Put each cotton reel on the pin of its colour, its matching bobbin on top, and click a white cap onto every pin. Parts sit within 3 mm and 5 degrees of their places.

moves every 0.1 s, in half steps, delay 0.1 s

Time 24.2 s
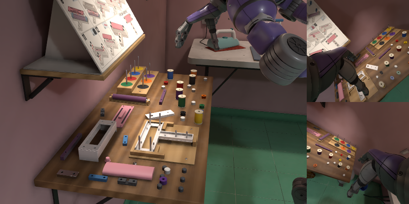C525 R583568603500600500407500536096t515488623i521606624m504606625r487607622e660556632 L537567503500600500593500464096t515512623i521394624m504394625r487393622e579557432

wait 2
Ri501500500r500489501
Ri502500500m501500500r500458494
Rm502500500r502436467
Rm502500500r503448447
Ri501500500r502476456
Rr501496478
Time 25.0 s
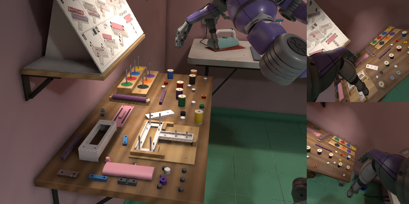C525 R583568603500600500407500536096t515488623i523606624m506606625r490540581e660556632 L537567503500600500593500464096t515512623i521394624m504394625r487393622e579557432

Rr500499493
Rr500500495
B501499501
B504495505
B507489510
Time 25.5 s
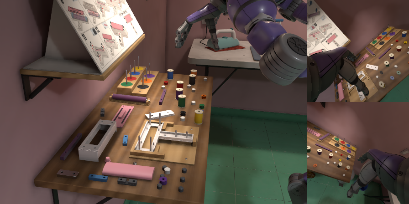C525 R582567603500600500407500536096t515488623i524605624m506606625r490540567e659556633 L537567503500600500593500464096t515512623i521394624m504394625r487393622e579557432

B511484514
B515479519
B519476523
B521472526
B523469528
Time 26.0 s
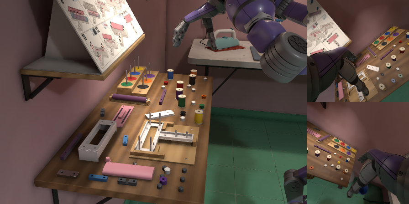C525 R572567609500600500404500530096t515488623i524605624m506606625r490540566e645556644 L534567506500600500596500471096t515512623i521394624m504394625r487393622e581557439

B525467531
B526465533
B527464534
B527464534
B527465533
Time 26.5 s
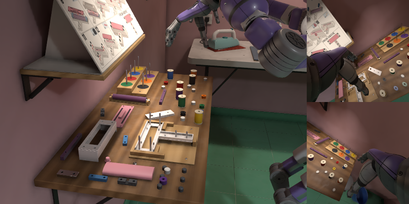C525 R554568617500600500402500518096t515488623i524605624m506606625r490540566e621556661 L528567510500600500598500483096t515512623i521394624m504394625r487393622e583557449

B525467531
B524468530
B522471527
B520474524
B516479520
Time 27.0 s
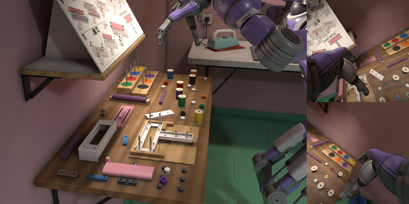C525 R535568623500600500400500506096t515488623i524605624m506606625r490540566e599556674 L522567513500600500600500494096t515512623i521394624m504394625r487393622e583557459

B513483517
B509487513
B505492508
hold
hold
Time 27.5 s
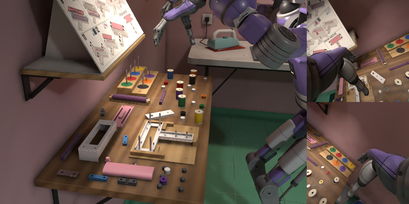C525 R527568624500600500400500501096t515488623i524605624m506606625r490540566e590556677 L519567514500600500600500499096t515512623i521394624m504394625r487393622e583557462

hold
hold
hold
R512524498500492500500t500503501i500494501m500497500
R527550492500484500500t500509501i500488501m500491500
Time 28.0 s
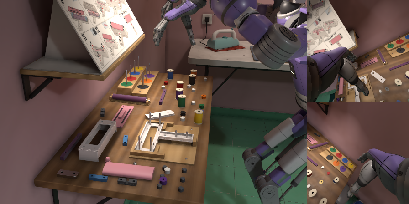C525 R528568624500600500400500501096t515488623i524605624m506606625r490540566e591557678 L519567514500600500600500499096t515512623i521394624m504394625r487393622e583557462

R539570490500476500500t500512501i500486501m500488500
R545582489500472500500t500511500i500488500m500488500
R549590488500468500500t500511500i500489500m500488500
R551590487500468498500t500513500i500489500m500488500
R549592488500468498500t500514500i500491500m500488500
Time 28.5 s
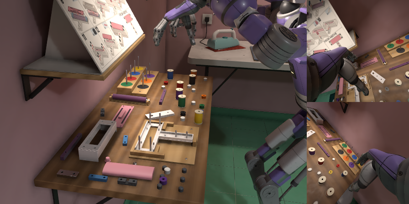C525 R539589621500600501403500476069t515504624i524585626m506589625r490540566e604566686 L519567514500600500600500499096t515512623i521394624m504394625r487393622e583557462

R544590487498468500500t500505500i500495500m500495500
R536588488498468500500t500504500i500497500m500495500
R529584492500470498500t500499500i500499500m500499500
R518568496500474498500t500507499i500496499m500496499r500500499
R508550498500480500500t500501500i500499500m500498500r500501500
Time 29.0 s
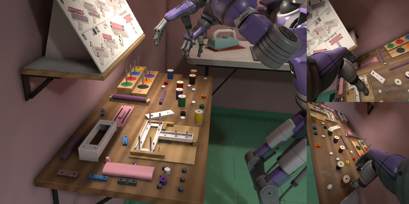C525 R549612618500600500414501449051t515513624i524578626m506580625r490540566e615571690 L520567514500600500600500499096t515512623i521394624m504394625r487393622e583557462

R502528500t500505500i500498500m500497500
R500510500498496500500t500499500i500502500m500500501
hold
R498498500500500500500m500501500r500499500
hold
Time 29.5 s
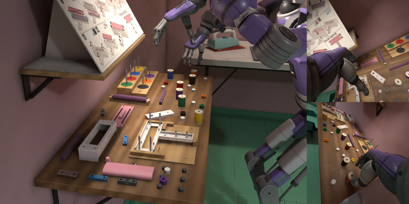C525 R550618617500600500418500443046t515516624i524577625m506578626r490541566e616571690 L520567514500600500600500499096t515512623i521394624m504394625r487393622e583557462

hold
R500500500
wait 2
R504520499
R506540499
R504546499
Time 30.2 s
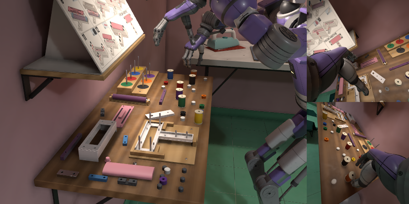C525 R550622617500600500418500443048t515516624i524578625m506578625r490540566e616572690 L520567514500600500600500499096t515512623i521394624m504394625r487393622e583557462

R502540500t500503500i500498500m500497500
R502528500t500508500i500492500m500491500
R500514500t500512500i500489500m500488500
R500506500t500511500i500489500m500488500
Rt500509500i500490500m500495500
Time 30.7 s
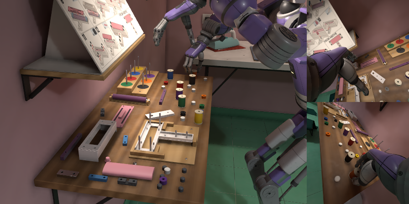C525 R550628617500600500418500443030t515524624i524569625m506568626r490540566e617574690 L520567514500600500600500499096t515512623i521394624m504394625r487393622e583557462

Rt500502500i500496500m500495500
Rt500498500i500501500m500499499
Rt501504498i499498499m500496498r500500499
Rt501512497i499495499m500495498r500500497
R500496500500502500500t501509498i500496499m500497499e498492500
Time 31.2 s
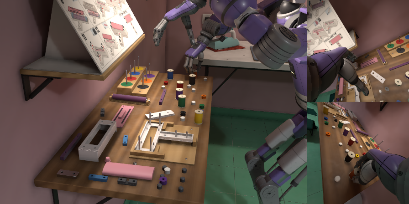C525 R550628617500600500418500443021t516528624i523565625m506564625r490540565e617574690 L519567514500600500600500499096t515512623i521394624m504394625r487393622e583557462

R498478500500508500500t500506499i500497499r500500497
R493456497500514500500t500506499i499496499m500496499r500500497
R478438492500522500500t500508498
R460432486500526500500r500500497
R437442480500528500500t501510498i500494499m500495499r500501497
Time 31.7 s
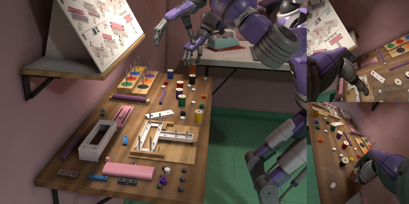C525 R546616616500600500410500457021t515528624i523565625m506563625r490540561e611573688 L520567514500600500600500499096t515512623i521394624m504394625r487393622e583557462

R419460476500528500500m500495498
R408474472500530500500t501511498m500494498r500501497
R408482470500530500500i499494498r500501498e415504444
R408486470500528500500t501513497m500494498r500501498
R406484471500528502500t501514496i498493498r500501499
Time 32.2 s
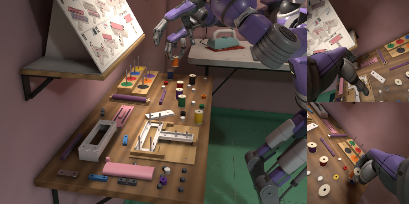C525 R524609609501600499402500480020t515528624i524564625m506563625r490541557e592575678 L519567514500600500600500499096t515512623i521394624m504394625r487393622e583557462

R406486471502528502500t501515496m500493498r500501499
R408488472502528502500m500493497r500501499
R417490474500528502500i499492498
R426492479500528502500
R443504483500524502500
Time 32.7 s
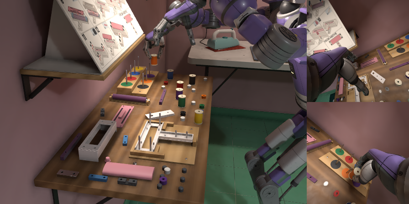C525 R499605602501600500400501509020t515529624i524564626m506563625r490543555e571573656 L519567514500600500600500499096t515512623i521394624m504394625r487393622e583557462

R463514489500520502500
R483514497
Rt501510497i499495498m500495498
R500502500500500502500
hold
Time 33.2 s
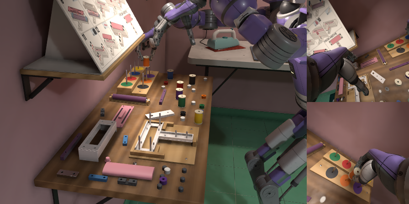C525 R494607600500600500402500518020t515528624i524564625m506563625r490543555e568573651 L520567514500600500600500499096t515512623i521394624m504394625r487393622e583557462

hold
hold
R500504502
R501508504
R500510502
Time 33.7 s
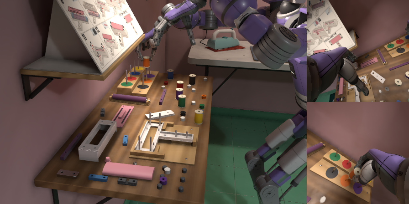C525 R494608600500600500402500518020t515528624i524564625m506563625r490543555e569574651 L520567514500600500600500499096t515512623i521394624m504394625r487393622e583557462

R500510500
R500510500
R500510500
hold
hold
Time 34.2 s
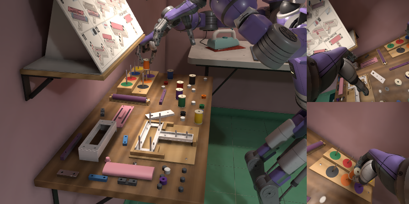C525 R494610600500600500402500518020t515528624i524564625m506563625r490543555e569575651 L519567514500600500600500499096t515512623i521394624m504394625r487393622e583557462

hold
R500514500
R500530500
R500542500
R500546502
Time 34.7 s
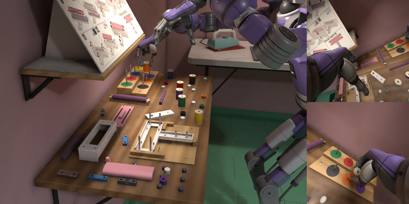C525 R494614600500600500402500518020t515528624i524564625m506563625r490543555e569576651 L520567514500600500600500499096t515512623i521394624m504394625r487393622e583557462

R500540500
R502536500t501508498i499496499m500497499
R500526500t500503500i500499500m500499500
R500520500t500499500i500501500m500501500
Rt500499500i500501500m500501500
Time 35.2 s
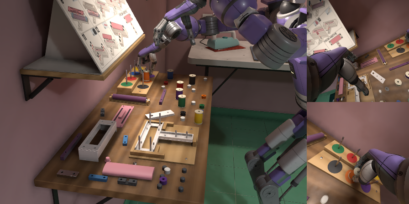C525 R494624601500600500402500518022t515527624i524565625m506564626r490543555e570581651 L519567514500600500600500499096t515512623i521394624m504394625r487393622e583557462

Rt500498500i500502500m500502500
R500500500t500498500i500503500m500503500
Rt500495500i500506500m500507500r500499502
Rt500493500i500508500m500509500r500499505
Rr500497506
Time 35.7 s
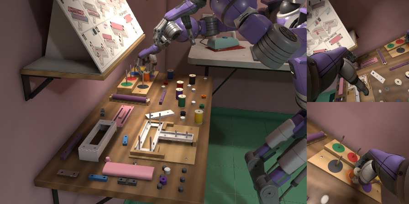C525 R494625600500600500402500518034t515522624i524571625m506571626r490542557e570581651 L519567514500600500600500499096t515512623i521394624m504394625r487393622e583557462

Rr500498506
R500496500r500499505
R500476500r500500504
R500452500
R505442503
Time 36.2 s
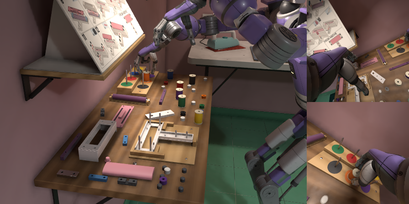C525 R494620600500600500402500518041t515519624i524575625m507574626r490540565e570579652 L519567514500600500600500499096t515512623i521394624m504394625r487393622e583557462

R512444508r500500501
R532464518
R551486530
R568508543
R577520547
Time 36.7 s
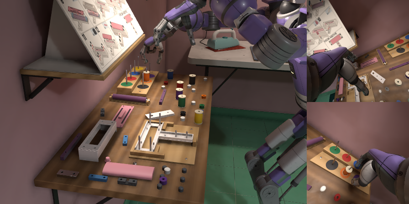C525 R504612607499600500402499518041t515519624i524575625m507575626r490540566e575576661 L519567514500600500600500499096t515512623i521394624m504394625r487393622e583557462

R577524547500500498500
R572522542
R556518533
R542514526
R521506514
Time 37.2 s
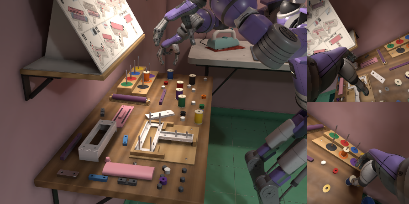C525 R521617617500600500402500518041t515519624i524575625m507575626r490540566e589578675 L520567514500600500600500499096t515512623i521394624m504394625r487393622e583557462

R507502505
hold
hold
R500520500
R500538500
R500544500
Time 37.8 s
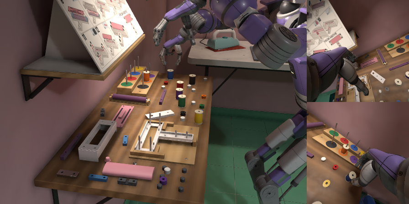C525 R523621617500600500402500518041t515519624i524575625m507575626r490540566e590579675 L520567514500600500600500499096t515512623i521394624m504394625r487393622e583557462

R500540500t500503500i500497500m500496500
R500528500t500508500i500492500m500491500
R500516500t500512500i500488500m500488500
Rt500511500i500490500m500494499
Rt500504500m500495499
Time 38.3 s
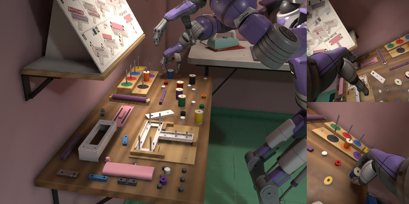C525 R522628617500600500402500518023t515527624i524566626m507565626r490540566e591582675 L520567514500600500600500499096t515512623i521394624m504394625r487393622e583557462

Rt500502499i500499500
Rt501508497i499497498m499494498r500500498
Rt501515496i499495498m499492497r500500497
Rt501515496i499494498
R498496500t501515496i499493498m500491497r500500497
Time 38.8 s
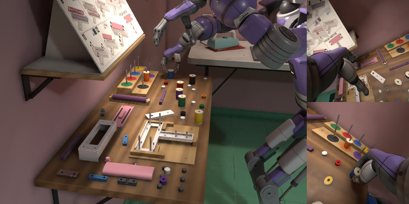C525 R522628617500600500402500518020t515529624i524563625m506564625r490540564e591582675 L519567514500600500600500499096t515512623i521394624m504394625r487393622e583557462

R498478498r500500497
R496454499
R483432497r500501497
R466422495
R441428492
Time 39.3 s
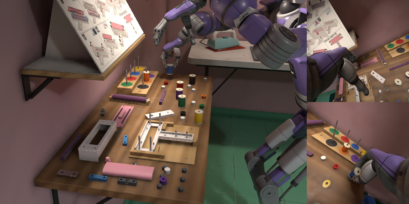C525 R520617617500600500402500518020t515529624i524563625m506564626r490541560e587577674 L520567514500600500600500499096t515512623i521394624m504394625r487393622e583557462

R422444490r500501497
R414456489
R412462488
R410464488r500501499
R410466488
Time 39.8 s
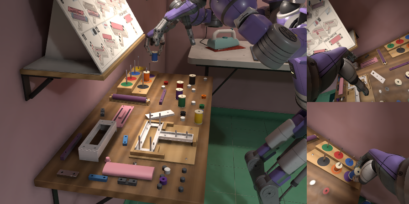C525 R498603614501600500402501518020t515529624i524563625m506564626r490542556e574571660 L520567514500600500600500499096t515512623i521394624m504394625r487393622e583557462

R418476490
R431488492
R456510495
R475522497
R490520500
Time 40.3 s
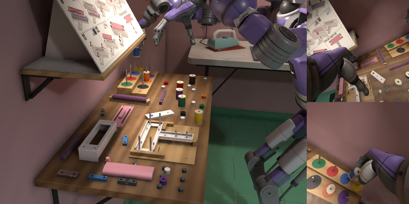C525 R481600612501600500402501518020t515529624i524563625m506564626r490543556e567568648 L519567514500600500600500499096t515512623i521394624m504394625r487393622e583557462

hold
hold
hold
R498504500
R498508500
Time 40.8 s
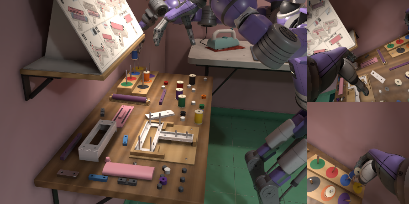C525 R480602612500600500402500518020t515529624i524563625m506564626r490543556e567569648 L520567514500600500600500499096t515512623i521394624m504394625r487393622e583557462

R500510500
R500510500
R500510502
R500510500
R500508500t500515496
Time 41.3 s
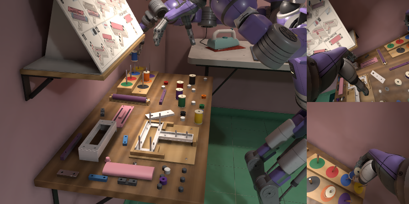C525 R480604612500600500402500518020t515529624i524563625m506564626r490543556e567570648 L520567514500600500600500499096t515512623i521394624m504394625r487393622e583557462

hold
hold
hold
R500514500
R500530500
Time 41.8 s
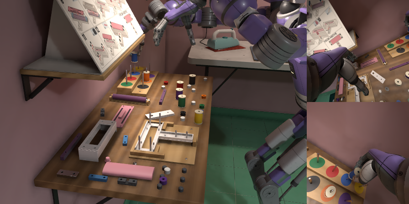C525 R480605612500600500402500518020t515529624i524563625m506564626r490543556e567571648 L520567514500600500600500499096t515512623i521394624m504394625r487393622e583557462

R500542500
R500546500
R500542500
R500534500t500511497i499496499m500493497
R500526500t500504499i500499500m500498499
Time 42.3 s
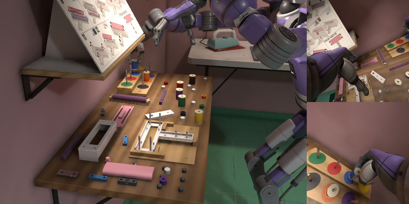C525 R480616612500600500402500518020t515529624i524563625m506564626r490543556e568576648 L519567514500600500600500499096t515512623i521394624m504394625r487393622e583557462

R500518500t500499500i500501500m500501500
R500510500t500499500i500501500m500501500
R500504500t500498500i500502500m500502500
Rt500498500i500502500m500502500
Rt500494500i500506500m500507500r500499502
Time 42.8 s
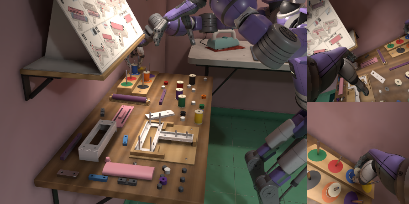C525 R480620612500600500402500518024t515526624i524565625m506566626r490543556e568577648 L520567514500600500600500499096t515512623i521394624m504394625r487393622e583557462

Rt500492500i500509500m500509500r500499505
Rt500494500r500499505
Rr500499506
R500498500r500499505
R500480500r500499504
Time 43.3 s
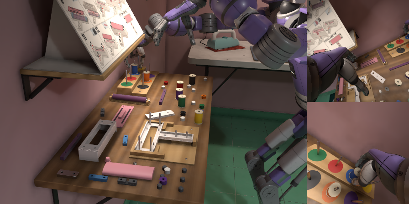C525 R480620612500600500402500518041t515519624i524574625m506575626r490541562e568577648 L520567514500600500600500499096t515512623i521394624m504394625r487393622e583557462

R500454500
R506440499r500500501
R514440497r500500501
R536458495
R562482491
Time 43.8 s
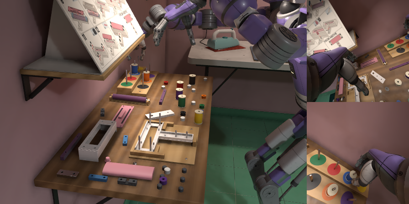C525 R481608612500600500402500518041t515519624i524574625m506575626r490540566e568572649 L519567514500600500600500499096t515512623i521394624m504394625r487393622e583557462

R581506487
R593516485
R598520482
R598522482
R598520482
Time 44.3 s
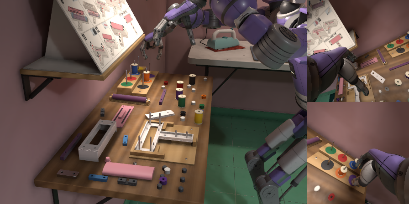C525 R505609607499600500402499518041t515519624i524574625m506575626r490540566e577575663 L520567514500600500600500499096t515512623i521394624m504394625r487393622e583557462

R601522483
R601522483
R601522483
R594520482
R590520483
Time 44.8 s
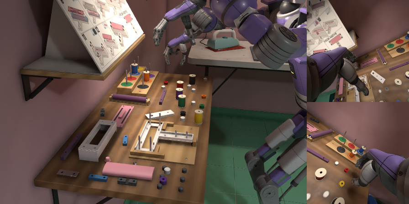C525 R532614603499600500402499518041t515519624i524574625m506575626r490540566e583578669 L520567514500600500600500499096t515512623i521394624m504394625r487393622e583557462

R573516487
R555512491
R533508493
R514504497
hold
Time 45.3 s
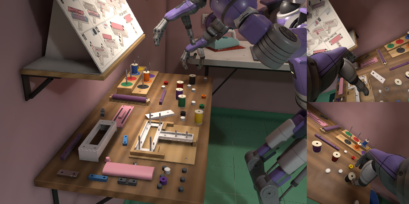C525 R547617600500600500402500518041t515519624i524574625m506575626r490540566e584580670 L520567514500600500600500499096t515512623i521394624m504394625r487393622e583557462

hold
R500520498
R500540498
R500546500
R500542500t500503500i500498500m500496499
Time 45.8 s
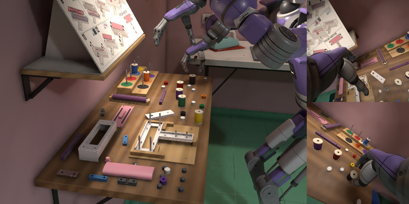C525 R547623600500600500402500518041t515519624i524574625m506575626r490540566e585584670 L520567514500600500600500499096t515512623i521394624m504394625r487393622e583557462

R500526500t500508500i500492500m500490499
R500514500t500512500i500488500m500487500
R500506500t500506500i500494500m500495500
R500502500t501505499m500498499r500500499
Rt501510497i499497499m500496498r500500497
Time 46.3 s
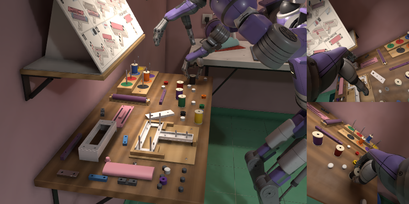C525 R547628600500600500402500518023t515527625i524565625m506566626r490540566e586586670 L520567514500600500600500499096t515512623i521394624m504394625r487393622e583557462

Rt501515496i499494498m499493497
Rt501513496m499492497r500500497
Rt500510498r500500497
R500496500t500507498i499496499m500494498
R498478500r500500497
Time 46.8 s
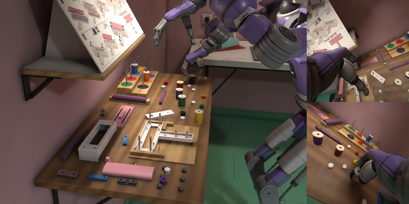C525 R547628600500600500402500518020t515530624i524564625m506565625r490540562e586585670 L520567514500600500600500499096t515512623i521394624m504394625r487393622e583557462

R494456499t500508498r500501497
R478438492t500509498
R460430486r500501497
R436440479
R421460474
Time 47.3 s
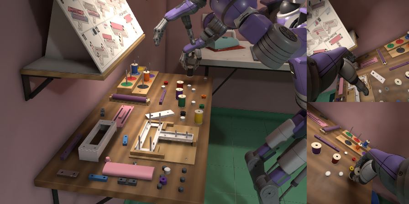C525 R540614598500600500402500518020t515529624i523564625m506565625r490542557e580578666 L520567514500600500600500499096t515512623i521394624m504394625r487393622e583557462

R410474472t499510497r500501499
R408482472t499511497i500496499m500494498
R406486471t500513496i500495499m500493498r500501499
R406486471
R404486471t501514496i499494498m500491497
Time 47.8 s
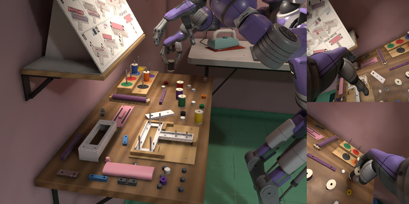C525 R519608591501600500402501518020t514530624i524564625m506565625r490543556e571575656 L520567514500600500600500499096t515512623i521394624m504394625r487393622e583557462

R406486471
R415490473
R426494477
R443504483
R465514489
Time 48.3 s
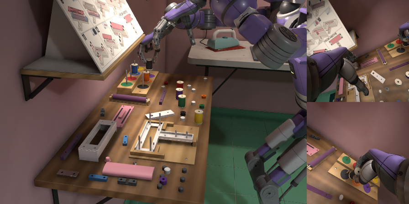C525 R494605583501600500402501518019t515530624i524563625m506565625r490543555e563570637 L519567514500600500600500499096t515512623i521394624m504394625r487393622e583557462

R483514495
Rt500509498i499497500m500493498
hold
hold
hold
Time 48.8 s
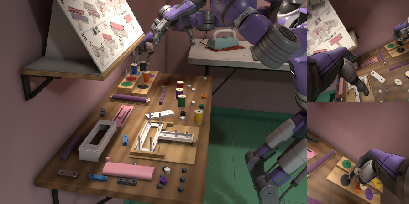C525 R490607583500600500402500518020t514529624i523564625m507565625r490543555e563571636 L520567514500600500600500499096t515512623i521394624m504394625r487393622e583557462

R500504500
R500508500
R502510500
R502510500
R500510500e502512498
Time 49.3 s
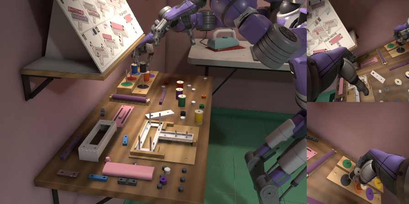C525 R491608582500600500402500518020t514529624i523563625m507565625r490543555e563572636 L519567514500600500600500499096t515512623i521394624m504394625r487393622e583557462

R500510500
R500506500
hold
hold
R500514500
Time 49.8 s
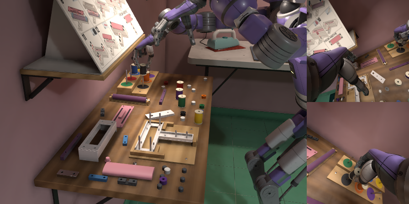C525 R491610582500600500402500518020t514529624i523563625m507565625r490543555e563574636 L519567514500600500600500499096t515512623i521394624m504394625r487393622e583557462

R500530500
R500542500
R500546500
R500542500
R500536500t500507498i500498499m500495498
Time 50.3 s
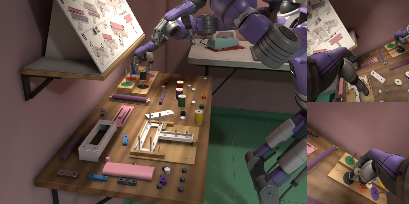C525 R491619582500600500402500518020t514529624i523563625m507565625r490543555e564578636 L519567514500600500600500499096t515512623i521394624m504394625r487393622e583557462

R500526500t500502500i500499500m500498500
R500520500t500499500i500501500m500501500
R500510500t500499500i500502500
Rt500498500i500502500m500502500
Rt500498500i500503500m500503500
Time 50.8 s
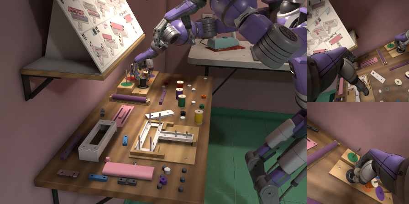C525 R491625582500600500402500518023t514527624i524565625m507566626r490543555e564580636 L520567514500600500600500499096t515512623i521394624m504394625r487393622e583557462

Rt500495500i500506500m500506500r500499502
Rt500492500i500509500m500508500r500499505
Rt501493500r500498507
Rr500498506
Rr500499505
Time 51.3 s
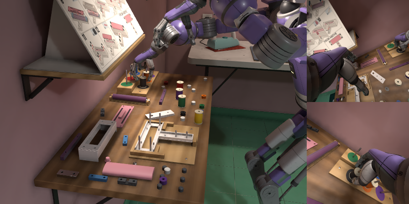C525 R491625582500600500402500518040t515520624i524574625m507575626r490541561e564580636 L520567514500600500600500499096t515512623i521394624m504394625r487393622e583557462

R500492500r500500504
R500468500
R502446498
R507438494
R520446488
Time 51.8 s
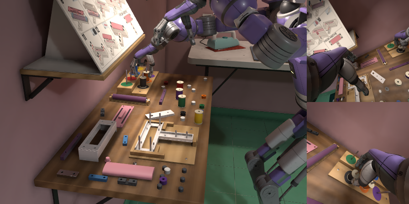C525 R491617582500600500402500518042t515519624i524575625m507575626r490541566e563576636 L519567514500600500600500499096t515512623i521394624m504394625r487393622e583557462

R542468475
R559492461
R574510452
R581516446e499524486
R583518446
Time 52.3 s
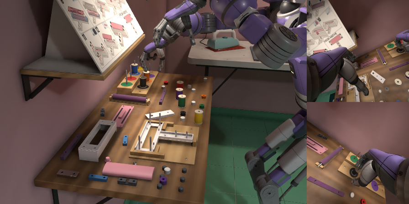C525 R505612573499600500402500518042t515519624i524575625m507575626r490541566e563577635 L519567514500600500600500499096t515512623i521394624m504394625r487393622e583557462

R581518446e495504477
R575516450e491478477
R568514455e491470475
R554512466e492472479
R536508476e494478483
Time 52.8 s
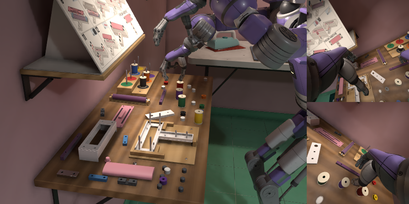C525 R524616560499600500402499518042t515519624i524575625m507575626r490541566e562575630 L520567514500600500600500499096t515512623i521394624m504394625r487393622e583557462

R518506488e498490488
Re499496496
hold
hold
R498518500
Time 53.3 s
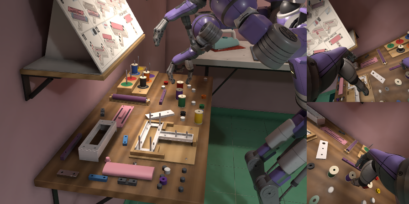C525 R529618557500600500402500518042t515519624i524575625m507575626r490541566e561572628 L519567514500600500600500499096t515512623i521394624m504394625r487393622e583557462

R500538500
R500546500
R498540500t500503500i500497500m500496500
R500528500t500509500i500492500m500491500
R500514500t500512500i500488500m500487500
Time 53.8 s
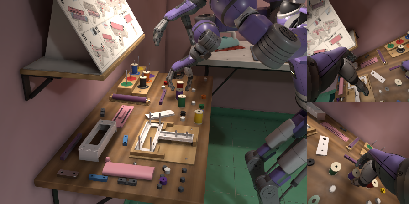C525 R529627557500600500402500518039t515520624i524573625m507573626r490541566e562577628 L519567514500600500600500499096t515512623i521394624m504394625r487393622e583557462

Rt500511500i500489500m500494499
Rt500504500i500495500m500494499
Rt500502499i500500499m500497499
Rt501507497i499498498m499494498r500500498
Rt501511497i499496499m499494498r500500497
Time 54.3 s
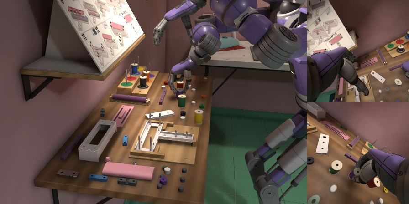C525 R529628557500600500402500518022t515527625i524564626m507565626r490541566e562577628 L520567514500600500600500499096t515512623i521394624m504394625r487393622e583557462

hold
R500496500m500494498r500500497
R498474502500502500500m500493498r500500497
R494448509
R484430532500504500500t500509498r500500497
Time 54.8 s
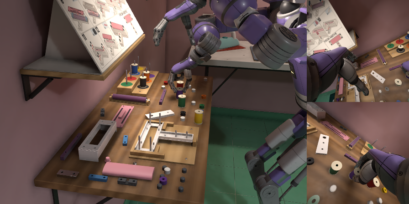C525 R529624557500600500402500519020t516529624i523564625m506564626r490541561e561574629 L519567514500600500600500499096t515512623i521394624m504394625r487393622e583557462

R473424555500506500500
R461440576
R451460590500504500500t499510497r500501497
R449474597500506500500
R447480599500506500500
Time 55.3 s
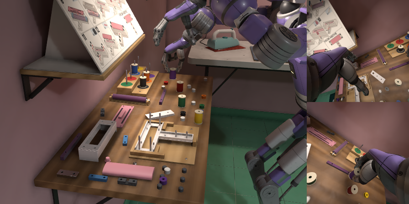C525 R521610573500600500402500522020t516529624i523563625m506564626r490541558e564567641 L520567514500600500600500499096t515512623i521394624m504394625r487393622e583557462

R449482597500504500500i500496498r500501499
R448482595500504500500i500496499r500502499
R449480597500506500500t500511497m500493497
R449482597t500510497i499497499m500494497
R453488589500504502500t500510498
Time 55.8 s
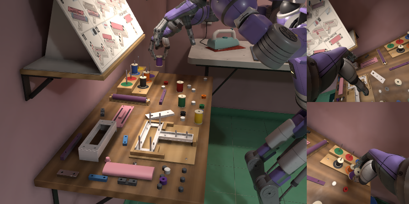C525 R505604602500600499404501527020t515529624i524563625m506564626r490544555e573564659 L519567514500600500600500499096t515512623i521394624m504394625r487393622e583557462

R457496580502506502500
R471514555t500511497i499496499m500493497
R484528532500504500500t500510497i500497499m500494498
R494524511
hold
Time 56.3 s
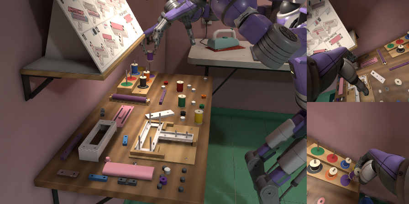C525 R497606618500600500405500531020t515529624i524563625m506564625r490544555e575565663 L519567514500600500600500499096t515512623i521394624m504394625r487393622e583557462

hold
hold
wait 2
R500504498
R500508498
R500510500
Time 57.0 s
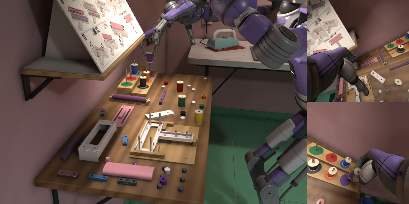C525 R497607618500600500405500531020t515529624i524563625m506564626r490544555e575566663 L520567514500600500600500499096t515512623i521394624m504394625r487393622e583557462

R500510500
R500510500
R500508500
R500504500
R500502500
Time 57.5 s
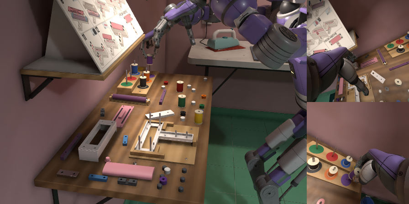C525 R497610618500600500405500531020t515529624i524563625m506564626r490544555e576567663 L519567514500600500600500499096t515512623i521394624m504394625r487393622e583557462

hold
hold
R500514500
R500530500
R500542500
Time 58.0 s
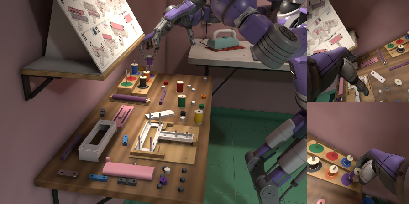C525 R497613618500600500405500531020t515529624i524563625m506564626r490544555e576568663 L520567514500600500600500499096t515512623i521394624m504394625r487393622e583557462

R500546500
R500542500
R500534500t500507498i499498499m500495498
R500526500t500502500i500499500m500498500
R500520500t500499500i500501500m500501500
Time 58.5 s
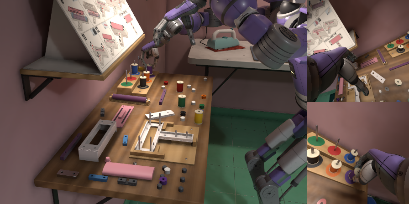C525 R497623618500600500405500531021t515528624i524563625m507564626r490544555e576573663 L519567514500600500600500499096t515512623i521394624m504394625r487393622e583557462

Rt500499500i500501500m500502500
R500502500t500499500i500502500m500502500
Rt500498500i500503500m500503500
Rt500495500i500506500m500507500r500499502
Rt500493500i500508500m500508499r500498505
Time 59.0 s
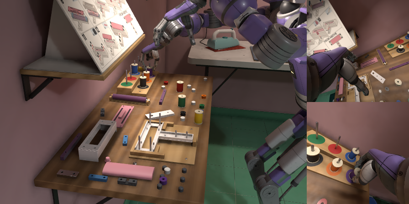C525 R497624618500600500405500531028t515525624i524567625m507569626r490543556e576573663 L520567514500600500600500499096t515512623i521394624m504394625r487393622e583557462

Rt500494500i500507500r500497506
Rr500498507
R500492500m500501500r500499505
R500468500r500500504
R502444498r500500502
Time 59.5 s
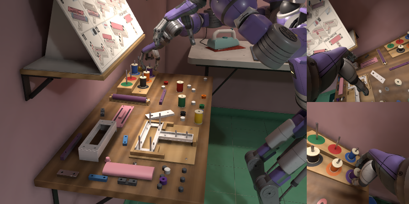C525 R497622618500600500405500531040t515519624i524574625m507575625r490540565e576572663 L519567514500600500600500499096t515512623i521394624m504394625r487393622e583557462

R508436490500498500500i500501500
R518444480500496500500
R538472457500494500500
R554496436500494500500
R566512423500494498500
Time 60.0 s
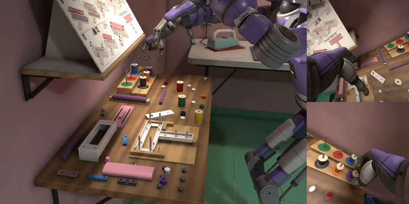C525 R505611609499600500404500527041t515519624i524575625m507575625r490540566e575568663 L520567514500600500600500499096t515512623i521394624m504394625r487393622e583557462

R569516420500494498500
R572518415500492500500
R569518418500492500500
R566516423500494498500
R561516430500494498500
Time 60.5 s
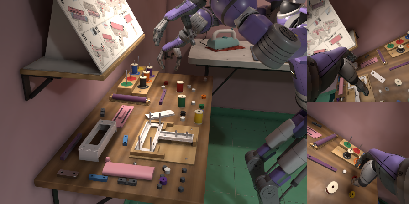C525 R523615587500600500402500521041t515519624i524575625m507575625r490540566e570571654 L520567514500600500600500499096t515512623i521394624m504394625r487393622e583557462

R548512445500494500500
R533508462500496500500
R518504480
R505502493
hold
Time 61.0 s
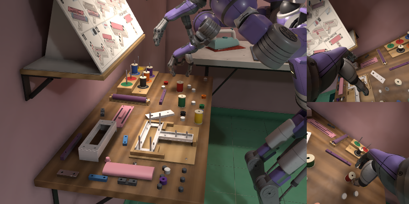C525 R531617578499600500402500518041t515519624i524575625m507575625r490540566e567573649 L520567514500600500600500499096t515512623i521394624m504394625r487393622e583557462

R500500500
R500504500
R500520500
R500538500
R500544502
R500540502t500503500i500498500m500497500
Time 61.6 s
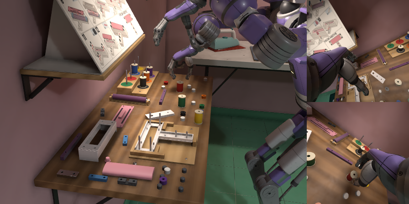C525 R531623578500600500402500518041t515519624i524575625m507575625r490540566e568576649 L520567514500600500600500499096t515512623i521394624m504394625r487393622e583557462

R500526500t500509500i500492500m500492500
R500512500t500511500i500489500m500488500
R500504500t500510500i500489500m500489500
Rt500502500i499500500m500499500
Rt501507498i499500499m499498498r500500498
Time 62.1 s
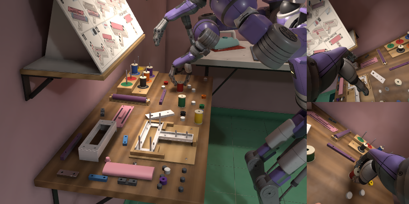C525 R531628578500600500402500518022t515528625i524564625m507565626r490540566e568578649 L520567514500600500600500499096t515512623i521394624m504394625r487393622e583557462

Rt501513496i499498499m499496497r500500497
Rt501513496i499495499m499493497
Rt500510497m500493498r500500497
R500494500t500506498m500494498r500500497
R496472501i500496499
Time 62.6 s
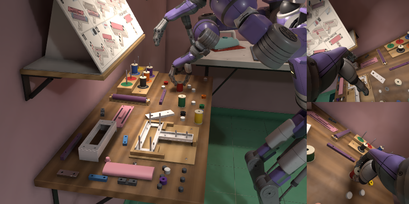C525 R531628578500600500402500518020t515531623i523565625m506566625r490540562e568578649 L520567514500600500600500499096t515512623i521394624m504394625r487393622e583557462

R488446502r500501497
R467426509t500508498
R442422516
R419436523m500495499r500501498
R406458528
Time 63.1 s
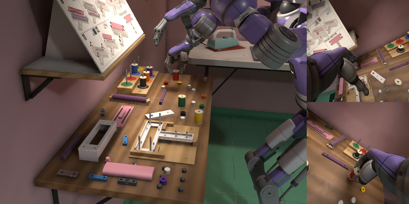C525 R522611581500600500402500518021t515530623i524565625m506565625r490541558e567568649 L520567514500600500600500499096t515512623i521394624m504394625r487393622e583557462

R398470529t499509498r500501498
R394472532t500511498i499496499m500494498
R396474532t500512497i499495499m500493497r500501499
R398474529t500513497m500492497
R401476527t500514496i499494499m500491497
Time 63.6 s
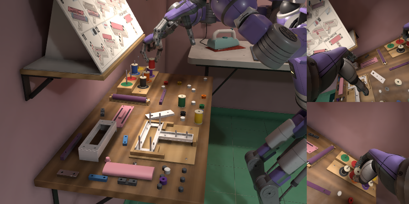C525 R494603589501600500402501518020t515530624i523564625m506565625r490543556e565563643 L520567514500600500600500499096t515512623i521394624m504394625r487393622e583557462

R413482524
R436496517
R458510513
R479512506
Rt500509498i500496499m500494498
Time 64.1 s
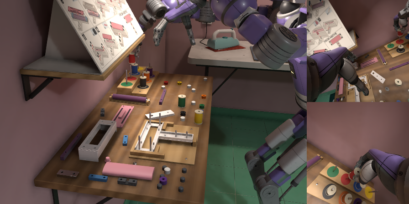C525 R477601595501600499402501518020t515530624i523564625m506565625r490543556e562562634 L519567514500600500600500499096t515512623i521394624m504394625r487393622e583557462

hold
hold
R500502500
R500506500
R502508498
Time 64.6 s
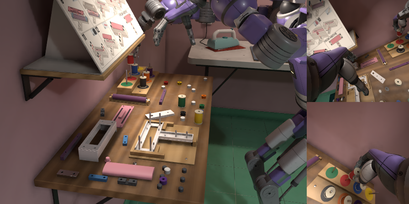C525 R476602594500600500402500518020t514530624i524564625m506565625r490543556e562562635 L519567514500600500600500499096t515512623i521394624m504394625r487393622e583557462

R502508498
R500510500
R500510500
R500508500
R500506500
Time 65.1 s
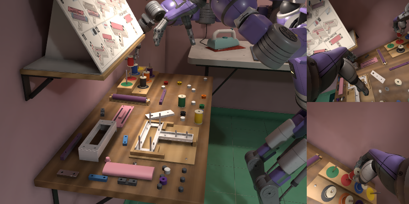C525 R476604594500600500402500518020t514530624i524564625m506565625r490543556e562563635 L519567514500600500600500499096t515512623i521394624m504394625r487393622e583557462

hold
hold
R500502500
R500514500
R500530500
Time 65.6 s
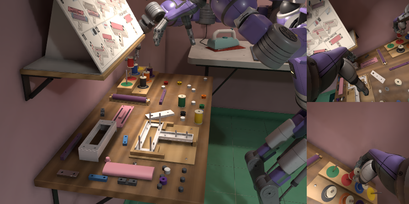C525 R476606594500600500402500518020t514530624i524564625m506565625r490543556e562564635 L520567514500600500600500499096t515512623i521394624m504394625r487393622e583557462

R500540500
R500544500
R500542500
R500534500t500507498i499497499m500495498
R500526500t500502500i500499500m500498500
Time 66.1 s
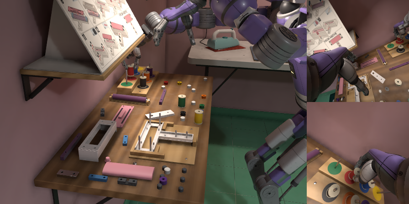C525 R476617594500600500402500518020t514529624i524564625m506565625r490543556e562569635 L519567514500600500600500499096t515512623i521394624m504394625r487393622e583557462

R500520500t500499500i500501500m500501500
R500510500t500499500i500502500m500502500
Rt500499500i500502500m500502500
Rt500498500i500503500m500503500
Rt500494500i500506500m500505500r500499502
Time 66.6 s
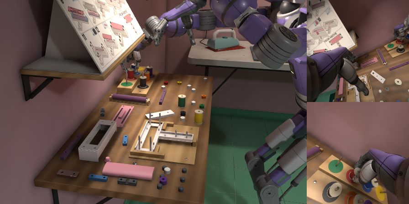C525 R477619594500600500402500518025t514527624i524566625m506568626r490543556e562571635 L520567514500600500600500499096t515512623i521394624m504394625r487393622e583557462

Rt500492500i500508500m500507500r500499505
Rt501493500r500497507
Rr500498507
R500496500
R500472500r500500503
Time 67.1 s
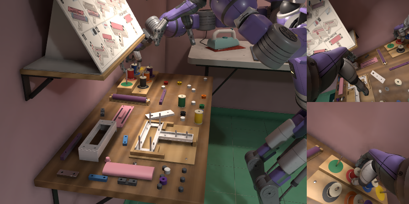C525 R477619594500600500402500518040t515519624i524574625m506575626r490540564e562571635 L520567514500600500600500499096t515512623i521394624m504394625r487393622e583557462

R500444500
R507434492
R519442482
R539468461
R557494441
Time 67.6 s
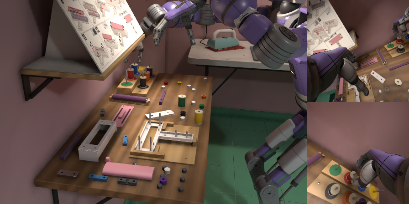C525 R481606590499600500402500518041t515519624i524574625m506575626r490540566e562564636 L520567514500600500600500499096t515512623i521394624m504394625r487393622e583557462

R571512428
R574518425
R578520423
R577520421
R574520423
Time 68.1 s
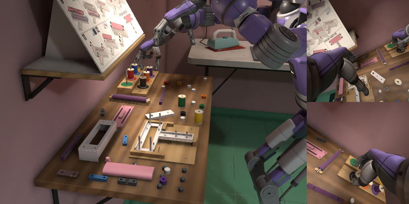C525 R501610570499600500402499519041t515519624i524574625m506575626r490540566e561566632 L520567514500600500600500499096t515512623i521394624m504394625r487393622e583557462

R576520423e493518457
R576518423
R576518423
R574518425
R569518430
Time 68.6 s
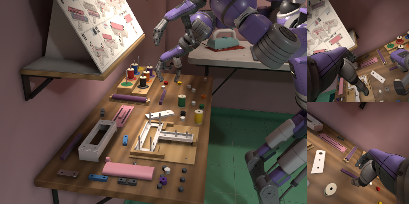C525 R521615549499600500402499518041t515519624i524574625m506575626r490540566e560570619 L520567514500600500600500499096t515512623i521394624m504394625r487393622e583557462

R556514443e500500449
R540510459e500486463
R522504479e500486480
hold
hold
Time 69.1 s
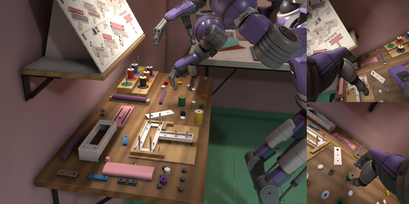C525 R530617539500600500402500518041t515519624i524574625m506575626r490540566e560569611 L520567514500600500600500499096t515512623i521394624m504394625r487393622e583557462

R498500500
hold
R500518500
R498536500
R498544500
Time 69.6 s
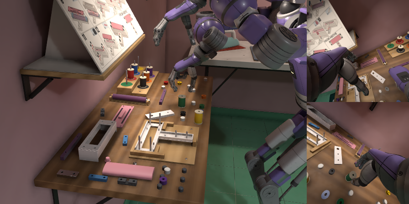C525 R530620539500600500402500518041t515519624i524574625m506575626r490540566e560569611 L520567514500600500600500499096t515512623i521394624m504394625r487393622e583557462

R500542500t500503500i500498500m500497500
R500530500t500508500i500493500m500491500
R500516500t500512500i500488500m500487500
R500506500t500506500i500494500m500495500
Rt500505499m500497499
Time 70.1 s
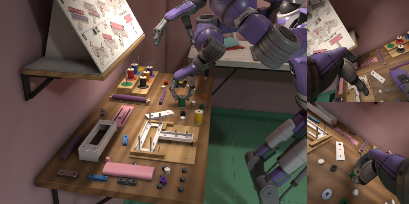C525 R530628539500600500402500518023t515527625i524565625m506565626r490540566e560574611 L520567514500600500600500499096t515512623i521394624m504394625r487393622e583557462

Rt501510497i499498499m500496498r500500497
Rt501513496i499495498m500493497
Ri499494498r500500497
Rt500512497i499493498m499492497r500500497
R500496500
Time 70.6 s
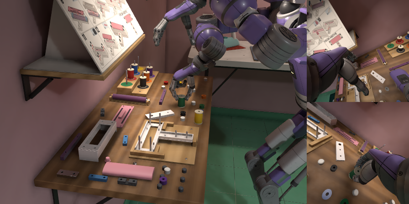C525 R530628539500600500402500518021t516530624i524565625m506565625r490541562e560574610 L520567514500600500600500499096t515512623i521394624m504394625r487393622e583557462

R498476500r500500497
R493452506t501513496r500501497
R475434517
R453424530r500501497
R433438542
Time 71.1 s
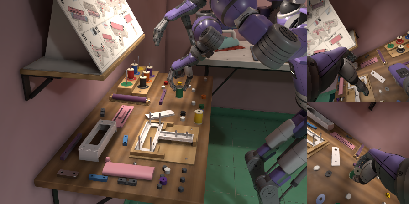C525 R525615543500600500402500518020t515530624i523565625m505564625r490542558e559566614 L520567514500600500600500499096t515512623i521394624m504394625r487393622e583557462

R419456552
R410468558t500513497r500501499
R410474558
R410478558500500500500
R412480557
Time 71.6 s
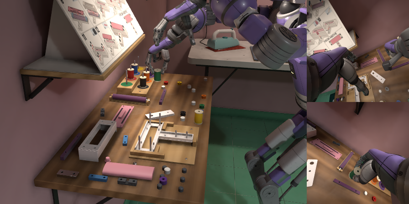C525 R501606558501600500402501518020t515530624i523565625m505564625r490543556e560561622 L520567514500600500600500499096t515512623i521394624m504394625r487393622e583557462

R410478558
R410478558
R414480557
R422484549
R442496537
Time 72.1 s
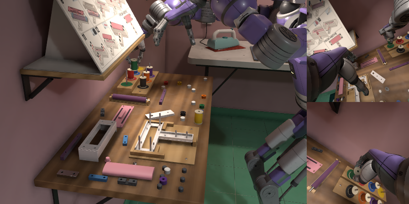C525 R478600574501600500402501518020t515530624i523565625m505564625r490543556e560558619 L519567514500600500600500499096t515512623i521394624m504394625r487393622e583557462

R464510522
R482512510
R494504501
hold
hold
R500502500
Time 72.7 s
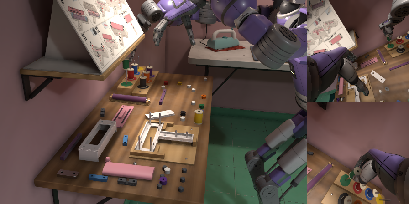C525 R473602577500600500402500518020t515530624i523565625m505564625r490543556e559559616 L520567514500600500600500499096t515512623i521394624m504394625r487393622e583557462

R502504500
R502508500
R502510500
R502512498
R500510500
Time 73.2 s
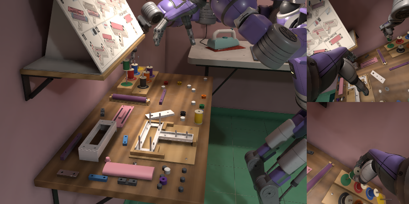C525 R473603577500600500402500518020t515530624i523565625m505564625r490543556e559560616 L520567514500600500600500499096t515512623i521394624m504394625r487393622e583557462

R500510500
hold
hold
hold
R500514500
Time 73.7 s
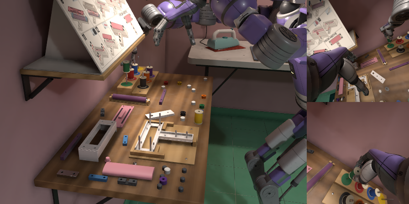C525 R473605577500600500402500518020t515530624i523565625m505564625r490543556e559561616 L520567514500600500600500499096t515512623i521394624m504394625r487393622e583557462

R500530500
R500542500
R500546500
R500542500
R500534498t500510497i499495499m501496499
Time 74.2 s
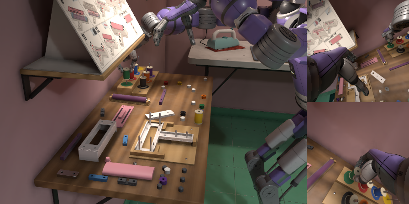C525 R473615577500600500402500518020t515530624i523565625m505564625r490543556e559566617 L519567514500600500600500499096t515512623i521394624m504394625r487393622e583557462

R500526498t500503499i500498500m500499500
R500520500t500499500i500501500m500501500
R500512500t501499500i500502500
Rt501498500i500502500m500502500
Rt501498500i500503500m500502500
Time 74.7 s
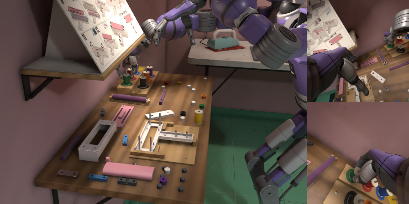C525 R473620577500600500402500518025t514527624i523567625m506566625r490543556e560568616 L520567514500600500600500499096t515512623i521394624m504394625r487393622e583557462

Rt500493500i500506500m500506500r500499502
Rt500492500i500507500m500508500r500499505
Ri500505500r500499505
Rr500499506
R500494500m501501500r500499505 L501502496
R500470500r500499504 L504512473
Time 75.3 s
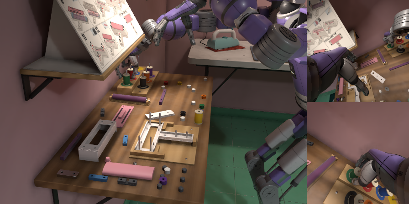C525 R473620577500600500402500518040t514520624i524574625m506574625r490541561e560568616 L520567514500600500600500499096t515512623i521394624m504394625r487393622e583557462

R502444500 L507526447
R509434492500496500500r500500501 L508538423
R518442480500492500500r500500501 L506546411
R537466462500488500500e499492513 L491550408
R558492443500486500500 L474552414
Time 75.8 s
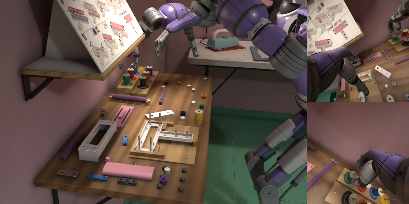C525 R476606574500600500401500514040t515519624i524574625m507574625r490540566e559562619 L521576496500600500600500499096t515512623i521394624m504394625r487393622e597563451

R569508430500486500500 L451554422
R572516426502486498500 L438552435
R574516425500484498500 L436558448
R574514425500484498500 L447564460
R578514423500484498500 L464562475e491516506
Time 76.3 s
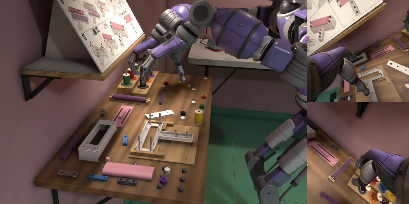C525 R495608554500600500400500500040t515519624i524574625m507574625r490540566e559564619 L507591478501600500600499499096t515512623i521394624m504394625r487393622e596568452

R576514423500486500500 L483548489e500508500
R576516423500486500500 L495528497
R574514425500484498500
R576514423500484498500
R576516423500484500500
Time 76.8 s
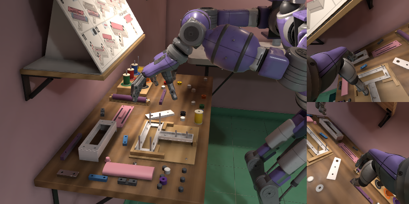C525 R516612533500600500401500486040t515519624i524574625m507574625r490540566e560566609 L503600475500600500600500499096t515512623i521394624m504394625r487393622e597569452

R576516423500484500500
R576514423500486500500
R573512428500486500500
R566512433500486498500
R551510449500488498500
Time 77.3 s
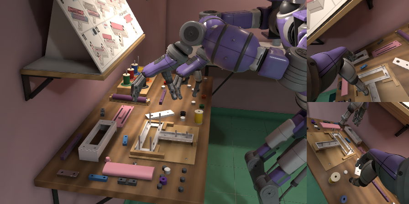C525 R536616513500600500404500472040t515519624i524574625m507574625r490540566e562567594 L503600476500600500600500499096t515512623i521394624m504394625r487393622e596569452

R537508462500490500500
R520504479
hold
hold
hold
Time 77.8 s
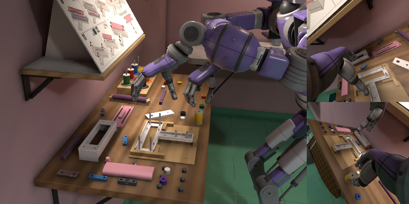C525 R542617506500600500406500467040t515519624i524574625m507574625r490540566e564568590 L503600476500600500600500499096t515512623i521394624m504394625r487393622e596569452

R498520500
R498540500
R500546500
R500540500t500503500i500498500m500497500
R500528500t500508500i500493500m500491500
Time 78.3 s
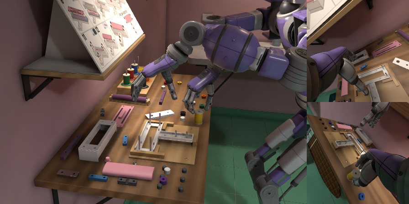C525 R542626506500600500406500467040t515520624i524574625m507574625r490540566e564572590 L503600476500600500600500499096t515512623i521394624m504394625r487393622e597569452

R500514500t500512500i500489500m500488500
Rt500510500i500489500m500493500
Rt501504499i500499500m500498499
Rt501507498i499499499m499497498r500500497
Rt501509497m499495498
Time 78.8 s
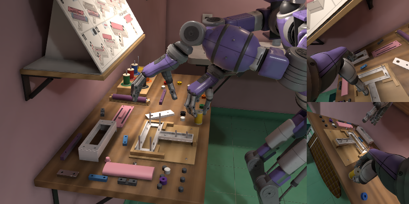C525 R542628506500600500406500467023t515528624i524566625m506566625r490540565e564573590 L503600476500600500600500499096t515512623i521394624m504394625r487393622e597569452

Ri499497499r500500497
Rt500509498i500495499m500494498r500500497
R500496500i500494499
R498474502500502500500t500509498m500494498r500500497e498494502
R497448507500504500500t500511497m500494498r500501497
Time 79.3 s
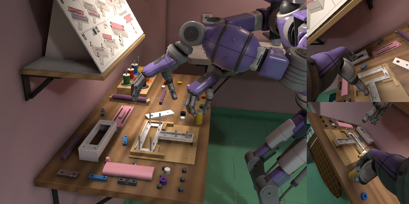C525 R542626506500600500405500468021t515529624i524565625m506564625r490540561e564572590 L503600476500600500600500499096t515512623i521394624m504394625r487393622e597569452

R489428525500508500500i499494499m500493498
R478420543500510500500t500512497r500501497
R465432569500510500500t500513497
R460456584500510500500t501514496i499493498m500492497r500501498
R454474593500510500500
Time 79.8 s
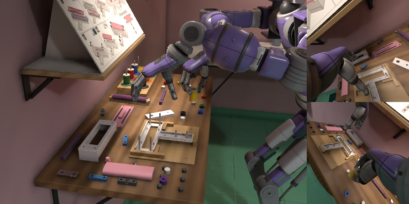C525 R536609520500600500403500476020t515530624i523565625m506564625r490542557e560563602 L503600476500600500600500499096t515512623i521394624m504394625r487393622e597569452

R453486596500510500500t501514496r500501499
R451492598502512498500e497504582
R453494596502512498500
R453494598500510500500
R453494598500510500500
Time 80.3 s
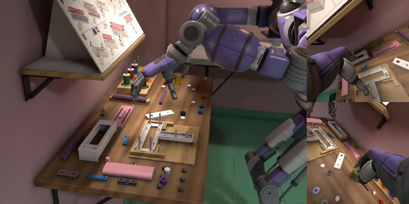C525 R523606546500600500401500485020t515530624i523565625m506564625r490543556e560563625 L503600476500600500600500499096t515512623i521394624m504394625r487393622e597569452

R451490598502510500500
R453490598502510500500
R453492598500512500500
R453492598500512500500
R453492596500510500500
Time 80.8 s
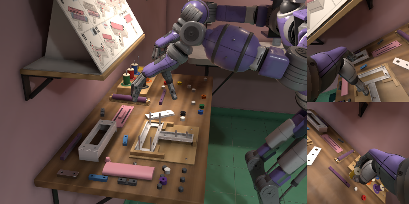C525 R510604573501600500400501496020t515530624i523565625m506564625r490543556e565562644 L503600476500600500600500499096t515512623i521394624m504394625r487393622e597569452

R453492596500510502500
R453492598500510502500
R453492598500510500500
R451492598500512500500
R453492596500512500500
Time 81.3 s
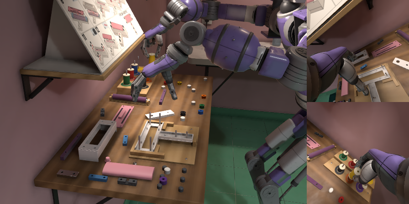C525 R498601599500600500400500505020t515530624i523565625m506564625r490543556e571562656 L503600476500600500600500499096t515512623i521394624m504394625r487393622e597569452

R453490598500510502500
R454492595500510502500
R456492591502510500500
R458496584502510500500
R470506561500510500500
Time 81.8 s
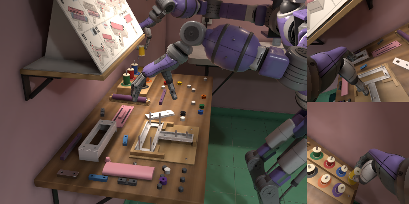C525 R486599625500600500401500515020t515530624i523565625m506564625r490543556e574561660 L503600476500600500600500499096t515512623i521394624m504394625r487393622e597569452

R481518537500508502500
R491514516
hold
hold
hold
hold
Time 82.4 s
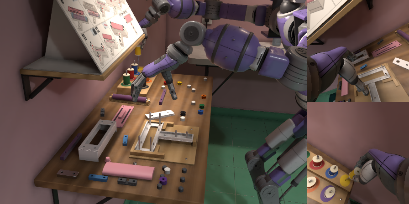C525 R483602630500600500402500518020t515530624i523565625m506564625r490543556e574562661 L503600476500600500600500499096t515512623i521394624m504394625r487393622e597569452

hold
R502504500
R502508500
R502510500
R500510500
R500510500
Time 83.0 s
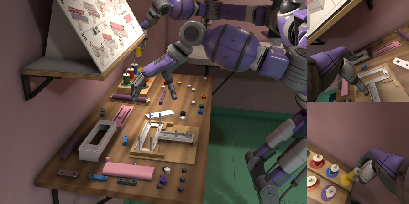C525 R483603630500600500402500518020t515530624i523565625m506564625r490543556e574563661 L503600476500600500600500499096t515512623i521394624m504394625r487393622e597569452

R500510500
R500506500
hold
hold
R500514500
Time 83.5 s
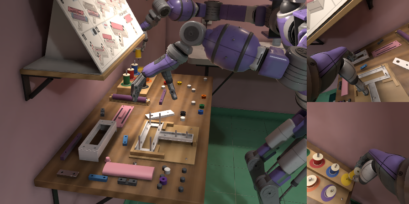C525 R483605630500600500402500518020t515530624i523565625m506564625r490543556e574564661 L503600476500600500600500499096t515512623i521394624m504394625r487393622e597569452

R500530500
R500542500
R500546500
R500542500
R500534500t500510497i499495498m500495498
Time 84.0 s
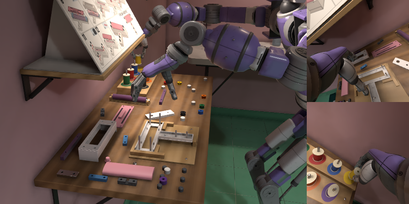C525 R483615630500600500402500518020t515530624i523565625m506564625r490543556e574568661 L503600476500600500600500499096t515512623i521394624m504394625r487393622e597569452

R500526498t500504499i500498499m500498499
R500520500t500499500i500501500m500501500
R500510500t500499500i500502500m500501500
R500502500t500498500i500502500m500502500
Rt500498500i500503500m500502500
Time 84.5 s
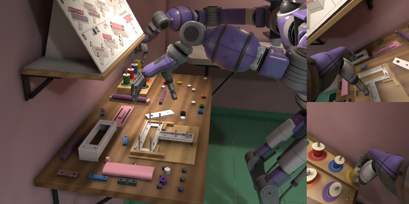C525 R483620630500600500402500518024t514527624i523566625m507566625r490543556e575570661 L503600476500600500600500499096t515512623i521394624m504394625r487393622e597569452

Rt500495500i500505500m500507500r500499502
Rt501492500i500507500m500508500r500499505
Ri500506500r500499505
Rr500499506
Rr500499505
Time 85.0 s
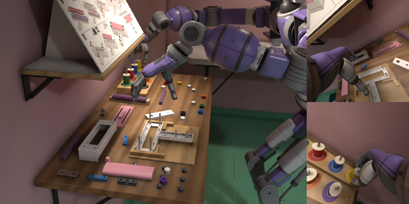C525 R483620630500600500402500518040t515519624i524574625m507574625r490541561e575570661 L503600476500600500600500499096t515512623i521394624m504394625r487393622e597569452

R500482500r500499504
R500454500t500501500m500499500r500499503
R505436495t500505500i500496500m500495500
R514440489500500498500r500500501
R529460473i500496500
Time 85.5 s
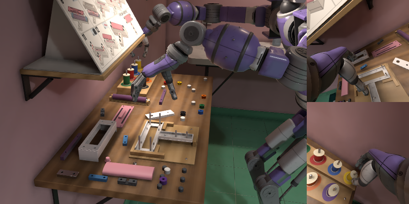C525 R485608629500600500402500518034t515522624i524572625m507571625r490540566e575565662 L503600476500600500600500499096t515512623i521394624m504394625r487393622e597569452

R550488455t500503500i500499500m500498499
R569512441t500508499i500497500m500496499r500500498
R576522435t500501500i500499500m500499500r500500499
R578526433t500498500m500501500r500500501
R578526431r500500501
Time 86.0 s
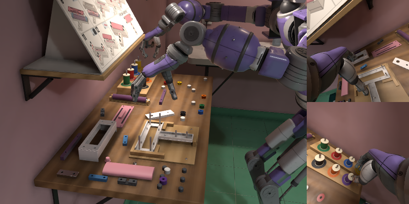C525 R502610613500600500402500518028t515526624i524569625m507568625r490540565e577567665 L503600476500600500600500499096t515512623i521394624m504394625r487393622e597569452

R570534436m500502500
R563546442
R545552460
R526552478
R509536492
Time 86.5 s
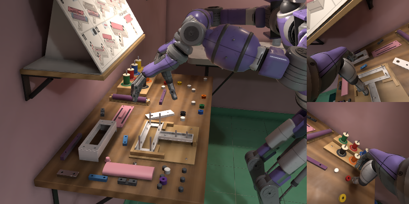C525 R517622600500600500402500518031t515524624i524569625m507570625r490540566e576573663 L503600476500600500600500499096t515512623i521394624m504394625r487393622e597569452

R502514498
hold
hold
R500504500
R498520502
R500538502t500502500i500498500m500498500
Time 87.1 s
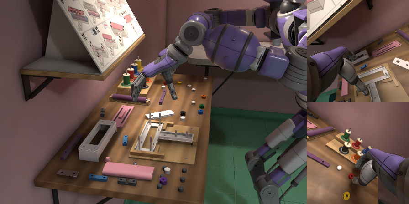C525 R517624600500600500402500518031t515524624i524569625m507570625r490540566e577574663 L503600476500600500600500499096t515512623i521394624m504394625r487393622e597569452

R500544500t500503500i500499500m500499500
R500538498t500508499i500497500m500497500r500500498
R500530500t500501500i500500501m499500500r500501500
R500520500t500505499i500497499m500497499r500500499
R500512500t500497501i501500500m500499500r500500501
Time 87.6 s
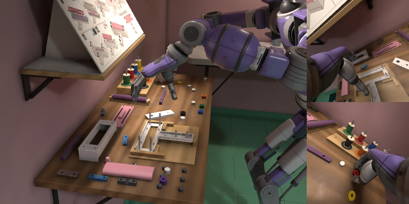C525 R517634600500600500402500518024t515529624i524568626m506568625r490541565e577579662 L503600476500600500600500499096t515512623i521394624m504394625r487393622e597569452

Ri501500500
Ri500501501m500501501
hold
R500502500t500500501i500498500m500498500
Rt500504500i500495500m500495500
R500500502
Rt500506500i500495500m500495500
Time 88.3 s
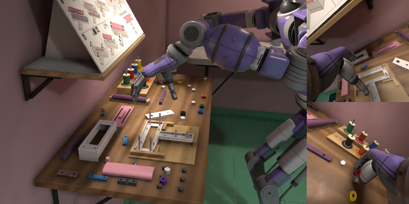C525 R517635600500600500402500518020t515529625i524563625m506564625r490540566e577579662 L503600476500600500600500499096t515512623i521394624m504394625r487393622e597569452

Rt500505500i500495500m500495500
R500500500t499500500i500498500m500498500
Rt500505498i499498499m500499499
R500498500t501510496i499497498m500497497r500500497
R500480498t502514495i499495498m500495497
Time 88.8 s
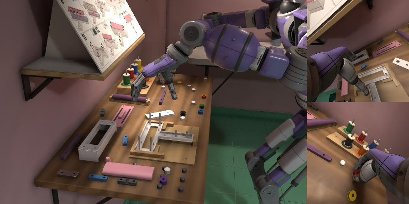C525 R517635600500600500402500518015t515531624i524560625m506562625r490540566e577579662 L503600476500600500600500499096t515512623i521394624m504394625r487393622e597569452

R496456499t501508498i499497499m500496499r500500497
R483434497i499496499r500500497e489462498
R469422496t500506499
R447428493m499496498r500500497
R428438488
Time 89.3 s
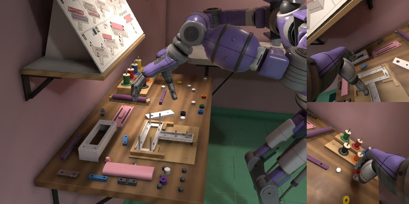C525 R513622600500600500402500518013t515533624i523560625m507562625r490540561e575572662 L503600476500600500600500499096t515512623i521394624m504394625r487393622e597569452

R418454487t501508498i500497499r500501497
R411460486
R412464488t501510497i499496499m500496499r500501498
R414464487t501511496m500495498r500501498
R424476489i499495498
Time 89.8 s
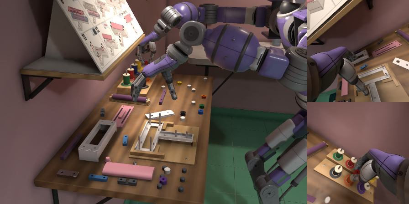C525 R489608596501600500402501518013t515533624i524560625m506562625r490542557e565564645 L503600476500600500600500499096t515512623i521394624m504394625r487393622e597569452

R434488489t501511497i499493498m500493498r500501499
R456510493r500501499
R475522497i499494498
R490520502t501510498i499496499m500495498
Rt501508498i500497499m500496498
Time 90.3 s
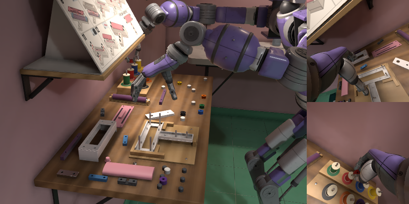C525 R476608594501600500402501518013t515533624i523559625m506561625r490543555e562564634 L503600476500600500600500499096t515512623i521394624m504394625r487393622e597569452

hold
hold
R500502500
R502506498
R502508498
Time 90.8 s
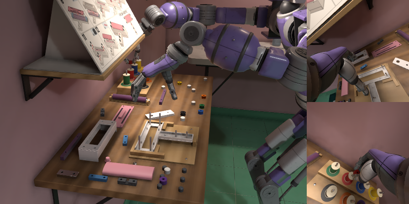C525 R476609595500600500402500518013t515533624i524559625m506561625r490543555e562565635 L503600476500600500600500499096t515512623i521394624m504394625r487393622e597569452

R500510498
R500510500
R500510500
R500508500
R500510500
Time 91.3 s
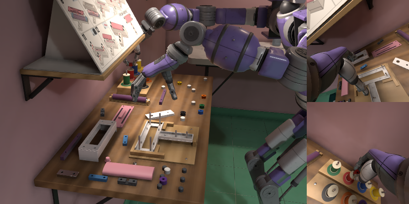C525 R477611594500600500402500518013t515533624i524559625m506561625r490543555e562566635 L503600476500600500600500499096t515512623i521394624m504394625r487393622e597569452

R500512500
R500512500
R500510500t501506498i499498499m500497498
R500508500t500502500i500499500m500499500
R500508500t500499500i500501500m500501500
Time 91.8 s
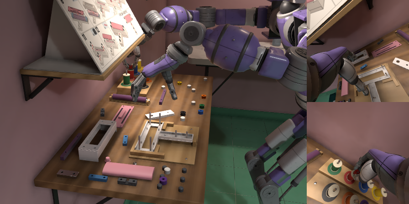C525 R477614594500600500402500518013t515532624i524560625m506561625r490543555e562567635 L503600476500600500600500499096t515512623i521394624m504394625r487393622e597569452

Rt500499500i500501500m500501500
Rt500498500i500502500m500502500
Rt500498500i500503500m500503500
Rt500494500i500507500m500506500r500499502
Rt500494500i500508500m500506500r500499505
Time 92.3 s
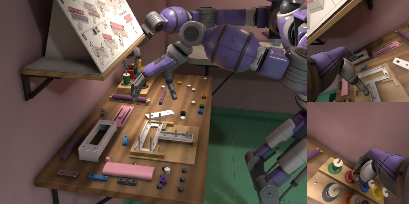C525 R477615594500600500402500518019t515530625i524563625m506565625r490543555e562568635 L503600476500600500600500499096t515512623i521394624m504394625r487393622e597569452

Rr500499506
Rr500499505
R500494500r500499505
R500474500r500499504
R506456501r500499503
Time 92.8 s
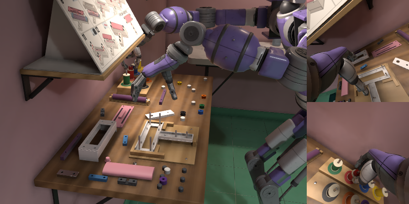C525 R477614594500600500402500518031t515524625i524570625m507570625r490541563e562567635 L503600476500600500600500499096t515512623i521394624m504394625r487393622e597569452

R521456504
R542472504r500500501
R565494507
R584514509
R594524511
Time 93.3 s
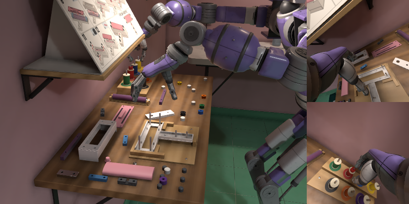C525 R487607595500600500402500518031t515524625i524570625m507570625r490541566e566564647 L503600476500600500600500499096t515512623i521394624m504394625r487393622e597569452

R598526508
R596524509
R598526510
R596526511
R596528509
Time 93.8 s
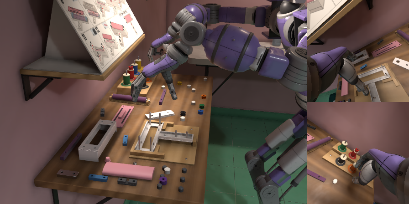C525 R513613598499600500402499518031t515524625i524570625m507570625r490541566e575568662 L503600476500600500600500499096t515512623i521394624m504394625r487393622e597569452

R585532507
R571536508
R548540504
R523536501
R508524500
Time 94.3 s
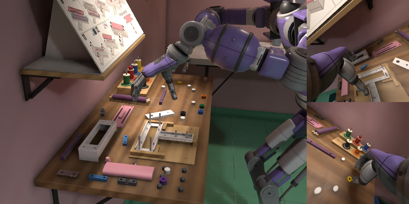C525 R532622599500600500402500518031t515524625i524570625m507570625r490541566e580573667 L503600476500600500600500499096t515512623i521394624m504394625r487393622e597569452

hold
hold
R500504500
R500520500
R500538500
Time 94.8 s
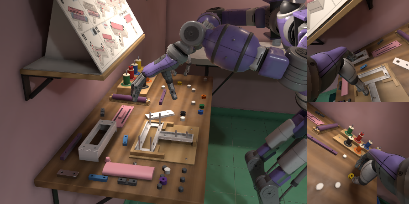C525 R532625599500600500402500518031t515524625i524570625m507570625r490541566e580574667 L503600476500600500600500499096t515512623i521394624m504394625r487393622e597569452

R500544500
R500540500t500503500i500497500m500497500
R500528500t500509500i500491500m500491500
R500514500t500507500i500493500m500494500
Rt501506499i499497499m500497499r500500499
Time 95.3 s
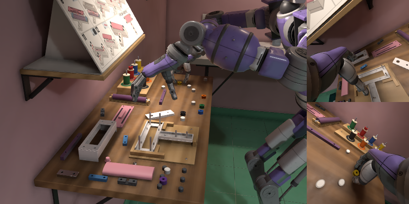C525 R532634599500600500402500518021t515529625i524565626m507565626r490541566e581578667 L503600476500600500600500499096t515512623i521394624m504394625r487393622e597569452

Rt500501500i499498500m500498500r500499500
Rt500504500i500495500m500495500
Rt500499500i500496500r500500501
Rt500502500i500500499m500499500
Rt501508497i499499499m500498498r500501499
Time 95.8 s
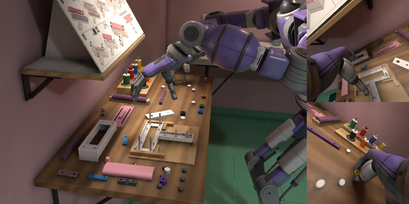C525 R532635599500600500402500518015t515530625i524560625m507561626r490540566e581578667 L503600476500600500600500499096t515512623i521394624m504394625r487393622e597569452

R498496500t501514496i499498499m499497498r500500497
R498478502t501514496i499495499m499495498
R495456503i499494498m499494497r500500497
R482436512t501511497i499493498m500493497r500500497
R464428522t500508497i499494498
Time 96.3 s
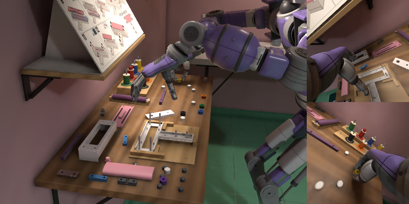C525 R531628600500600500402500518013t515534624i523561625m506562625r490540563e580574668 L503600476500600500600500499096t515512623i521394624m504394625r487393622e597569452

R444436534t500507498i500496499m500495498r500500497
R429452541
R422466547r500501497
R420474549r500501497
R419476552
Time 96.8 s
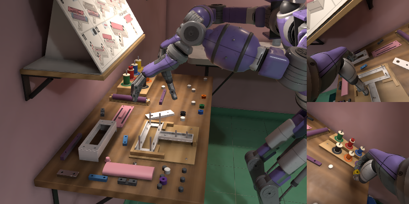C525 R514614610501600500402501518013t515533624i524561625m506561625r490541558e581568669 L503600476500600500600500499096t515512623i521394624m504394625r487393622e597569452

R418476550
R420478549t501511497i499496499r500501499
R420478549t501512497m500494498
R425480544i499495499r500501499
R434486538t501512496r500501499
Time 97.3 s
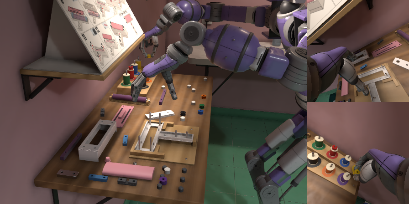C525 R493608624501600500402501518013t515533624i524561625m506562625r490542556e576565664 L503600476500600500600500499096t515512623i521394624m504394625r487393622e597569452

R451500529i499494498
R471510518m500493497
R486510509t500509497i499495498m500494497
Rt500507498i499497499m500495498
hold
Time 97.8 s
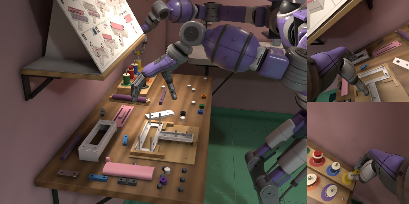C525 R483608630501600500402501518013t515533624i524560625m507561625r490543555e574566661 L503600476500600500600500499096t515512623i521394624m504394625r487393622e597569452

hold
hold
R500502500
R502504500
R502508498
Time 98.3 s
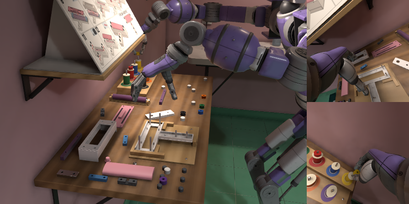C525 R483609630500600500402500518013t515533624i523560625m507562625r490543555e574566661 L503600476500600500600500499096t515512623i521394624m504394625r487393622e597569452

R502510498
R500510500
R500508500
R500508500
R500510500
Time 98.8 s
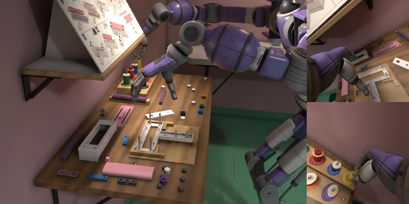C525 R483611630500600500402500518013t515533624i523560625m507562625r490543555e574567661 L503600476500600500600500499096t515512623i521394624m504394625r487393622e597569452

R500512500
R500512500
R500510500
R500508500t500504499i500499500m500498499
R500510500t499500500i500499500m500499500
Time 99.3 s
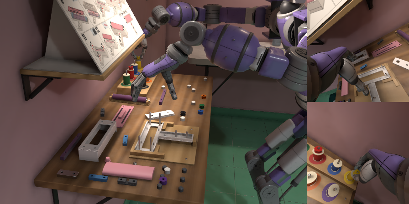C525 R483614630500600500402500518014t515533624i523561625m507562625r490543555e574568661 L503600476500600500600500499096t515512623i521394624m504394625r487393622e597569452

R500508500t500499500i500501500m500501500
Rt500498500i500502500m500502500
Rt500498500i500503500m500503500
Rt500497500i500503500m500503500
Rt500494500i500506500m500506500r500498504
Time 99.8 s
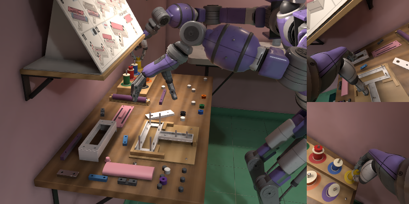C525 R483615630500600500402500518020t514529624i523563625m507565625r490543555e574569661 L503600476500600500600500499096t515512623i521394624m504394625r487393622e597569452

Ri500506500r500497506
Rr500498508
hold
R500486500r500500504
R502460500r500500503
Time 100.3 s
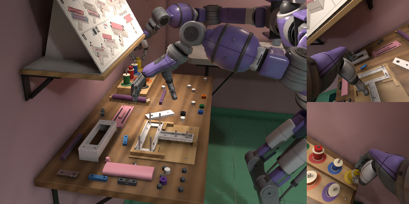C525 R483614630500600500402500518030t514525624i523569625m507570625r490541564e574568661 L503600476500600500600500499096t515512623i521394624m504394625r487393622e597569452

R512448489e503472505
R529458473e506472511
R548480455e509488512
R565498438e511500514
R575508427
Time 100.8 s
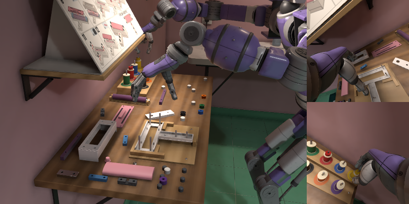C525 R493606620500600500402500518030t514524624i523569625m507570625r490540566e576564664 L503600476500600500600500499096t515512623i521394624m504394625r487393622e597569452

R579514426
R579512426
R578512424
R578512424
R579512426
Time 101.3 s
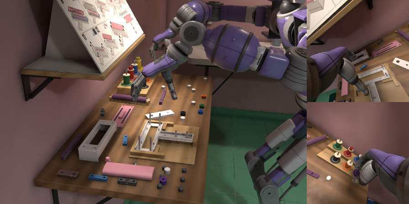C525 R514609600500600500402500518030t514524624i523569625m507570625r490540566e575565662 L503600476500600500600500499096t515512623i521394624m504394625r487393622e597569452

R579512426
R578512424
R578512424
R577512427
R577512427e468492435
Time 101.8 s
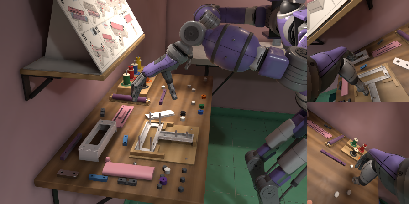C525 R536612580500600500402500518030t514524624i523569625m507570625r490540566e568568651 L503600476500600500600500499096t515512623i521394624m504394625r487393622e597569452

R577512427e468464425
R571520430e471450420
R565532438e478452415
R549542453e485472430
R528546476e492502461
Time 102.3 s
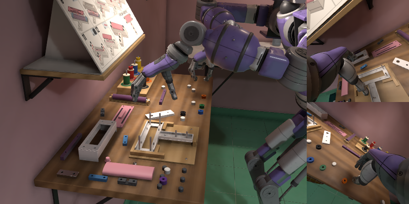C525 R552618563500600500402500518030t514524624i523569625m507570625r490540566e561559633 L503600476500600500600500499096t515512623i521394624m504394625r487393622e597569452

R512538491
R504518497
hold
hold
hold
R500518500
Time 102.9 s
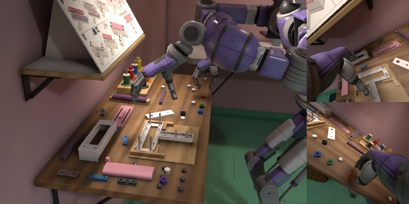C525 R555624561500600500402500518030t514524624i523569625m507570625r490540566e560560627 L503600476500600500600500499096t515512623i521394624m504394625r487393622e596569452

R500538500
R500544500
R500540500t501503500i500498500m500497500
R500526498t501508500i500492500m500491500
R500514500t501507500i500493500m500494500
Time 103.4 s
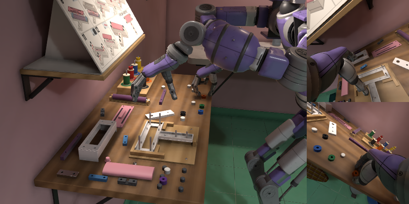C525 R555634561500600500402500518025t515527624i524567625m507567625r490540566e560566626 L503600476500600500600500499096t515512623i521394624m504394625r487393622e597569452

R500506500t500505499i500498499m499498499r500500499
Rt499500500i500498500m500498500r500499500
Rt500503500i500496500m500495500
Ri500497500m500496500r500500501
Rt500499500i500496500m500501500
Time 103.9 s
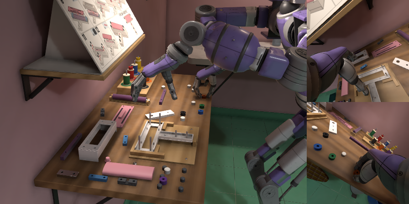C525 R555635561500600500402500518015t515531624i524561625m507561626r490540566e560566626 L503600476500600500600500499096t515512623i521394624m504394625r487393622e597569452

Rt500504499i500499500m500498499r500501499
R498496500t500509497i499497499m500495498r500500497
R498478502i499498499
R493454504t501509498i499497499m499495498r500500497
R476438513r500500497
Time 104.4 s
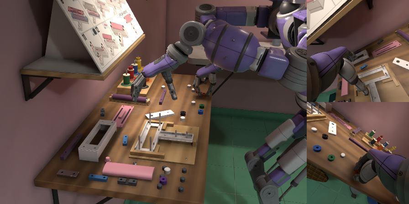C525 R554630561500600500402500518013t515533624i523560625m507561625r490540563e560563627 L503600476500600500600500499096t515512623i521394624m504394625r487393622e596569452

R459432527t500508498r500500497
R441444539r500500497
R426462546
R417476552r500501497
R417486554
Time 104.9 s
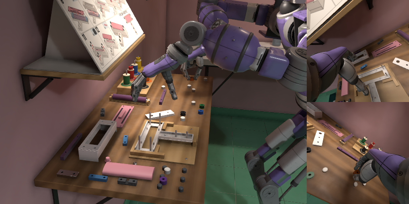C525 R538617572501600500402501518013t515533624i523560625m506561625r490541559e564555642 L503600476500600500600500499096t515512623i521394624m504394625r487393622e597569452

R415488554
R415488554r500501498
R415488552
R417488552
R415488554t500510497i500495498m500494498r500501499
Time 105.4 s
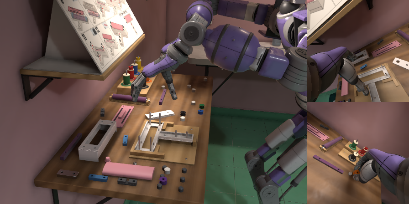C525 R515613587501600500402501518013t515533624i523560625m506561625r490542556e569555652 L503600476500600500600500499096t515512623i521394624m504394625r487393622e597569452

R415488554t500511496m500493497
R422490549
R431494543
R451504531e497502495
R469514519t500509498i499497499m500494498e497504495
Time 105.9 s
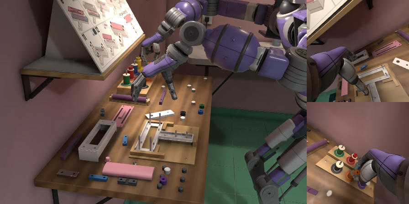C525 R496611599501600500402501518012t515533624i524559625m506561625r490543555e569555653 L503600476500600500600500499096t515512623i521394624m504394625r487393622e597569452

R488512509t500508498
R496506503m500495498
R500500500i500498499
hold
hold
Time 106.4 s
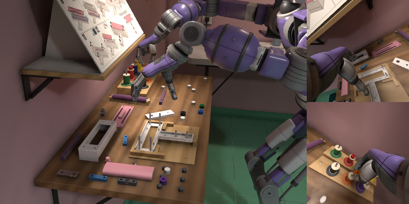C525 R494613600500600500402500518013t515532624i524559624m506561625r490543555e569556652 L503600476500600500600500499096t515512623i521394624m504394625r487393622e597569452

hold
R500502500
R500504498
R502508498
R502510498
R500510500
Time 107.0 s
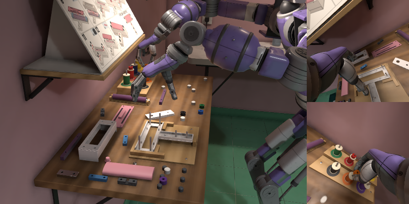C525 R494614600500600500402500518013t515532624i524559624m506561625r490543555e569556652 L503600476500600500600500499096t515512623i521394624m504394625r487393622e597569452

R498508500
R500510500
R500512500
R500512500
R500510500
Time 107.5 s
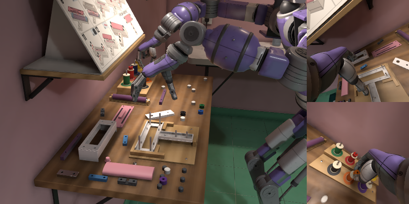C525 R494617600500600500402500518013t515532624i524559624m506561625r490543555e568558652 L503600476500600500600500499096t515512623i521394624m504394625r487393622e597569452

R500508500t500506499i499498500m500496499
R500508500t500502500i500499500m500499500
R500508500t500499500i500501500m500501500
R500506500t500499500i500502500m500501500
Rt500498500m500502500
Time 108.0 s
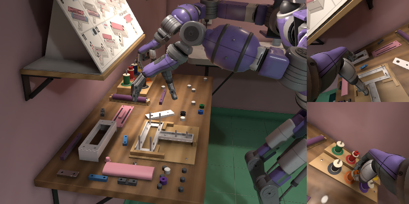C525 R494620600500600500402500518015t515531624i524560625m506562626r490543555e568559652 L503600476500600500600500499096t515512623i521394624m504394625r487393622e597569452

Rt500498500i500503500m500503500
Rt500494500i500507500m500507500r500499502
Rt500494500r500499505
Ri500506501r500499506
Rr500499505
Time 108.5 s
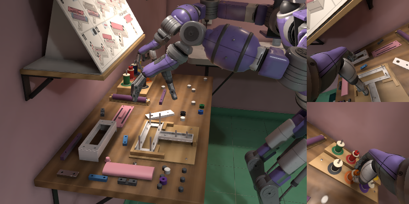C525 R494620600500600500402500518028t515525624i524567625m506569626r490542559e568559652 L503600476500600500600500499096t515512623i521394624m504394625r487393622e597569452

R500494500r500499505
R502472498500496500500r500499504
R505452495500494500500r500499503
R518452480500492500500
R535466462500490500500r500500501
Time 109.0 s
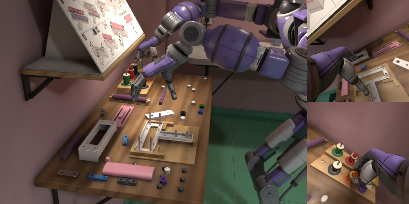C525 R494614600500600500401500516031t515524624i524570626m506570626r490540565e569557652 L503600476500600500600500499096t515512623i521394624m504394625r487393622e597569452

R553486442500488500500
R565500427500488500500
R568506423500488500500
R568506423500490500500
R571508420500488498500e484494462
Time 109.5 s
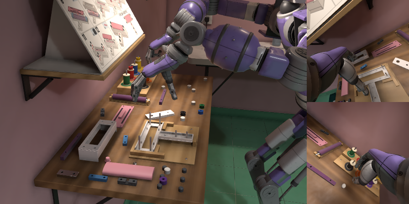C525 R510611581499600500400499504031t515524624i524570626m506570626r490540566e567554648 L503600476500600500600500499096t515512623i521394624m504394625r487393622e597569452

R568508425500488498500e486490460
R570508424500488498500
R570506424500490500500
R572510422500490500500
R568506423500488500500
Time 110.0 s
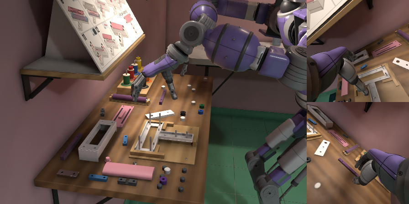C525 R529613560500600500400500494031t515524624i524570626m506570626r490540566e563553635 L503600476500600500600500499096t515512623i521394624m504394625r487393622e597569452

R568508425500488498500
R568512425500488498500
R561526432500488500500
R552538444500490500500
R532542467500492500500
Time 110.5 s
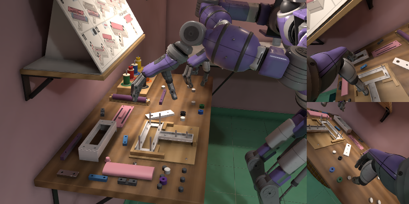C525 R547618541500600500401500483031t515524624i524570626m506570626r490540566e560556617 L503600476500600500600500499096t515512623i521394624m504394625r487393622e597569452

R515540483498492500500
R503524495
hold
hold
R500502500
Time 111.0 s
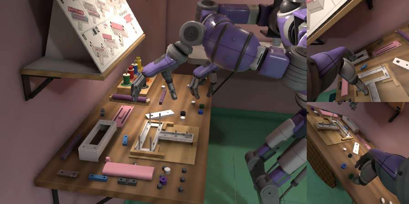C525 R550624537500600500402499479031t515524624i524570626m506570626r490540566e560559615 L503600476500600500600500499096t515512623i521394624m504394625r487393622e597569452

R500520500
R500538500
R500542500
R500538500t500503500i500496500m500496500
R500526500t500509500i500491500m500490500
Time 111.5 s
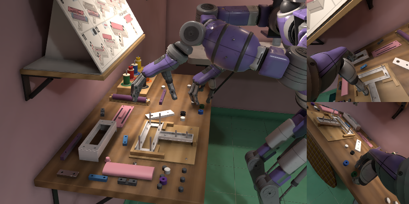C525 R550632537500600500402500479030t515524624i524569626m506569626r490540566e560564614 L503600476500600500600500499096t515512623i521394624m504394625r487393622e597569452

R500516500t500505500i500495500m500496500
Rt501506499i500496499m500497499r500500499
Rt500501500i500497500m500497500r500499500
Rt500503500i500495500m500494500r500500501
Rt500498500i500497500m500497500r500500501
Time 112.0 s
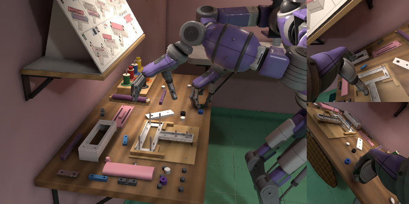C525 R550635537500600500402500479016t515531624i524561626m506561626r490540566e560566614 L503600476500600500600500499096t515512623i521394624m504394625r487393622e597569452

Rt501505499i499499499m500499499r500500499
Rt501511497i499498499m500498498r500500497
R500496500t502514496i499497499m500497498
R498476502t501512496i499495498m499496497r500500497
R493452504i499492497m499493497r500500497
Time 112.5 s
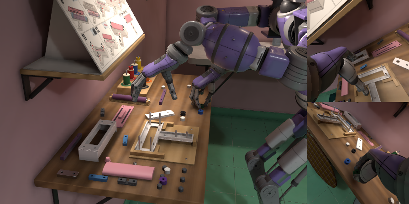C525 R550632537500600500402500479013t515533624i524562626m506562625r490540563e560564615 L503600476500600500600500499096t515512623i521394624m504394625r487393622e597569452

R474434514
R454430524t501511497r500500497
R432442535i499493498m500495498r500500497
R419460541
R411474545r500501497
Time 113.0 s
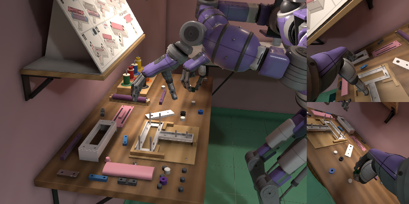C525 R536617544500600500402500479013t515533624i524561625m506560625r490540559e560555625 L503600476500600500600500499096t515512623i521394624m504394625r487393622e597569452

R407482546
R409482545
R407482546500500500500r500501499
R409484545
R410484547
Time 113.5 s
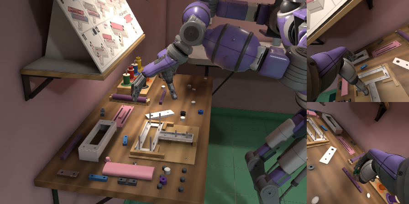C525 R511612557501600500402500479013t515533624i524560625m506560625r490542556e562554633 L503600476500600500600500499096t515512623i521394624m504394625r487393622e597569452

R410484547t500512496r500501499
R409484545
R407484546
R409484545
R415486542
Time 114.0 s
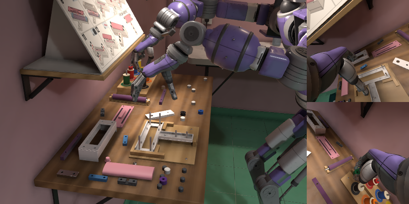C525 R488608569501600500402501479013t514533624i524560625m506561625r490543555e562555632 L503600476500600500600500499096t515512623i521394624m504394625r487393622e597569452

R426490538
R445502528
R465514518
R483512508
hold
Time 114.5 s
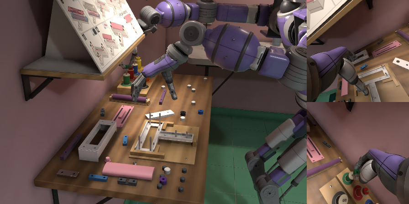C525 R473608577501600499402500479013t514533624i524560625m506561625r490543555e560559623 L503600476500600500600500499096t515512623i521394624m504394625r487393622e597569452

hold
hold
hold
R502504502
R502508502
R502510502
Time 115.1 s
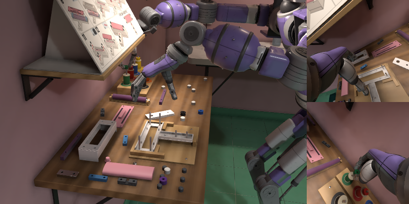C525 R473609577500600500402500479013t514533624i524560625m506561625r490543555e560559623 L503600476500600500600500499096t515512623i521394624m504394625r487393622e597569452

R500508500
R500508500
R500510498
R500512500
R500510500
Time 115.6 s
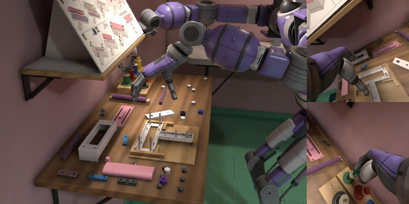C525 R473611577500600500402500479013t514533624i524560625m506561625r490543555e560561623 L503600476500600500600500499096t515512623i521394624m504394625r487393622e597569452

R500510500
R500510500
R500510500t501506498i499496499m500498499
R500510500t500501500i500499500m500499500
R500508500t500499500i500501500m500501500
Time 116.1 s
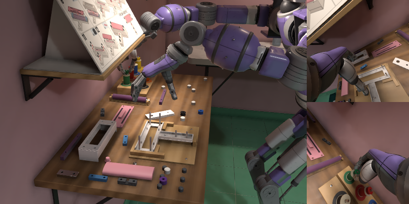C525 R473614577500600500402500479014t514532624i524561625m506561625r490543555e560562623 L503600476500600500600500499096t515512623i521394624m504394625r487393622e597569452

Rt500499500i500502500m500502500
Rt500498500i500503500m500502500
Rt500498500i500503500m500503500
Rt500494500i500506500m500506500r500499504
Ri500506500m500506500r500497506
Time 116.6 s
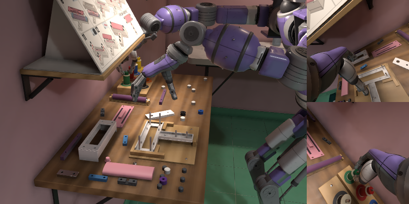C525 R473615577500600500402500479020t514529624i524564625m506564625r490543555e560562623 L503600476500600500600500499096t515512623i521394624m504394625r487393622e597569452

Rr500497507
Rt501498500r500499506
R502482500r500500505
R504456497
R516450488
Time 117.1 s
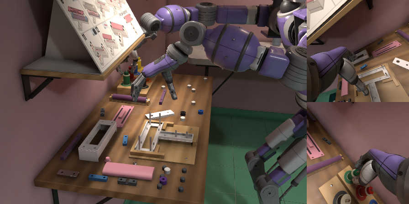C525 R474612577500600500402500479030t515525624i524570625m506569625r490540565e560560624 L503600476500600500600500499096t515512623i521394624m504394625r487393622e597569452

R537462474
R561482459
R578500445
R587510439
R589514437
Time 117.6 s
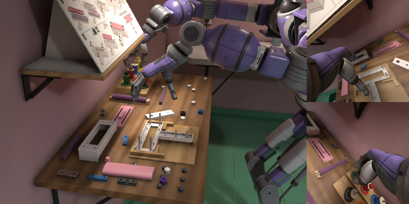C525 R488606567500600500402500479030t515524624i524570625m506569625r490540566e561554630 L503600476500600500600500499096t515512623i521394624m504394625r487393622e597569452

R591514436
R589514437
R591514436e497490474
R591514436e497486468
R591512436e496494462
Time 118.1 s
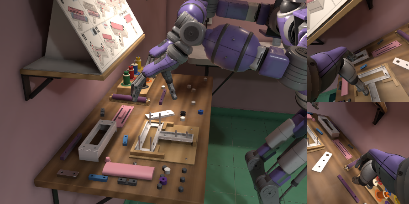C525 R512610549500600500402500479030t515524624i524570625m506569625r490540566e561552625 L503600476500600500600500499096t515512623i521394624m504394625r487393622e597569452

R591510436e496498454
R591516436
R589512437
R585526439 L500504500
R575534448e500536443
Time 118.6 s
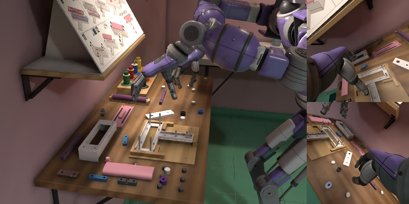C525 R535613533500600500402500479030t515524624i524570625m506569625r490540566e560552614 L503600476500600500600500499096t515512623i521394624m504394625r487393622e597569452

R555544462e499560457
R530548477e499566478
R512536491e500550492
R504514497
hold
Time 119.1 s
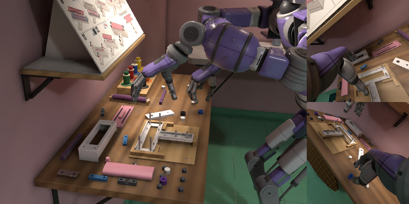C525 R547624524500600500402500479030t515524624i524570625m506569625r490540566e560565604 L503600476500600500600500499096t515512623i521394624m504394625r487393622e596569452

hold
R500504500
R498520500e501528504
R498538500e503550504
R500546502e505558503
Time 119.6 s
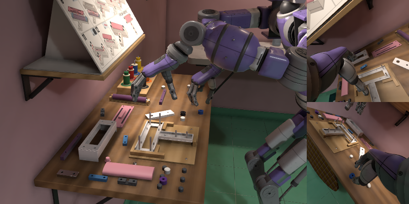C525 R547628524500600500402500479030t515524624i524570625m506569625r490540566e560571604 L503600476500600500600500499096t515512623i521394624m504394625r487393622e597569452

R500540502t500501501i500497500m500497500e507554503
R500526500t500507501i500491500m500492500e507542503
R500514500t500511500i500488500m500489500e506526501
R500506500t500504499i499498499m500498499e504514499
Rt501508498i499496499m500496499r500500498
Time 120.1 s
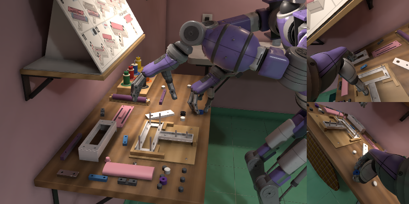C525 R547634524500600500402500479015t515531625i524561626m506562625r490540566e562580605 L503600476500600500600500499096t515512623i521394624m504394625r487393622e597569452

Rt501512496i499496498m500495497r500500497
Rt501512497i499494499m500493498
Rr500500497
Ri499495498r500500497
R500496500
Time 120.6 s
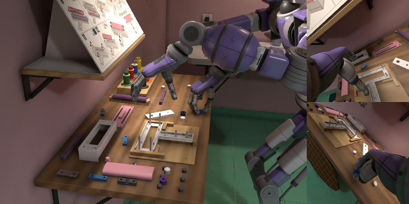C525 R547635524500600500402500479013t516533624i523560625m506561625r490540562e562580605 L503600476500600500600500499096t515512623i521394624m504394625r487393622e597569452

R498476502500502500500r500500497
R493452508500506500500
R481436524500508500500r500501497
R466432544500508500500
R451444561500508500500
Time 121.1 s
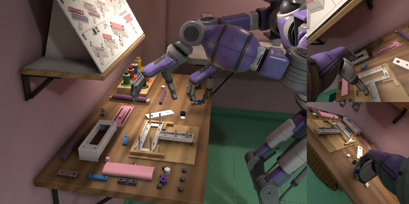C525 R543622529500600499401500484013t515533624i523560625m506561625r490541558e560573610 L503600476500600500600500499096t515512623i521394624m504394625r487393622e597569452

R444462573502510500500t500510497r500501499
R439476580502510500500
R436482583500508500500
R436488583500508500500r500501499
R434488583500510500500
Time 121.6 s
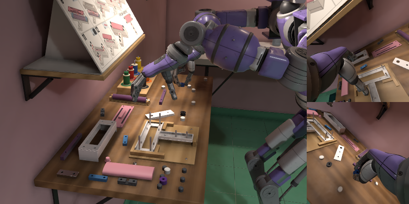C525 R527615551500600500400500492013t515533624i523560624m506561625r490542556e561568629 L503600476500600500600500499096t515512623i521394624m504394625r487393622e597569452

R435486581500510500500
R435486581500510500500
R437488582500510500500
R437488582500510500500
R436488583500510502500
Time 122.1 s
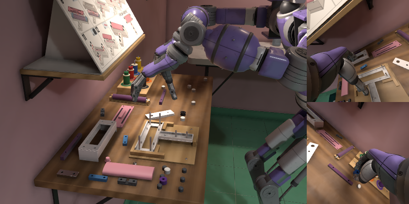C525 R510612573500600500400500502013t515533624i523560624m506561625r490543556e564566643 L503600476500600500600500499096t515512623i521394624m504394625r487393622e597569452

R436486583500510502500
R437486581500508500500
R436486583500508500500
R437488581500510502500
R437488581500510502500
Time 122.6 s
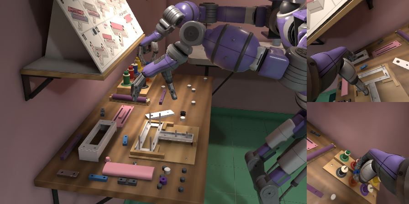C525 R492608596500600500401500510013t515533624i523560624m506561625r490543556e568564650 L503600476500600500600500499096t515512623i521394624m504394625r487393622e597569452

R440488576500510500500
R448492566500508500500
R462504551500508502500
R476514530502506502500
R489512515
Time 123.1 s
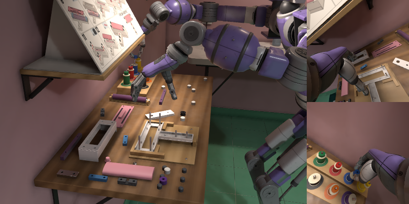C525 R480608612500600500402500518013t515533624i523560624m506561625r490543556e567564650 L503600476500600500600500499096t515512623i521394624m504394625r487393622e597569452

R496504503
hold
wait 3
R502502500
R502506500
R502510500
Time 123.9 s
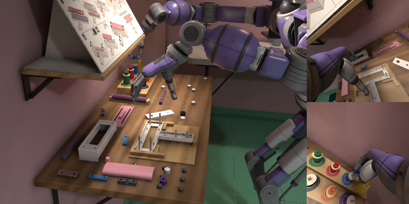C525 R480609612500600500402500518013t515533624i523560624m506561625r490543556e567565650 L503600476500600500600500499096t515512623i521394624m504394625r487393622e597569452

R500510500
R500510500
R500508498
R500510498
R500510500
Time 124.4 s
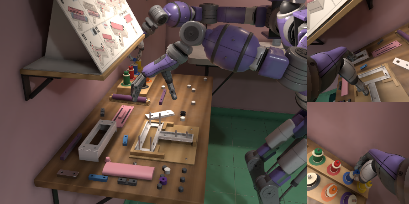C525 R480611612500600500402500518013t515533624i523560624m506561625r490543556e567566650 L503600476500600500600500499096t515512623i521394624m504394625r487393622e597569452

R500512500
R500512500
R500510500t500507498i500497499m500496498
R500510500t500502500i500499500m500499500
R500508500t500499500i500501500m500501500
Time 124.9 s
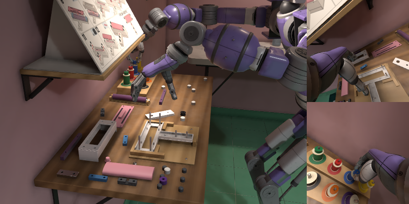C525 R480614612500600500402500518013t515533624i524560624m506561625r490543556e567567650 L503600476500600500600500499096t515512623i521394624m504394625r487393622e597569452

Rt500499500i500502500m500501500
Rt500498500i500502500m500502500
Rt500498500i500503500m500503500
Rt500494500i500506500m500506500r500499502
Rt500494500m500506500r500499505
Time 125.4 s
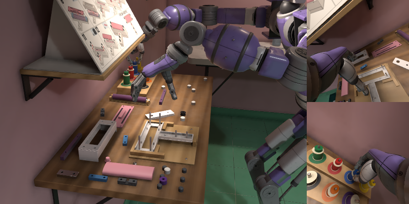C525 R480615612500600500402500518018t515530624i524563625m506564625r490543556e567567650 L503600476500600500600500499096t515512623i521394624m504394625r487393622e597569452

Ri500505501r500499505
Rr500499506
Rr500499505 Li499500500m500505500r500501500
Rr500499504 Li497500500m500529496r500518501
Li496500500m501554477r501548490
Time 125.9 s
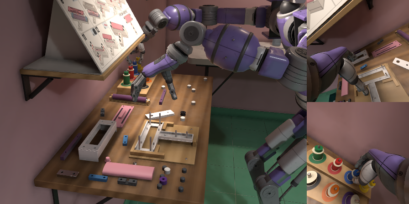C525 R480615612500600500402500518030t515524624i524569626m506570625r490541564e567567650 L503600476500600500600500499096t515512623i521394624m504397625r488394622e597569452

Rr500500501 Li495500500m502553460r502563461
Rr500500501 Lm502532455r502545449
Lm501511470r502519456
hold
Lr500500493
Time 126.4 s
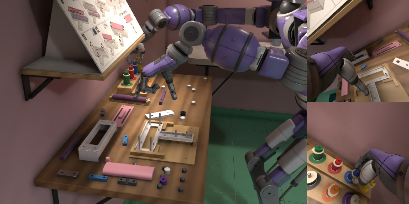C525 R480615612500600500402500518031t515524624i524569626m506570625r490540566e567567650 L503600476500600500600500499072t515512623i515395624m506456576r490460570e597569452

Lr500500498
hold
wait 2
R502478502t500496500i500503500m500503500 L501508477t500497501i500509502
R504458509500496500500t500495500i500505500m500505500 L504516450500496500500t500491502i500514502
R515458532500494500500 L510524429500492500500t500489501i500516501
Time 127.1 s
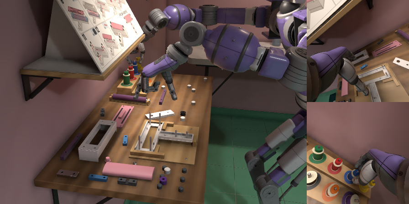C525 R480612612500600500402500518034t515523624i524571626m506571625r490540566e568565651 L503601472500600500600500499068t515511623i515399625m506456575r490460566e598570451

R528470557500494500500 L511528414500492500500t500488501i500512500
R539480580498494500500 L510530412500492500500t500490500i500511500
R546486593498492498500 L510530410500492500500t500490500i500512500
R549488598500492498500 L511530406498492500500t500490500i500512500
R547486597500492498500 L511530406498490500500t500490500i500512500
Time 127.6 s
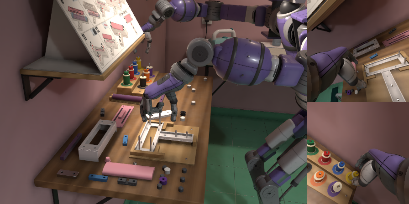C525 R490605631500600500401500511040t515520624i524574626m506575625r490540566e581564669 L506609449500600500600500506040t515494625i515421626m506456575r490460566e604571448

R547486597500494500500 L509530408500490500500t500491500i500505500
R547488598500494500500 L510532410500492500500t500491500i500505500
R546488593500494498500 L508536421500492500500t500491500
R542488585500494498500 L507540433498490500500t500498499i500506499
R533490569500494500500 L505542454498492500500t501487497i502516496m500500498r500500497
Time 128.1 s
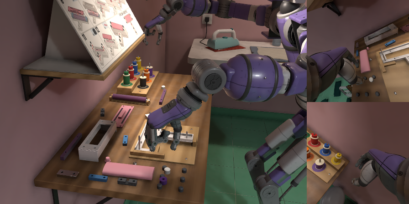C525 R502601656500600500400500505040t515520624i524574626m506575625r490540566e598564683 L508618426501600501599499515022t515480625i515430626m506457574r490460566e602573449

R523492550500494500500 L501538477498494500500t500497500i499500500m501500500r500500499e498504502
R514498526 L500524492t500491499i500505499m500500499r500500499
R504500507 Lt499503501i498491502m500500501r500500501
R500500500 Lr500500501
hold
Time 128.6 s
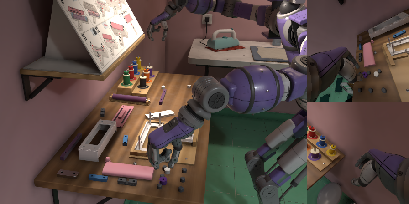C525 R507600665500600500400500502040t515520624i524574626m506575625r490540566e602564685 L509624421500600500598500518013t515473624i515434625m506457574r490460565e602574450

Li500498500
Li500499500
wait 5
L500520500
L500540500t500497500i500502500
L498546502t501495499i501505499
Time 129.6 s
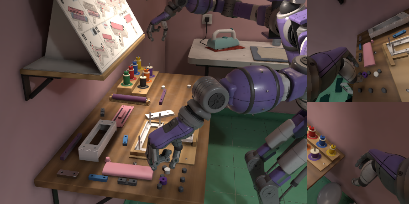C525 R507600665500600500400500502040t515520624i524574626m506575625r490540566e602564685 L509625421500600499598500518018t515476624i515430625m506457574r490460566e602575450

L500540500t500498500i500502500
L500530500t500495499i500505499
L500520500t501490498i501510498m500500497r500500497
L500510500t500501500i500499500m500500501r500500501
Lm500500501r500500501
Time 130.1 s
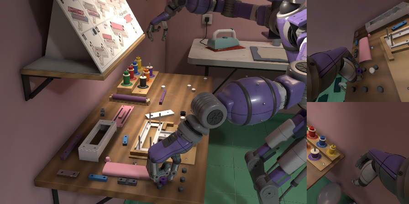C525 R507600665500600500400500502040t515520624i524574626m506575625r490540566e602564685 L508635421500600499598500518007t516469623i516438624m506457573r490460564e601578451

Lt499506501i499494501
Li499495501
Lt500500501i499498501
L500502500t500496501i500505501
L500500500i500503501
Lt500494500i500505500
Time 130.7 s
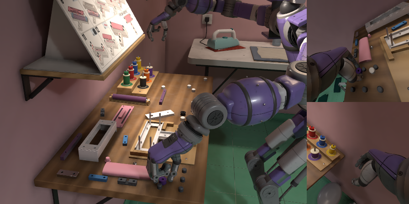C525 R507600665500600500400500502040t515520624i524574626m506575625r490540566e602564685 L509635421500600499598500518012t515473625i515435625m506457574r490460566e601578451

Lt500494500i501506500
Lt500496499i501506499
Lt501492497i502511496m500500497r500500498
L502498500t501488496i502514495r500500497
L500476502502502500500t501487496m500500497
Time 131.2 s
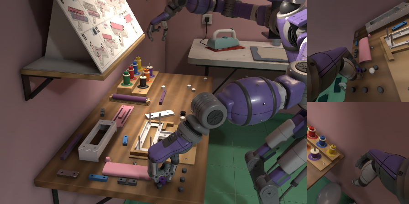C525 R507600665500600500400500502040t515520624i524574626m506575625r490540566e602564685 L509635421500600499598500518006t515469625i516439626m506456573r490460565e601578451

L500448508500504500500t501486496m500500497r500500497
L497428527500506500500m500500497r500500497
L496422550500506500500t502486496m500500497
L496436577500506500500m500500497r500500497
L495460595500508500500
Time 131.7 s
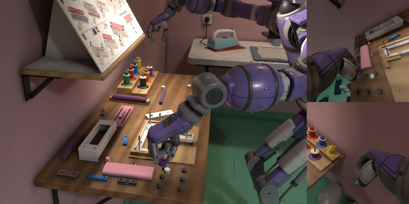C525 R507600665500600500400500502040t515520624i524574626m506575625r490540566e602564685 L508619429500600500599500514005t515468624i516439626m506456569r490460561e605573448

L493480604502508500500m500500497r500499497
L492492608502508500500e498494500
L492498610502508500500m500500497r500499498
L492496610500508500500
L492498610500508500500
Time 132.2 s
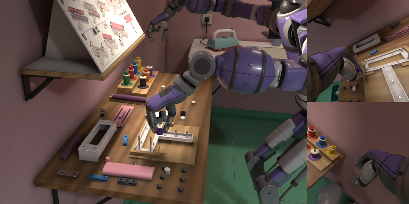C525 R507600665500600500400500502040t515520624i524574626m506575625r490540566e602563685 L506615458500600500600500507006t515468624i516439626m507456565r490459557e604572448

L492498608502506500500m500499498r500499499
L492498608502506500500
L492496608500508500500
L492496610500508500500e458504525
L494498609502508500500
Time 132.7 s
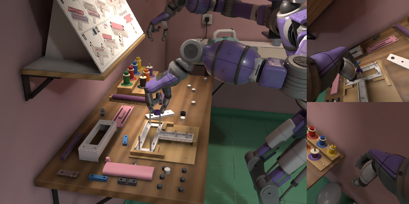C525 R507600665500600500400500502040t515520624i524574626m506575625r490540566e602563685 L505614487500600500600500500006t515468624i516439626m507455562r490458556e595575454

L494498609500508500500
L494498608500508500500
L492496610500508500500
L491496606500508500500
L492498610500508500500e445502558
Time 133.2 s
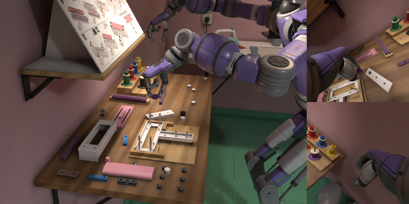C525 R507600665500600500400500502040t515520624i524574626m506575625r490540566e602563685 L503613517500600500600500493006t515468624i516439626m507455562r490458556e581578466

L492498608500506500500e449500560
L494496608500506500500e450502566
L494498608502508500500e452500571
L492498608500508500500
L492496610500508500500
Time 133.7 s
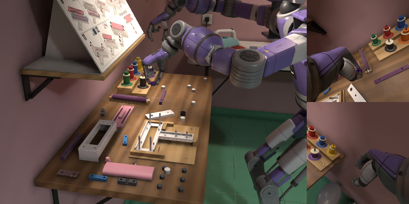C525 R507600665500600500400500502040t515520624i524574626m506575625r490540566e602563685 L501613546500600500599500486006t515468624i516439626m507455562r490458556e568578484

L495496611500508500500
L493498606500506502500
L494498608500506502500e473490587
L493496606500508500500
L492496610500508500500
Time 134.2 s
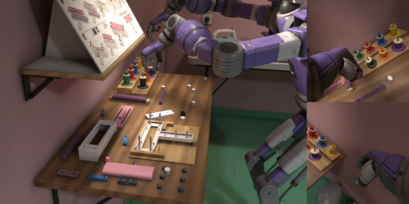C525 R507600665500600500400500502040t515520624i524574626m506575625r490540566e602564685 L500612576500600499598500480006t515468624i516439626m507455562r490458556e560576508

L492498610502508502500
L494498609502508502500e496480601
L493496606500506502500e503462602
L495498601500506502500e510452598
L494500591500508500500e518456598
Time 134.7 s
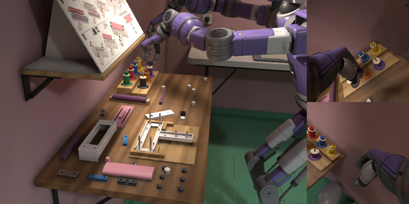C525 R507600665500600500400500502040t515520624i524574626m506575625r490540566e602563685 L498611605500600500596499473006t515468624i516439626m507455562r490458556e560569536

L493508565e522474575
L494516542500504502500
L498514519
L499506504
hold
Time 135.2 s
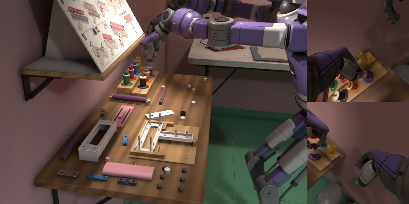C525 R507600665500600500400500502040t515520624i524574626m506575625r490540566e602563685 L497613618500600499595500469006t515468624i516439626m507455562r490458556e564566549

hold
hold
L500504500
L498508500
L498510500
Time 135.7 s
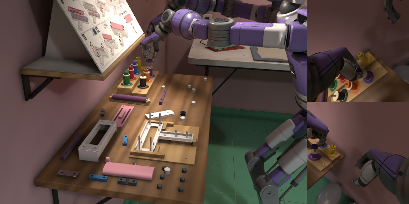C525 R507600665500600500400500502040t515520624i524574626m506575625r490540566e602563685 L497614618500600499595500469006t515468624i516439626m507455562r490458556e564567549

L500508502
L500508500
L500510500
L498512500
L500512500
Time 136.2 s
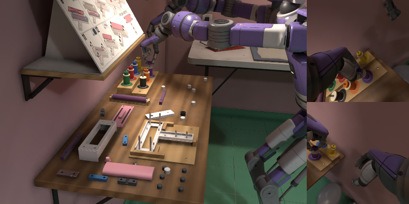C525 R507600665500600500400500502040t515520624i524574626m506575625r490540566e602563685 L497617618500600499595500469006t515468624i516439626m507455562r490458556e564568549

L500510500
L498510500t502487496r500499500
L500510500t501494498i501506498
L500510500t499500500i500499500r500501500
L500508500t500501500i500499500r500501500
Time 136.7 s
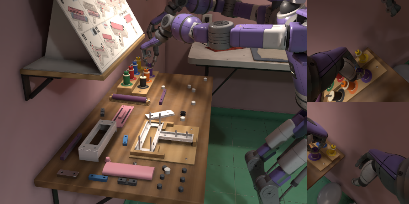C525 R507600665500600500400500502040t515520624i524574626m506575625r490540566e602563685 L497620618500600499595500469007t515469624i516439626m507455562r490457556e564570549

Lt500501500i500498500
Lt500502500i499498500
Lt500503500i499497500
Lt500507500i500493500m500500502r500501504
Lt500505500i500494500m500501507r500501505
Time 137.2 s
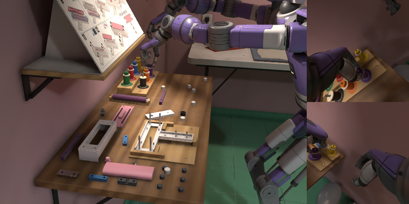C525 R507600665500600500400500502040t515520624i524574626m506575625r490540566e602563685 L497620618500600499595500469014t515473625i515434626m507455563r490458557e564570549

Lm500501505r500500507
Lm500500506r500501506
L500494500m500500503
L500476498500504500500
L502460489502508500500m500500502r500500501
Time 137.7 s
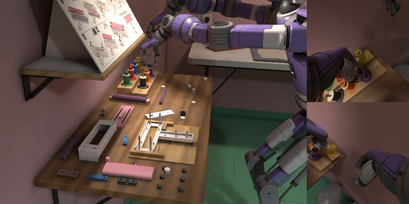C525 R507600665500600500400500502040t515520624i524574626m506575625r490540566e602563685 L497618618500600499595500468018t515476625i515430626m507456570r490460565e564569549

L511466465502510500500m500500502r500500501
L521482436500512500500
L529494412500514500500m499500502e476502374
L535502401500514498500e488504366
L537504394500514498500m500500502e499506367
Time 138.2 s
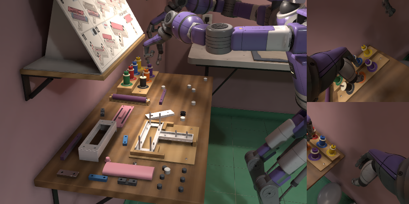C525 R507600665500600500400500502040t515520624i524574626m506575625r490540566e602563685 L503613600499600500591501458018t515476625i515430626m506456573r490460566e558568522

L536504397500514498500e510508380
L535504395500514498500m500500501e520504379
L536504397500514498500
L536504397500514498500
L537504394500514498500
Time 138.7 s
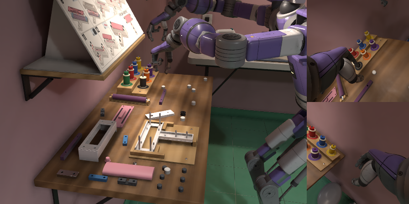C525 R507600665500600500400500502040t515520624i524574626m506575625r490540566e602564685 L512614572499600500584501446018t515476625i515430626m506457574r490460566e564570490

L536504397500514498500
L535504395500514498500
L537504394500514498500e565494411
L538504396500514498500e571492418
L536504397500514498500e574492425
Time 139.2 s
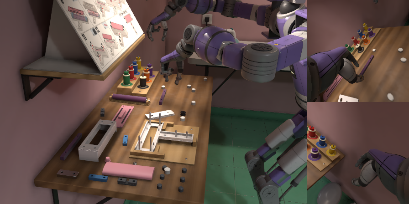C525 R507600665500600500400500502040t515520624i524574626m506575625r490540566e602563685 L522615544499600500577501436018t515476625i515430626m506457574r490460566e580570465

L534508397500514498500
L530520408500514498500
L526532421500512498500
L516542452500510500500
L508542478500508500500
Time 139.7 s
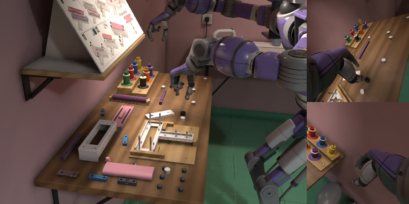C525 R507600665500600500400500502040t515520624i524574626m506575625r490540566e602564685 L529621522500600500568501427018t515476625i515430626m506457574r490460566e598571451

L503526493
hold
hold
L500502500
L500518500
L500536500
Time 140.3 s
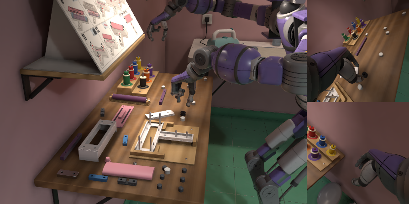C525 R507600665500600500400500502040t515520624i524574626m506575625r490540566e602564685 L530625521500600500567500426018t515476625i515430626m506457574r490460566e599572451

L500544500
L500542500t500496500i500504500
L502528500t500491500i500510500
L500514500t500495500i500506500
Lt501493498i501507498m500500499r500500499
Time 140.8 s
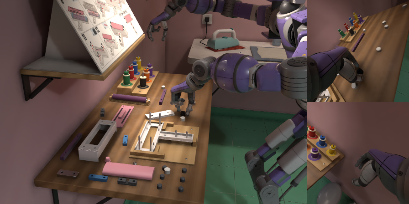C525 R507600665500600500400500502040t515520624i524574626m506575625r490540566e602564685 L530634521500600500567500426010t515471625i515435626m506457574r490460566e598575452

Lt500499500i500504500m500500501r500500501
Lt500501500i500502500
Lt500496499i501506499m500500499r500500499
Lt501489497i502510496m500500497r500500497
Lt501486496i502512496
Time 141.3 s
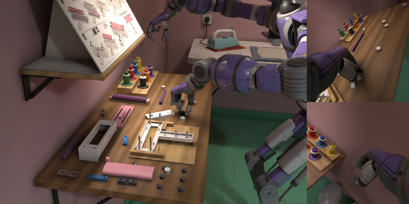C525 R507600665500600500400500502040t515520624i524574626m506575625r490540566e602564685 L530635521500600500567500426007t515470624i516439626m506456574r490460566e598575452

L500496500m500500497r500500497
L500476500500496500500t501487496m500500497r500500497e500484498
L497454505500492500500m500500497
L484438524500488500500m500500497r500500497
L472432543500484500500
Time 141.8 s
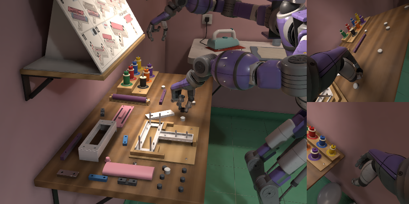C525 R507600665500600500400500502040t515520624i524574626m506575625r490540566e602563685 L529628522500600500570500429006t515468624i516439625m506456569r490460561e597572452

L460444562498484500500i502512496m500500497r500499497
L452462575498484500500
L446476585500482500500t501489497m500500497r500499498
L444484585500482500500e427496570
L446488583500484500500m500499497r500499498e432492575
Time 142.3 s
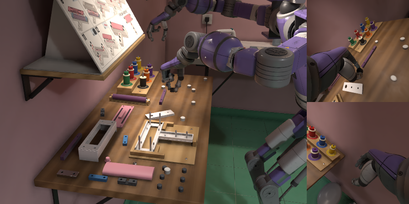C525 R507600665500600500400500502040t515520624i524574626m506575625r490540566e602563685 L517617541501600500581499441006t515468624i517439625m506456565r490459558e578571467

L444486585500484502500e436490583
L446488583500484502500
L446488585500482502500
L446490585500482502500
L446488583500484502500
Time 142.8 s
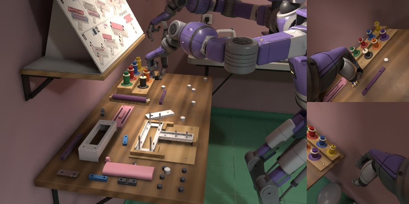C525 R507600665500600500400500502040t515520624i524574626m506575625r490540566e602563685 L503613564501600500589499454006t515468624i517439625m506455563r490458556e563569492

L449488578500484502500
L455494569500484502500
L467506550500486500500
L480514531500490502500t503488497i501512496r500499500
L490512512500494502500
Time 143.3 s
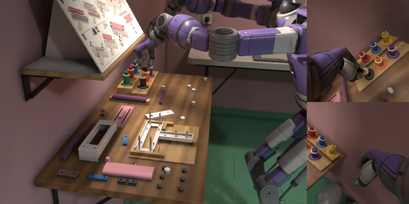C525 R507600665500600500400500502040t515520624i524574626m506575625r490540566e602563685 L491612582501600500595499467006t515468624i517439625m506455563r490458556e558568513

hold
hold
hold
hold
hold
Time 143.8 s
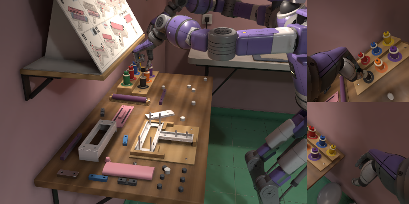C525 R507600665500600500400500502040t515520624i524574626m506575625r490540566e602563685 L490613583500600500595500469006t517468624i516440625m506455563r490457556e558569514

Lt500489497
L500502498
hold
L500500500
hold
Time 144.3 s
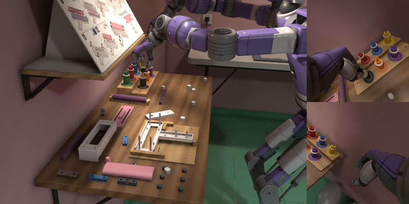C525 R507600665500600500400500502040t515520624i524574626m506575625r490540566e602563685 L490614582500600500595500469006t517469624i516440625m506455563r490457556e558569514

hold
L498504500t500488496e500494500
L498508498
L498508498
L500510500
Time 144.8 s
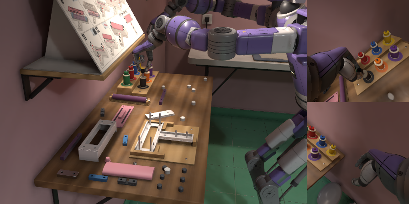C525 R507600665500600500400500502040t515520624i524574626m506575625r490540566e602563685 L490615582500600500595500469006t516468624i516439625m506455563r490457556e558569514

L500510500
L500510500
L500510500
L500510500
L500510500
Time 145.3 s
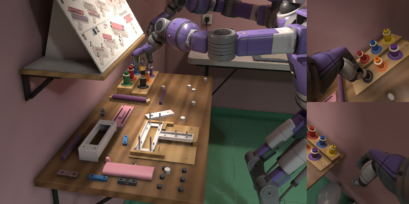C525 R507600665500600500400500502040t515520624i524574626m506575625r490540566e602563685 L490617582500600500595500469006t516468624i516439625m506455563r490457556e559570514

L500510500t500491498i501509497
L500510500t500497499i500503499
L500510500t500501500i500499500
Lt500501500
Lt500501500i500498500
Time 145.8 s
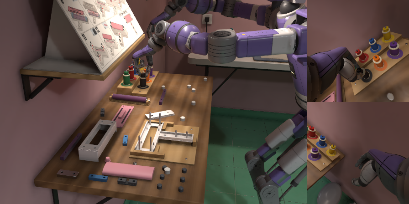C525 R507600665500600500400500502040t515520624i524574626m506575625r490540566e602563685 L490620582500600500595500469008t516470624i515438625m506455563r490457556e559571514

Lt500502500i500498500
Lt500506500i500493500m500500502r500501502
Lr500501505
Lt500504500m500501507r500503506
Lt500498500i500501500m500501510r500502508
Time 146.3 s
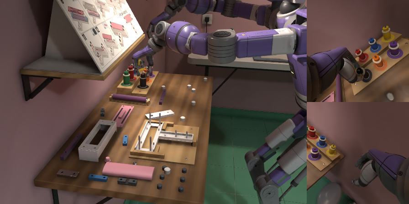C525 R507600665500600500400500502040t515520624i524574626m506575625r490540566e602563685 L490620582500600500595500469017t515476624i516432625m506455565r490458559e559571514

L500484498500496500500t500496500i500503500
L501464494500492500500t500499500i499500500
L504462473500490500500t500499500i500501500
L509476443500486500500t500494499i500506499m500500499r500500499
L512490418500484500500t500501500i500501500m500500501r500500501e512490428
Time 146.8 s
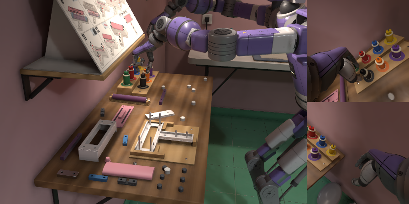C525 R507600665500600500400500502040t515520624i524574626m506575625r490540566e602563685 L491614578500600500597500475014t515473624i515433625m506456574r490460566e559569508

L514498401500484500500t500496499i500505499m500500499r500500499
L516502392500484498500t499502501i499498501m500500501r500500501
L518504390500484498500i500499500
L516502392500484500500e534500419
L516502392500484500500e536492425
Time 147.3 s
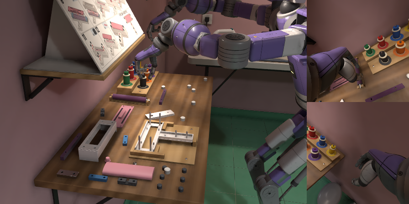C525 R507600665500600500400500502040t515520624i524574626m506575625r490540566e602563685 L495613550500600500600500490012t515472625i515435625m507457574r490460566e566569485

L514502393500484498500
L516502390500482498500
L516500392500484498500
L518502390500484498500
L516502392500484500500e552494444
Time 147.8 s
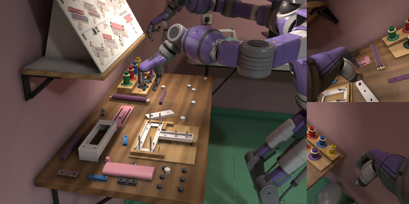C525 R507600665500600500400500502040t515520624i524574626m506575625r490540566e602564685 L499614521500600500600500506012t515473625i516435625m507456574r490460566e578568467

L516502390500484500500
L516502392500484500500
L516504392498482500500
L516502390498482498500
L516500388500484500500
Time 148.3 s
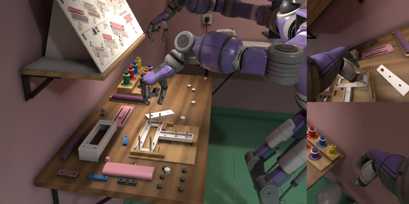C525 R507600665500600500400500502040t515520624i524574626m506575625r490540566e602563685 L503614491500600500598500522012t515473625i516435625m507456574r490460566e592568455

L516502390500484500500e549488469
L518504390500484500500
L516500392500484500500
L516500392500484500500
L516502392498484500500
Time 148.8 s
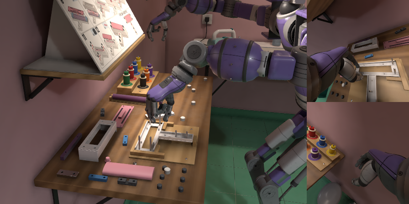C525 R507600665500600500400500502040t515520624i524574626m506575625r490540566e602564685 L507615462500600500593500536012t515473625i516435625m507456574r490460566e604566448

L516504392498482500500
L514512399500482500500
L513526407500484500500
L509538437500486500500
L505544464498488500500
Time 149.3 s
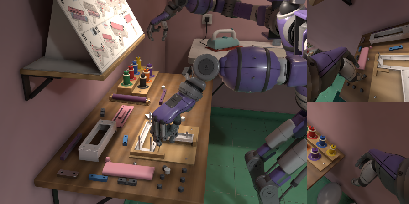C525 R507600665500600500400500502040t515520624i524574626m506575625r490540566e602564685 L511619435500600500587500550012t515473625i516435625m507456574r490460566e608568446

L501534487
L502514498500498500500
hold
hold
hold
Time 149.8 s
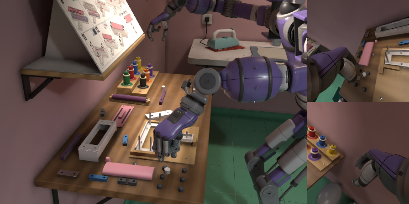C525 R507600665500600500400500502040t515520624i524574626m506575625r490540566e602564685 L512624432500600500584500554012t515473625i516435625m507456574r490460566e608569446

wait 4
L498518502e494498501
L498538502
L500546500
L502542500
L500528500
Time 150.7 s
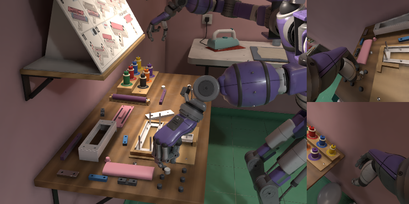C525 R507600665500600500400500502040t515520624i524574626m506575625r490540566e602564685 L512632432500600500585500553012t515473625i516435625m507456574r490460566e607570447

L500512500
L500504500
hold
Lt500496499i499501500
Lt500494499i500504500
Lt500494500
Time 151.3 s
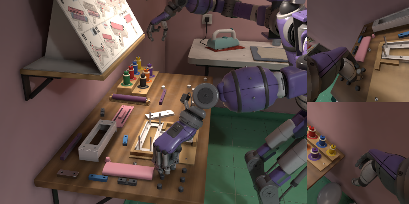C525 R507600665500600500400500502040t515520624i524574626m506575625r490540566e602564685 L512634432500600500584500553010t515471624i515435625m507456574r490460566e606571447

Li500504500
Lt500497500i500504500
Li500503499
Lt501493498i501507498m500500497r500500498
Lt501490496i502510496r500500497
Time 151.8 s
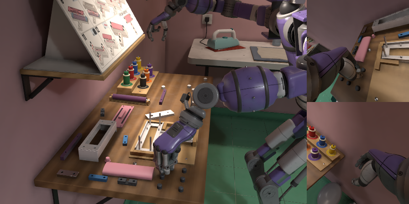C525 R507600665500600500400500502040t515520624i524574626m506575625r490540566e602564685 L512634432500600500584500553005t515467625i515438626m507456574r490460566e606571447

Lm500500497
Lt501489497i502511497m500500497r500500497
Lt501488497m500500497r500500497
Li501511497m500500497
Lm500500497r500500497
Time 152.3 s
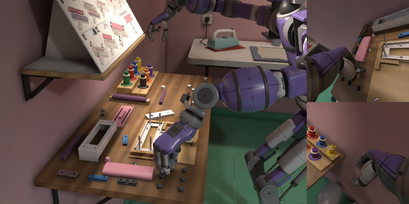C525 R507600665500600500400500502040t515520624i524574626m506575625r490540566e602564685 L512634432500600500584500554003t515466624i516439625m507456569r490460561e606571447

L500496500i502512496m500500497
L500474502500504500500t501488496m500500497r500499497
L499448506500508500500m500500497
L495426526500510500500
L493424553500514500500m500499498r500499498
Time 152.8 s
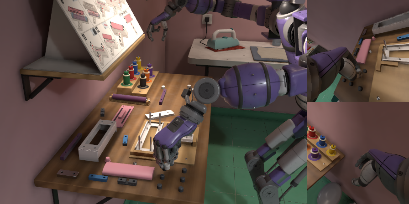C525 R507600665500600500400500502040t515520624i524574626m506575625r490540566e602564685 L512627433500600500586500550003t515465624i516439625m507456565r490459558e608569446

L488438578500516500500
L485460595500516498500
L483480604500514498500m500500499r500499499e476494511
L482490608500514500500e474492512
L484496608500516500500
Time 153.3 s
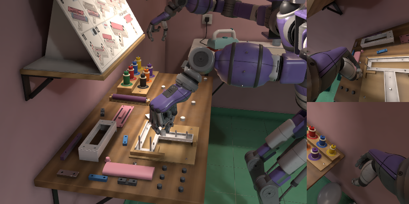C525 R507600665500600500400500502040t515520624i524574626m506575625r490540566e602563685 L508614457500600500593500538003t515465624i516439625m507455563r490458556e603566448

L486500609500516500500
L484494608502516500500
L484498608502516500500
L482498610502516500500
L484498608500514500500e450498535
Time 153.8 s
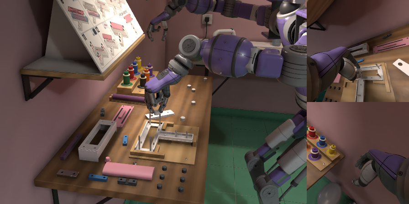C525 R507600665500600500400500502040t515520624i524574626m506575625r490540566e602564685 L504614484500600500597500525003t515465624i516439625m507455563r490457555e595567453

L484496608500514500500
L484496608500516500500
L486498607500516500500
L484496608500516500500e448498554
L484496608502514500500e449496558
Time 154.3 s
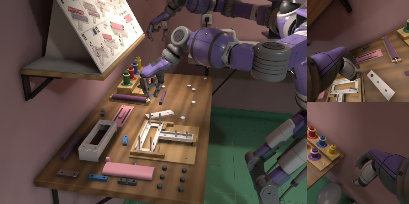C525 R507600665500600500400500502040t515520624i524574626m506575625r490540566e602563685 L500613513500600500599500511003t515465624i516439625m507455563r490457555e580568465

L484496608502514500500e451498561
L484496610500516500500t502489496e451500569
L484494610500516502500e456498573
L484496608500516502500e462500573
L484496608500516500500e465500579
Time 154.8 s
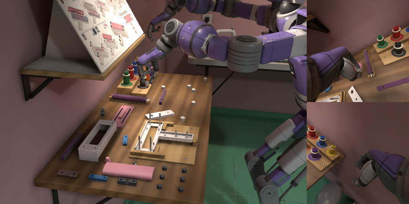C525 R507600665500600500400500502040t515520624i524574626m506575625r490540566e602563685 L496612546500600500600500495003t515465624i516439625m507455563r490457555e565567487

L486496607500514500500e468498582
L486496607500514502500e473496585
L484498601500516502500e480494582
L485498593502516502500e486498579
L489510566500512500500
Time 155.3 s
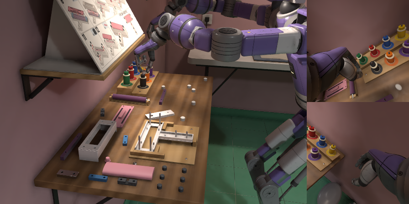C525 R507600665500600500400500502040t515520624i524574626m506575625r490540566e602563685 L491611575500600500598500481003t516465624i516439625m507455563r490457555e559566510

L494518542500510500500
L498516519
hold
hold
hold
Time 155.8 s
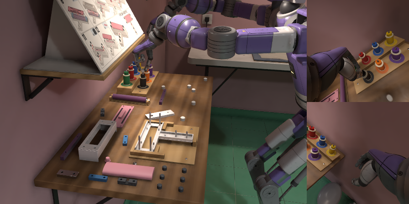C525 R507600665500600500400500502040t515520624i524574626m506575625r490540566e602563685 L490613583500600500597500475003t516465624i516439625m507455563r490457555e558568515

L500502500
L500506500
L500508500
L500510500
L500510500
L500510500
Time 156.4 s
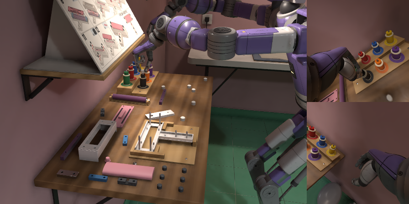C525 R507600665500600500400500502040t515520624i524574626m506575625r490540566e602563685 L490615583500600500597500475003t516465624i516439625m507455563r490457555e558569515

L500508500
hold
hold
Lt501491498i501509497
L500502500t500497499i500503499
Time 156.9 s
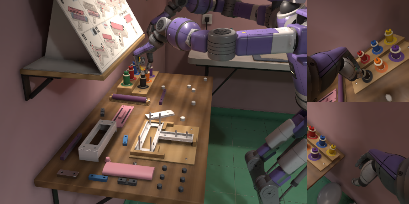C525 R507600665500600500400500502040t515520624i524574626m506575625r490540566e602563685 L491616583500600500597500475003t516466624i516440625m507455563r490457555e558569515

Lt500501500i500499500
Lt500501500i500498500
Lt500502500i500498500
Lt500502500i500498500
L500494500t500505500i500495500m500500502r500501502
L498484500i499496500m500501506r500501505
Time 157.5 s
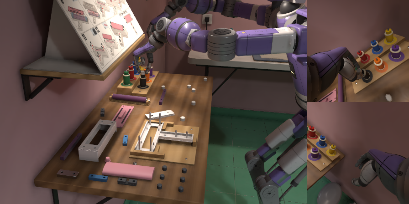C525 R507600665500600500400500502040t515520624i524574626m506575625r490540566e602563685 L491617583500600500597500475008t516469624i516437625m507455563r490457555e558569515

L492478502t499504500i499497500m500502507r500502508
L486478501m499501507r500502506
L476484501m500500502r500501505
L470494502t500501500m500500502r500500503
L476504503m500500502
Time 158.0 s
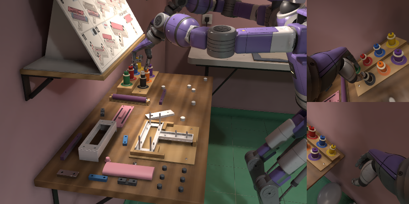C525 R507600665500600500400500502040t515520624i524574626m506575625r490540566e602563685 L487612583500600500597500475014t515473624i515433625m506457571r490460564e558567518

L488510500
L498514500m500500502r500500501
L500518500m500500502
L500522500m500499502
L500528498
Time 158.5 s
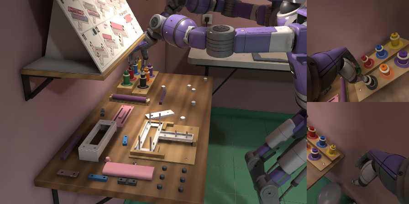C525 R507600665500600500400500502040t515520624i524574626m506575625r490540566e602563685 L484614583500600500597500475014t515474624i515433625m507457573r490460566e558568521

L500532498t500501501
L500534498
hold
Lt501502502
L497534496t501503502
hold
L497532496
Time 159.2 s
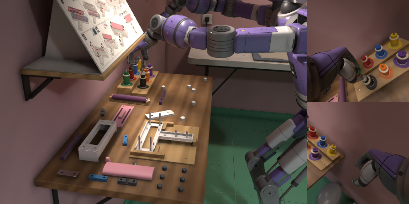C525 R507600665500600500400500502040t515520624i524574626m506575625r490540566e602563685 L485614584501600501597499475013t514473624i515433625m507456574r490460566e558569521

L497514496t501504501
L499496496
L502490498t501505501e500488488
L508488498t500503501
L520490498t500499500
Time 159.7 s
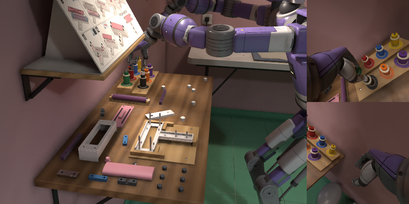C525 R507600665500600500400500502040t515520624i524574626m506575625r490540566e602564685 L485612583501600500597499475018t516477625i515433625m507456574r490460566e558567520

L526498499
L522512497
L518522498t500494499i500502500
L510524500t500492499i500504500
L502522502t499493499i500504500
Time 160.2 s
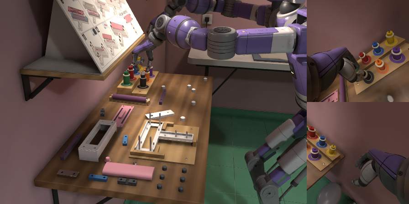C525 R507600665500600500400500502040t515520624i524574626m506575625r490540566e602563685 L490615583500600500597500475011t516471625i515434625m507456574r490460566e558569515

L500516500i500504500
L500508500t499502500i500504500
Lt500502500i500505500
Li500505500
hold
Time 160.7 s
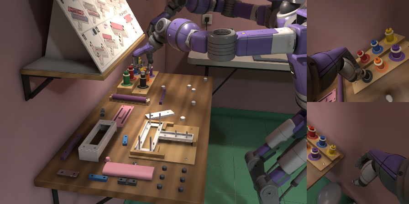C525 R507600665500600500400500502040t515520624i524574626m506575625r490540566e602563685 L490617583500600500597500475008t515471624i515440626m507456574r490460566e558570515

Lt501495499i501505498m500500499r500500499
L502498500t501490498i502509497m500500497r500500497
L502496500t501487496i502512495
Lt501489497m500500497r500500497
L500496500t501489497i502513495m500500497r500500497
Lm500500497
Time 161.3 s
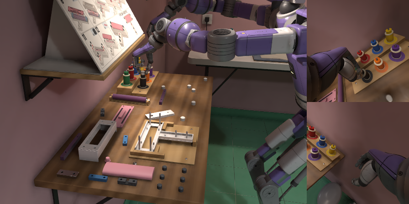C525 R507600665500600500400500502040t515520624i524574626m506575625r490540566e602563685 L490617583500600500597500475004t515468624i516441625m507456571r490459563e558570515

Lm500500497r500500497
Lt500491498i501509497
L500498500t500497499i500503499m500500501r500500501
L500500500t500501500i500499500
Lt500501500i500499500
L502496500t500502500i500498500
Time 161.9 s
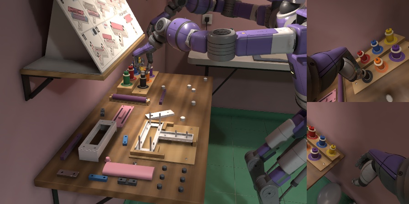C525 R507600665500600500400500502040t515520624i524574626m506575625r490540566e602563685 L490617583500600500597500475007t515469624i516440625m507456569r490459561e558570515

L502476500500502500500t500502500i500498500
L507458503500506500500t500504500i499494500m500500501r500500501
L529466512500508500500m500500502r500500502
L556482523500510500500m500501503r500500503e500486482
L578496533500510500500i500498500m500501503r500500503
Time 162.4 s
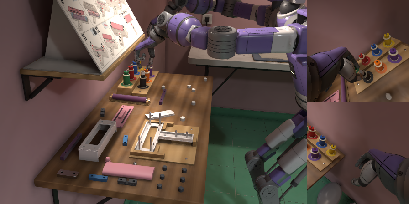C525 R507600665500600500400500502040t515520624i524574626m506575625r490540566e602564685 L495610585500600500596500471014t515473624i515434625m507456571r490459563e558566512

L594504540500510500500m499500502
L603510544500510498500
L605510544500510498500m500500501r500500501e500504502
L603510544500510498500e499500513
L604508546500512498500e498502521
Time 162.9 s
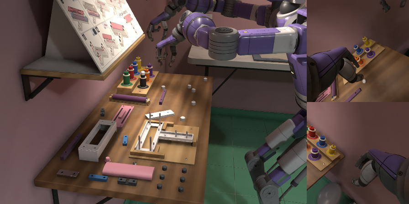C525 R507600665500600500400500502040t515520624i524574626m506575625r490540566e602563685 L518611594500600500593500463014t515474624i515433625m506456574r490460565e559567511

L604508546500512498500e498504529
L599508543500510500500
L601510542500510500500
L601512544500510498500
L594524542500510498500e502512551
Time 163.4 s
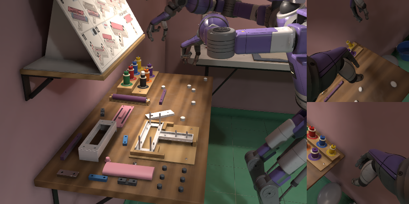C525 R507600665500600500400500502040t515520624i524574626m506575625r490540566e602563685 L546614606499600500589501454014t515474624i515433625m507457574r490460566e558569519

L581536534500510500500e505518544
L554542522500510500500e506524529
L525544511500508498500e504524511
L509530504
hold
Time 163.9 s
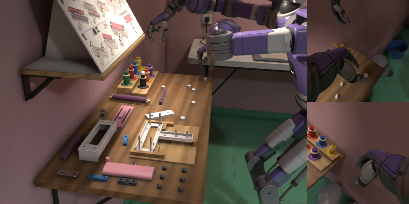C525 R507600665500600500400500502040t515520624i524574626m506575625r490540566e602563685 L564623613500600500584500446014t515474624i515433625m507457574r490460566e559574528

hold
hold
L500520500
L500540500
L500544500
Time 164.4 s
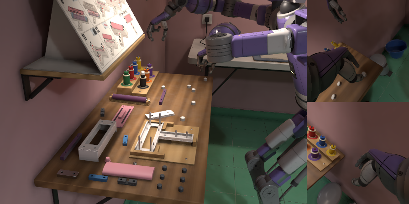C525 R507600665500600500400500502040t515520624i524574626m506575625r490540566e602563685 L564627613500600500584500446014t515474624i515433625m507457574r490460566e560576528

L498540500t500498500i500502500
L498528500t500495500i500504500
L500514500i500504500
L500504500t500496500i500505500
Lt500496500i500505500
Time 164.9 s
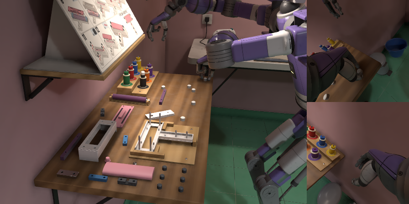C525 R507600665500600500400500502040t515520624i524574626m506575625r490540566e602563685 L564635613500600500584500446008t515469624i516437625m507457574r490460566e561581528

Lt500496500i500505500
Lt500499500
Lt500496499i501505499m500500499
Lt501491497i502509497m500500497r500500497
L500498500t501487496i502512496
L498478498500498500500m500500497r500500497e496482503
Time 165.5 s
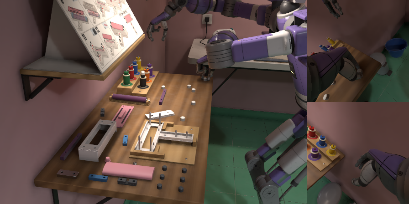C525 R507600665500600500400500502040t515520624i524574626m506575625r490540566e602563685 L564634613500600500584500446004t515467624i516440626m507457573r490459565e561581528

L493454497500494500500t501487496i502513495m500500497r500500497e492468502
L474438495500492500500m500500497r500500497
L451430492500490500500i502513496m500500497
L428438486500490500500m500500497r500500497
L415460483500490500500
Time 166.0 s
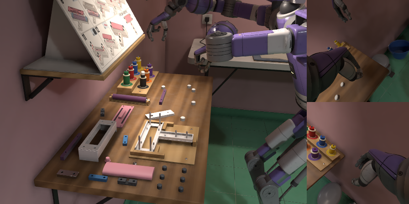C525 R507600665500600500400500502040t515520624i524574626m506575625r490540566e602564685 L556620612500600500587500451004t515467624i516440625m507456568r490459560e559572525

L402472480500490500500m500500497r500499497e497478476
L402482482500490500500e498480482
L400482480500490502500m500500497r500499498e499486486
L402484480500490502500e499490494
L400484480500488502500e498488502
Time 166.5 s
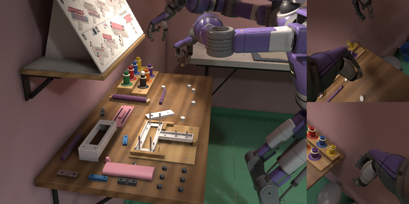C525 R507600665500600500400500502040t515520624i524574626m506575625r490540566e602563685 L530614607500600500592500460004t515467624i516440626m507456564r490458557e558568521

L402484482500488500500m500499499r500498499
L402482482500490500500
L404484481500490502500
L410492482500490502500
L423504485500490502500
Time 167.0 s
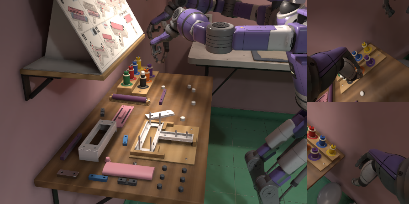C525 R507600665500600500400500502040t515520624i524574626m506575625r490540566e602563685 L503609602501600500595499469004t515467624i516440626m507455563r490456555e558566527

L449518492500490502500
L475528497
L492522500500496502500
hold
hold
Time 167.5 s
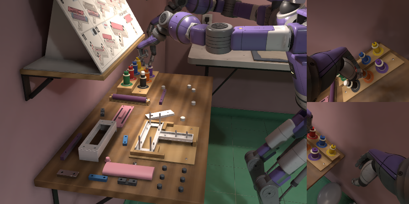C525 R507600665500600500400500502040t515520624i524574626m506575625r490540566e602564685 L494614600500600500597500475004t515467624i516440626m507455563r490456555e559568531

hold
hold
L498504498
L498508498e500496500
L498508500
L500506500
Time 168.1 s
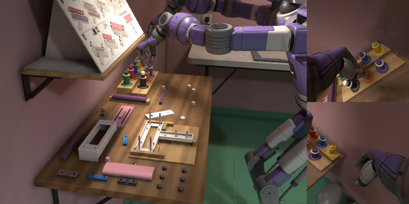C525 R507600665500600500400500502040t515520624i524574626m506575625r490540566e602563685 L493615600500600500597500475004t515467624i516440626m507455563r490456555e559568531

L502508500
L500510498
hold
hold
L500500500
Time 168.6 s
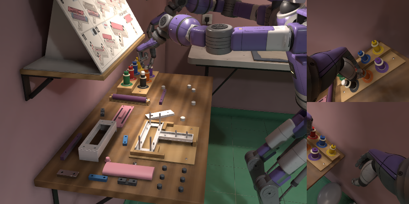C525 R507600665500600500400500502040t515520624i524574626m506575625r490540566e602563685 L494616600500600500597500475004t515467624i516441626m507455563r490456555e559569530

hold
Lt502490497i501510497
L500502500t500497499i500503499
Lt500501500i500499500
Li500499500
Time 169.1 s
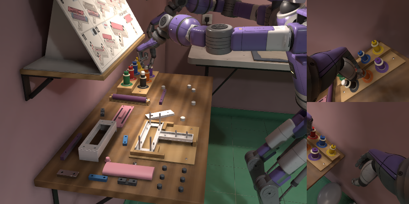C525 R507600665500600500400500502040t515520624i524574626m506575625r490540566e602563685 L494616600500600500597500475006t515468624i515440626m507455563r490456555e559569530

L500502500t500502500i500498500
Lt500502500i500498500
L500500500t500506500i500493500m500500502r500501502
L500494500r500502505
L498486500t500503500m500501507r500503506
L492478502m499500506r500502507
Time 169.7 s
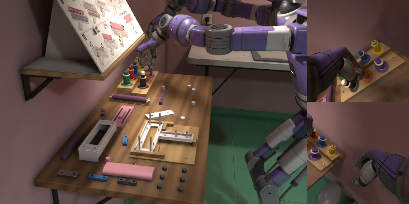C525 R507600665500600500400500502040t515520624i524574626m506575625r490540566e602563685 L494616600500600500597500475015t515474624i516433626m507455565r490458559e559568530

L486476503m499500506r500501505
L478484503m500500505r500500504
L472496504m500501504
L478504503m500500502
L490510502m500500501
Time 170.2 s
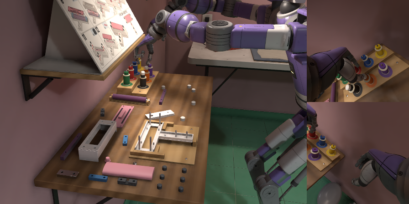C525 R507600665500600500400500502040t515520624i524574626m506575625r490540566e602563685 L488612601500600500597500475015t515474624i516431626m506457573r490459565e560566536

L498516500
L500518500
L500524500
L498530500
L498534498
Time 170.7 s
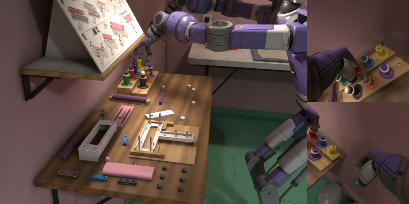C525 R507600665500600500400500502040t515520624i524574626m506575625r490540566e602563685 L488614601500600501597500475014t515473624i516431626m506456574r490459566e560568537

L498536498t500502501
L498536498498500500500
L498532498
L497514496
L497496496t501503502
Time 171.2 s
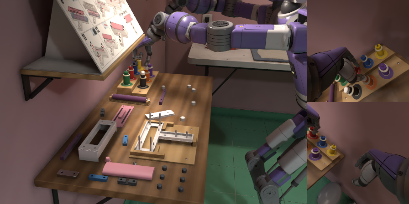C525 R507600665500600500400500502040t515520624i524574626m506575625r490540566e602563685 L488614601501600500597499475014t515472623i516431626m506456574r490459566e560568537

L500490498
L508488498t500503501
L518490498t500499500
L524498497t500499499e494494473
L524510499
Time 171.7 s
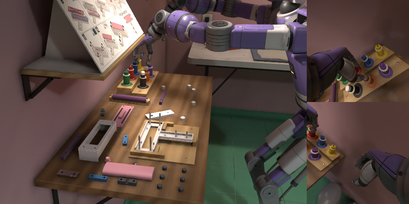C525 R507600665500600500400500502040t515520624i524574626m506575625r490540566e602563685 L490612601500600500597500475017t515475625i516431626m506456574r490459566e559566533

L518520498t499495499i499504499
L510524500t500495500i500506500
L502524500i500506500
L500516500t500496500i500505500
Lt500496500i501506500
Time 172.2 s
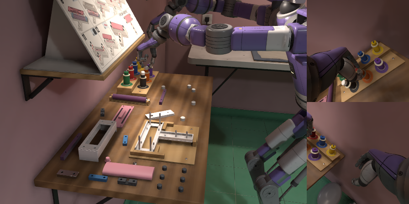C525 R507600665500600500400500502040t515520624i524574626m506575625r490540566e602563685 L494617600500600500597500475008t515470624i515437626m506456574r490459566e559569531

Lt500496500i501506500
Lt500499499i500503499
Lt501494498i501507497m500500499r500500499
Lt501489496i502511495m500500497r500500497
L500498500t501487496i502512495
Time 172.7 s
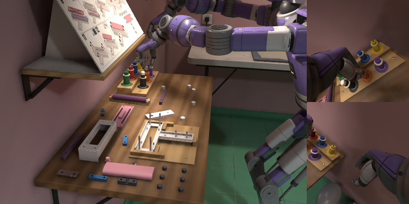C525 R507600665500600500400500502040t515520624i524574626m506575625r490540566e602563685 L494617600500600500597500475005t515468624i516440625m506456574r490459565e559569531

L500496500i502512496m500500497r500500497
L500494500m500500497r500500497
Lm500500497
Lm500500497r500500497
hold
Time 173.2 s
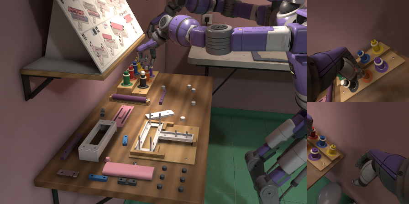C525 R507600665500600500400500502040t515520624i524574626m506575625r490540566e602563685 L494617600500600500597500475004t515468624i516441625m507456569r490459560e559569531

Lt501491497i501509497m500500498
L500498500t500497499i500503499m500500501r500500501
L500500500t500501500i500499500
Lt500501500i500498500
R501500496t500503500i500496500m500497500 L502496500t500502500i500498500
R501506475500502500500t500505500i500494500m500495500 L502476500t500502500i500498500
R504512450i500494500m500495500 L503458495t500505500i500495500m500500501r500500501
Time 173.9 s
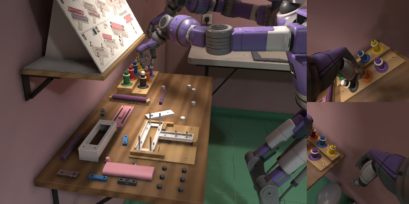C525 R507600665500600500400500502039t515520624i524574626m506574625r490540566e602563685 L494617600500600500597500475007t515470624i516439625m507456569r490459560e559569531

R507518425500504500500t501500500i500499500m500499500 L513456473500502500500t500503500i499495500m500500502r500500503
R508520411500506500500t501505499i500497499m500498499r500500499 L526468448500504500500i499495500m500501503r500500504
R508520402t500501500i500499500m500498500r500500501 L537476425t500501500m500501504r500500504e498484402
R508520402500504500500t500502500i500498500m500498500r499500500 L545480413500502498500r500500503
R510522402500506500500t500505499i500496499m500497499r500500498 L548482408500504498500
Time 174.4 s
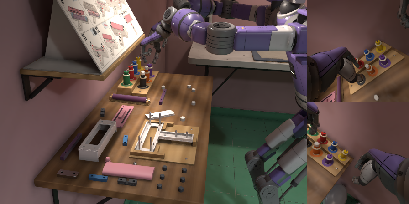C525 R509605642500600500400500506028t515526624i524568625m506569625r490540566e595566681 L500607588499600500596501473014t515474624i515432625m507457572r490459564e558564511

R510524402500506500500t500500501i500501500m500499500r500500499e454504467 L548482406m499499501
R508522402500506500500i500501500r501500500 L546482405500502498500
R508520402500504500500t500498501m500501501 L545482403500502498500
R509522404500504498500r500500501 L539484404500504498500
R509522404500506498500 L536484400e549490410
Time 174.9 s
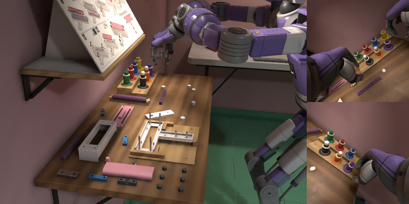C525 R511611616500600500401500511027t515526625i524567625m506568625r490540565e582568671 L512601562499600500596501471015t515474624i515432625m506456574r490459565e567564483

R509522404500506500500 L530484400500502498500
R509524404500504500500 L525480397500504498500
R508528411500504500500 L522482397
R507532425500506500500 L517482396500502498500
R504536452 L511482398500502498500
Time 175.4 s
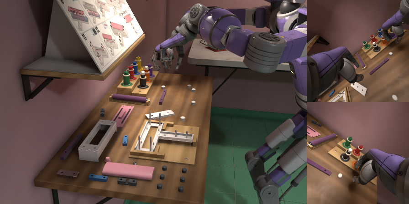C525 R513618591500600500401500516027t515526625i524567625m506568625r490540566e570572654 L519596535499600500595501468015t515474624i515432625m506456574r490459566e583562462

R501536475500504500500 L507482398500504498500e563490450
R500524492 L505482399
L503480397500502500500
L504482403500502500500
L502484410498502500500
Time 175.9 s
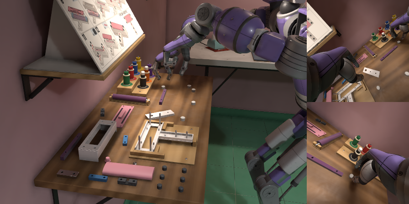C525 R513624586500600500402500519027t515526625i524567625m506568625r490540566e569575651 L521591507500600500594500466015t515474624i515432625m506456574r490459566e600561450

L501488428
R500500500 L501490447500502500500
L502496471
hold
hold
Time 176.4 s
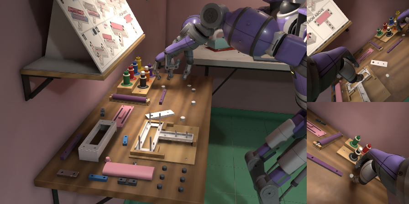C525 R513624586500600500402500518027t515526625i524567625m506568625r490540566e569575651 L521589492500600500593500464015t515474624i515432625m506456574r490459566e605561447

hold
R500520500
R500538500
R500546500
R500540500t500504500i500498500m500497500
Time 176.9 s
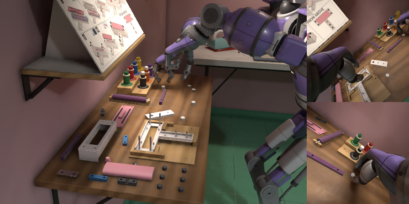C525 R513628586501600500402500518027t515526625i524567625m506568625r490540566e569577651 L521589492500600500593500464015t515474624i515432625m506456574r490459566e605561447

R500528500t500506500i500496500m500495500
R500514500i500496500m500495500
Rt500505500i500495500m500495500
Rt500505500i500495500m500495500
Rt500505500i500495500m500495500
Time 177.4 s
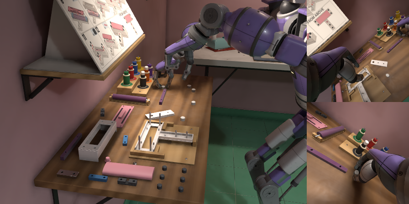C525 R513634586500600500402500518015t515533625i524562625m506562625r490540566e570580650 L521589493500600500593500464015t515474624i515432625m506456574r490459566e605561447

Rt500501500i500495500m500497500
Rt500504499i500499500m500498499
Rt500510497i499498499m500496498r500500498
R500498500t501515495i499496498m499495497r500500497
R500478500m499494497
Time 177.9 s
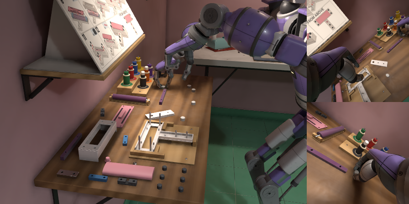C525 R513634586500600500402500518010t515535625i524560626m507560626r490540565e570580650 L521589493500600500593500464015t515474624i515432625m506456574r490459566e605561447

R496452503t501514496i499493498m499493497r500500497
R489428508t501512496r500500497
R479414517
R461420531r500500497
R445436542
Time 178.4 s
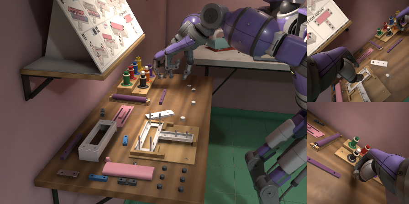C525 R510618589500600500402500518009t516536624i524559626m505559625r490540561e569571652 L521589493500600500593500464015t515474624i515432625m506456574r490459566e605561447

R433454551
R428466556t500513496r500501498
R423470561
R424472559
R431480551r500501499
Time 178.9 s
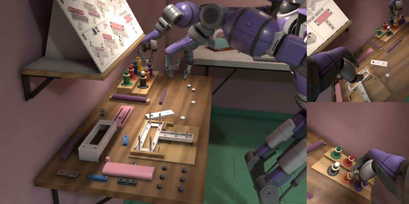C525 R491607603501600500402501518009t515536624i524559625m505559625r490541557e568565652 L521589493500600500593500464015t515474624i515432625m506456574r490459566e605561447

R440492545
R461510531
R479524517r500501499
R493520506500500502500
hold
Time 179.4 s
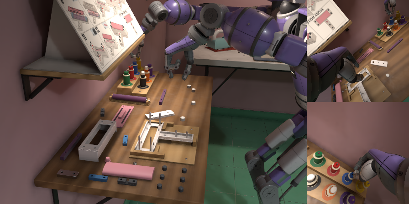C525 R480608612501600500402501518009t515536624i524559625m505559625r490543556e567566649 L521589493500600500593500464015t515474624i515432625m506456574r490459566e605561447

R500502500
hold
hold
R502504500
R504506499
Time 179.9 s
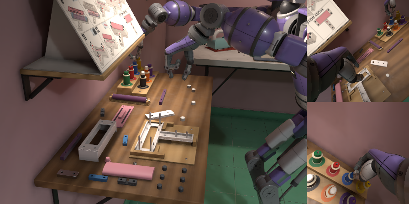C525 R480609612500600500402500518009t515536624i524559625m505559625r490543556e567566649 L521589493500600500593500464015t515474624i515432625m506456574r490459566e605561447

R504508499
R502510500
R500510500
R500508500i498493498
R500506500
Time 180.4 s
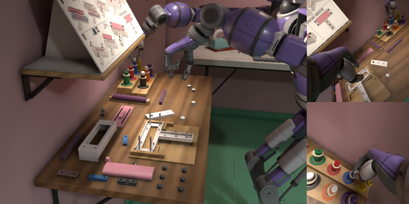C525 R480611612500600500402500518009t515536624i524559625m505559625r490543556e567567650 L521589493500600500593500464015t515474624i515432625m506456574r490459566e605561447

hold
hold
R500502500t501510497i499494498m500495498
Rt500503499i500498499m500498499
Rt500499500i500501500m500501500
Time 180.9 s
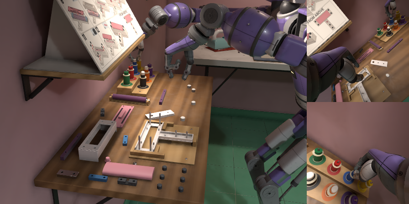C525 R480611612500600500402500518009t515536625i523559626m505559625r490543556e567568650 L521589493500600500593500464015t515474624i515432625m506456574r490459566e605561447

R500502500t500499500i500502500
Rt500498500i500502500m500502500
Rt500498500i500503500m500503500
R500494500t500494500i500505500m500506500r500499502
R498484500t500493500i500506500m500507500r500499505
R492478502m501504500r500499505
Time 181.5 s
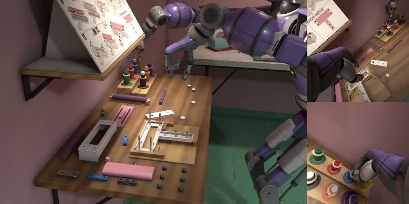C525 R480611612500600500402500518020t515530625i523564626m505565625r490542557e567567650 L521589493500600500593500464015t515474624i515432625m506456574r490459566e605561447

R484478503r500499505
R475484507r500499505
R469494510r500499505
R479504506
R491510504
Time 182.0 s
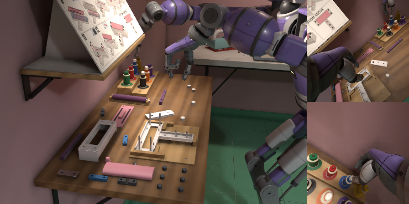C525 R475607614500600500402500518027t515526625i524568626m506568625r490541565e565565645 L521589492500600500593500464015t515474624i515432625m506456574r490459566e605561447

R496516503
R498518500
R500524500
R500532502
R500534502
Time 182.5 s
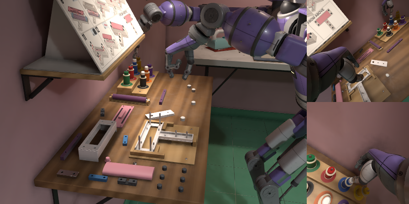C525 R474609614500600500402500518026t514527624i524568626m506568625r490541566e565566644 L522589492500600500593500464015t515474624i515432625m506456574r490459566e605561447

R501536504t501499500
R499538504
R499534504t502498501
R499514504
R498496502t502498502
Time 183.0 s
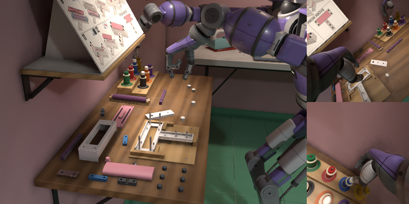C525 R474609614500600499402501518026t514527623i524568626m506568625r490541566e565566644 L522589492500600500593500464015t515474624i515432625m506456574r490459566e605562447

R502490500
R510488498t501498501
R520490496t499500500
R527498492t499501499
R525510493
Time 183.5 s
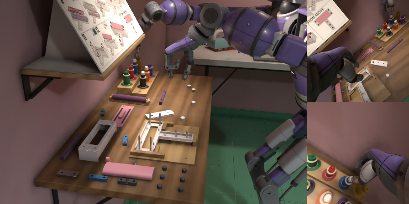C525 R476607613500600500402500518028t516525625i524568626m506568625r490541566e566565647 L521589492500600500593500464015t515474624i515432625m506456574r490459566e605561447

R517520492t500505500i500496500m500497500
R509524496t500505500i500494500m500495500
R504524499t500505500i500494500m500495500
R500516500t500505500i500494500m500495500
Rt500505500i500494500m500495500
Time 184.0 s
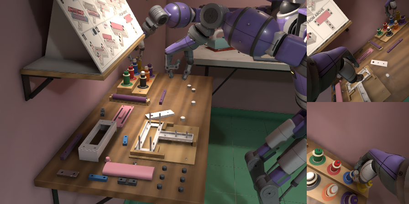C525 R480612612500600500402500518017t515530625i524562626m506563625r490541566e567568650 L521589493500600500593500464015t515474624i515432625m506456574r490459566e605561447

Rt500505500i500495500m500495500
Ri500498500m500499500
Rt500505498i499496498m500498498r500500499
Rt501509496i499494497m500495497r500500497
R500498500t501512495i499493497m499493497
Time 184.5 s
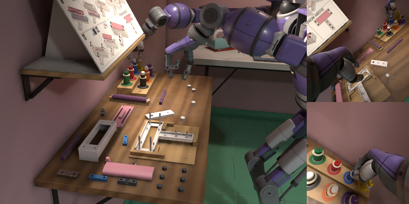C525 R480612612500600500402500518011t515534625i524559626m506560625r490541566e567568650 L521589493500600500593500464015t515474624i515432625m506456574r490459566e605561447

R500496500r500500497
R502494500t501511497r500500497
hold
Ri498493498r500500497
Rr500500497
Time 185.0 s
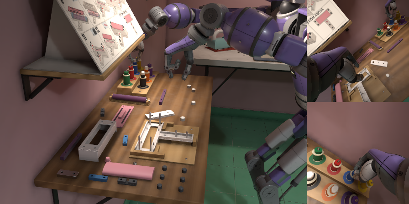C525 R480612612500600500402500518009t516535624i524559625m506559625r490541560e567568650 L521589493500600500593500464015t515474624i515432625m506456574r490459566e605561447

R500496500
Rr500501497
hold
hold
R500498500t500507498i499496499m500497499
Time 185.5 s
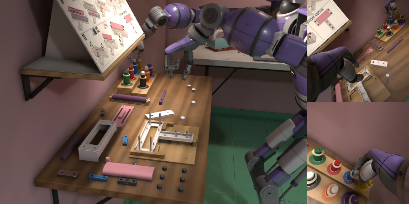C525 R480612612500600500402500518009t515535624i524558626m506559625r490542557e567568650 L521589493500600500593500464015t515474624i515432625m506456574r490459566e605561447

R500500500t500501500i500499500m500499500r500500501
Rt500499500i500501500m500501500
R502496500t500499500i500502500m500502500
R502478500t500498500i500502500m500503500
R505458497t500498500i500503500m500503500
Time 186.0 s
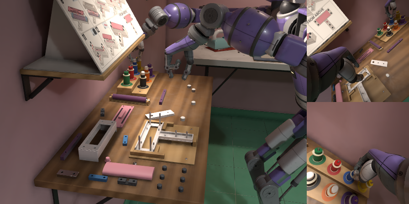C525 R480610612500600500402500518013t515533624i524561626m506561626r490542557e567567650 L521589493500600500593500464015t515474624i515432625m506456574r490459566e605561447

R524464487t500493500i500508500m500507500r500499503
R547484478m500505500r500499505
R571502467i500505500r500499506
R587512457m501501500r500499505
R593516454i500500499
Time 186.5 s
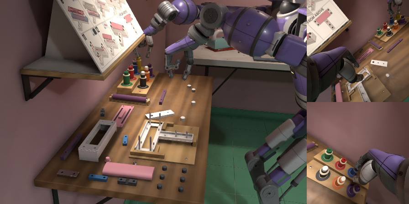C525 R494606605499600500402499518027t515526624i524568626m506567626r490540564e571565656 L521589493500600500593500464015t515474624i515432625m506456574r490459566e605561447

R596518451r500500502
R596518451
R594516452
R594516452
R596518451
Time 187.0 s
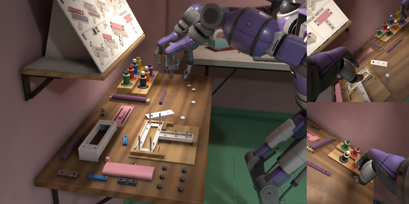C525 R520610592499600500402499518027t515526624i524568625m507568626r490540566e572568658 L521589493500600500593500464015t515474624i515432625m506456574r490459566e605561447

R596520449
R594522452
R587532455e483514467
R574542462e483502467
R546548476e489504476
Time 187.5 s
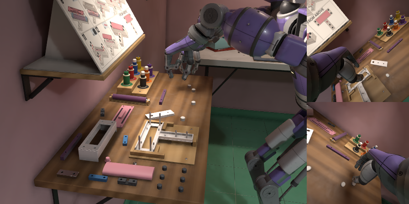C525 R543618580499600500402499518027t515526624i524568625m507568626r490540566e568571651 L521589493500600500593500464015t515474624i515432625m506456574r490459566e605561447

R520544490
R509528496
hold
R500500500
hold
R498504500
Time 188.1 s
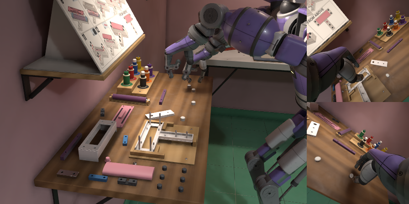C525 R546624578500600500402500518027t515526624i524568625m507568626r490540566e568573649 L521589493500600500593500464015t515474624i515432625m506456574r490459566e605561447

R498520500
R500538500
R500544500
R500540498t500503500i500498500m500497500
R500526500t500505500i500496500m500494500
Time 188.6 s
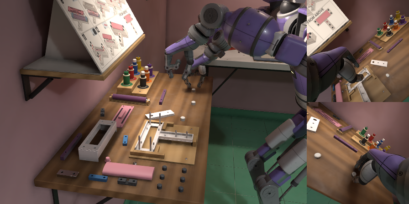C525 R546632578500600500402500518027t515526624i524568625m507568626r490540566e568578649 L521589493500600500593500464015t515474624i515432625m506456574r490459566e605561447

R500514500
Rt500504500i500496500m500494500
Rt500504500i500496500m500494500
Rt500504500i500496500m500495500
Rt500499500i500496500m500499499
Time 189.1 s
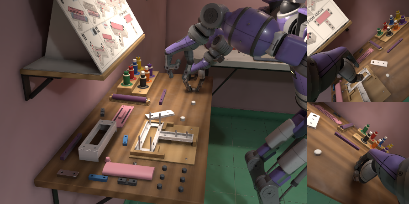C525 R546635578500600500402500518014t515532625i524562625m507559626r490540566e569579649 L521589493500600500593500464015t515474624i515432625m506456574r490459566e605561447

Ri500496500
Ri500496500
Rt500506499i499500500m500497500
Rt500509498i499500499m500495499r500500498
Rt500508498r500500497
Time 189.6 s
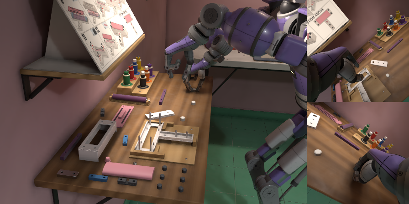C525 R546634578500600500402500518012t515532624i524558625m507559626r490540565e569579649 L521589493500600500593500464015t515474624i515432625m506456574r490459566e605561447

Rt500507498i500498499m499495498
Rt500507498i500497499m499494497r500500497
Rt500508498r500500497
hold
R500496500i499497499r500500497
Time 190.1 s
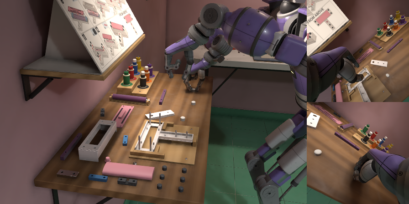C525 R546635578500600500402500518010t516533624i524559625m506558625r490540561e569579649 L521589493500600500593500464015t515474624i515432625m506456574r490459566e605561447

R498476502m500494497
R493454506t499509497r500501497
R479436517
R461430531
R444444546t500510497m499493497r500501499
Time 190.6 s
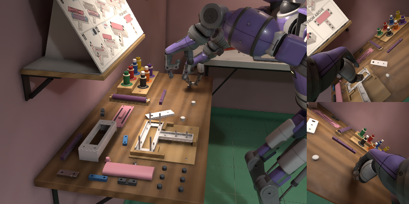C525 R543624581500600500402500518010t515534624i523558624m506558625r490541557e569571653 L521589492500600500593500464015t515474624i515432625m506456574r490459566e605561447

R430462555
R421476563r500501499
R421484563r500501499
R419484564i500496499
R419486564t499511497m500492497
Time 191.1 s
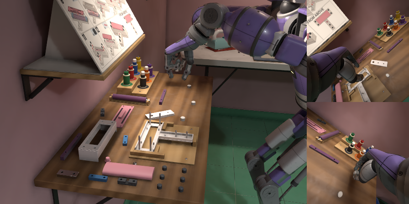C525 R524615596501600500402500518010t516534624i523558624m506558625r490543556e576566664 L521589493500600500593500464015t515474624i515432625m506456574r490459566e605561447

R420486566
R421486563
R426488558t500512496
R435492552
R451502539
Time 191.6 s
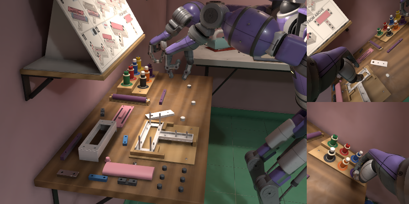C525 R503612613501600500402501518009t515534624i524558625m506558625r490543555e578565666 L521589493500600500593500464015t515474624i515432625m506456574r490459566e605561447

R470512525
R486512511
hold
R500502500
hold
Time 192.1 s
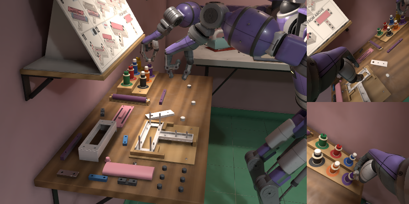C525 R497613618500600500402500518009t515534624i524558625m506558626r490543555e577566665 L521589493500600500593500464015t515474624i515432625m506456574r490459566e605561447

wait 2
R502502500
R502506500t499511497i499497499m500491496
R502508500
R500508500
R500508500
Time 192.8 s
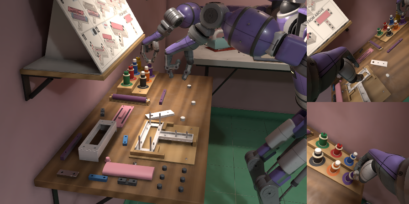C525 R497615618500600500402500518010t515534624i523558625m507558626r490543555e577566665 L521589493500600500593500464015t515474624i515432625m506456574r490459566e605561447

R500508500
R500508500
hold
hold
hold
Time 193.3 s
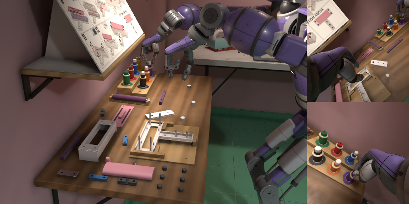C525 R497616618500600500402500518010t515534624i523558625m507558626r490543555e577567665 L521589493500600500593500464015t515474624i515432625m506456574r490459566e605561447

Rt500506499i500499500m500495498
R500502500t500499500i500499500m500499500
Ri500501500m500501500
Rt500499500i500502500m500502500
Rt500498500i500503500m500502500
R500500500t500497500i500503500m500503500
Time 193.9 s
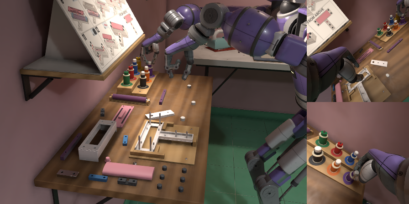C525 R497617618500600500402500518013t515532625i524560625m507560626r490543555e577567665 L521589493500600500593500464015t515474624i515432625m506456574r490459566e605561447

R500492500t500493499i500507500m500509499r500499504
R500484500t500495499m500507499r500497506
R495478503t500497500r500497507
R485478505r500499506
R475486507r500500504
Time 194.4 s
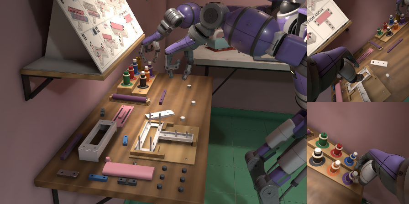C525 R497614618500600500402500518027t515526624i524567625m507568625r490540561e577566665 L521589493500600500593500464015t515474624i515432625m506456574r490459566e605561447

R471496508r500500503
R479504506i500501500r500500502
R491510504
R498516500
R500518500
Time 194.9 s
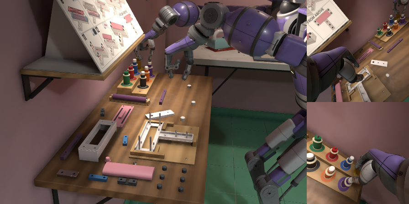C525 R492613620500600500402500518027t515526624i524568625m507568625r490540566e575566663 L521589493500600500593500464015t515474624i515432625m506456574r490459566e605561447

R500524500
R500530500
R500534502
R500536502
hold
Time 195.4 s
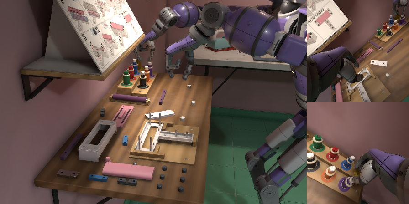C525 R491614620500600499402500518027t514526624i524568625m507568625r490540566e575566663 L522589492500600500593500464015t515474624i515432625m506456574r490459566e605561447

R500532502t502500501
R500514502
R500496502
R502490500t502499501
R509486496
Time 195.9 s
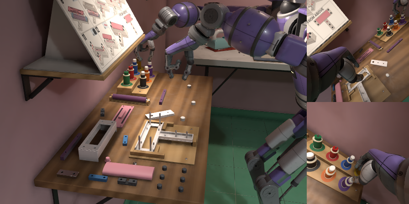C525 R491613620501600500402501518027t515526625i524568625m507568625r490540566e575566663 L521589493500600500593500464015t515474624i515432625m506456574r490459566e605561447

R519490494t500499500
R527498492t499500499
R525510493
R517520494t499504500i500499501m499498501
R510526498t500504500i500497500m499496500
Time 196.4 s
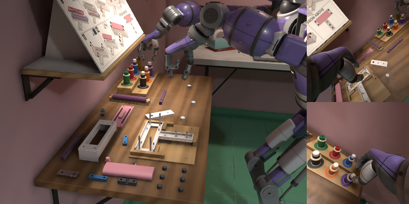C525 R497613618500600500402500518027t515526624i524568625m507568625r490540566e577566665 L521589493500600500593500464015t515474624i515432625m506456574r490459566e605561447

R504524499t500504500i500496500m500495500
R500514500t500504500i500494500m500494500
Rt500504500m500495500
R500502500i500495500m500495500
R500502500t500504500i500494500m500499500
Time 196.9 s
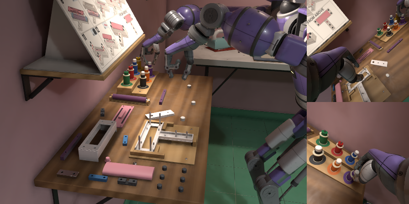C525 R498617618500600500402500518015t515532624i524562626m506561626r490540566e578568665 L521589493500600500593500464015t515474624i515432625m506456574r490459566e605561447

Rt500504500
Rt500504500i500499500
R500498500t500503499i499498499m500496499
R500496500t501507498i499495498m500494498r500500497e500490502
R500496500t501508497m500493497
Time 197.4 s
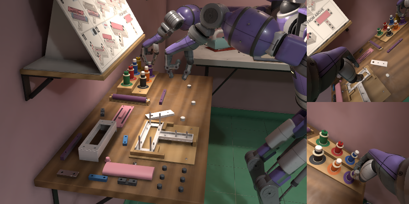C525 R498617618500600500402500518011t515534625i524559626m506560626r490540566e577567665 L521589493500600500593500464015t515474624i515432625m506456574r490459566e605561447

Ri499494498r500500497
Rt501509497r500500497
Rt501510497i498493498m499493497r500500497
Rt500508497i499495498m499495498r500500498
R500498500t500503499i500498499m500498499r500500501
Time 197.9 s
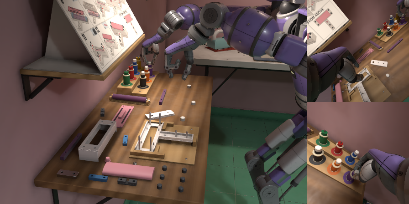C525 R498617618500600500402500518009t515535624i524558626m506560626r490540561e577567665 L521589493500600500593500464015t515474624i515432625m506456574r490459566e605562447

R500500500t500499500i500501500m501501500r500500502
Rt500499500i500502500m501502500
R502496500t500498500i500502500m500502500
R502476500t500498500i500503500m500503500
R505458497t500494500i500506500m500505500r500500501
R525464485t500494500i500507500m500506499r500500502
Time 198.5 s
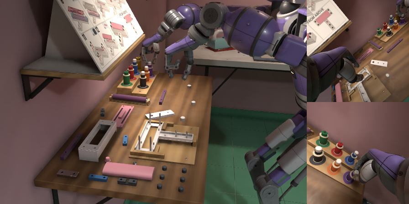C525 R498613618500600500402500518016t515532624i524562626m507563626r490540563e578565666 L521589493500600500593500464015t515474624i515432625m506456574r490459566e605562447

R549484469t500495500r500500503
R571500457m500502500
R583508448
R589512445
R592514442
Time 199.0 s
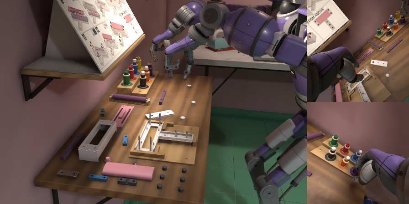C525 R514611607499600500402499518027t515526624i524568626m507568626r490540566e579565667 L521589493500600500593500464015t515474624i515432625m506456574r490459566e605562447

R593514444
R591516444
R585528446
R572540454
R545546472
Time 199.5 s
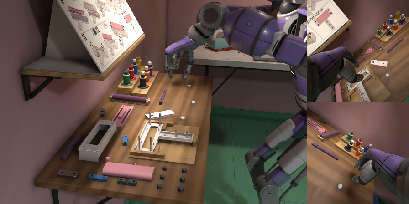C525 R538617592499600500402499518027t515526624i524568626m507568626r490540566e575569662 L521589492500600500593500464015t515474624i515432625m506456574r490459566e605562447

R522544487e494516489
R509528494e497506495
R502508498e500504498
hold
hold
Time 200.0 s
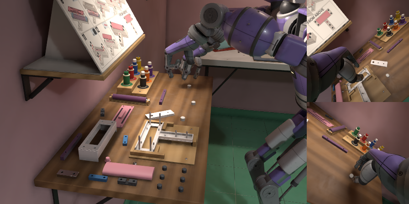C525 R543624589500600500402500518027t515526624i524568626m507568626r490540566e574571660 L521589493500600500593500464015t515474624i515432625m506456574r490459566e605561447

R498520500
R498540500
R500546500
R500540500t500503500i499496500m500497500
R500528500t500505500i499494500m500494500
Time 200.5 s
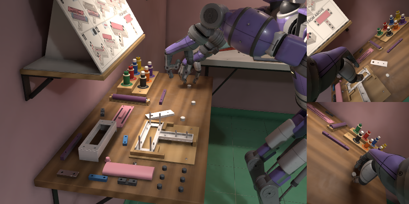C525 R542632589500600500402500518027t515526624i524568626m507568626r490540566e575576660 L521589493500600500593500464015t515474624i515432625m506456574r490459566e605561447

R500514500
Rt500504500i500494500m500494500
R500502500t500503500i500494500m500494500
Rt500504500i500494500m500494500
Rt500501500
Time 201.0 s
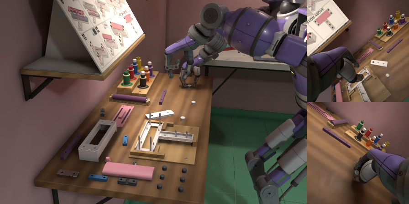C525 R542635589500600500402500518013t515532624i524559626m507559626r490540566e575577660 L521589493500600500593500464015t515474624i515432625m506456574r490459566e605561447

Rt500504499i500498499m499498499
Rt501510497i499497498m499497497r500500498
R500496500t501514496i499495498m499495497r500500497
R498478502i499495498
R493454506i499493498m500494498r500500497
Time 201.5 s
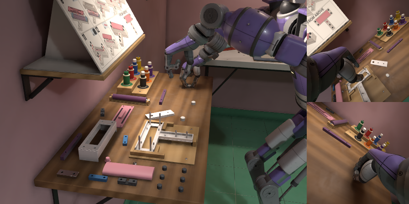C525 R543634590500600500402500518009t516534624i524558625m506558625r490540563e575576660 L521589493500600500593500464015t515474624i515432625m506456574r490459566e605561447

R477436515r500500497
R461428527
R441438539r500500497
R428456548
R419468554r500501497
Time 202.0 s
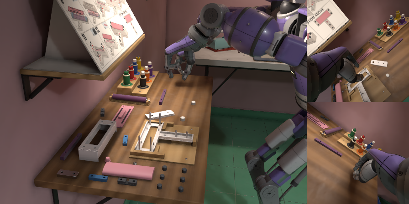C525 R532618596500600500402500518009t516534624i524557625m506558625r490540559e578567666 L521589493500600500593500464015t515474624i515432625m506456574r490459566e605561447

R418476556
R418480556
R417482554r500501499
R417482554
R417480554
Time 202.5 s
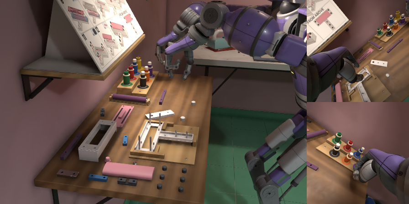C525 R510612611501600500402501518009t516534624i524557625m506558625r490542557e580564668 L521589493500600500593500464015t515474624i515432625m506456574r490459566e605561447

R418480556t500512496r500501499e489486488
R421482553
R427484550
R432488545
R450500533
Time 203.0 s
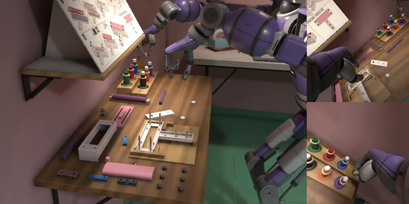C525 R489607626501600500402501518009t515534624i524557625m506558626r490543556e575562663 L521589493500600500593500464015t515474624i515432625m506456574r490459566e605561447

R470512521
R486514509
hold
hold
hold
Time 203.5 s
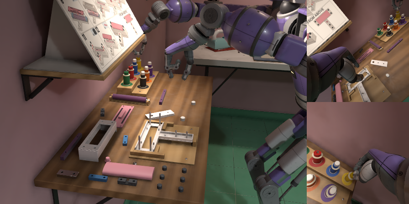C525 R483608630500600500402500518009t515534624i524557625m506558626r490543556e574563661 L521589493500600500593500464015t515474624i515432625m506456574r490459566e605561447

hold
R502504500
R502508500
R500508500
R500508500
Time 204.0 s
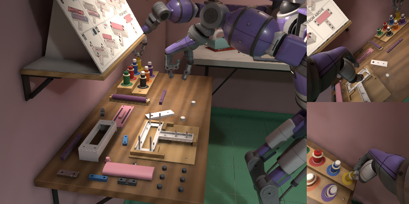C525 R483610630500600500402500518009t515534624i524557625m506558626r490543556e574564661 L521589493500600500593500464015t515474624i515432625m506456574r490459566e605561447

R500508500
R500510500
hold
hold
hold
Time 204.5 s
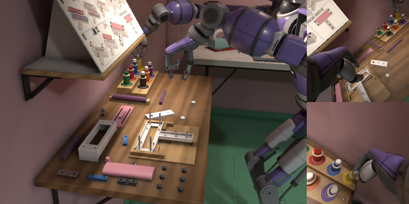C525 R483611630500600500402500518009t515534624i524557625m506558626r490543556e574564661 L521589493500600500593500464015t515474624i515432625m506456574r490459566e605561447

R500502500t500506499i499497499m500497499
Rt501500500i500499500m500499500
Rt500499500i500501500m500501500
Rt500499500i500502500m500502500
Rt500499500i500503500m500503500
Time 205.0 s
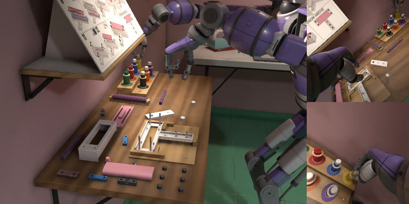C525 R483611630500600500402500518012t515532624i524559626m506559626r490543556e574564661 L521589493500600500593500464015t515474624i515432625m506456574r490459566e605561447

Rt500498500i500503500m500503500
R500494500t500492500i500509500m500508500r500499504
R500486500t500494500r500497506
R494478501t500496500i500506500r500498508
R487476505
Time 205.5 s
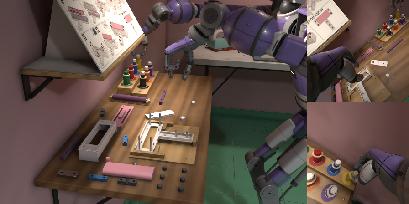C525 R483610630500600500402500518027t515526624i524567626m506567626r490541560e574564661 L521589493500600500593500464015t515474624i515432625m506456574r490459566e605561447

R475484507r500500504
R471496508
R479504506r500500502
R490510502
R498514502
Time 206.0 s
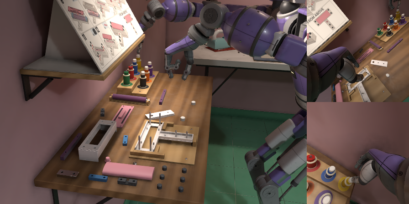C525 R478608632500600500402500518028t515525624i524568626m506568626r490540566e571563657 L521589493500600500593500464015t515474624i515432625m506456574r490459566e605561447

R500518502
R500524500
R500530500
R498534502
R499538504
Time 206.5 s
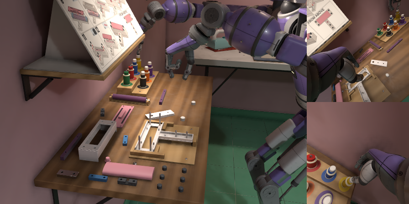C525 R478609631500600499402500518028t515525624i524568626m506568626r490540566e571564656 L522589492500600500593500464015t515474624i515432625m506456574r490459566e605561447

hold
R499532504t500501501
R499514504
R498496502
R502490502
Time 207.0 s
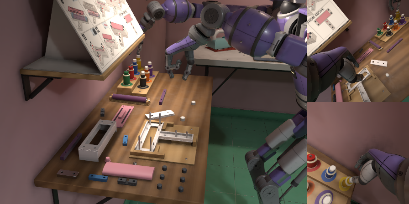C525 R478609632501600500402501518028t515526625i524568626m506568626r490540566e571563656 L521589492500600500593500464015t515474624i515432625m506456574r490459566e605561447

R510488498
R519490494
R527498490
R525510493
R520520496t500505500i500496500m500496500
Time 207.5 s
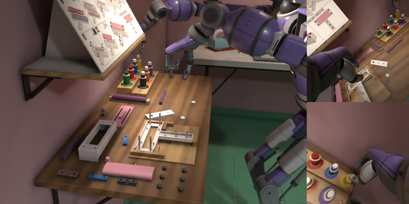C525 R483608630500600500402500518027t515526625i524568626m506568626r490540566e574563661 L521589493500600500593500464015t515474624i515432625m506456574r490459566e605561447

R509524496t500507500i500494500m500494500
R502524500i500494500
R500516500t500506499i500493499m500494499
R500508500t500506499i500494499m500494499
Ri500495500m500494500
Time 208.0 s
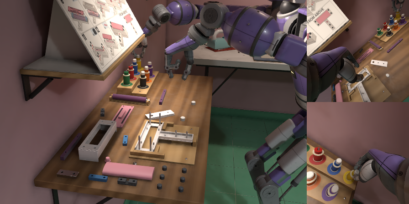C525 R484612630500600500402500518011t515534624i524560625m506561625r490540566e574565662 L521589493500600500593500464015t515474624i515432625m506456574r490459566e605561447

Rt500504499i499498500m500499499
Rt501508497i498497498m500497497r500500497
Rt501509497m500497497
R500498500t501508497r500500497
R500494500i499496499r500500497
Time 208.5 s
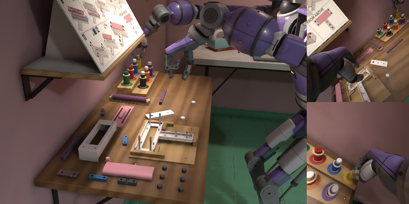C525 R484612630500600500402500518010t515536624i523560625m506561625r490540563e574565662 L521589493500600500593500464015t515474624i515432625m506456574r490459566e605561447

Rm500496499r500500497
Rt501508498i499495499
Rt501509497i499494498m500495498r500500497
Rt501511497m500494498
Rt501508497i499495498m500496498 L500500500
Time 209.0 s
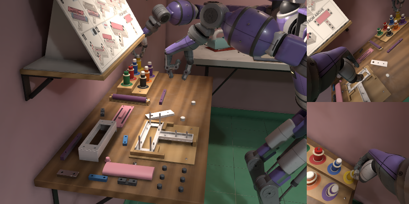C525 R484612630500600500402500518009t515536624i523560625m506560625r490540559e574565662 L521589493500600500593500464015t515474624i515432625m506456574r490459566e605561447

R500498500t500503500i500499500m500499500r500500501
Rt500499500i500501500m500501500r500500502
R500500500t500499500i500502500m500502500
R500496500t500498500i500502500m500503500
R502478498t500498500i500503500m500503500
R505458493t500494500i500506500m500506500r500500501
R519466476t500494500r500500503
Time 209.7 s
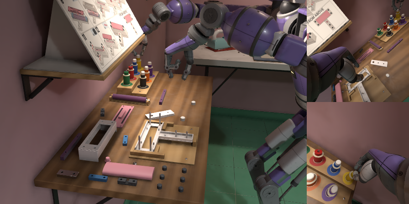C525 R484607629500600500402500518018t515531624i524564625m506565625r490540561e574563662 L521589493500600500593500464015t515474624i515432625m506456574r490459566e605561447

R535482452t500495500m500503500r500500504
R549500431r500500504
R560508414t501498500
R564514407
R564514407r500500501
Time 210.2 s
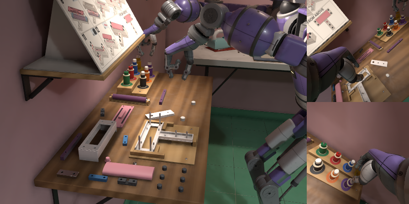C525 R497606610500600500402500518027t515526624i524568625m506568625r490540565e574562661 L521589493500600500593500464015t515474624i515432625m506456574r490459566e605561447

R565512409e482496473
R565512409e479496466
R563512409e475500458
R563512409 Le500494500
R561510410
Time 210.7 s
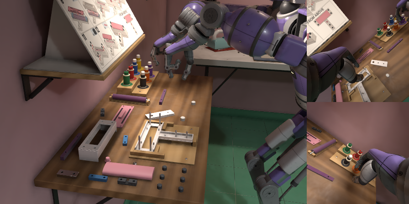C525 R514610585500600500402500519027t515526624i524568625m506568625r490540566e568562651 L521589493500600500593500464015t515474624i515432625m506456574r490459566e605561447

R563510409
R563514411
R564514407
R564514407
R563514409
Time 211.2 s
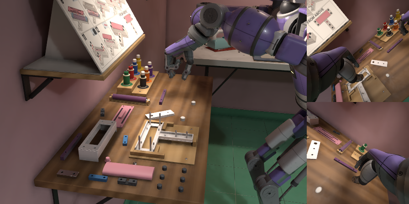C525 R532613560500600500402500518027t515526624i524568625m506568625r490540566e561564631 L521589493500600500593500464015t515474624i515432625m506456574r490459566e606561447

R557524419
R549538431e495514426
R531546455e498504451
R516544478e501508473
R507526492e500508492
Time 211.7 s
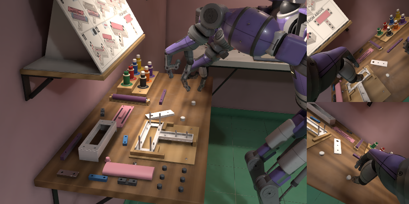C525 R542623545500600500402500518027t515526624i524568625m506568625r490540566e559566615 L521589492500600500593500464015t515474624i515432625m506456574r490459566e606561447

R502510500
hold
hold
R498518500
R498538500
R500546500
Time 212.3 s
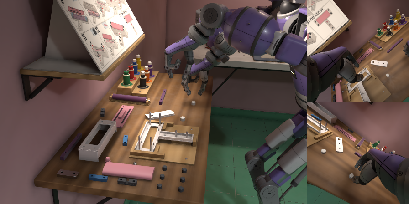C525 R542627545500600500402500518027t515526624i524568625m506568625r490540566e560569614 L521589493500600500593500464015t515474624i515432625m506456574r490459566e606561447

R500540498t500503500i500498500m500497500
R500528500t500505500i500495500m500495500
R500514500m500495500
Rt500504500i500495500m500495500
Rt500504500i500495500m500495500
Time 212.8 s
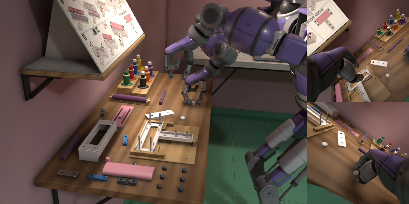C525 R542634544500600500402500518019t515530624i524564625m506563625r490540566e560572614 L521589493500600500593500464015t515474624i515432625m506456574r490459566e606561447

R500500500t500504500i500495500m500495500
Rt499504500i500495500m500495500
Rt500502499i500499499m500499499
Rt500507498i499498499m500497498r500500499
R500496500t501512496i499497498m500495497r500500497
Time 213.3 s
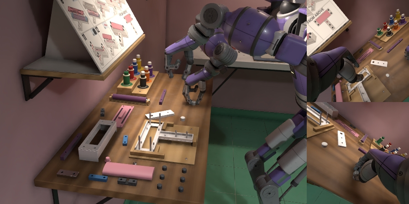C525 R542634544500600500402500518011t515532625i524558626m506559626r490540566e560572614 L521589493500600500593500464015t515474624i515432625m506456574r490459566e606561447

R498474502t501513496i499495498
R491448506i499494498m499493497r500500497
R472430520r500500497
R450428537t500509497i499496499m500494498
R429440554t500507498i500497499m500496498r500500497
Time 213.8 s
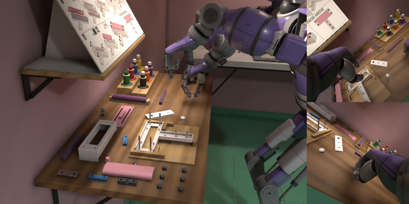C525 R538623547500600500402500518009t516534624i523558625m506559625r490540561e559564619 L521589492500600500593500464015t515474624i515432625m506456574r490459566e606561447

R419460562r500501497
R415476565
R410480568r500501497
R410482568
R411482565
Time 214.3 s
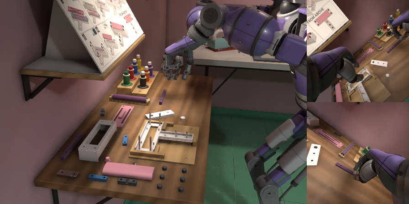C525 R516614564501600500402500518010t516534624i524558625m506559625r490542557e562560634 L521589493500600500593500464015t515474624i515432625m506456574r490459566e606561447

R410480566r500501499
R411480565t500509497i499496499m500495498
R413482565i499497499
R415484565t501510497i499496499m500494498
R415484563t501511497i499495499
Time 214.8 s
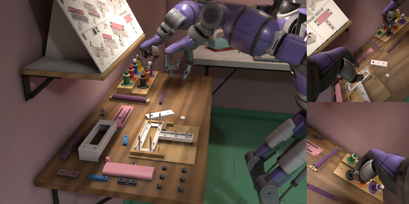C525 R492609583501600500402501518010t515534624i524558625m506559625r490543556e563558638 L521589493500600500593500464015t515474624i515432625m506456574r490459566e606561447

R426488554m500493497
R443500542i499495498
R463512528
R482512512r500501500
Rt500508498i499497499m500495498
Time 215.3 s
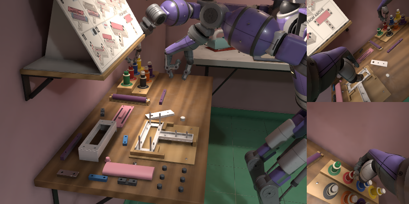C525 R477608595501600500402501518009t516534624i524558625m506559625r490543556e562560635 L521589493500600500593500464015t515474624i515432625m506456574r490459566e606561447

hold
hold
hold
R500504500
R500508502
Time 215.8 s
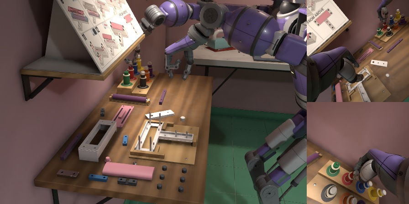C525 R476609594500600500402500518010t516534624i523558625m507559625r490544556e562560635 L521589493500600500593500464015t515474624i515432625m506456574r490459566e606561447

R500510502
R500510500
R500510500
R500510500
hold
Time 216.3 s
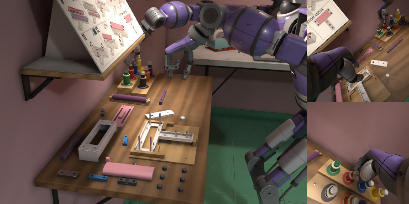C525 R476611595500600500402500518010t516534624i523558625m507559625r490544556e562561635 L521589493500600500593500464015t515474624i515432625m506456574r490459566e606561447

hold
hold
R500502500t500504499i500499500m500498499
Rt500499500i500499500m500499500
Ri500501500m500501500
Rt500498500i500502500m500502500
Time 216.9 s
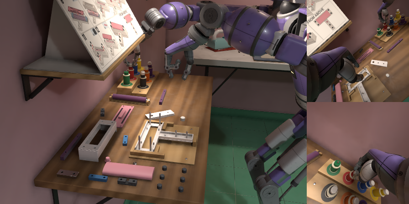C525 R476611595500600500402500518011t516533624i524558625m507559625r490544556e562561635 L521589493500600500593500464015t515474624i515432625m506456574r490459566e606561447

Rt500498500i500503500m500503500
R500500500t500497500i500503500m500503500
R500492500t500495500i500507500m500507500r500498504
R498484500r500497506
R492478502i500505500r500497507
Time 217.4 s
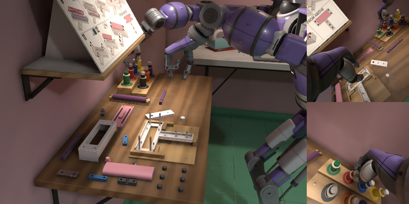C525 R476611595500600500402500518022t515528624i524564625m507565625r490542558e562561635 L521589493500600500593500464015t515474624i515432625m506456574r490459566e606561447

R486478503r500499505
R479486506r500500504
R473494510m499500500
R479504506r500500502
R490510502
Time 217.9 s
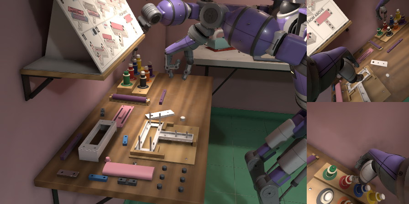C525 R472607596500600500402500518027t515526624i524568625m507568625r490540565e561560631 L521589493500600500593500464015t515474624i515432625m506456574r490459566e606561447

R498516500
R498518500
R500522502
R500530502
R498534502t500499500
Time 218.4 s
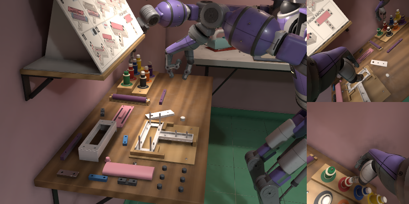C525 R471609596500600499402500518026t515527624i524568625m506568625r490540566e561561630 L522589492500600500593500464015t515474624i515432625m506456574r490459566e606561447

R498536502
R498536502
R498532502t500498501
R498514502t500498502
R498494502
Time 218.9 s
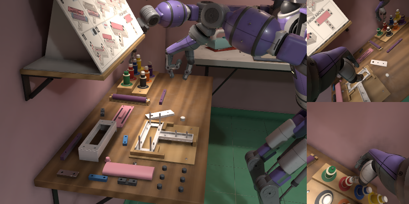C525 R471609596501600499402501518026t515527623i524568625m506568625r490540566e561561629 L522589492500600500593500464015t515474624i515432625m506456574r490459566e606561447

R500488500
R508486498
R519492494
R527498492t500501499
R525510491
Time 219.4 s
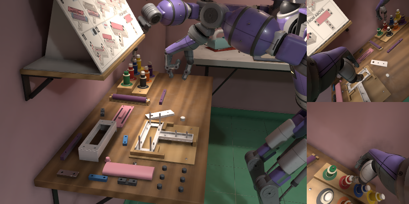C525 R474607595500600500402500518028t515525625i524568625m506568625r490540566e562559633 L521589493500600500593500464015t515474624i515432625m506456574r490459566e606561447

R517520494t500506499i500498500m500497500
R509526496t500505500i500496500m500495500
R504522499i500496500m500495500
R500514500t500503500i500496500m500495500
R500506500t500504500i500496500m500495500
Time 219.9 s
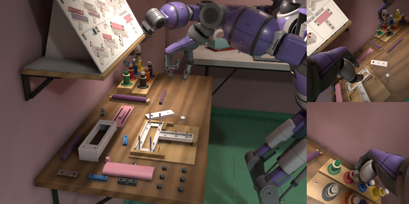C525 R477612594500600500402500518018t515530624i524564625m506563625r490540566e562561635 L521589493500600500593500464015t515474624i515432625m506456574r490459566e606561447

R500502500t500504500i500496500m500495500
Rt500504500i500495500m500499500
Rt500504500i500495500
Rt500503499i500499500m500497499
R500498500t500507498i499498499m500494498r500500498
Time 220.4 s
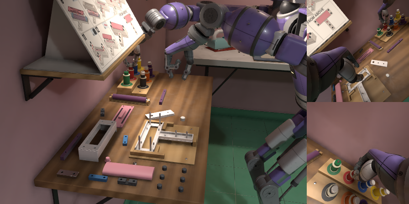C525 R477612594500600500402500518011t515534625i524559626m506560626r490540566e562562635 L521589493500600500593500464015t515474624i515432625m506456574r490459566e606561447

R500496500t500508497i499497498r500500497
Rt500509497i499495498m500493497
Rt500510497r500500497
Rt501511497i499494499m500492497r500500497
Rt501512496i499494498
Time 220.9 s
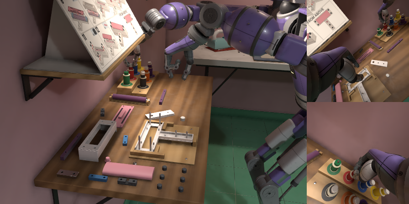C525 R477612595500600500402500518009t516535624i524559625m506559626r490540562e562562635 L521589493500600500593500464015t515474624i515432625m506456574r490459566e606561447

Rt501513496r500500497
Rm499492496
Rr500501497
Rt500506498i499497499m500496498r500500499 L500500488
Rt500499500i500500501m501500500r500500502 L499500467
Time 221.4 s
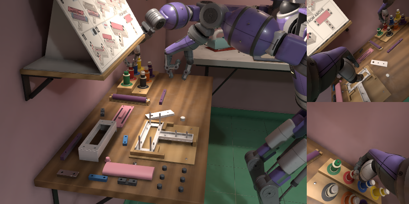C525 R477612595500600500402500518009t516535624i524559625m506559626r490541558e562562635 L521589492500600500593500464015t515474624i515432625m506456574r490459566e606561447

R500500498i500501500m501501500 L501500447
Rt500499500i500502500m500502500 L501500434
R502488498500498500500t500498500i500502499m500502500 L500500439
R502466500500496500500t500497500i500503500m500503500 L500500449
R510460488500494500500t500493500i500507500m500508499r500500502 L499500467
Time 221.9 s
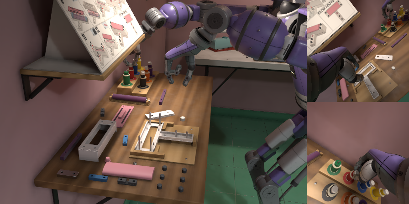C525 R477608594500600500401500517015t515532625i524562625m507562626r490541560e562560636 L521589477500600500593500464015t515474624i515432625m506456574r490459566e611561445

R524474466500492500500m500507499r500499504
R537490441500490500500m500504500
R549504422500488500500r500500503 L500500500
R555512413500490498500r500500502
R557514409500490498500
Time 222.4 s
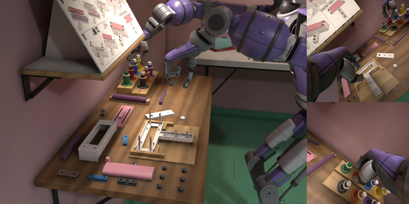C525 R486606580499600500400499509027t515526624i524568625m507568626r490540565e562558635 L521589475500600500593500464015t515474624i515432625m506456574r490459566e611561445

R557514409500490500500r500500501
R557512411500490500500
R557512411500490498500
R557512409500490498500
R557512409500490500500
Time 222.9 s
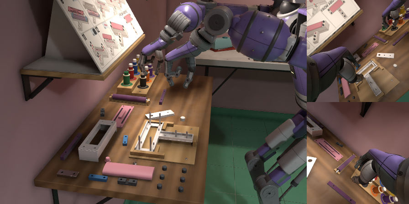C525 R501609555500600500400500499027t515526624i524568625m507568626r490540566e560559625 L521589475500600500593500464015t515474624i515432625m506456574r490459566e611561445

R557510409500490500500
R559512408500488500500
R557512411500490500500
R557512409500490500500
R557512409500490500500
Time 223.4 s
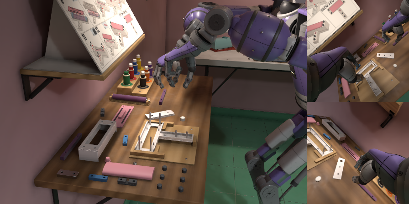C525 R518613528500600500401500489027t515526624i524568625m507568626r490540566e560560605 L521589475500600500593500464015t515474624i515432625m506456574r490459566e611561445

R554520415500490500500
R548534425500490500500e516536438
R535542444500490500500e514552458
R522546467498492500500
R508536488498494500500
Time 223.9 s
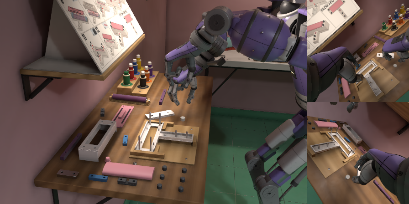C525 R529622510500600500402500480027t515526624i524568625m507568626r490540566e564568591 L521589475500600500593500464015t515474624i515432625m506456574r490459566e611562445

R502518498
hold
R500500500
hold
R500510500
R500528500
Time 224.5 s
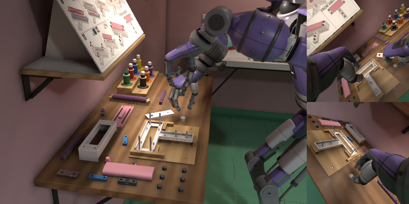C525 R529625510500600500402500479027t515526624i524568625m507568626r490540566e564570591 L521589475500600500593500464015t515474624i515432625m506456574r490459566e611562445

R500542500e505540497
R498544500e508546498
R498536500t500505500i500495500m500494499e505530497
R500520500e504514497
R502508500t500505500i499495500m500494500
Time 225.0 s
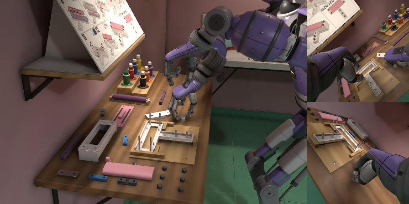C525 R529634510500600500402500479020t515529624i524564625m507564625r490540566e565578590 L521589475500600500593500464015t515474624i515432625m506456574r490459566e611561445

Rt500504500i499495500m500495500
Rt499504500i500495500m500495500
Rt499504500i500495500m500495500
Rt500501500i500499500m500499500
Rt501506498i499498499m499498498r500500499
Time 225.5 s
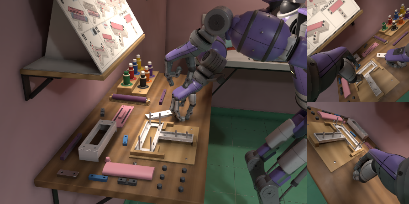C525 R529634510500600500402500479012t515532625i524558626m507559626r490540566e565578590 L521589475500600500593500464015t515474624i515432625m506456574r490459566e611561445

Rt501511496i499497498m499496497r500500497
R498488500t501513496i499495498m499494497
R496464503t500509497m500495498r500500497
R489442515t500507498i500496499r500500497
R474432532
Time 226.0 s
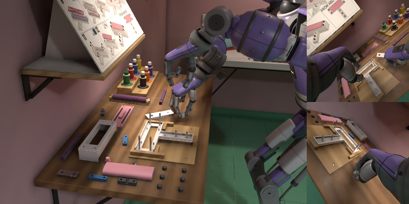C525 R528627511500600500402500479010t516534624i523558625m506559625r490540562e564574592 L521589475500600500593500464015t515474624i515432625m506456574r490459566e611561445

R457436550r500500497
R444450565r500501497
R438468574
R434478577
R434484577r500501498
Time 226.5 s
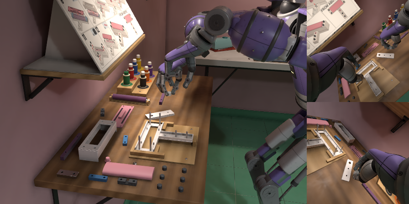C525 R515616527500600500402500479010t516534624i524558625m506559625r490541558e560568604 L521589475500600500593500464015t515474624i515432625m506456574r490459566e611561445

R433484579
R431484580
R432484577r500501499
R433484579
R435484579
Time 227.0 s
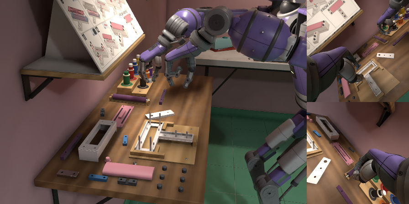C525 R497611548500600500402500479010t516534624i524558625m506559625r490542556e559566618 L521589475500600500593500464015t515474624i515432625m506456574r490459566e611561445

R433484579
R434484577
R436484575t500510497i499496498m500494498
R441486569t500511497i499495499
R452496555i499495498
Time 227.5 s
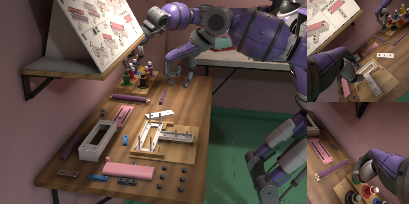C525 R478607571501600500402500479010t516534624i524558625m507559625r490543556e560563624 L521589475500600500593500464015t515474624i515432625m506456574r490459566e611561445

R467510538
R482514520m499493497
R493508508t501510497i499496499m499494498
Rt500508497i499497499m500495498
hold
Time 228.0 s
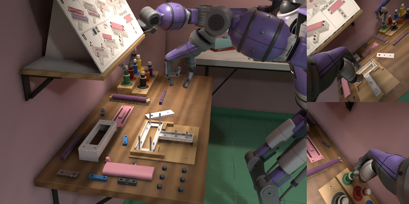C525 R473608577500600500402500479009t515534624i524558625m506559625r490543556e560564623 L521589475500600500593500464015t515474624i515432625m506456574r490459566e611561445

Rt500508498
R500502502i499497499
R500506502
R500508500
R500508500
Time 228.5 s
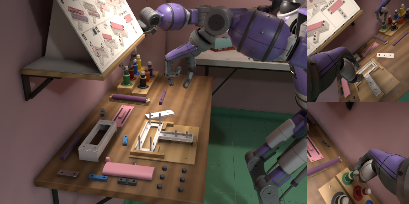C525 R473609577500600500402500479010t515534624i523558625m507559625r490543556e560565623 L521589475500600500593500464015t515474624i515432625m506456574r490459566e611561445

R500508500
R500508500
R500508500
hold
hold
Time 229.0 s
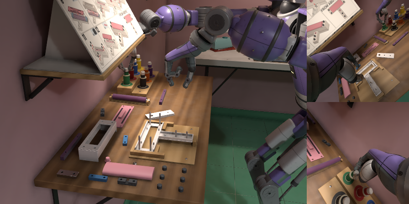C525 R473611577500600500402500479010t515534624i523558625m507559625r490543556e560566623 L521589475500600500593500464015t515474624i515432625m506456574r490459566e611561445

hold
Rt500504499i500499500m500498499
R500502500t500499500i500499500m500499500
Ri500501500m500501500
Rt500498500i500502500m500502500
Rt500498500i500503500m500503500
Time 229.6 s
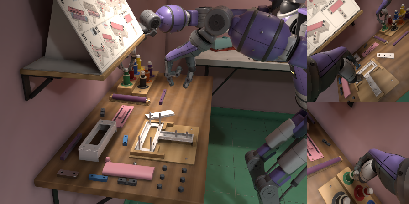C525 R473611577500600500402500479013t515532625i524559625m507560626r490543556e560566623 L521589475500600500593500464015t515474624i515432625m506456574r490459566e611561445

R500500500t500497500i500503500m500503500
R500494500t500494500i500506500m500507500r500499504
R498484500t500495500i500506500r500498506
R494478499t500497500r500497507
R485476497m499501500r500499505
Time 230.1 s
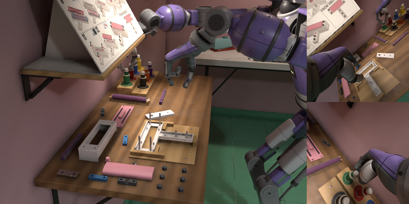C525 R473609577500600500402500479026t515526625i524566625m507567625r490541560e560564622 L521589475500600500593500464015t515474624i515432625m506456574r490459566e611561445

R475484497i500501500r500500504
R471496496
R477506499r500500502
R489510498
R496514501
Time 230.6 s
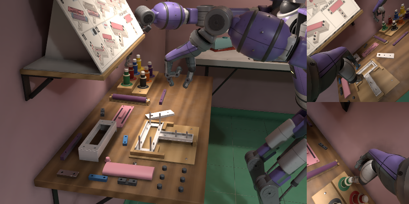C525 R467608577500600500402500479027t515526625i524567625m506568625r490540566e560563611 L521589475500600500593500464015t515474624i515432625m506456574r490459566e611561445

R498518500
R500522500
R500530500
R498534502
R496536503
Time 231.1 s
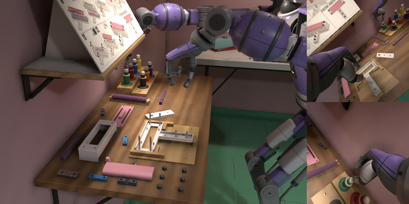C525 R467609576500600499402500479026t515527624i524567625m506568625r490540566e560563610 L521589475500600500593500464015t515474624i515432625m506456574r490459566e611561445

R496536503
R496532503t500498501
R495514503t500497501
R496496503
R500488500t499496501
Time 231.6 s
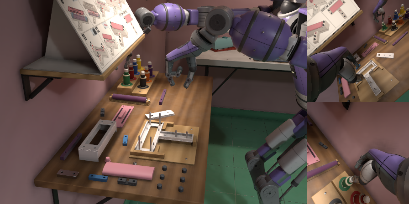C525 R467609576501600500402501479026t516527624i524567625m506568625r490540566e560563610 L521589475500600500593500464015t515474624i515432625m506456574r490459566e611561445

R506486501
R519492502t499500500
R527498503t500501500
R527512503
R519520502t500504500i500498500m500497500
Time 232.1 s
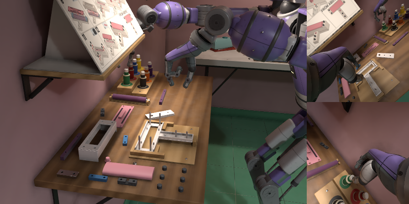C525 R471607577500600500402500479028t515525625i524567625m506568625r490540566e560564622 L521589475500600500593500464015t515474624i515432625m506456574r490459566e611561445

R510524500t500506500i500496500m500495500
R504522501t500506500m500495500
R500514500t500505500i500496500m500495500
Rt500505500i500496500m500495500
R500502498t500505500i500496500m500495500
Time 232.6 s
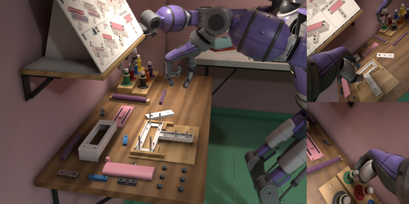C525 R473612577500600500402500479016t515532625i524563625m506561626r490540566e560566624 L521589475500600500593500464015t515474624i515432625m506456574r490459566e611561445

Rt500505500i500496500m500495500
Rt500500499i500496500m500500499
Rt500504499i500499500m500497499
R500500500t501510497i499498499m500495497r500500498
R500496500t501514496i499497498m500493497r500500497
Rt501511497m500494498
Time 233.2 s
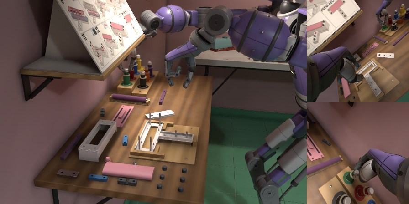C525 R473612577500600500402500479010t515534625i524560625m506559626r490540565e560566624 L521589475500600500593500464015t515474624i515432625m506456574r490459566e611561445

Rt501510497r500500497
Rt501511497i499496499r500500497
Rt501512496m500493497
Rt501510497m500495497
R500500500t500503499i500499499m500498499r500500501
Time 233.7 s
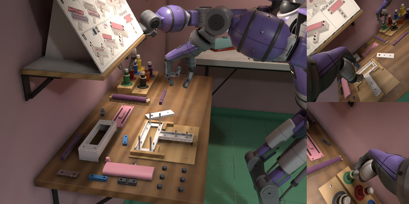C525 R473612577500600500402500479010t515534625i523559625m507559626r490540561e560566624 L521589475500600500593500464015t515474624i515432625m506456574r490459566e611561445

Rt500499500i500501500m500501500
Rt500499500i500502500m500502500
R502496500i500501500m499500500
R502478500i500501500m500501500
R506458499t500496500i500504500m500504500
R529450494t500490499i500510500m500510499r500500502e501484526
R555460491t500485499i500515500m500514499r500500503
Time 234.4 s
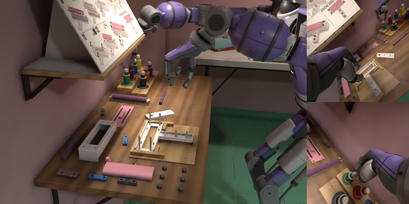C525 R476605576500600500402500479021t515530625i523565625m506565626r490540562e560563626 L521589475500600500593500464015t515474624i515432625m506456574r490459566e611561445

R578464490t500485500i500516501m500515500r500500503
R591468485i500510500m500510500r500500502
R593472485i500504500
R587474486r500500501
R569480488
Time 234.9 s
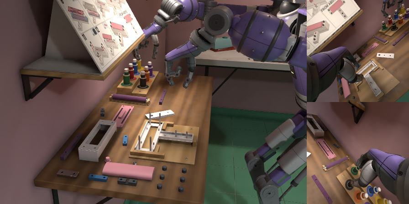C525 R498596572499600500402499479050t515515625i524580625m506580625r490540565e564559641 L521589475500600500593500464015t515474624i515432625m506456574r490459566e611561445

R551486491
R527492494
R508498498
hold
hold
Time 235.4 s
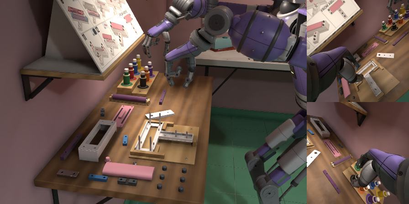C525 R505594571500600500402500479050t515514625i524580625m506580625r490540566e564558643 L521589475500600500593500464015t515474624i515432625m506456574r490459566e611561445

R500500500
hold
hold
hold
hold
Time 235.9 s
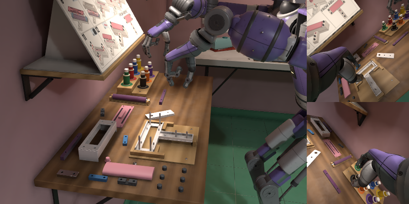C525 R505594571500600500402500479050t515514625i524580625m506580625r490540566e564558643 L521589475500600500593500464015t515474624i515432625m506456574r490459566e611561445

hold
hold
hold
hold
hold
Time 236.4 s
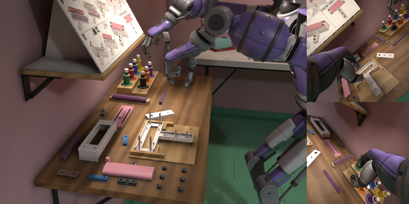C525 R505594571500600500402500479050t515514625i524580625m506580625r490540566e564558643 L521589475500600500593500464015t515474624i515432625m506456574r490459566e611561445

done
